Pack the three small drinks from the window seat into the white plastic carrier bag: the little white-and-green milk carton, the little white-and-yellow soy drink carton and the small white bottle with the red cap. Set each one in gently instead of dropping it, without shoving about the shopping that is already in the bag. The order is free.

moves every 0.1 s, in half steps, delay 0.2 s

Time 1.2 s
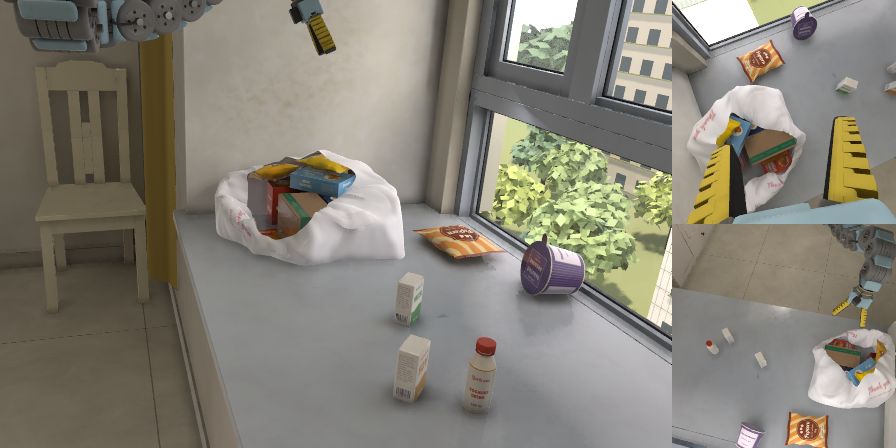C520 R499537655546589495515487402092e426503629

hold
B500496500
B500487500
B500474500
B500462500
B500452500
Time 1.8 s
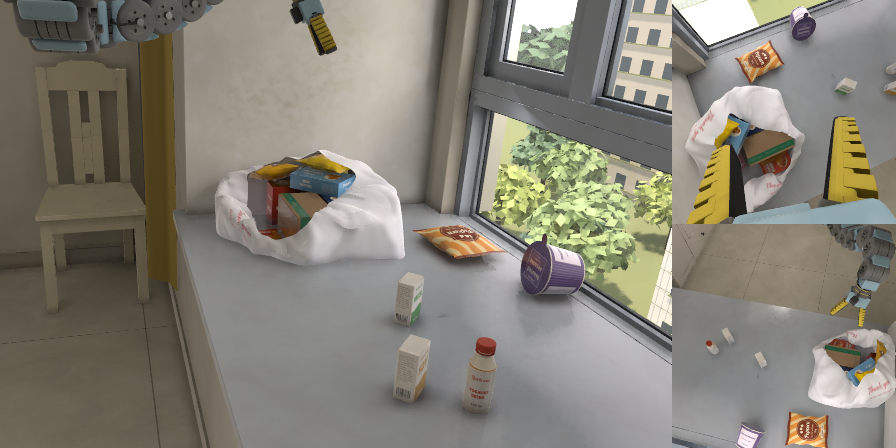C520 R500537652546589495515487402092e427503627

B500445501
B500440501
B500438500
B500440500
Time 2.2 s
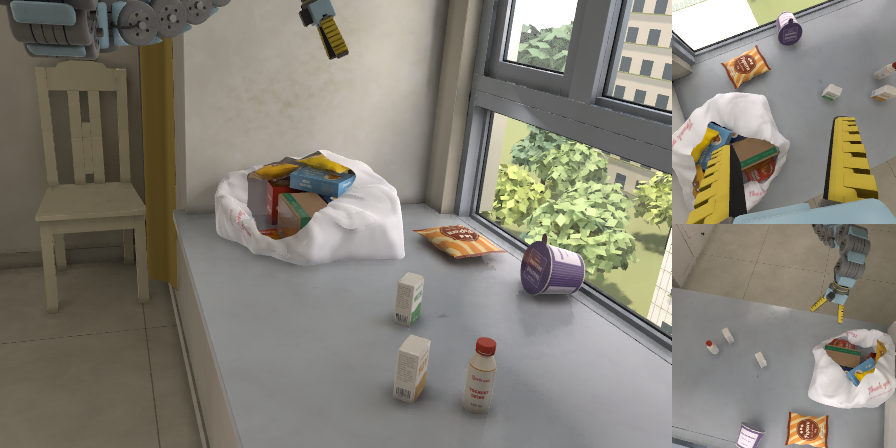C520 R507537631546589495515487402092e433503608

B500444500
B500450500
B500458500
B500469501
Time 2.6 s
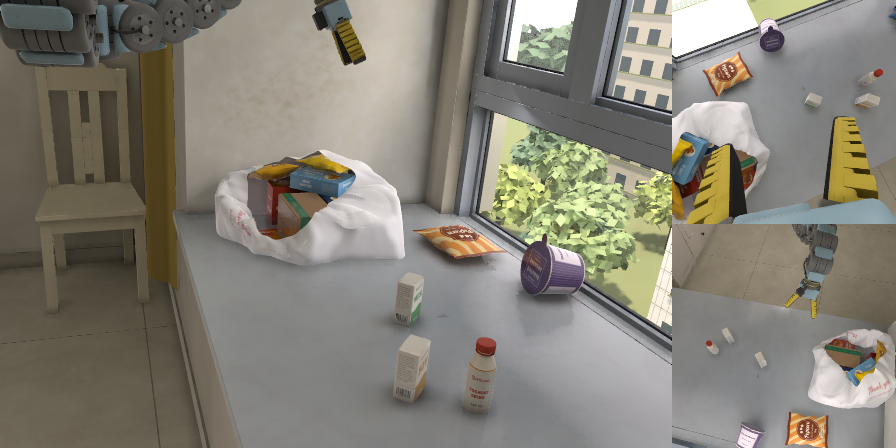C520 R515537606546589495515487402092e442503583

B500481501
hold
hold
hold
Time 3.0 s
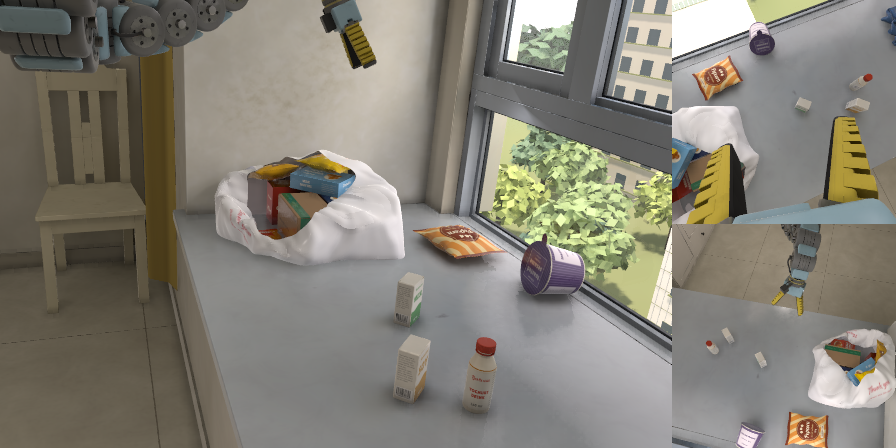C520 R519537595546589495515487402092e447503569

hold
hold
hold
hold
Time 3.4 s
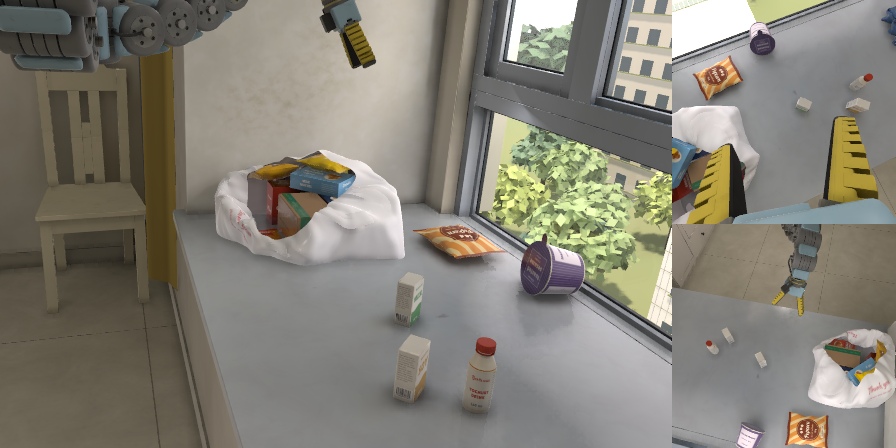C520 R519537595546589495515487402092e447503569

R500506500
R500520500e500520500
R500536500e499534497
R500544500e500542500
R499540502e500542500
R500526500e501534503
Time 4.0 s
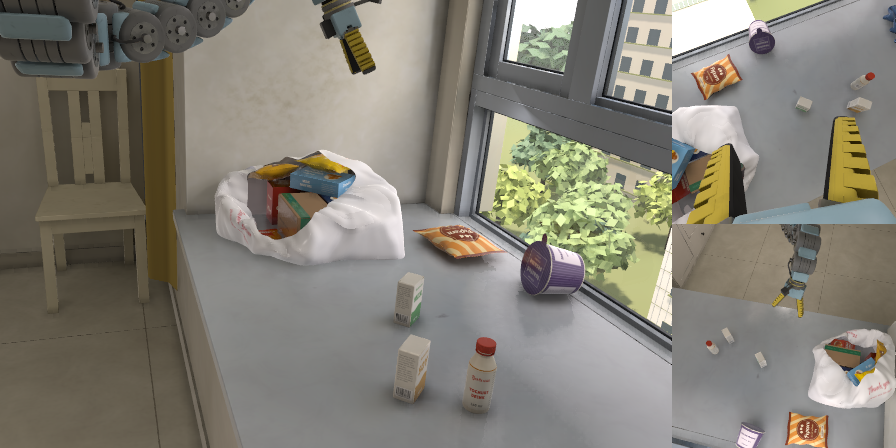C520 R519542595546589495515487402092e447507569

R500512500e499514502
Re498500499
hold
hold
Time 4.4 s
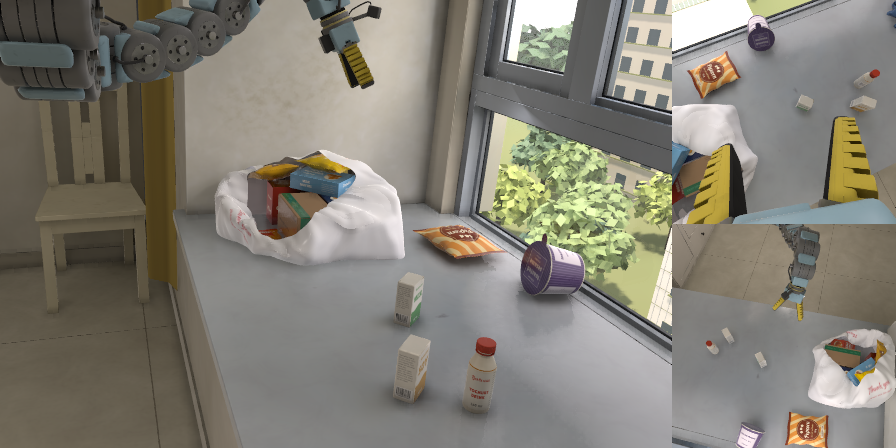C520 R519548595546589495515487402092e447514569

hold
R519508486500506496500
R541516470502514489500e511516486
R561526454504520483500e516526479
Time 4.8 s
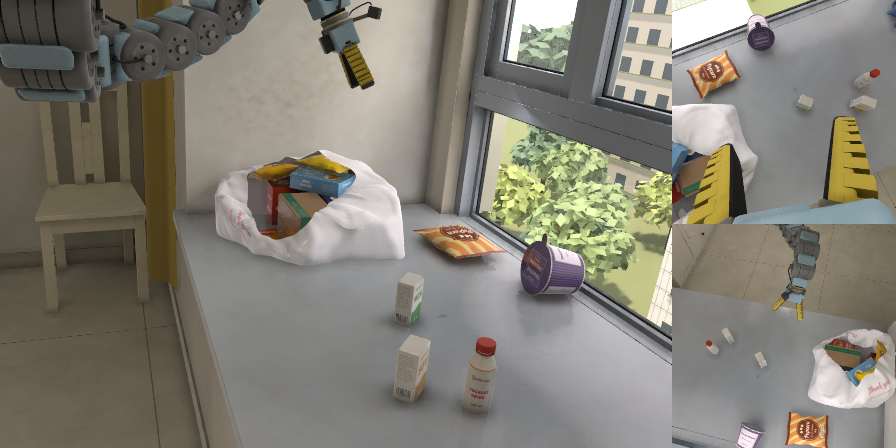C520 R519548595546589495515487402092e446513569

R571530446505524482500e527536472
R579536437504524479500e531548470
R576542430505524477500e528558464
R570544429504524476500e523558460
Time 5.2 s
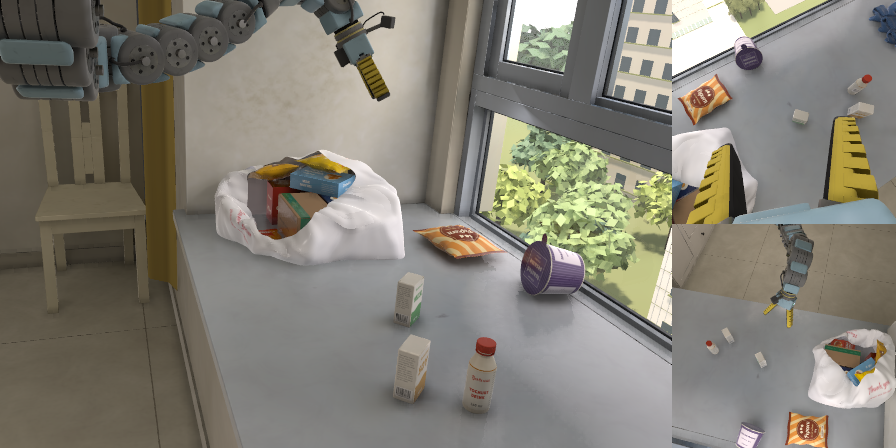C520 R531553587553584490500488401092e451518565

R566544428502522478500e524560459
R549536443502514482500e527566458
R530526457502508489500e531564456
R522524469501506491500e527556462
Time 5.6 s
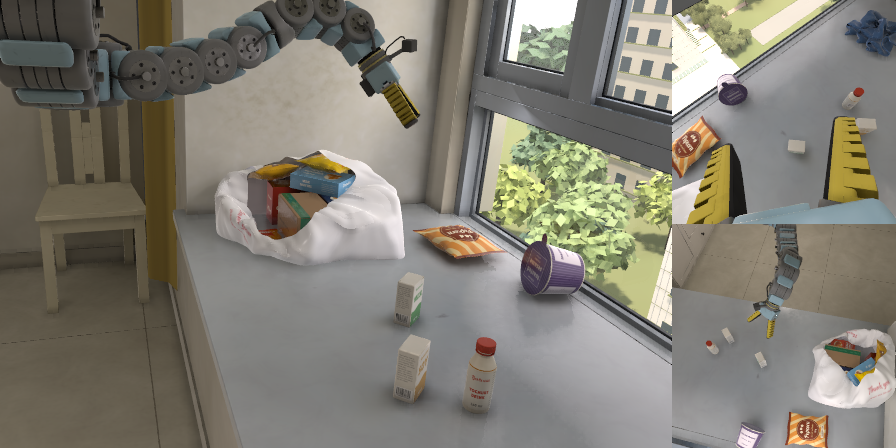C520 R546562573563576483482492402092e458530558

R524522470501506491500e527548462
R521526468502508494500e528544461
R523530460501508491500e530550453
R523536458501506491500e531554444
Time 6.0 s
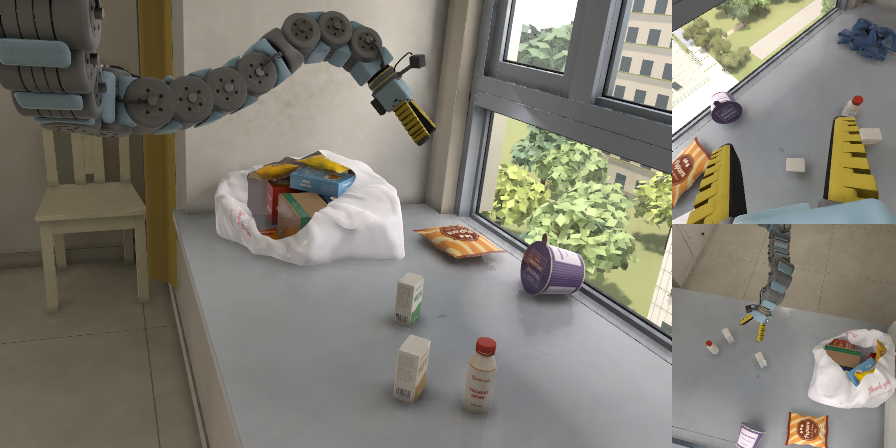C520 R553568564568570479474495403092e464543549

R522540452501506491500e530552439
R523540450501506491500e534554434
R519552445500508493500e534562429
R515558440500506493500
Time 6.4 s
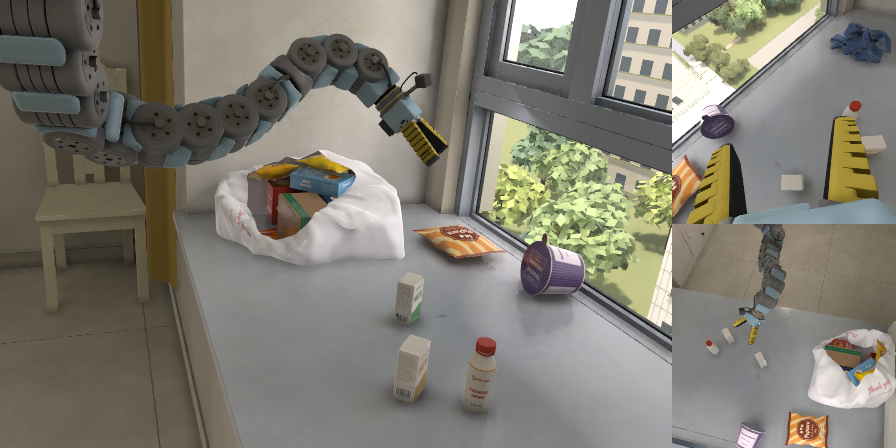C520 R558575554571565475469498405092e471554537

R511566436502506494500
R506570432502506494500
R500572433500504496500
R494574436501504498500
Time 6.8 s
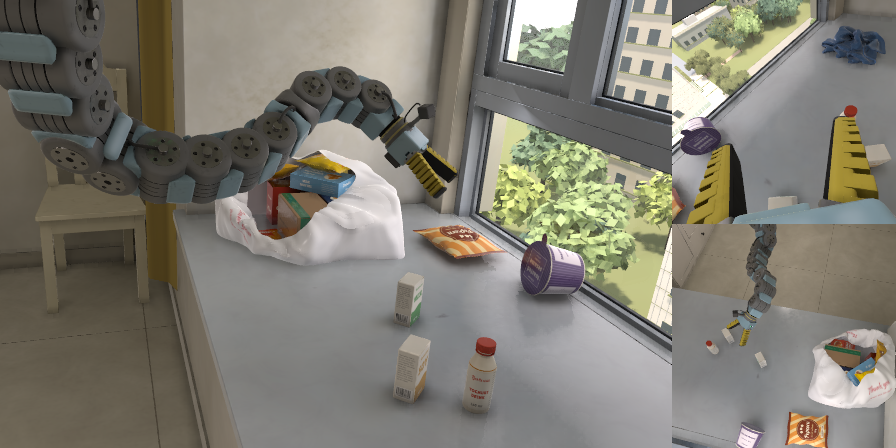C520 R562588542574561472464500407092e477567521

R486578436500504500500
R480578435502504501500
R475580432502504504500e485580438
R469580434501504506500
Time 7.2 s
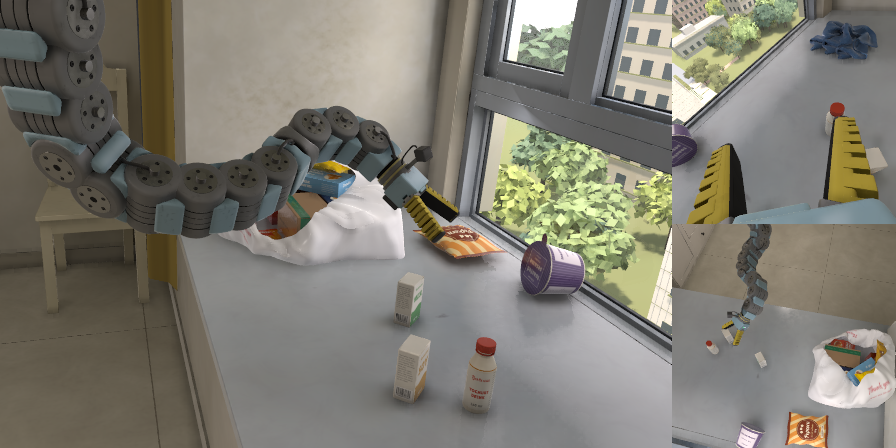C520 R561605527574559469461502408092e478578503

R463580436503504507500
R459580435501504506500e472536429
R460572441501502506500
R463562450503502507500
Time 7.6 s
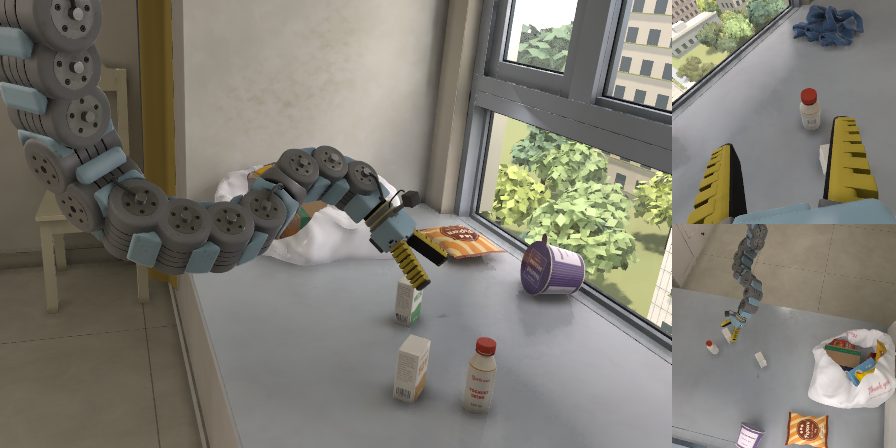C520 R555620514572561468458502409092e474593489

R471552457503504507500
R480536468501502506500
R489520483
R494508494
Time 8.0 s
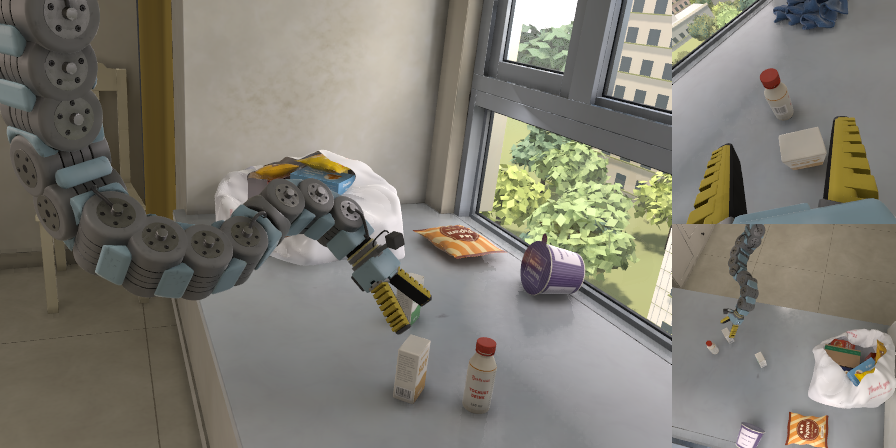C520 R546637500568565467456501410092e468599476

R498502499
hold
hold
R501512498
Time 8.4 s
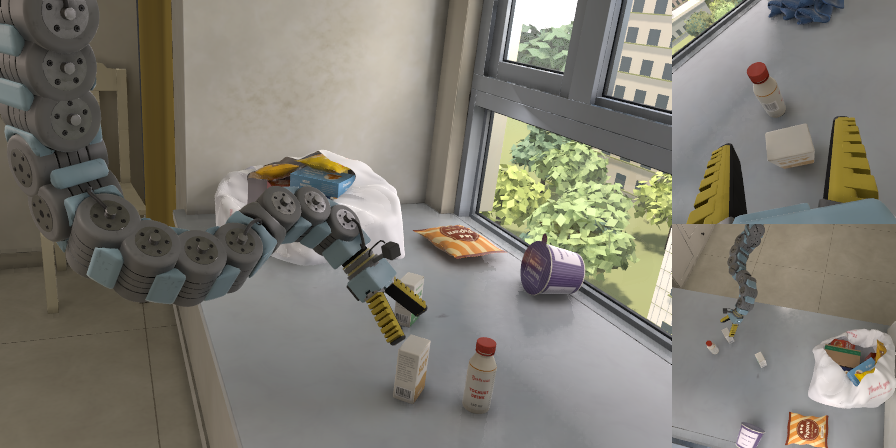C520 R544640498567566467456500410092e466600474

R504532498499502502500
R506544494
R510546495
R510540495
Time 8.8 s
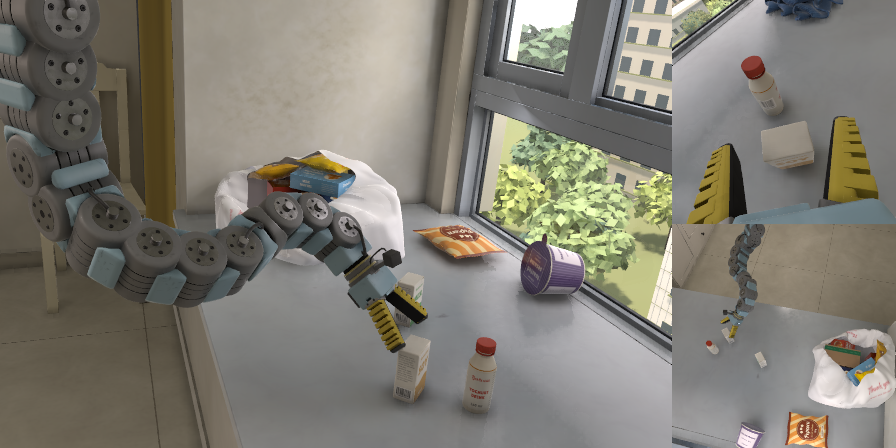C520 R545644497566567466455499411092e466602475

R509532494
R507518500501500498500
R502508501
R500502500
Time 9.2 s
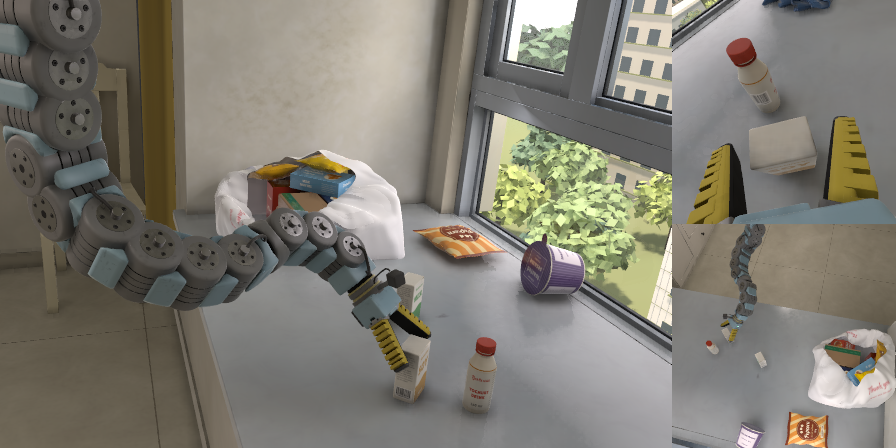C520 R547652496566566466455499411092e466606476

hold
R500500500500500500467
hold
hold
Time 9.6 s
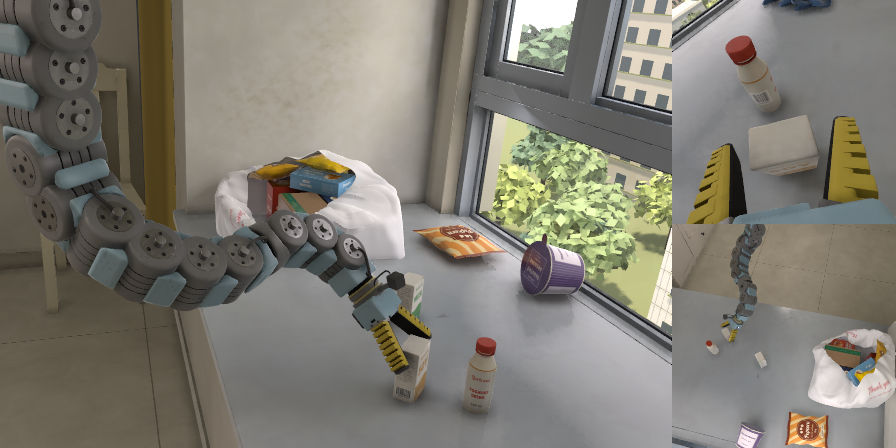C520 R547653496567566466454500411092e466606476

hold
hold
hold
R501500498500500500495
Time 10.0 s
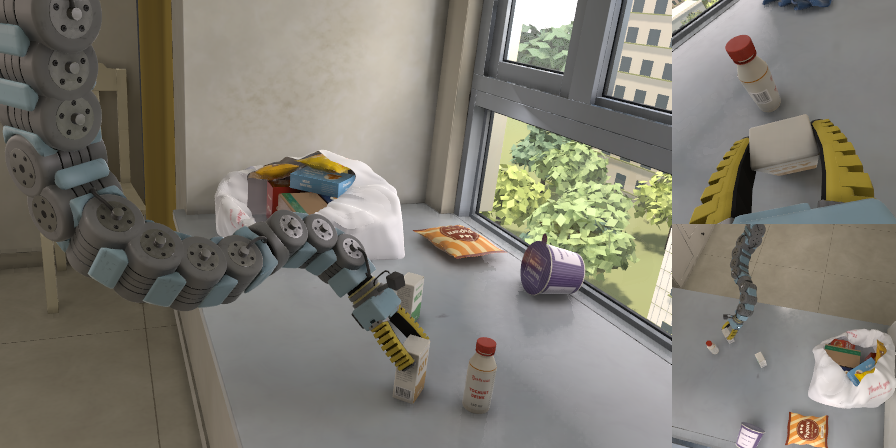C520 R547653496567566466454500411061e466606476

R501486498
R501466498
R502444501
R502426504
R503416499
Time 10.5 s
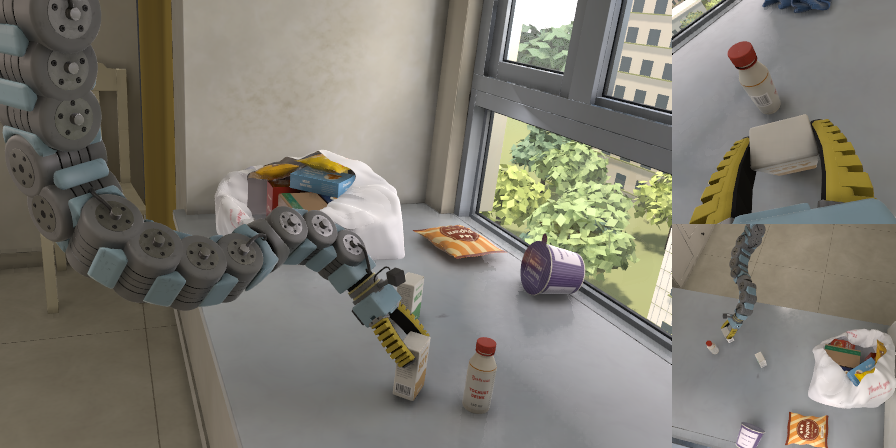C520 R547650496567566466454500411061e466605475

R504410500
R503410507500498500500
R503408521500496500500
R502428534498492499500
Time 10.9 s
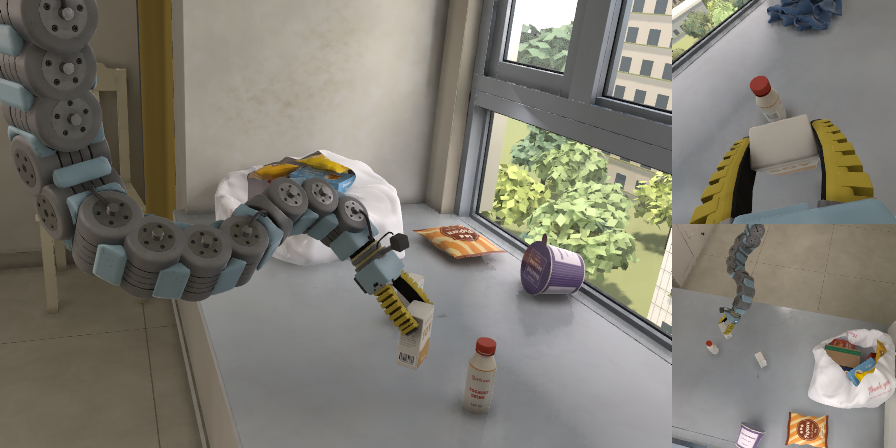C520 R547633496566567466455500411060e470596473

R501454550498488499500
R496476550500488500500
R499488538501490498500
R500494522500494500500
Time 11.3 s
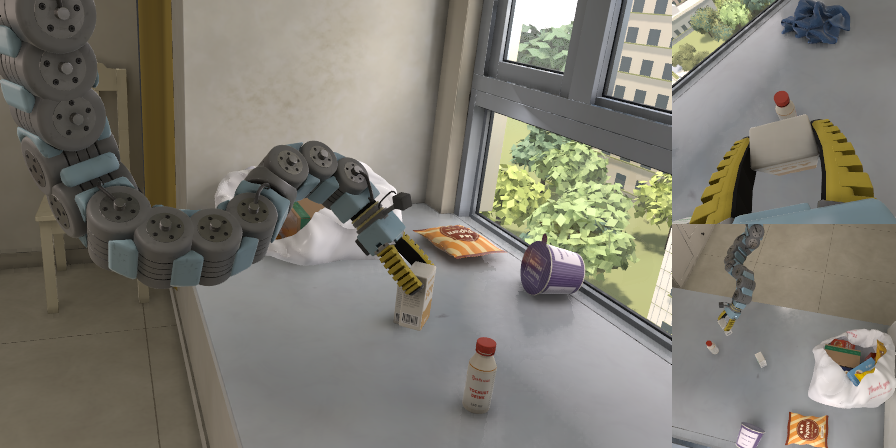C520 R547617503568566470461499408060e473588476

R499498509500496500500
hold
hold
R501498503
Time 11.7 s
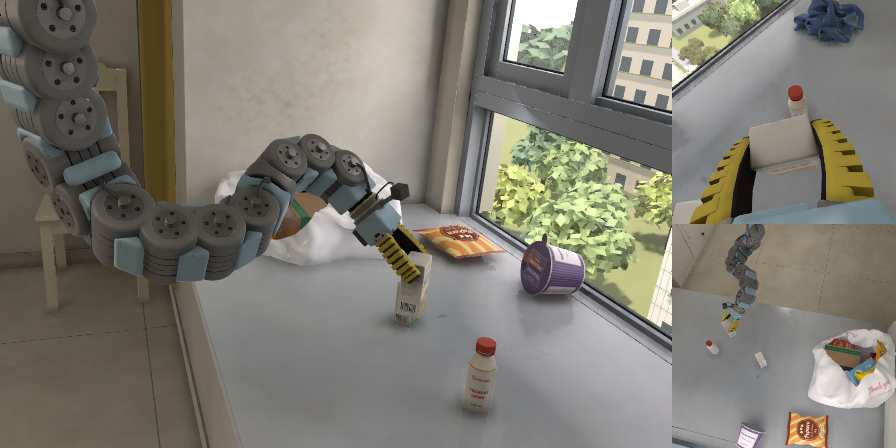C520 R546616509570566474466500406060e473587478

R498496525500494500500
R495494549500486500500
R488494573500480500500e495506533
R486494591500476500500
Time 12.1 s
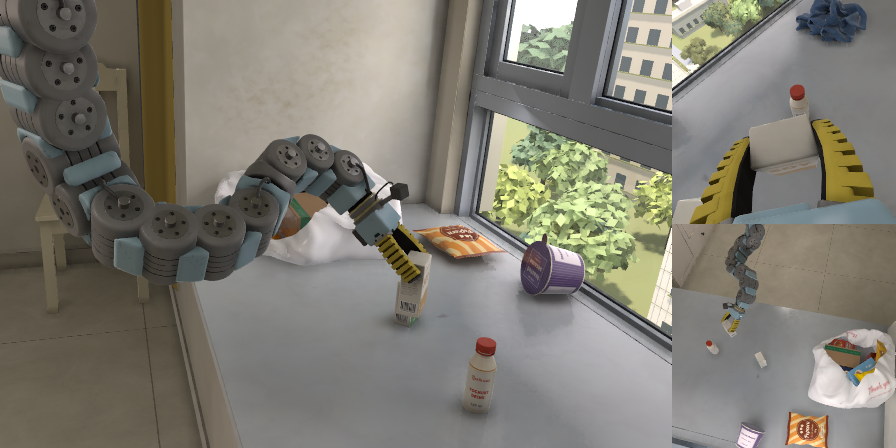C520 R546616511571566475467500405060e473587479

R484492599501474498500
R481492600501472498500
R474494600500470500500
R471492600500470500500
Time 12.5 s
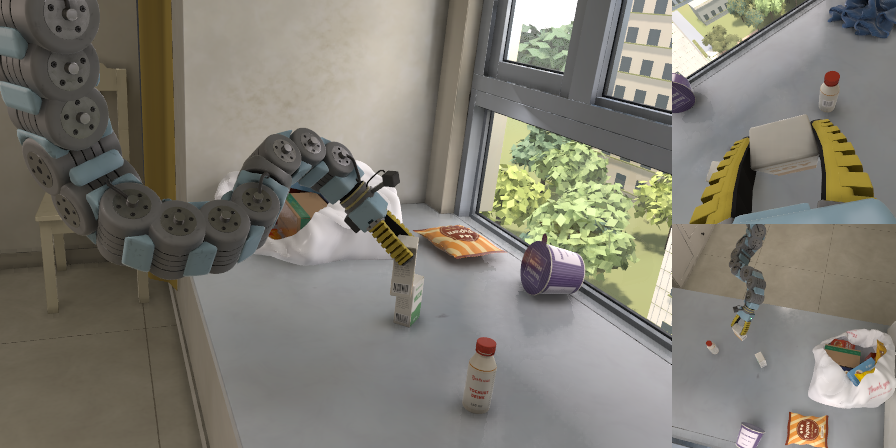C520 R543615530574566488484500401060e472587488

R468492601500472500500
R465492599502472501500
R460494595502472501500
R457494592500472500500
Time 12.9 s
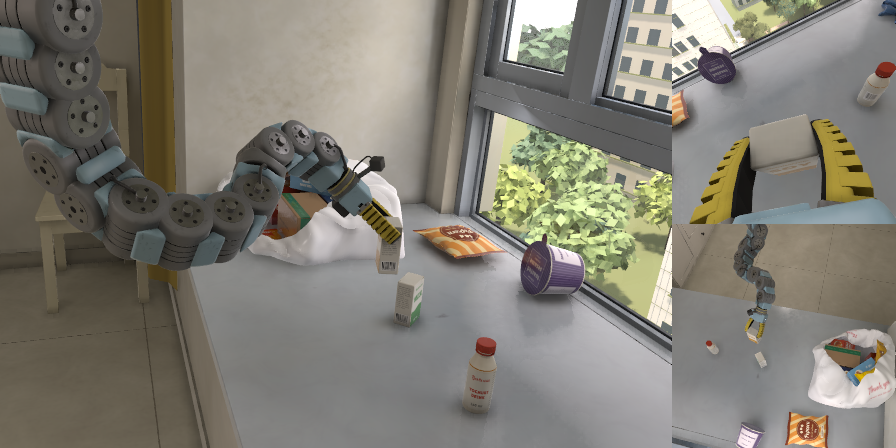C520 R537613552575566504506499400060e471587498

R453494591500472500500
R450492592501470498500
R447492589501470498500
R443492587502472501500
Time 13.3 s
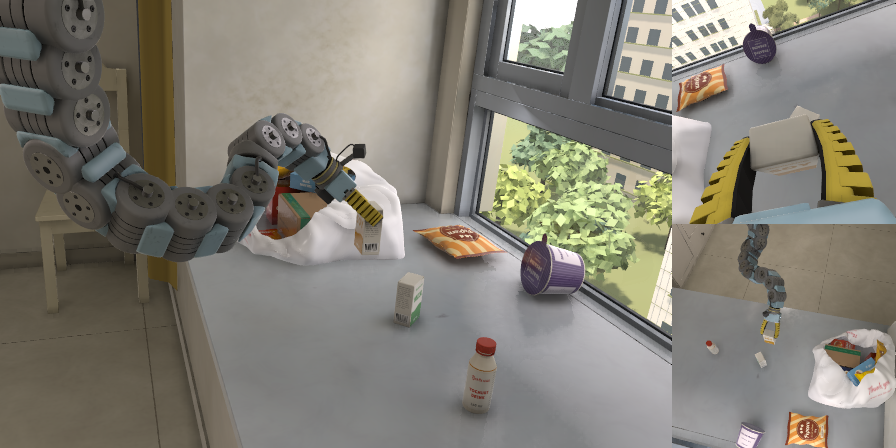C520 R527613573572567520527499404060e468586507

R440490585502472501500
R439490582500472500500
R443494573500474500500
R451496561502478501500
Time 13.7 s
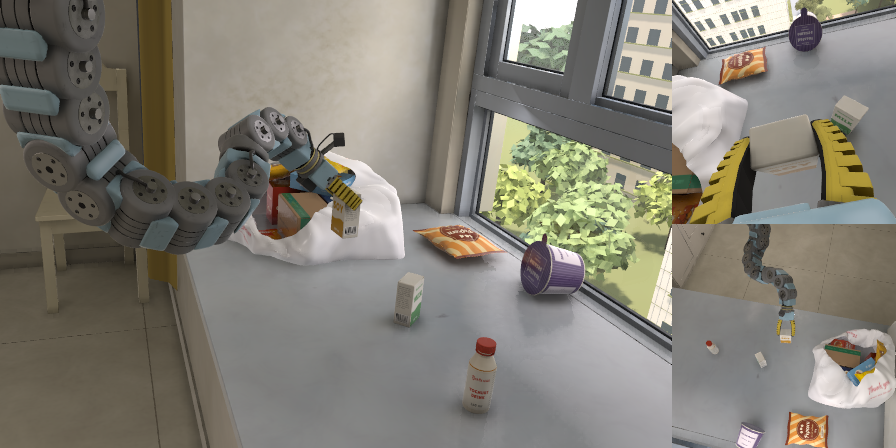C520 R514611592566566535547500412060e464586515

R465498544500484500500
R476498530500490500500
R489498514
R498498503500498500500
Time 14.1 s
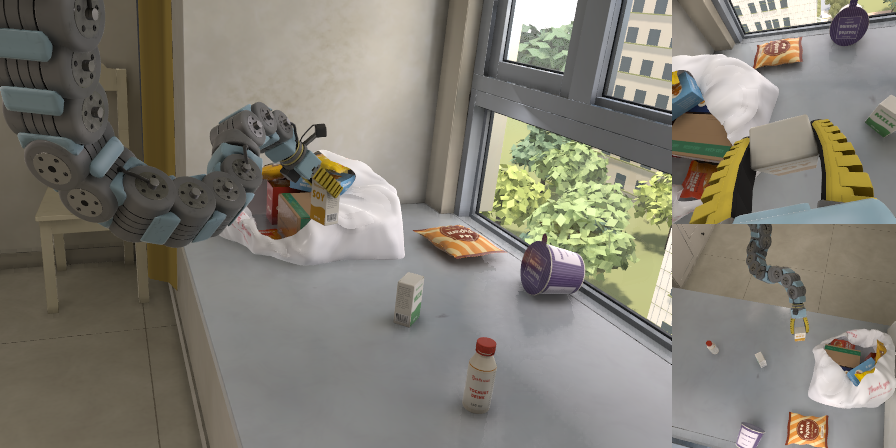C520 R503610605560566545561500420060e460586522

hold
hold
hold
hold
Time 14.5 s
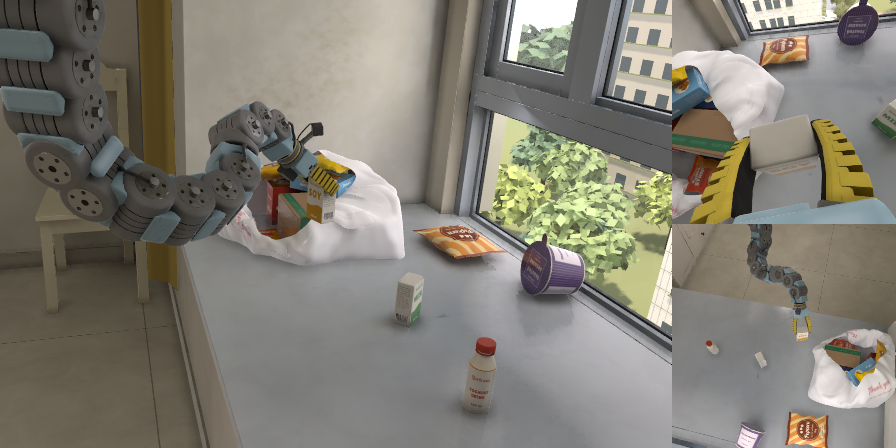C520 R501610608558566547563500423060e459585523

B500503500
B500512500
B500524500
B500536500
B500546500
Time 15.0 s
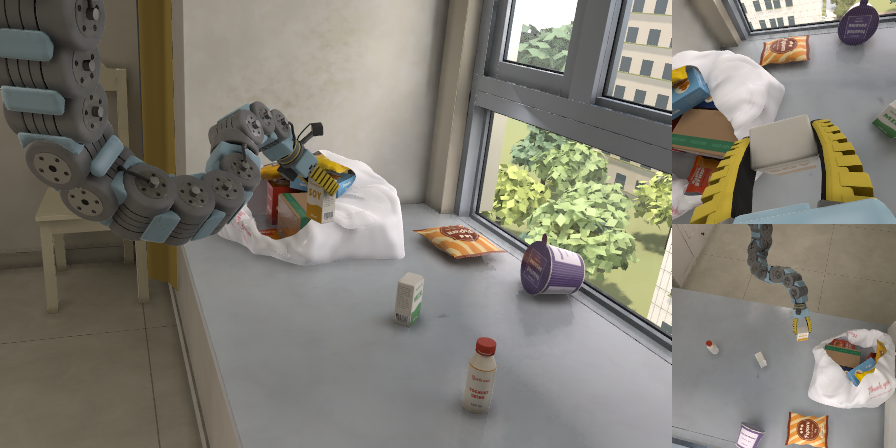C520 R501610609558566547563500423060e459585525

R498498503 B500554499
B500559499
B500562500
B500563500
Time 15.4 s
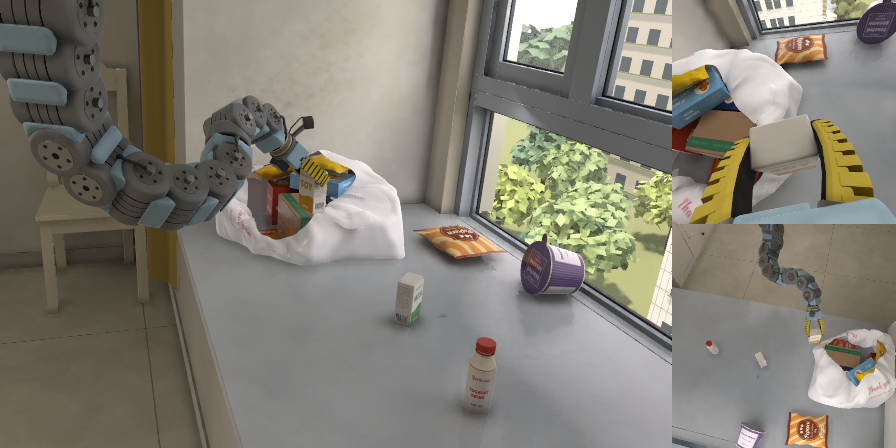C520 R495610625558566547563500423060e452586543

B500560500
B500556500
B500549499
B500540499
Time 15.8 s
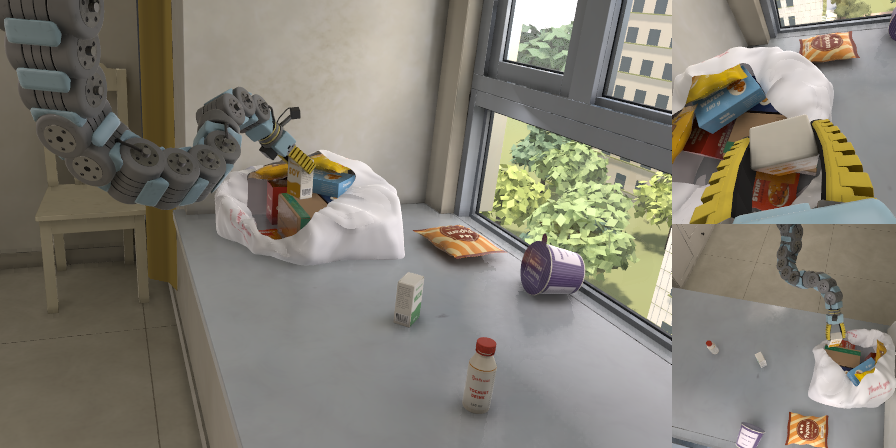C520 R485610655558566547563500422060e443586570

B500530500
B500518500
hold
hold
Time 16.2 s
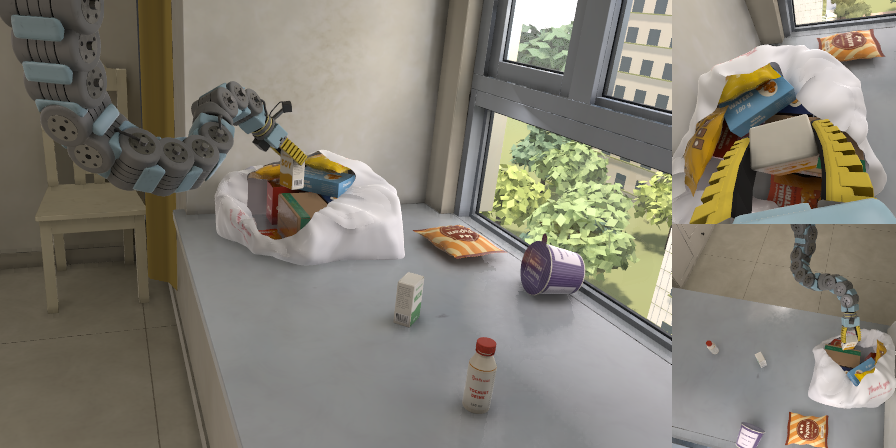C520 R479610672558566547563500422060e437585587

hold
hold
hold
hold
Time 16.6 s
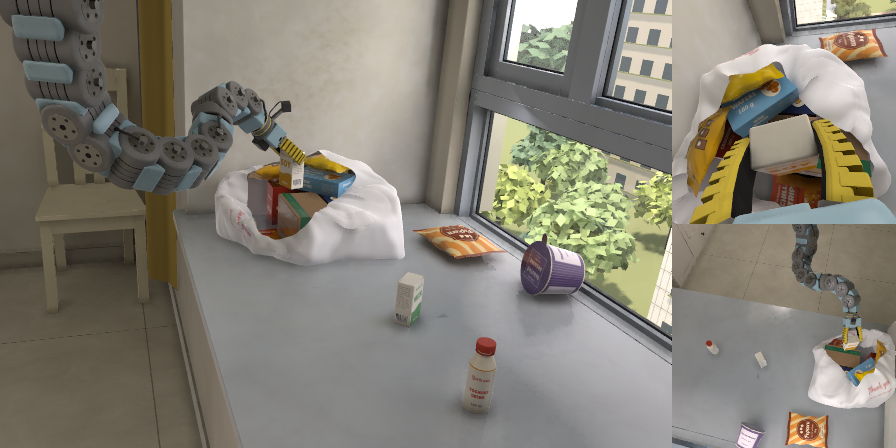C520 R479610673558566547563500422060e437586588

R503500502
R515506510
R531512518
R543516526
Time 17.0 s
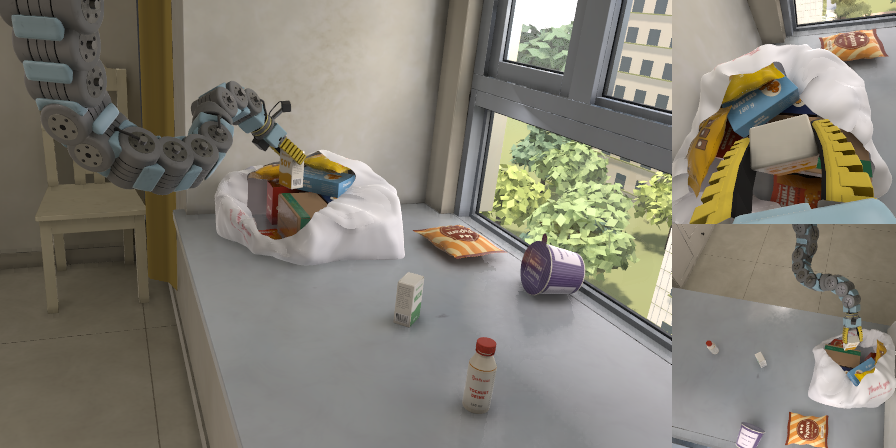C520 R479610673558566547563500422060e437586589

R549520527
R543518526
R535522516
R528524509
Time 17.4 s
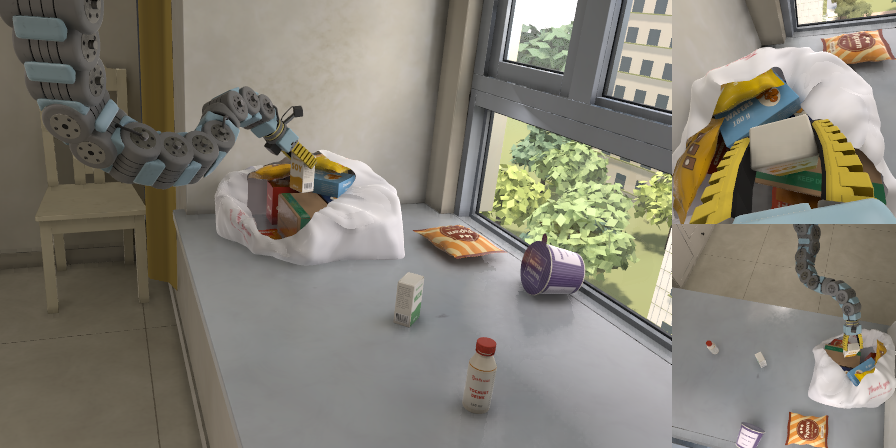C520 R488614679558567547563500422061e437586594

R520520506
R511518505
R503516502
R500508500
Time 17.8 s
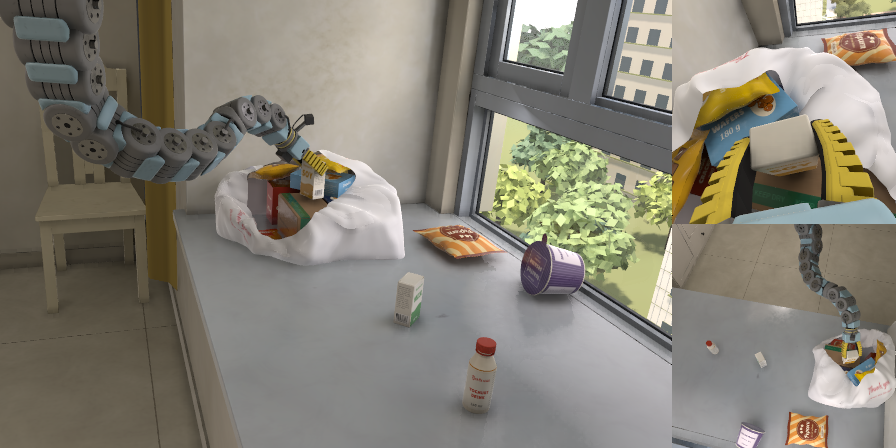C520 R495620681558566547563500422060e437587598

hold
hold
hold
R502502501500498500510
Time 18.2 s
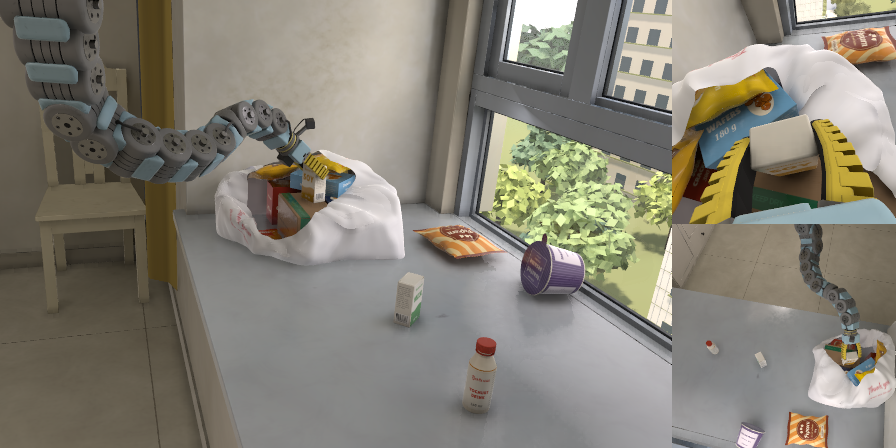C520 R495622681558566547563500422060e437588598

hold
R500500500500500500500
hold
hold
hold
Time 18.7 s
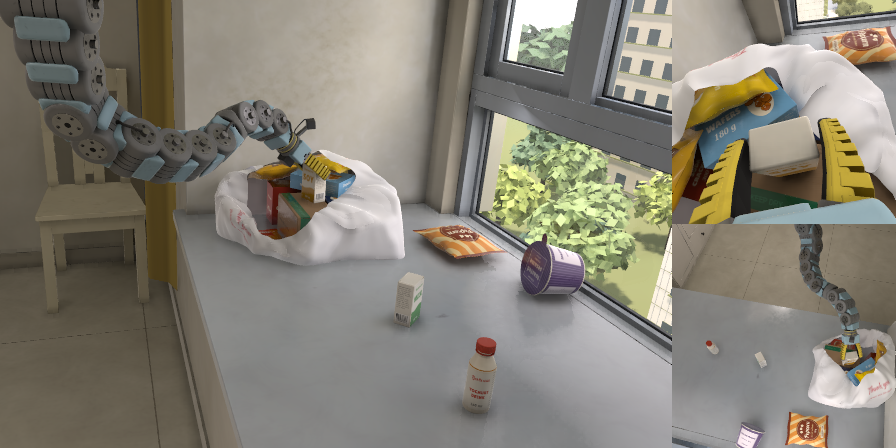C520 R495622682558566547563500423072e437588598

R488484490
R472468477
R462458466
R461456458500502500500
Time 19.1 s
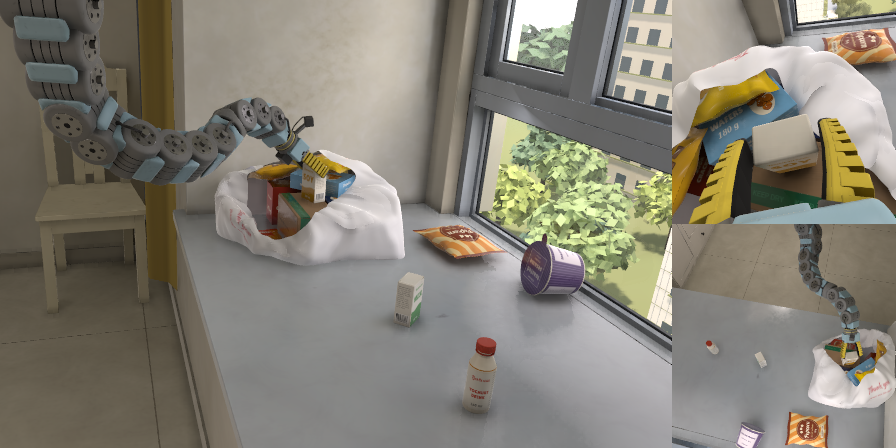C520 R493619680558566548563500423072e437588597

R476476437500510500500
R496498419499516502500
R510514407499520502500
R519522400500522500500
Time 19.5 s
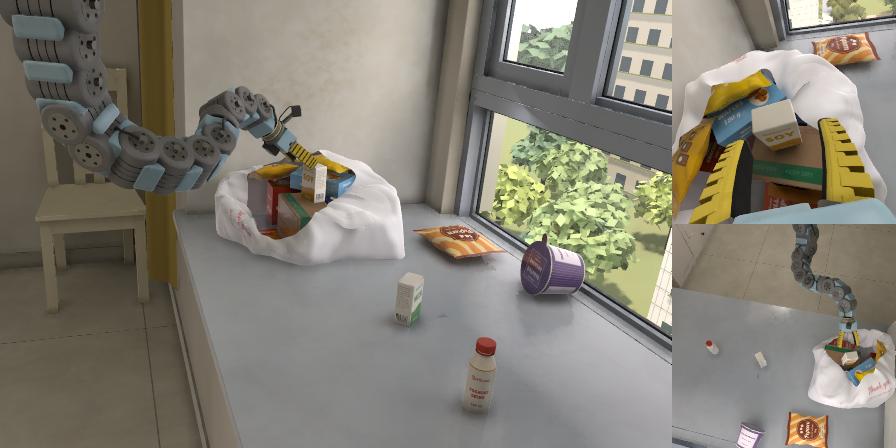C520 R487612671560565546561500421072e439586586

R521524402500524500500
R522526400498524499500
R522526400498524499500
R522524400500524500500
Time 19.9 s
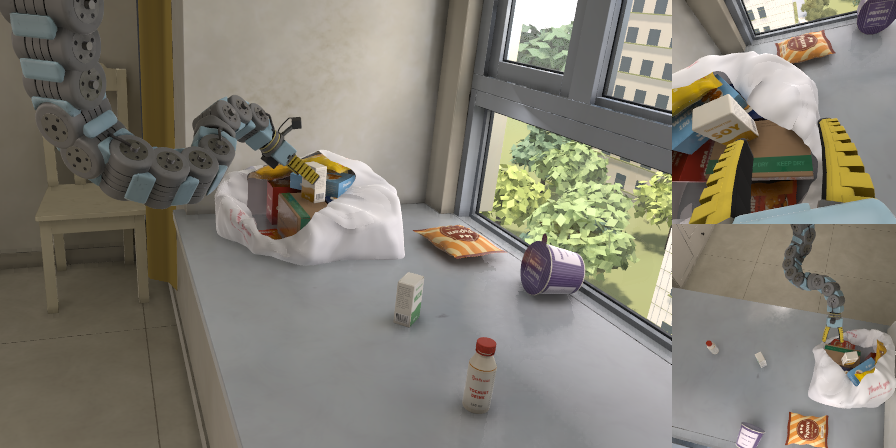C520 R491617647567565535545500411072e441589571

R526526400500526500500
R530524403498526499500
R545522412498526499500
R563522422500528500500
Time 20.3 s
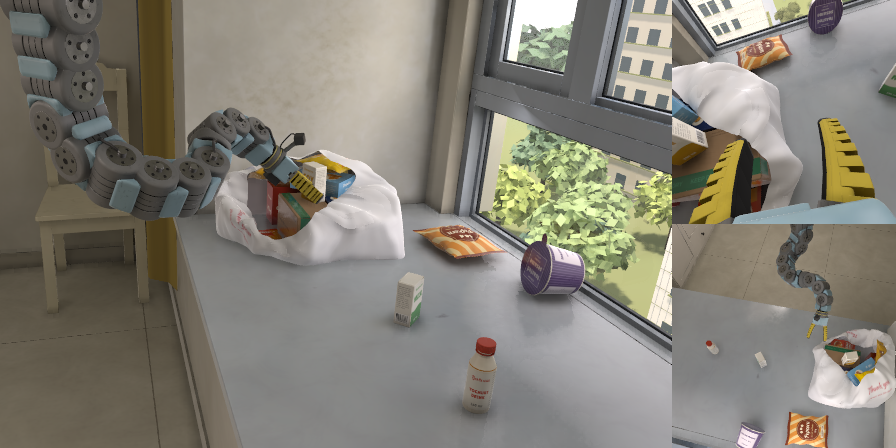C520 R496622625573564522529500404072e441592557

R573520431500530500500
R575518436498528499500
R575520436498528499500
R574518438501528498500
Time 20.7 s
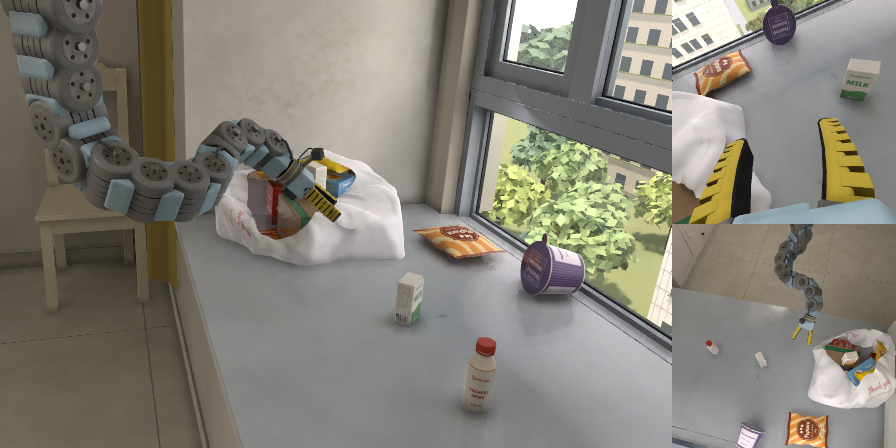C520 R511626609576564506508500400072e443593551

R568514444501526498500
R558512454499522497500
R542510465499516497500
R525508476500510500500
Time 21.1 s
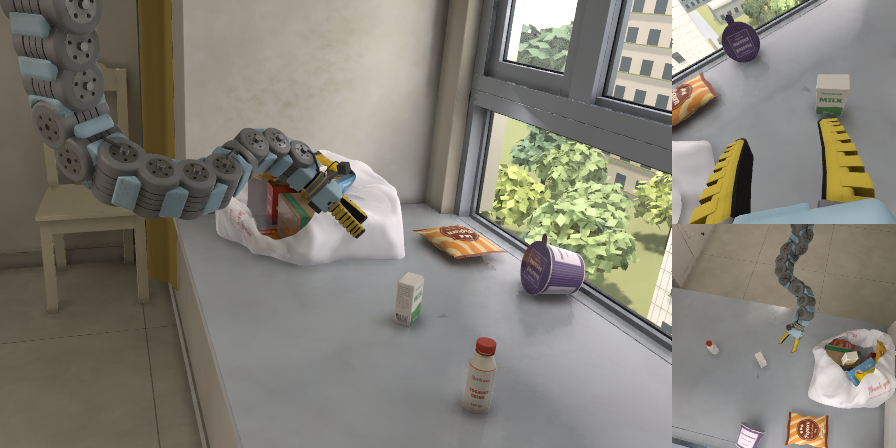C520 R527630596576564490488500401072e448594552

R512504489500506500500
R506500499
hold
hold
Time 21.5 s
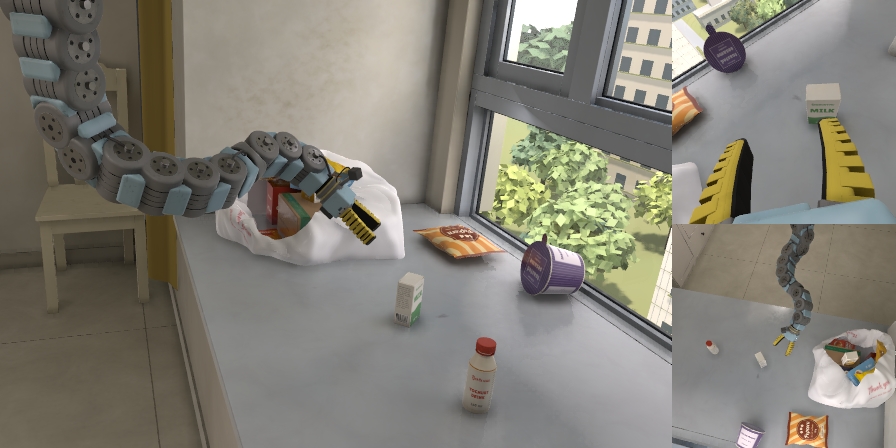C520 R532632591576564485481500402072e450594554

B500499500
B500495500
B500487500
B500477500
B500467500
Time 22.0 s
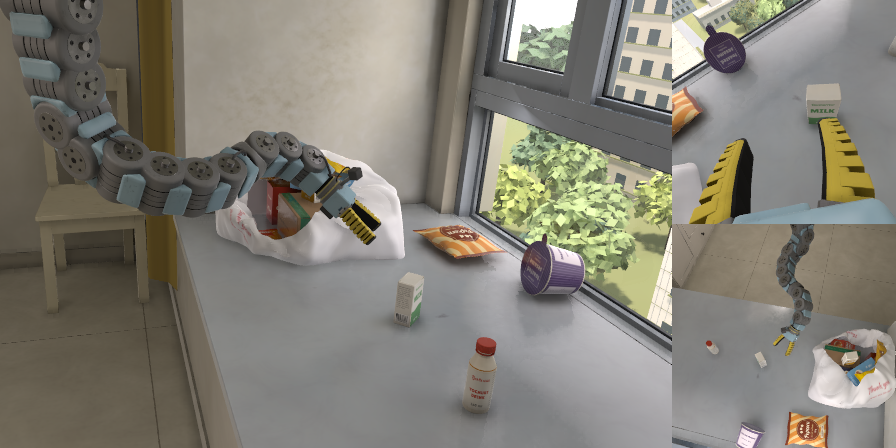C520 R532631591576563485481500402072e450594553

B500459500
B500452500
B500446500
B500441501
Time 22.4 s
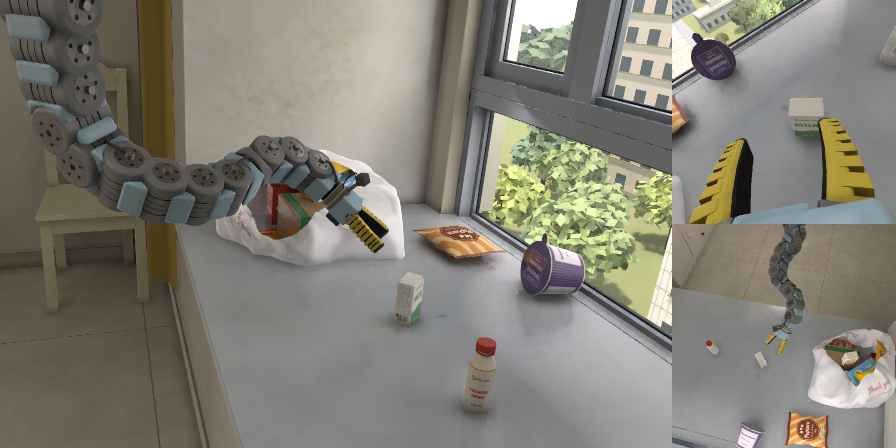C520 R536631578576563485480500402072e455594541

B500437501
B500434500
B500433500
B500433500
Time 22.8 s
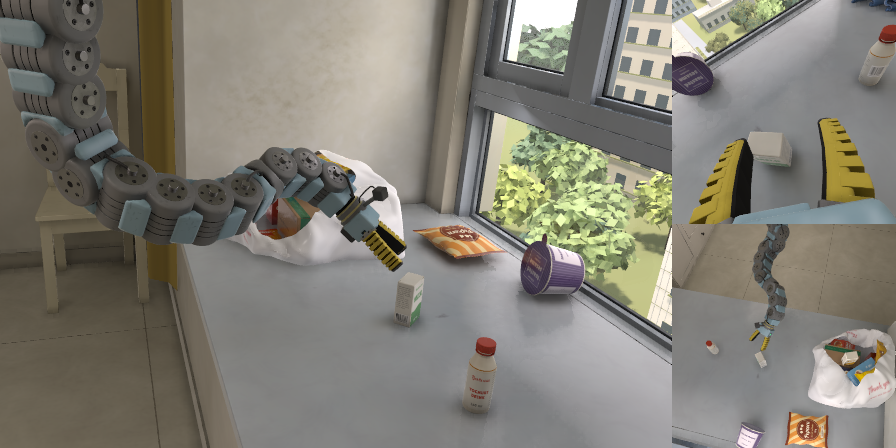C520 R544631557576563485481500402072e463594516

B500434501
B500437501
B500441500
B500447500
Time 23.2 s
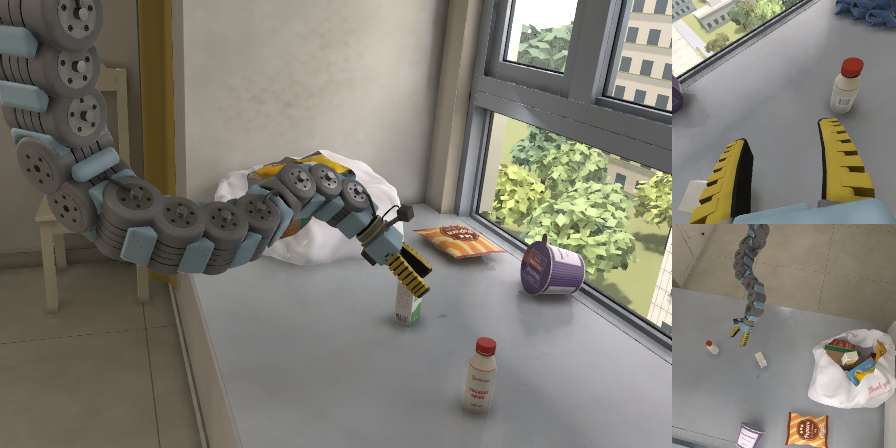C520 R555632525576563485481500402072e473594488

B500453500
B500460500
B500468500
B500477500
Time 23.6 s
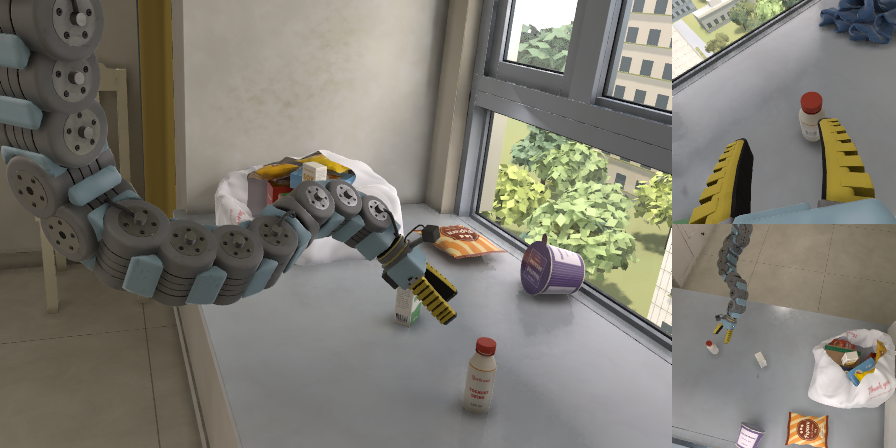C520 R563632502576563485481500402072e481594465

R498500503 B500486500
hold
hold
R501502503 B500500500
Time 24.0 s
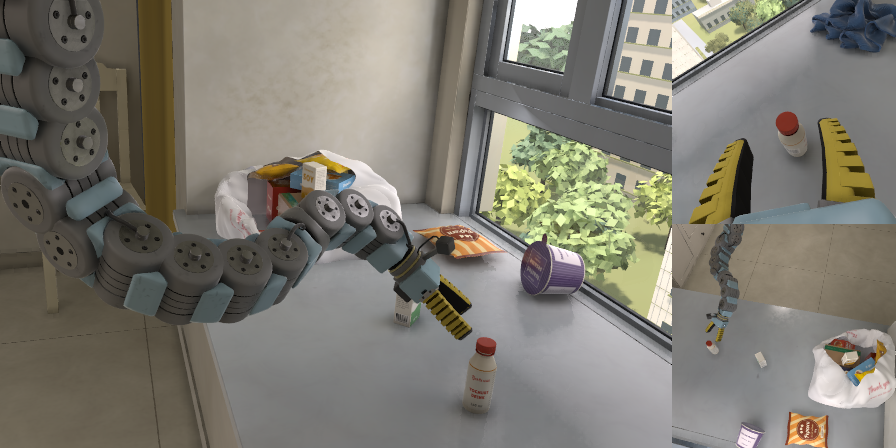C520 R566632492576563485481500402072e484594454

R507518497
R514536493e496524507
R520548494e495530511
R522552495
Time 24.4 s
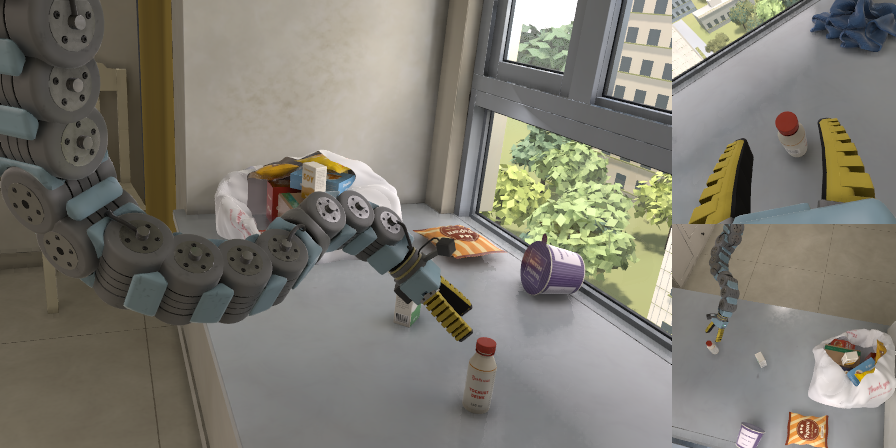C520 R567633492576563485481500402072e484595455

R522550493
R520544494
R519540496
R518536498
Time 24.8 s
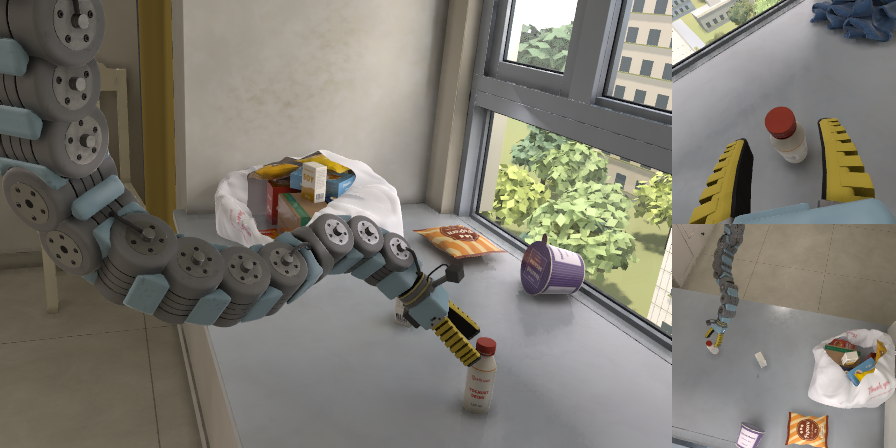C520 R572645490576564485481500402072e484601458

R517532496
R511524498
R506514499
hold
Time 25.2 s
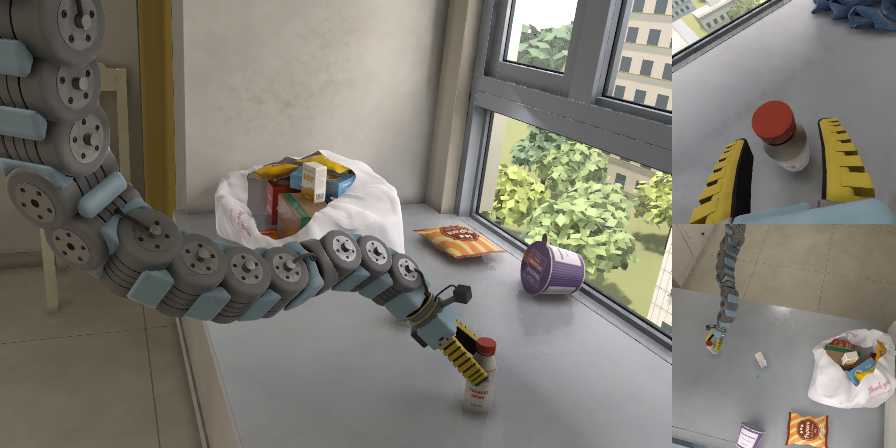C520 R576653489576563485481500402072e484604462

hold
hold
R500500500500500500470
hold
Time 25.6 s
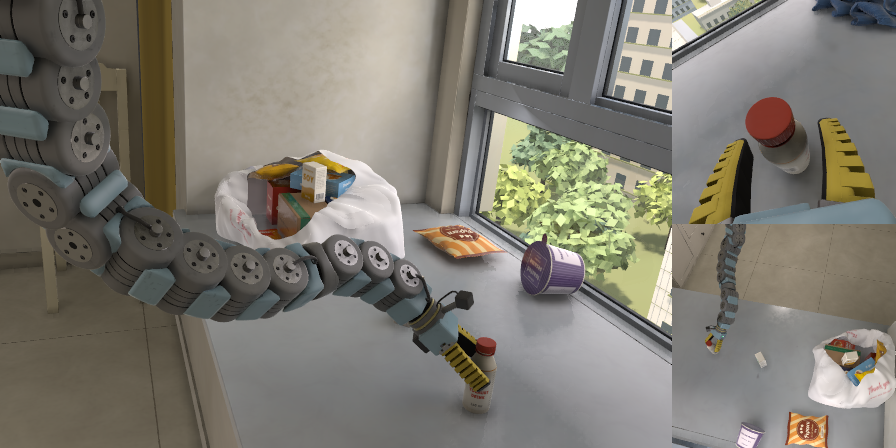C520 R577655489576563485481500402072e484605463

hold
hold
hold
hold
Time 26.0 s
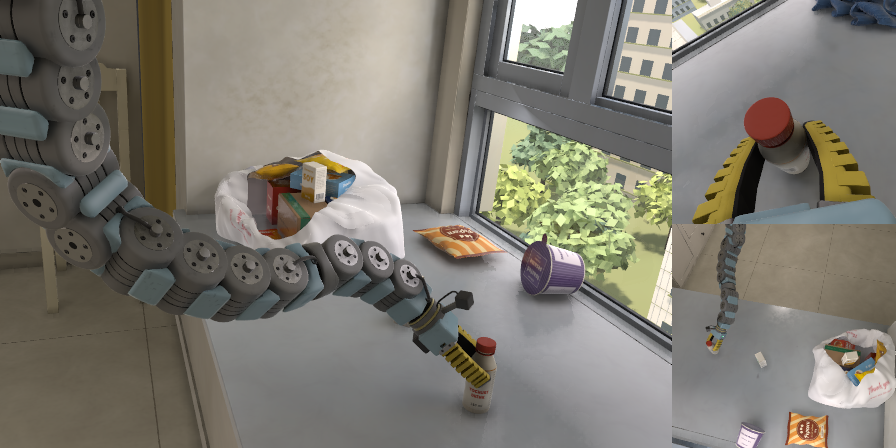C520 R577655489576563485481500402047e484605463

R500496500500500500494
R500480500
R500458500
R502438501
R502424497
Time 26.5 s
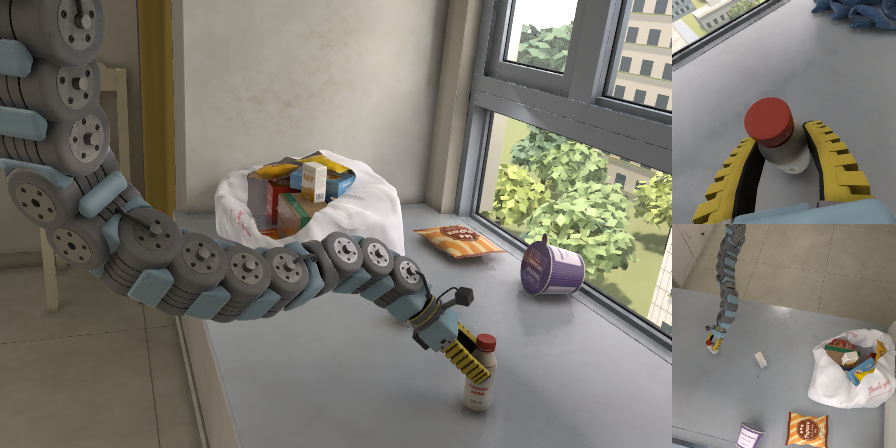C520 R576652489576563485481500402046e484604462

R503412499
R500412500
R495414508500498500500e512470493
R487418516500496500500e507478500
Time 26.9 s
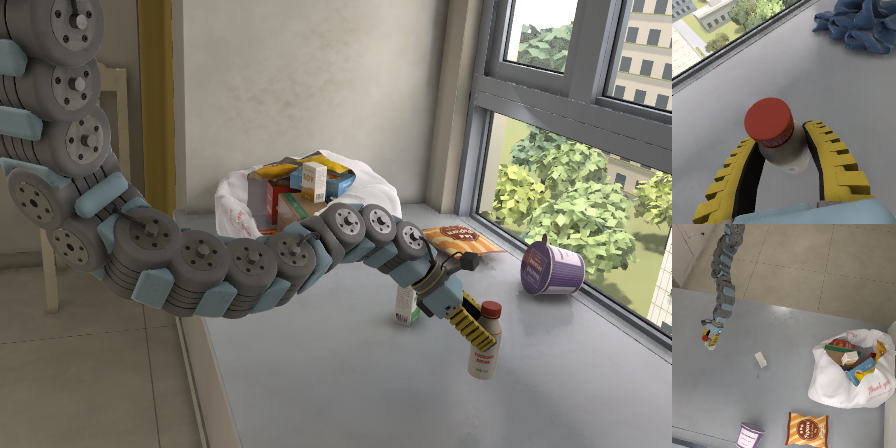C520 R576637489576563485481500402046e487596458

R477440528498494499500e500480504
R471464538500492500500
R471484534500492500500
R479494525500494500500
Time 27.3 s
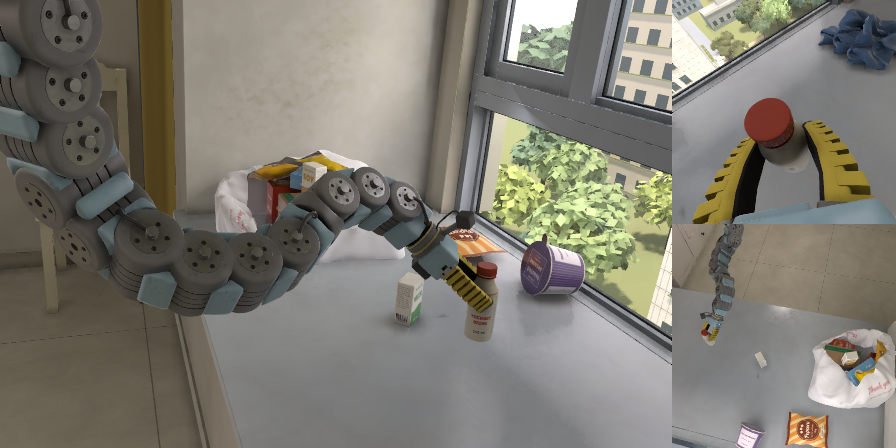C520 R572619494577563488485500401046e488590457

R491498513
hold
hold
R500500500
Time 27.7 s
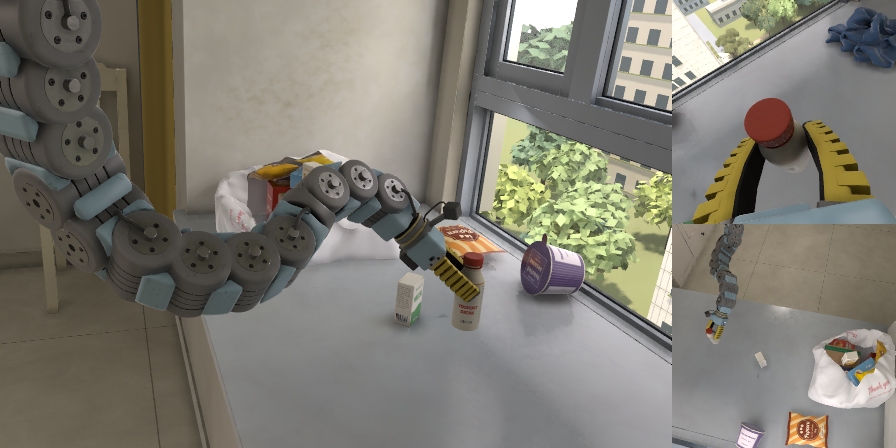C520 R568618498577563491489500401046e487590458

R496500502
R484498518501496498500
R469496537500490500500
R452498552500486500500
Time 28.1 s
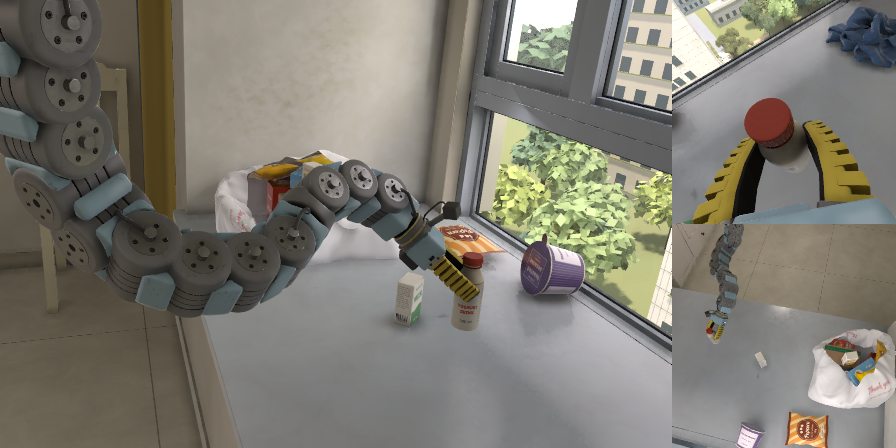C520 R568618498577563491489500401046e487590458

R441496565500484500500
R435498570500482500500
R433498574500482500500
R432498575500482500500
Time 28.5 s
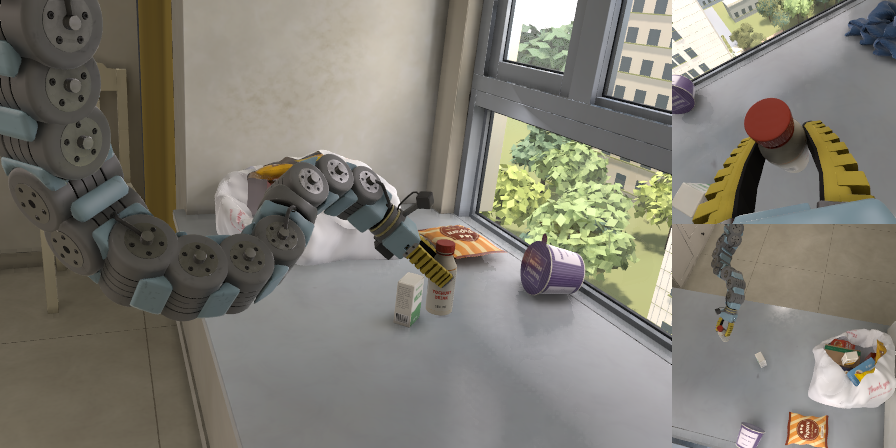C520 R556617511578563500500500400046e483591460

R432496575500480500500
R435496575499480502500
R435496575499482502500
R431494577500482500500
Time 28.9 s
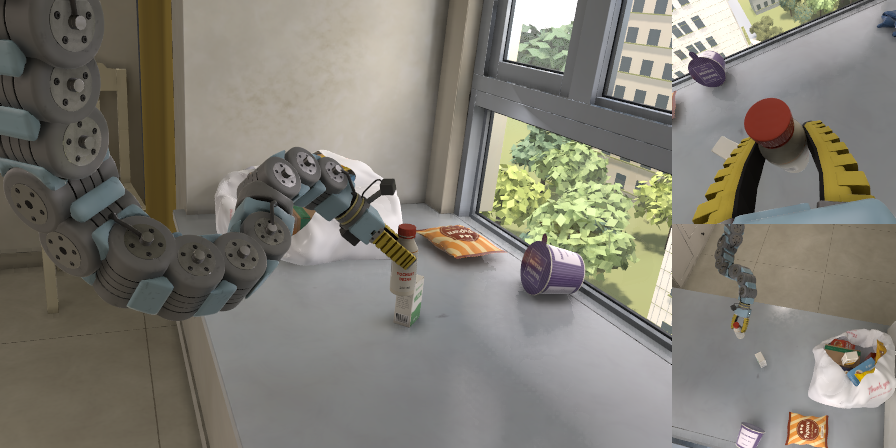C520 R542617526577563510513500401046e477592466

R429494576500480500500
R432496575500480500500
R432496575500480500500e468506541
R432496575500480500500
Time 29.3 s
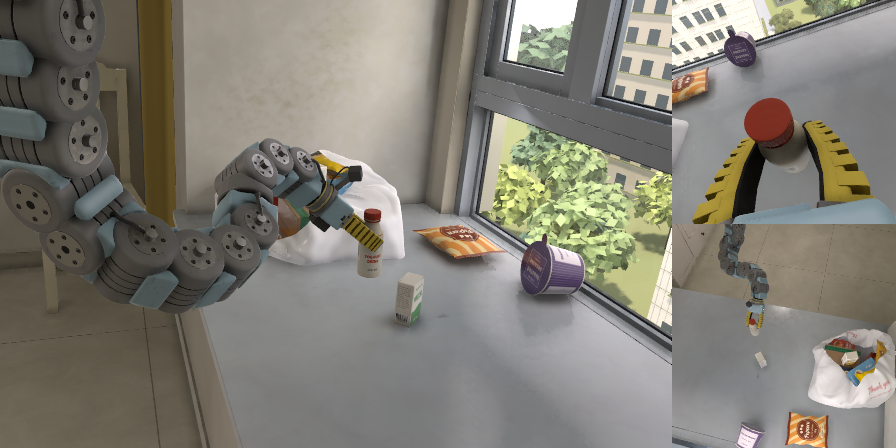C520 R525616544574563522529500404046e472592475

R433496574502482501500
R440496566500484500500
R448496554500486500500
R462498540500488500500
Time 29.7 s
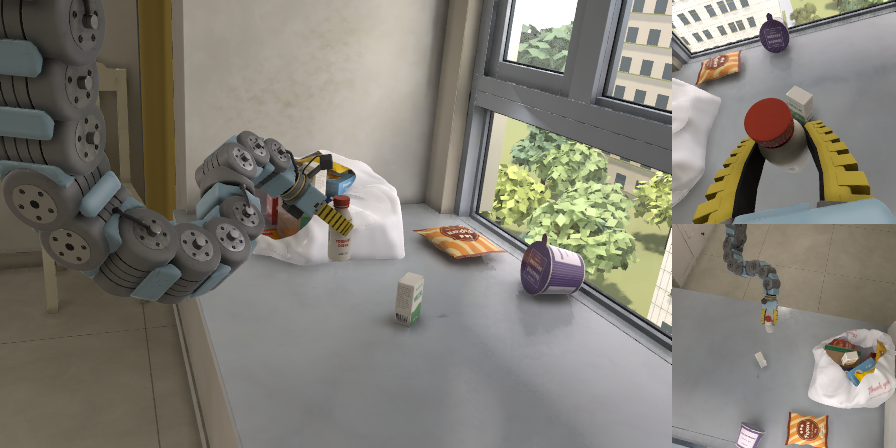C520 R510615561570563533542500409046e465593484

R475498527500492500500
R489498514
hold
R500500500
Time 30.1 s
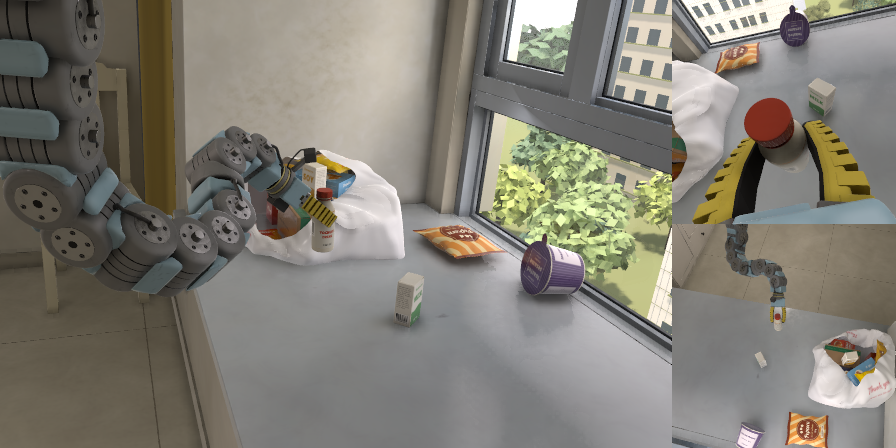C520 R502615569568563538549500413046e460592490

hold
hold
B500504500
B500512500
B500520500
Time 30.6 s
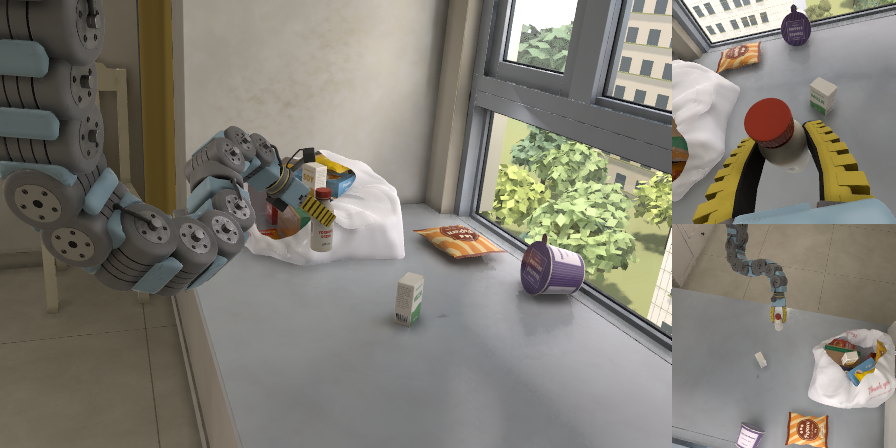C520 R502615569568563538549500413046e460592490

B500528500
B500536500
B500543500
B500549500
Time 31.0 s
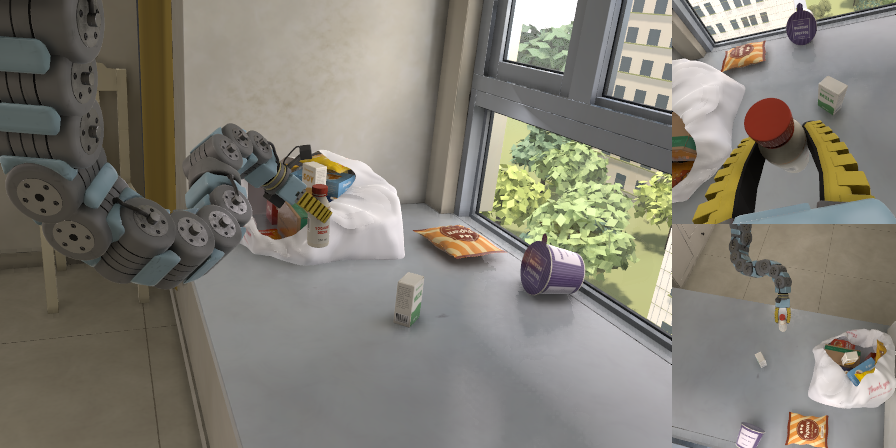C520 R500615575568563538549500413046e457592498

B500555500
B500560500
B500563501
B500565501
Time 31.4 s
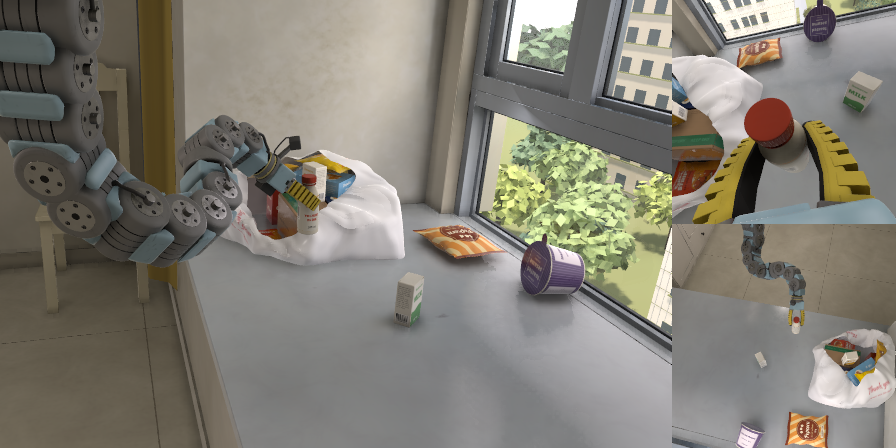C520 R493615593568563538549500413046e450592518

B501567500
B501569500
B500569500
B500567500
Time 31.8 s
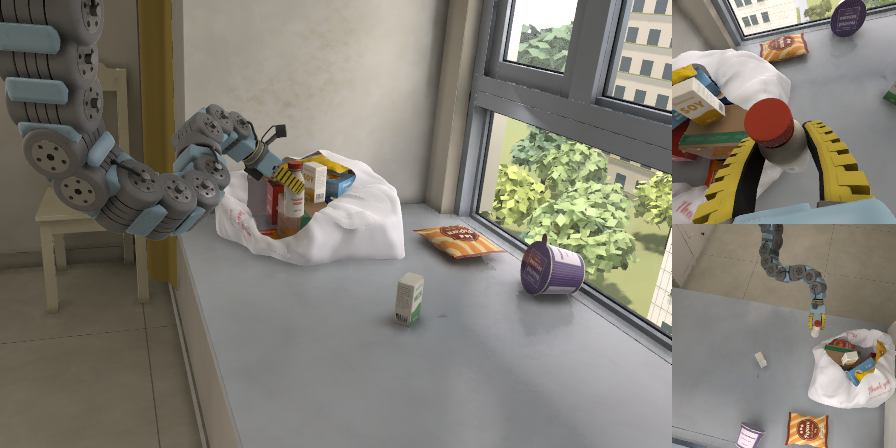C520 R482615625568563538549500413046e441592546

B500565500
B500562500
B501558500
B501553500
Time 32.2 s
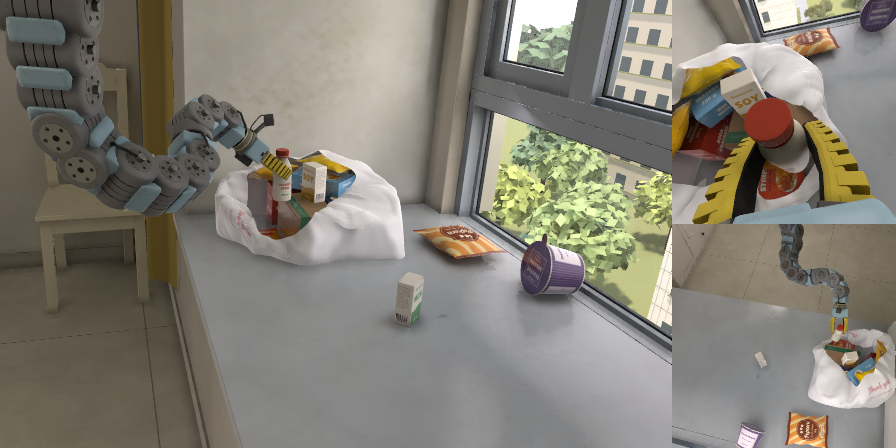C520 R472615653568563538549500413046e431592575

B500548500
B500541500
B500534500
B500526500
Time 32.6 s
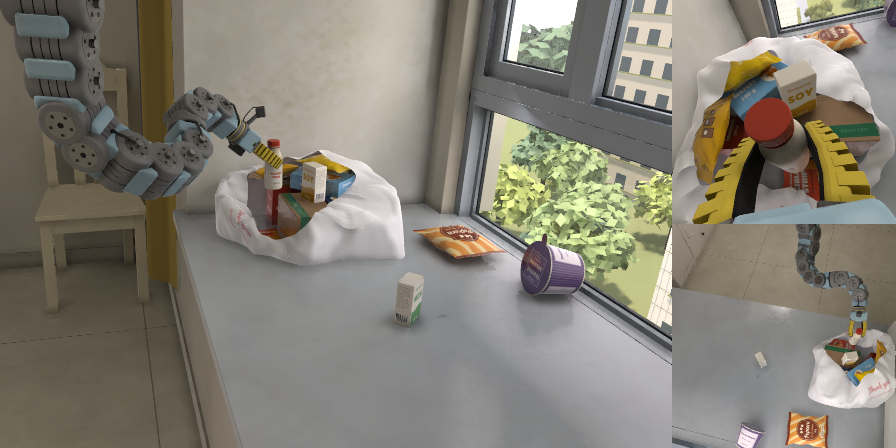C520 R465615676568563538549500413046e423592598

B500519500
B500510500
hold
hold
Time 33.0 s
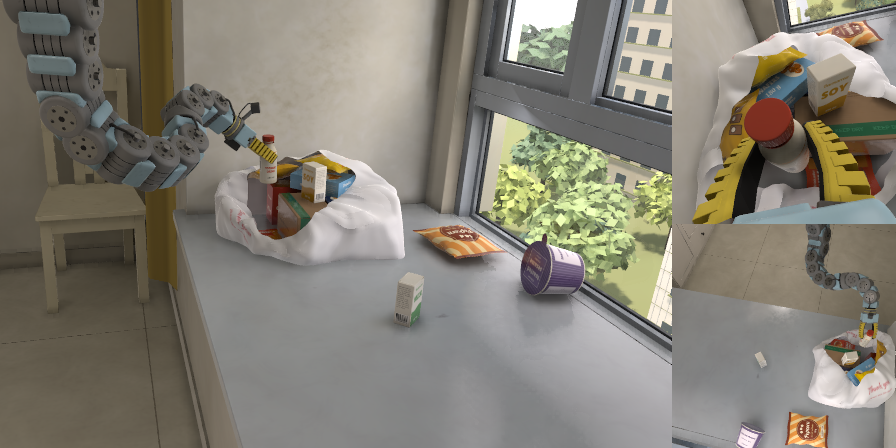C520 R461615688568563538549500413046e419592609

hold
hold
hold
hold
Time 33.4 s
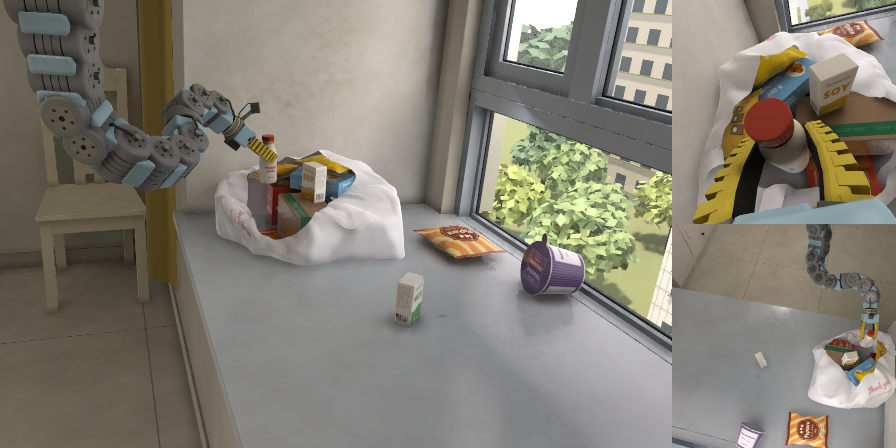C520 R461615688568563538549500413046e419592610

R504522500
R506548502
R503568499
R499578497
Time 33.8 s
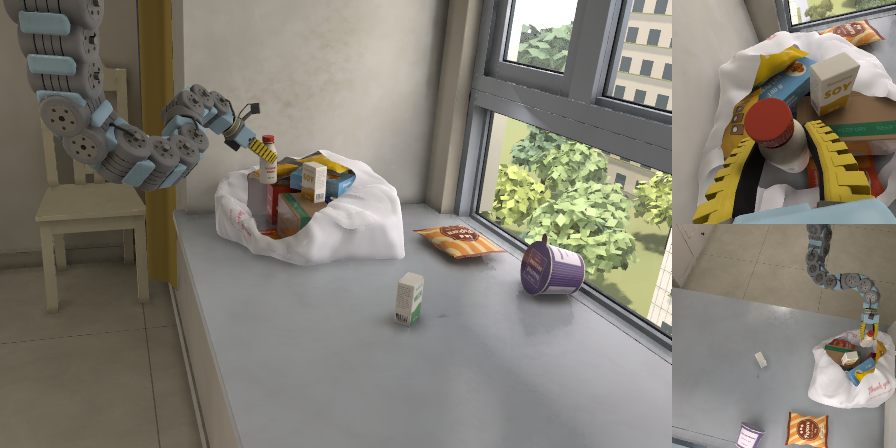C520 R461615689568563538549500413046e419593610

R498582499
R497580501
R496570507
R495558511
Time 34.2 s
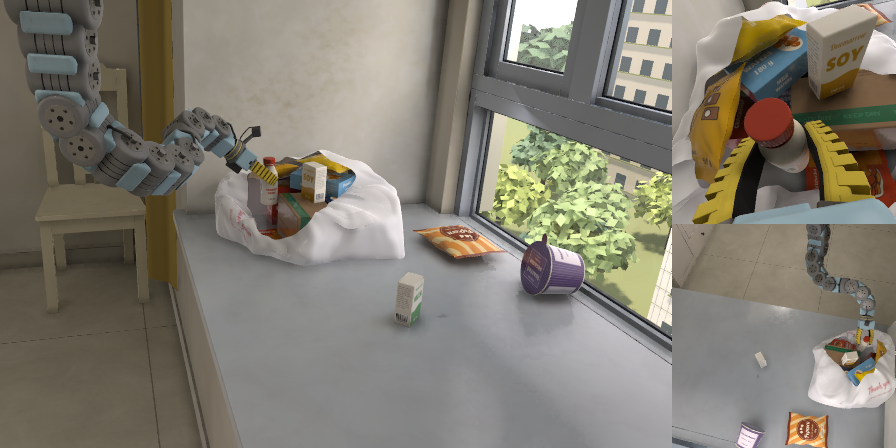C520 R462633689568563538549499413046e416601608

R492546519
R489534524
R490524522
R495520516
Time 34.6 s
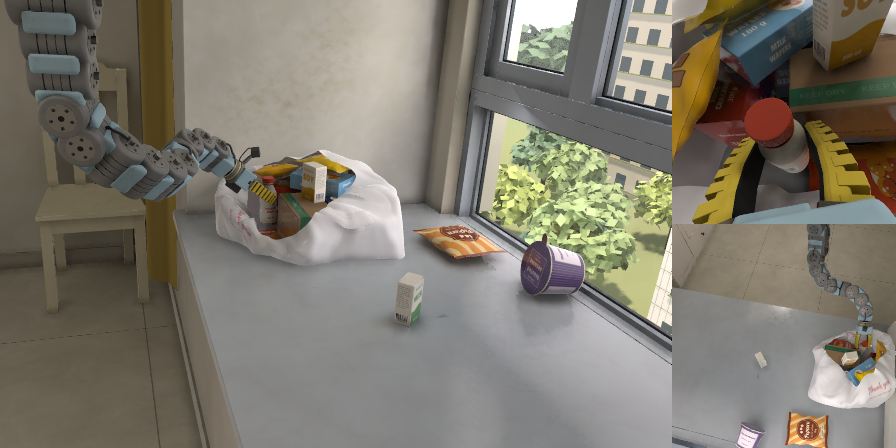C520 R461647691568563538549499413046e412607609

R496520509
R496520507
R497512505
hold
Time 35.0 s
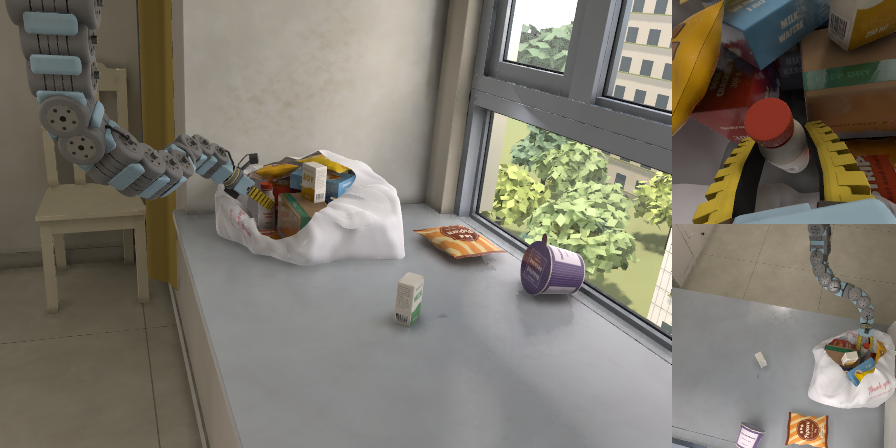C520 R460653695568563538549500413046e408609613

hold
hold
R500500500500500500512
hold
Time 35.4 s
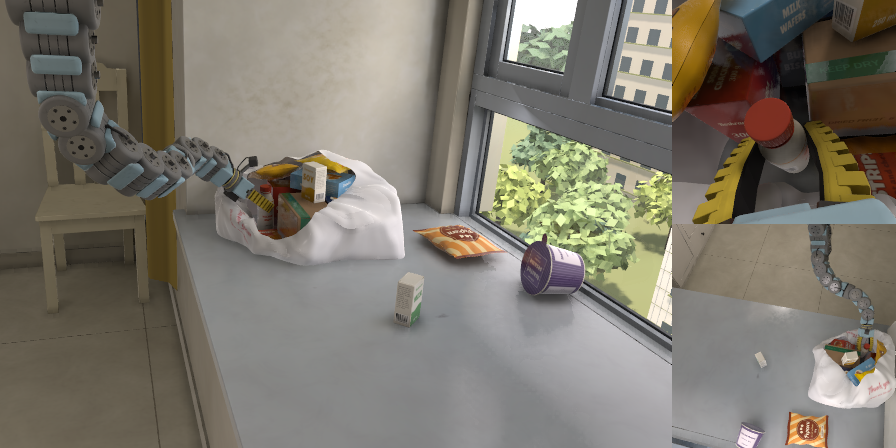C520 R459654695568563538549500413046e408610614

hold
hold
hold
hold
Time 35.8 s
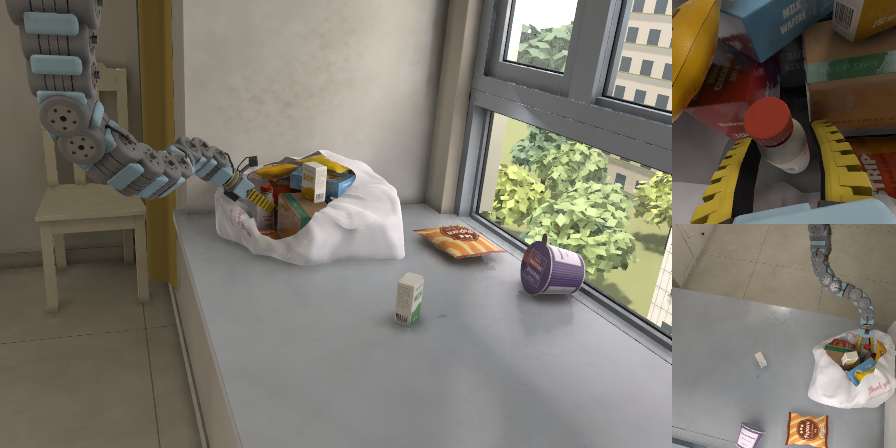C520 R459654695568563538549500413059e408610614

R482484491
R464466482
R454458472
R450450470500500500531
R464450456500504500500
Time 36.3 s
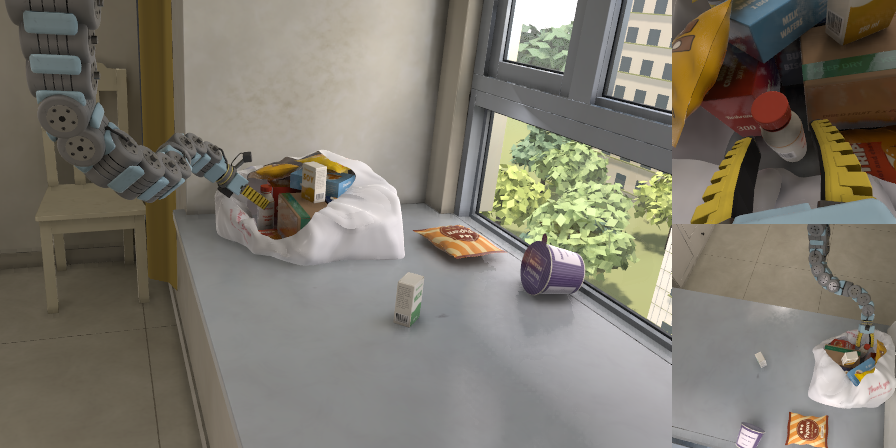C520 R454649692568563538549500413059e408609611

R488456442500508500500
R526466431500514500500
R556476422497518501500
R566482416497518501500
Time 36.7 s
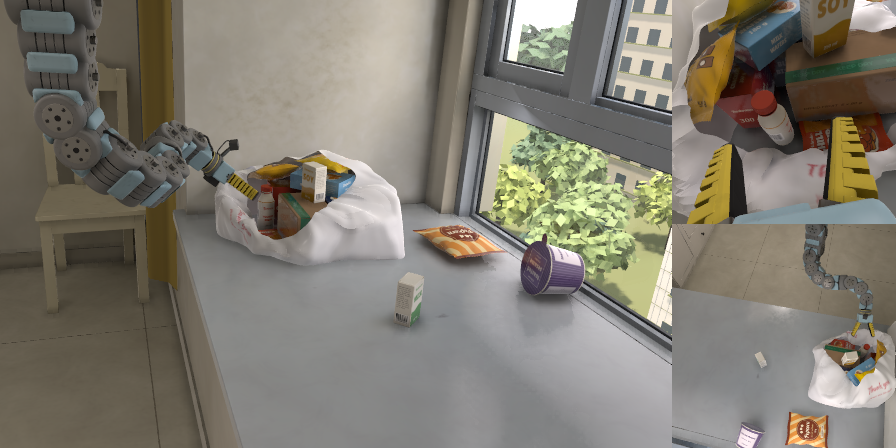C520 R448639681569563537546501411090e409607603

R568484413498520499500e528496449
R566482416501520498500e526496453
R568480418500520500500e527492451
R569482416498518499500
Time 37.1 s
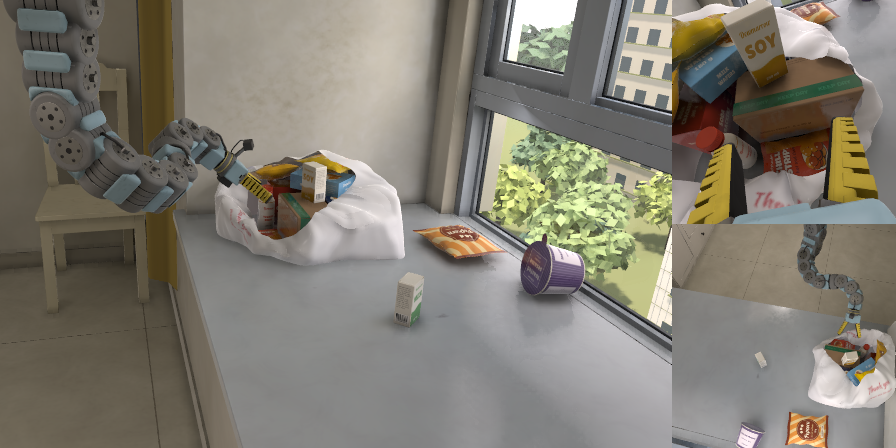C520 R462635663573563526534500406090e416605592

R566482416498518499500
R564482415498520499500
R564482415500520500500
R563484417500518500500
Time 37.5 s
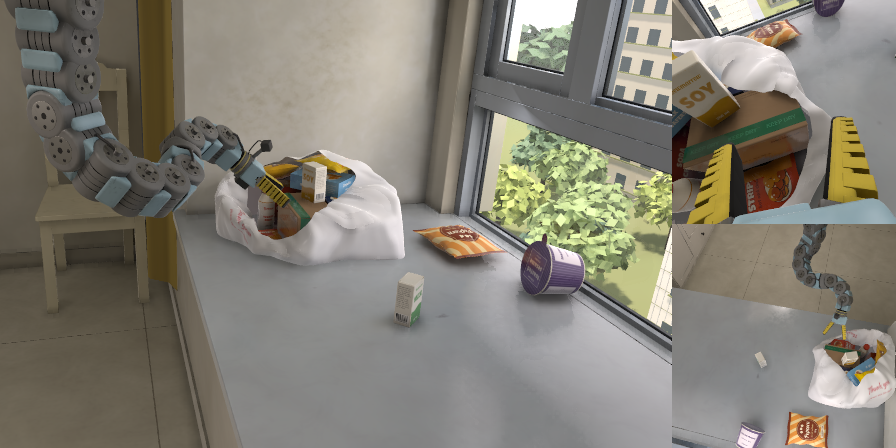C520 R477631645576563516521500402090e422603580

R563484417498518499500e519494460
R565486418499518497500e518496464
R567490422501518498500e520496465
R570500421500520500500
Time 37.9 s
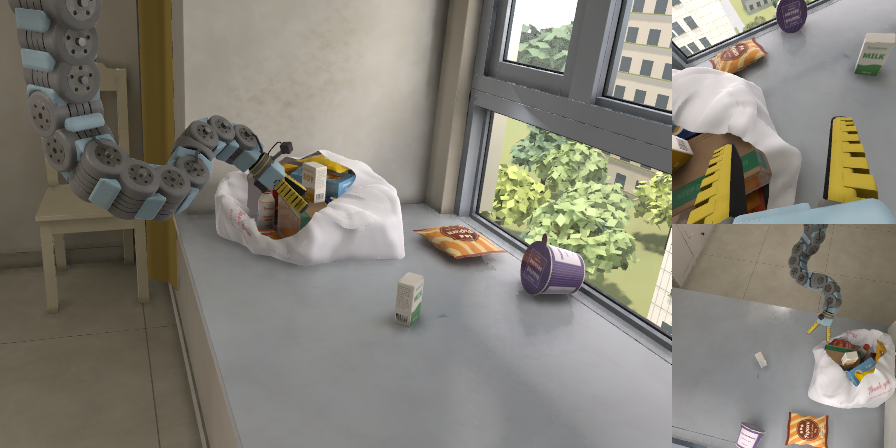C520 R492627626577563505506500400090e427601571

R572510423500520500500
R571518424498520499500
R571520424499520497500
R571520427501520498500
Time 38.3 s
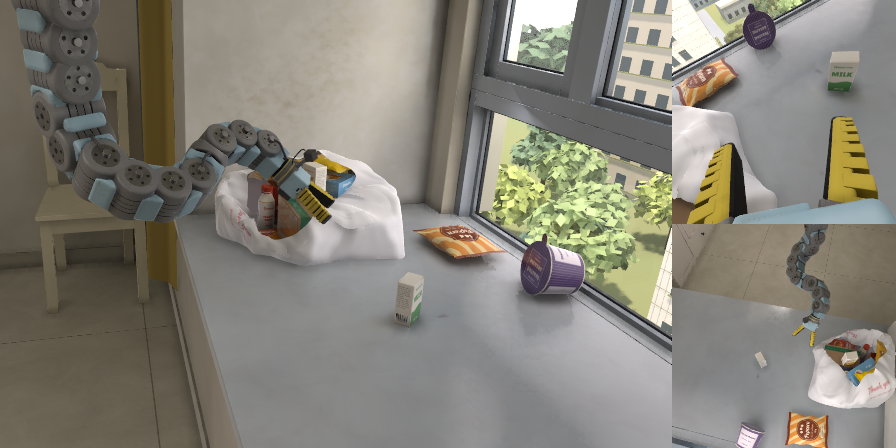C520 R508628609577563494492500400090e433600564

R572522425500522500500
R571522427498520499500
R572520430499520497500
R571522427500520500500
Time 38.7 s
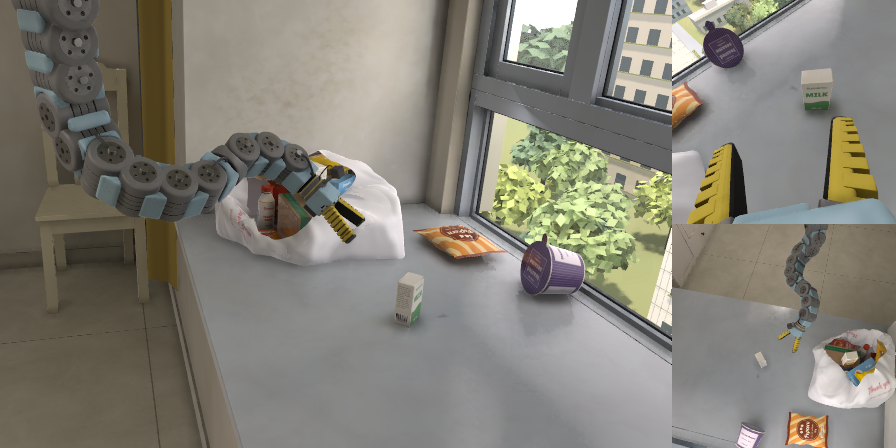C520 R524633593575563481476500403090e439600561

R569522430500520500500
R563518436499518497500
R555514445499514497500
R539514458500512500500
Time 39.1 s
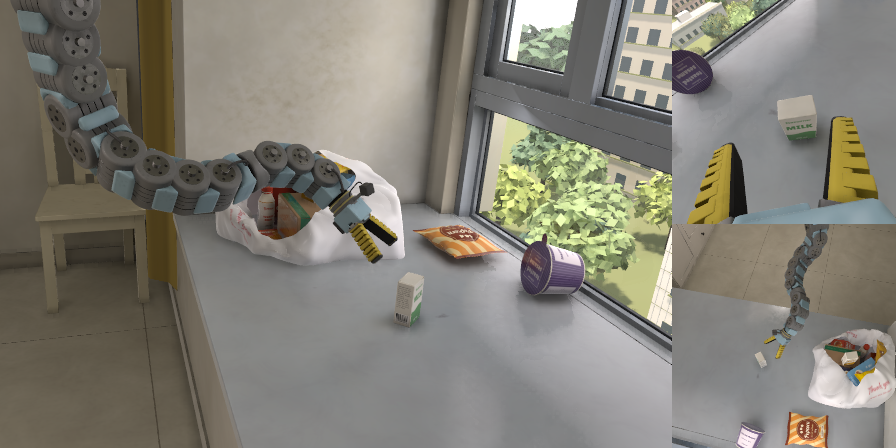C520 R539637578572563471463500407090e447599562

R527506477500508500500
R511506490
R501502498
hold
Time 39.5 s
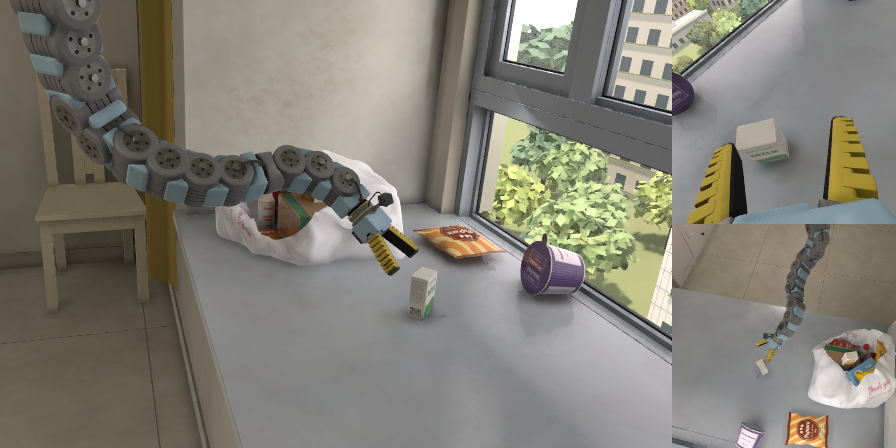C520 R549639569569563464454500411090e452598566

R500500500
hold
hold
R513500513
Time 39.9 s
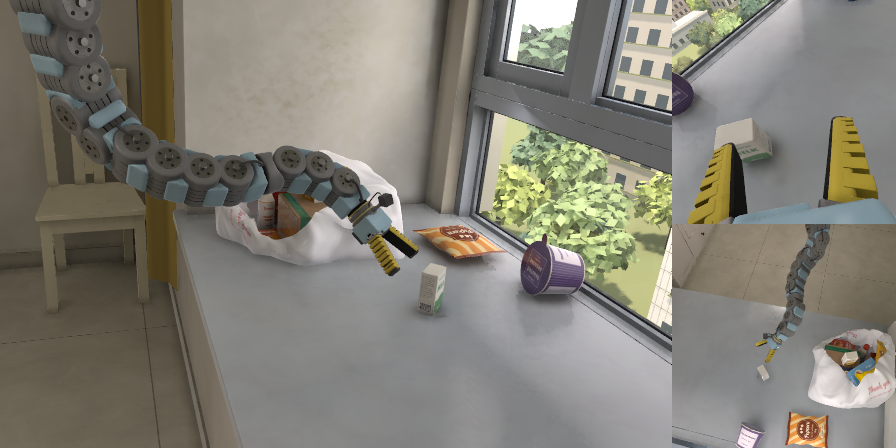C520 R549640568569563464454500411090e452598567

R530498527
R540496541499500497500
R543498544e529482581
R542498546500498500500e533476578
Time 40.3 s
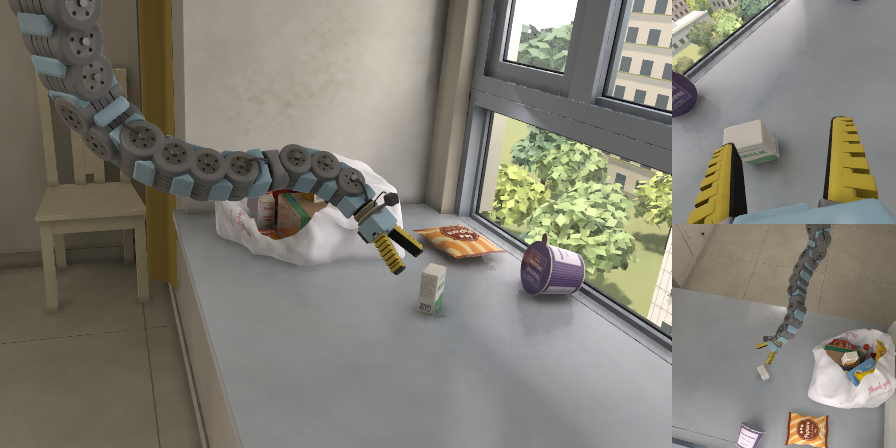C520 R554639572570562464454500411090e455596572

R540496541500498500500e534470569
R531498530
R519500522
R510498514
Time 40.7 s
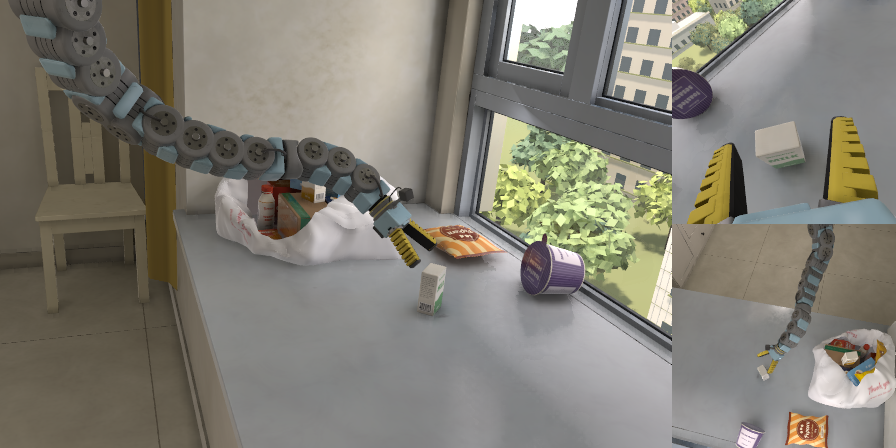C520 R562639580570562465455500411090e461591589

hold
R501500503500498500500
hold
R502500501
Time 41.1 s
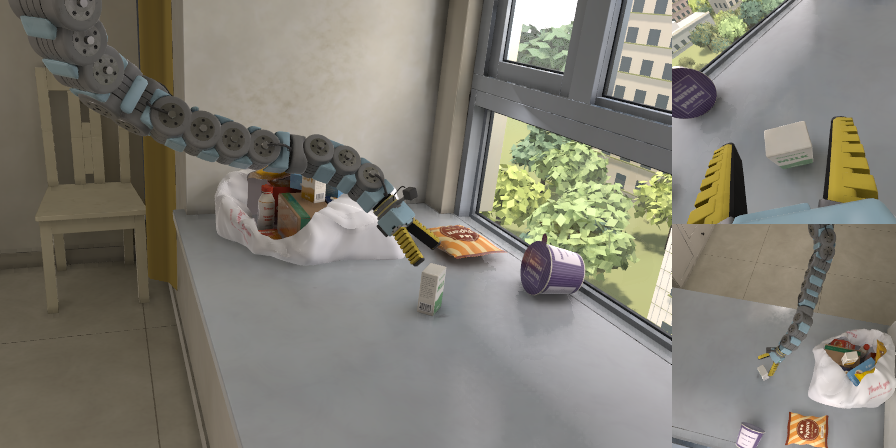C520 R564640583570562464455500411090e464587595

R507518497
R512536493
R516544494
R517548489
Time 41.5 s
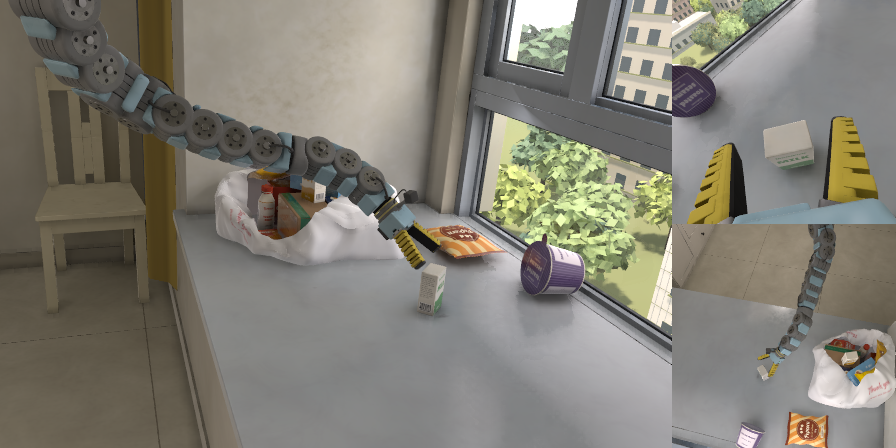C520 R565642583571562465455500410090e465587595

R515540491
R513530494
R507520497500498500500
hold
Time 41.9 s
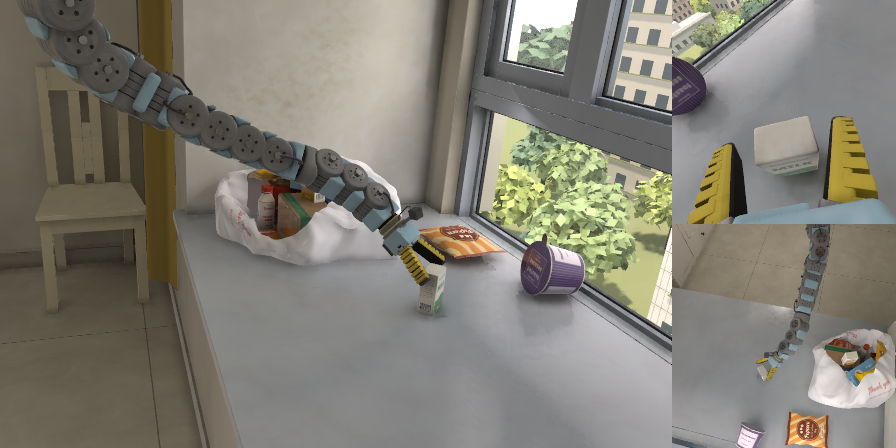C520 R569651581570562465455500411090e471589594

hold
hold
hold
hold
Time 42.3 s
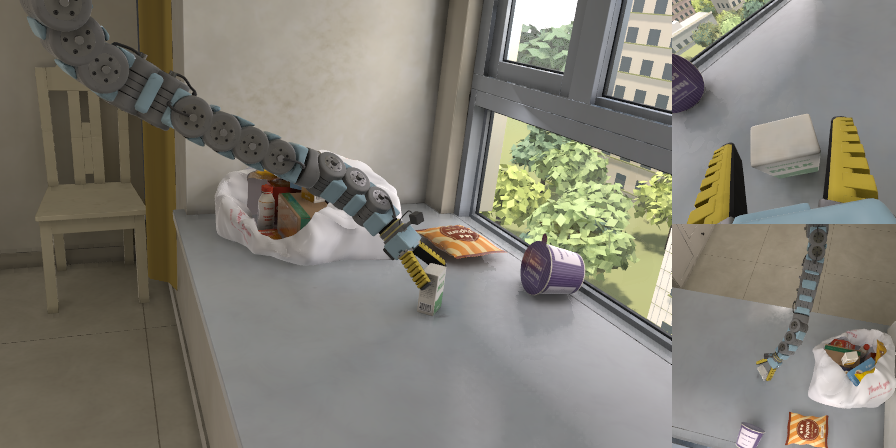C520 R569653581571561465456500410090e473589593

R500500500500500500469
hold
hold
hold
hold
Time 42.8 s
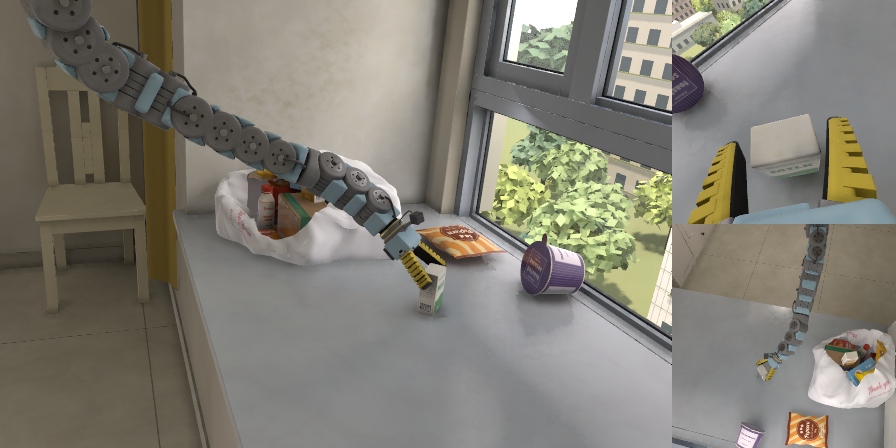C520 R569653581571561465456500410078e473589593

hold
R500500500500500500495
Re499506494
hold
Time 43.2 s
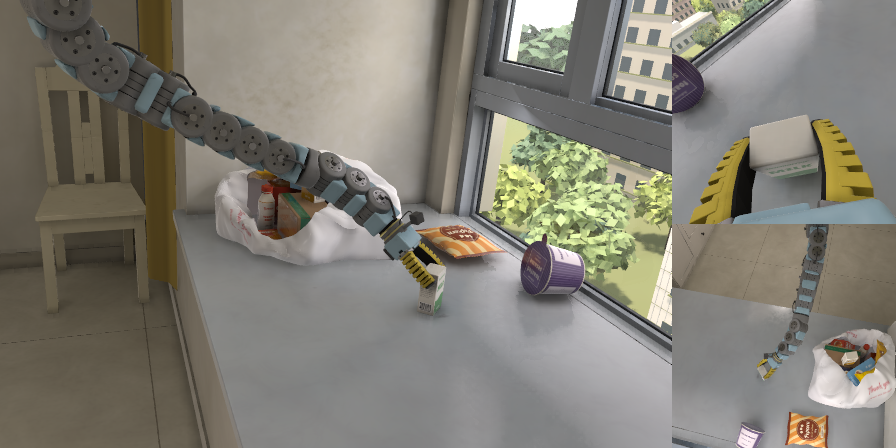C520 R569653581571561465456500410061e473589593

Re497512491
hold
R501490498
R503472499
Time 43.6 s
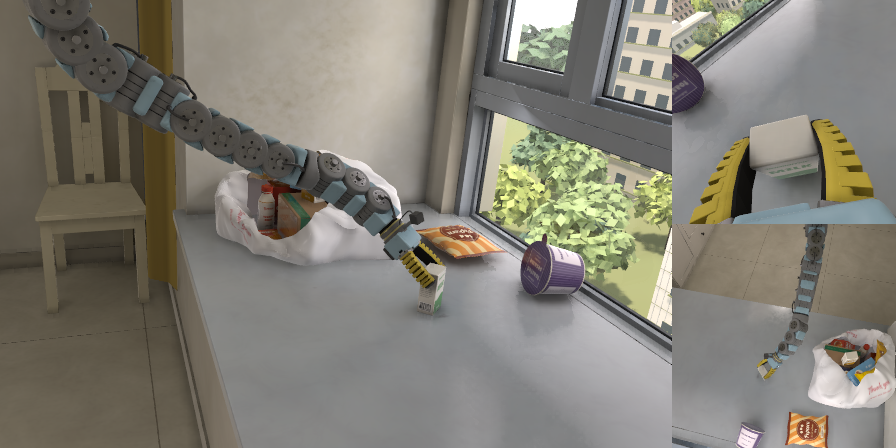C520 R569653581571562465456500410060e472591592

R504448500
R502428501
R499418502
R500412500
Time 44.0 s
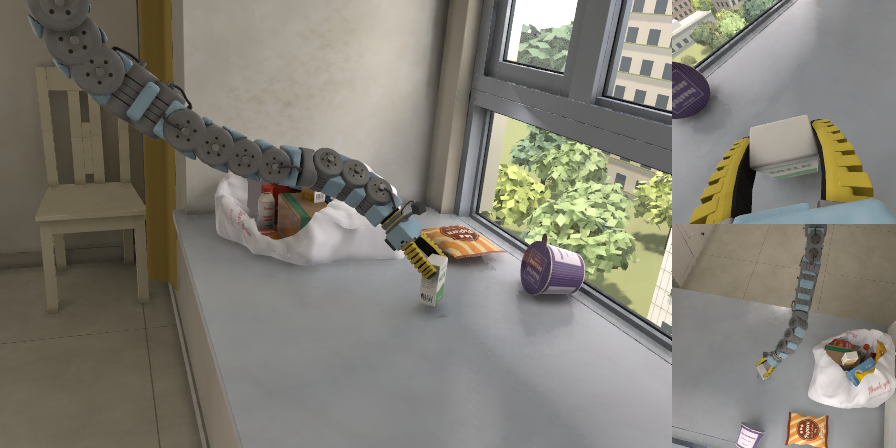C520 R569645581570562466456500410060e470593590

R498410499
R490412505500498500500
R474426514500496500500
R461452520498494499500
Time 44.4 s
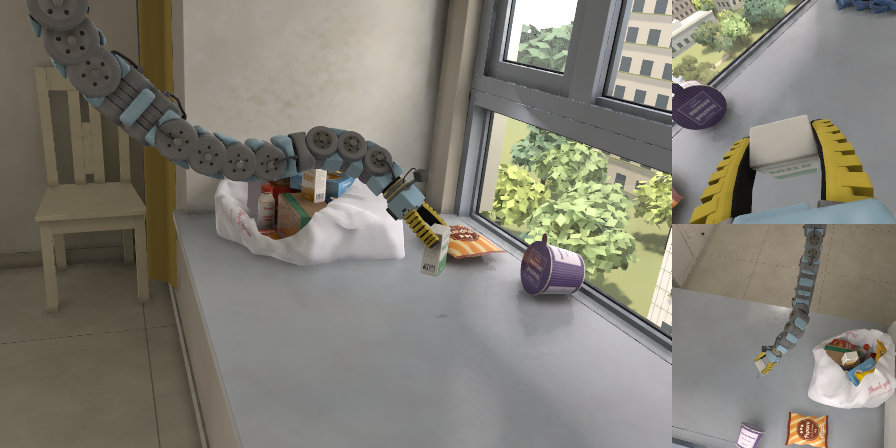C520 R568626581571562466457500410060e468591588

R460474522498492499500
R467490517498494499500
R481494511
R493498507500498500500
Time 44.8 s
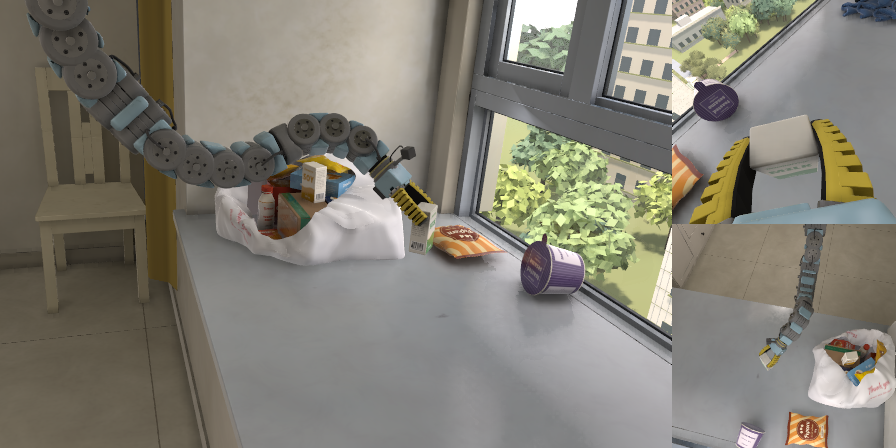C520 R560616585573562470462500408060e461592588

hold
hold
hold
R478498512500496500500
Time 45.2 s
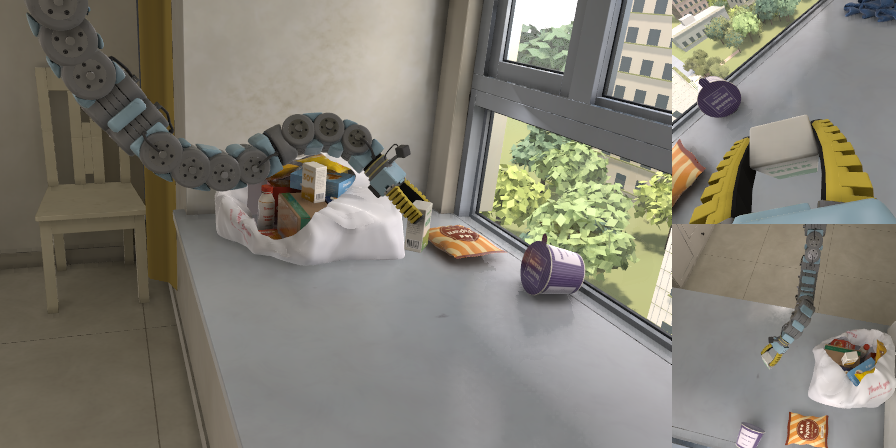C520 R558616586573562471463500407060e459594588

R453496524500492500500e457522511
R428498537500488500500e438530515
R418496545500484500500
R411494549498482499500
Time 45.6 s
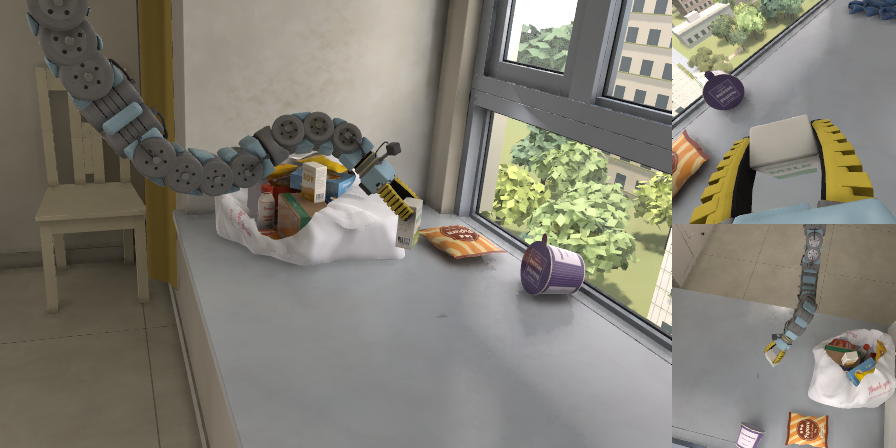C520 R551616590574562475467500405060e454596589

R407494547498482499500
R406494549500482500500
R407494552499482502500e427518510
R407496552499482502500e427516510
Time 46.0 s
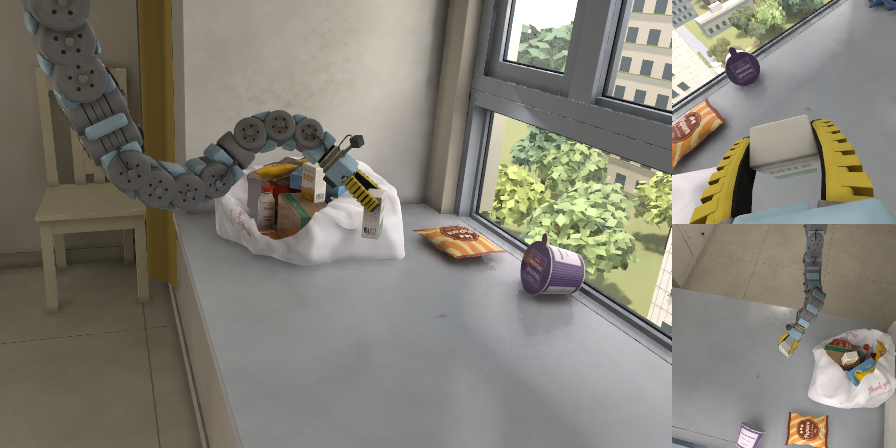C520 R530614600578561486481501402060e437603590

R409492553500482500500e428516504
R409496553498482499500e431514503
R411496557500482500500e436510504
R418496568500482500500e444506509
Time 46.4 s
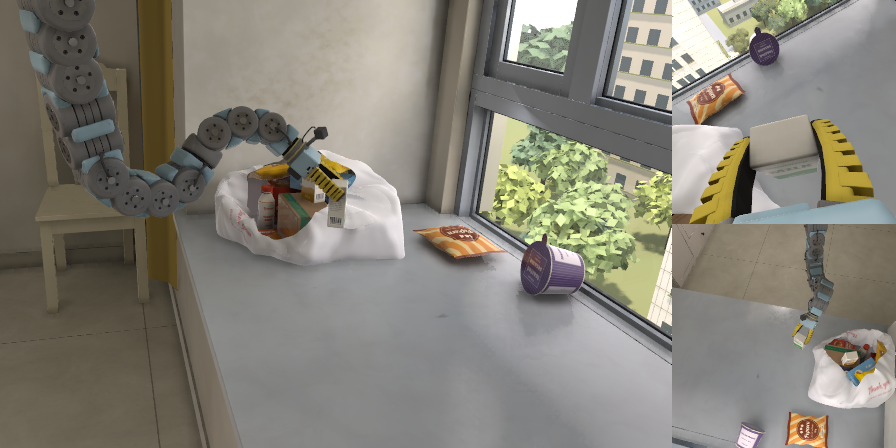C520 R509613611579562496495500400060e421607591

R427498579500482500500e454504520
R438498591500482500500e466500530
R449498598500482500500e473496538
R453498598500482500500e476494541
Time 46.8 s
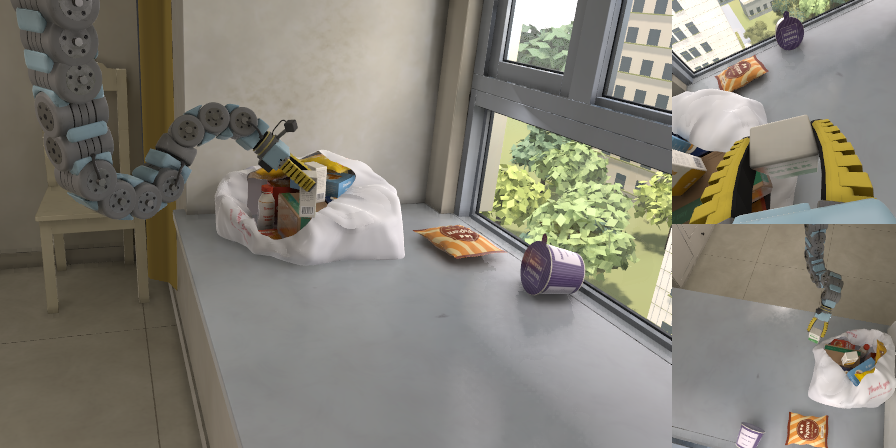C520 R493613624579562506507500400060e408609593

R453500598500482500500e476494544
R451500597502482501500e476494544
R452502595502482501500e476492544
R457514589500484500500e474498536
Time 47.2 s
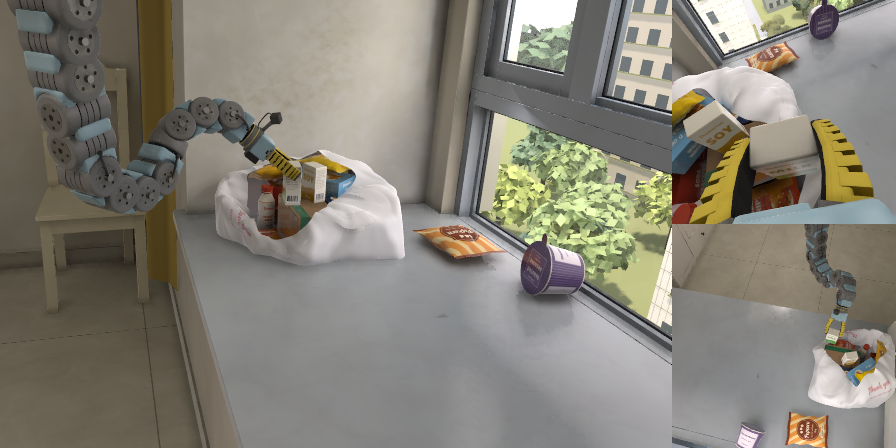C520 R480613648577562517522499402060e402608602

R463532576500486500500e475508524
R476556544e477522502
R491574513502496501500e482532484
R500578500e485534476
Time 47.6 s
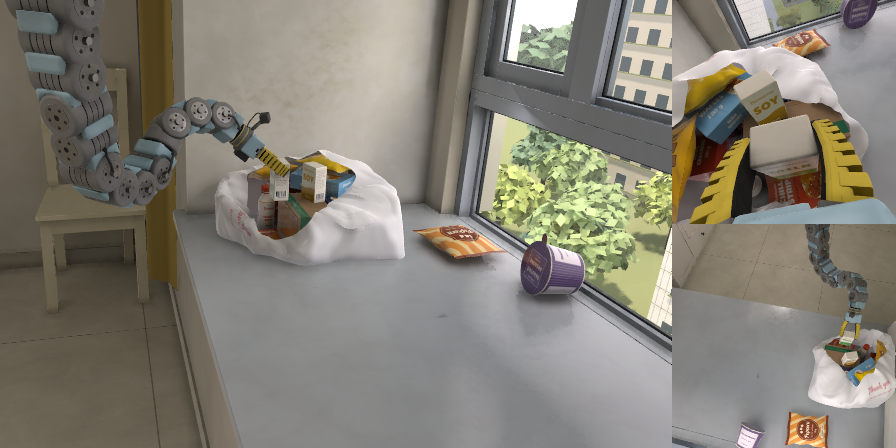C520 R472617665575562524531499405060e396608610

R502572497e488530478
R501562498e490524482
R499556497e491522485
R499542497
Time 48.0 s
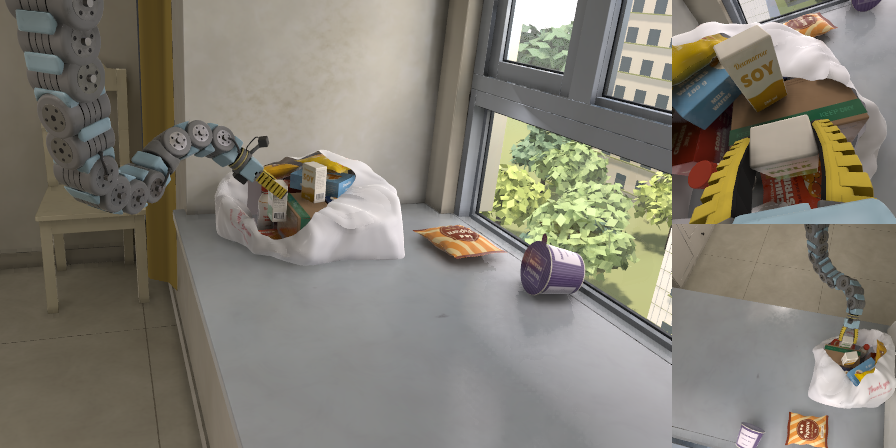C520 R471635667574562526533500405061e393615607

R500532496
R502526497
R501524498
R498514499
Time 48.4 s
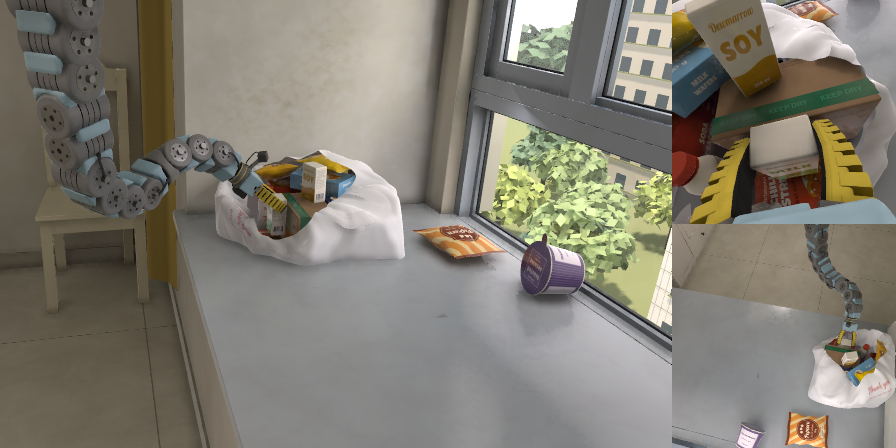C520 R471643667574562526533500406060e392618604

hold
hold
hold
R500504500499500502510
hold
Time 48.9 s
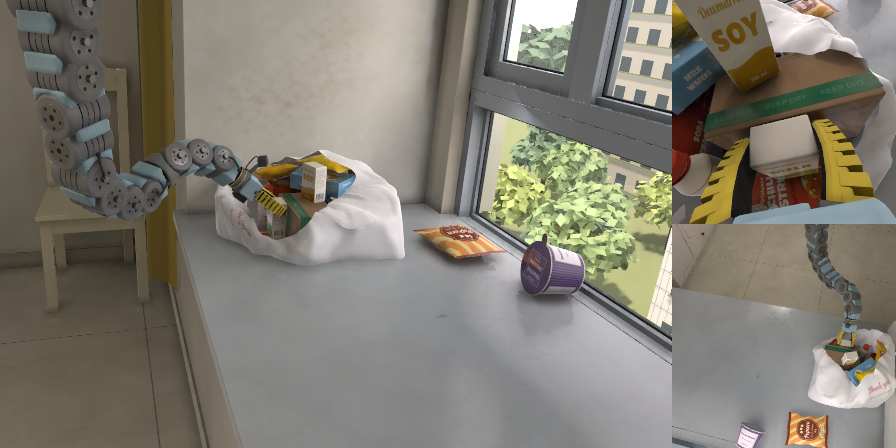C520 R471646667574562526533500406061e392620603

R500500500500500500500
hold
R491492496
R473478490
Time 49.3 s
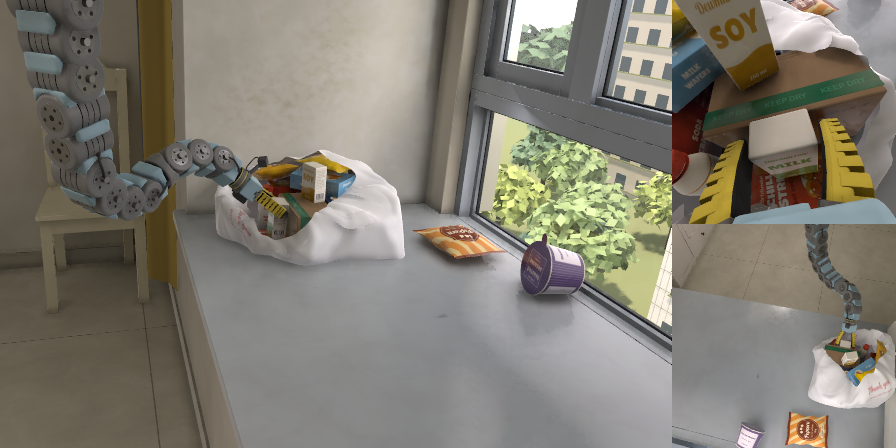C520 R471646667574562526533500406073e392620604

R458468484
R447458482
R443450482500500500519e458488487
R441448481
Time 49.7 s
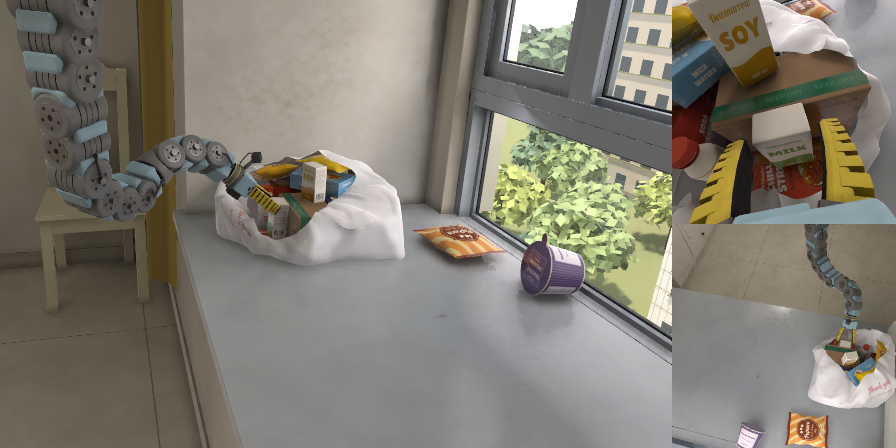C520 R465642664574562526533500406073e388619601

R447438482
R457422486
R463418490e490470515
R468422494e488470523
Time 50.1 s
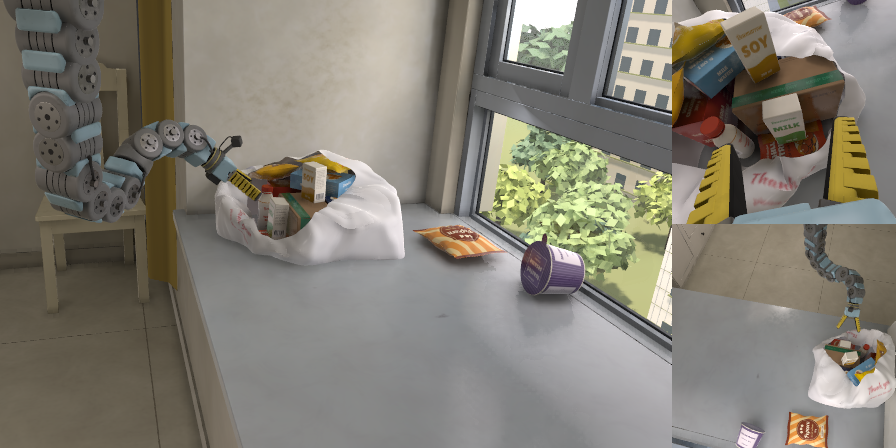C520 R453630660574562527534500406092e381616598

R474438495e478472526
R483454496e471476526
R489472498e475484520
hold
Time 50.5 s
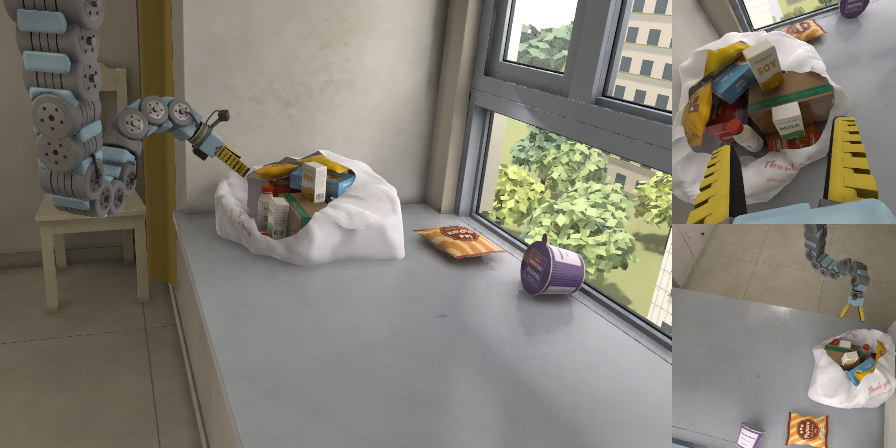C520 R446615657574562527534500406092e377610601

hold
hold
hold
hold
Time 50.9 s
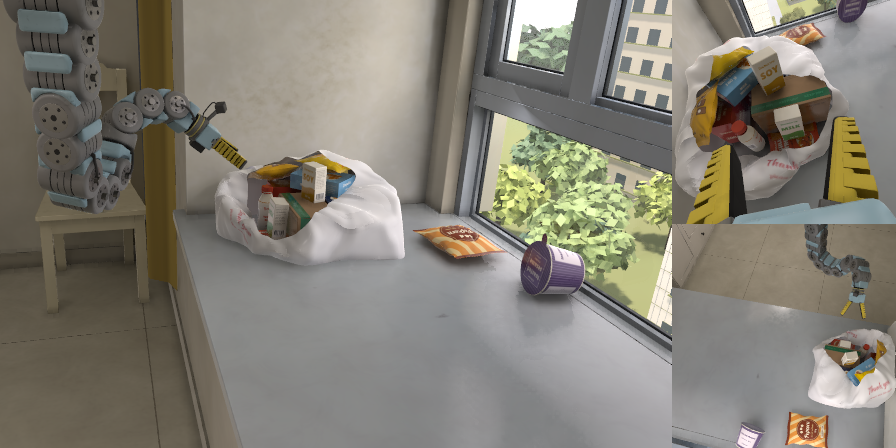C520 R444610657574562526533500406092e374608604

hold
hold
hold
hold
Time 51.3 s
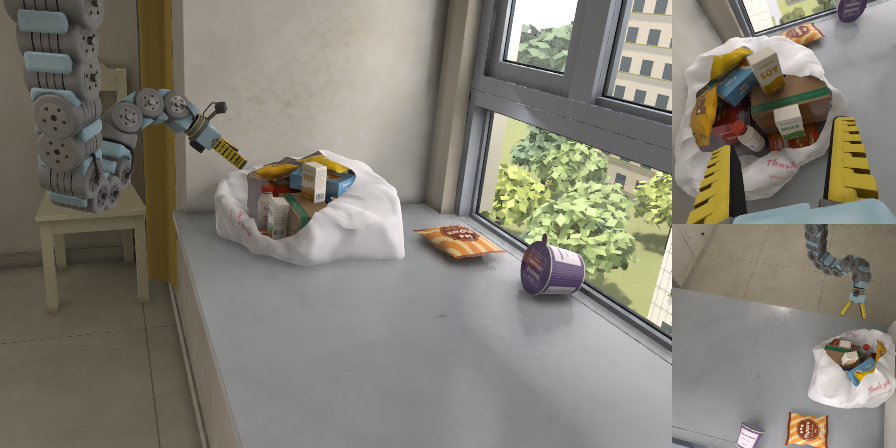C520 R444610657574562526533500406092e374608604

hold
hold
hold
hold
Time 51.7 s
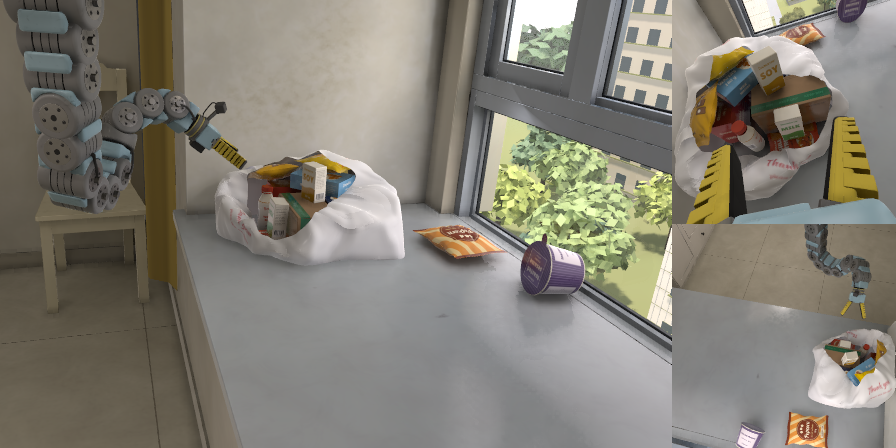C520 R444610657574562526533500406092e374608604

done
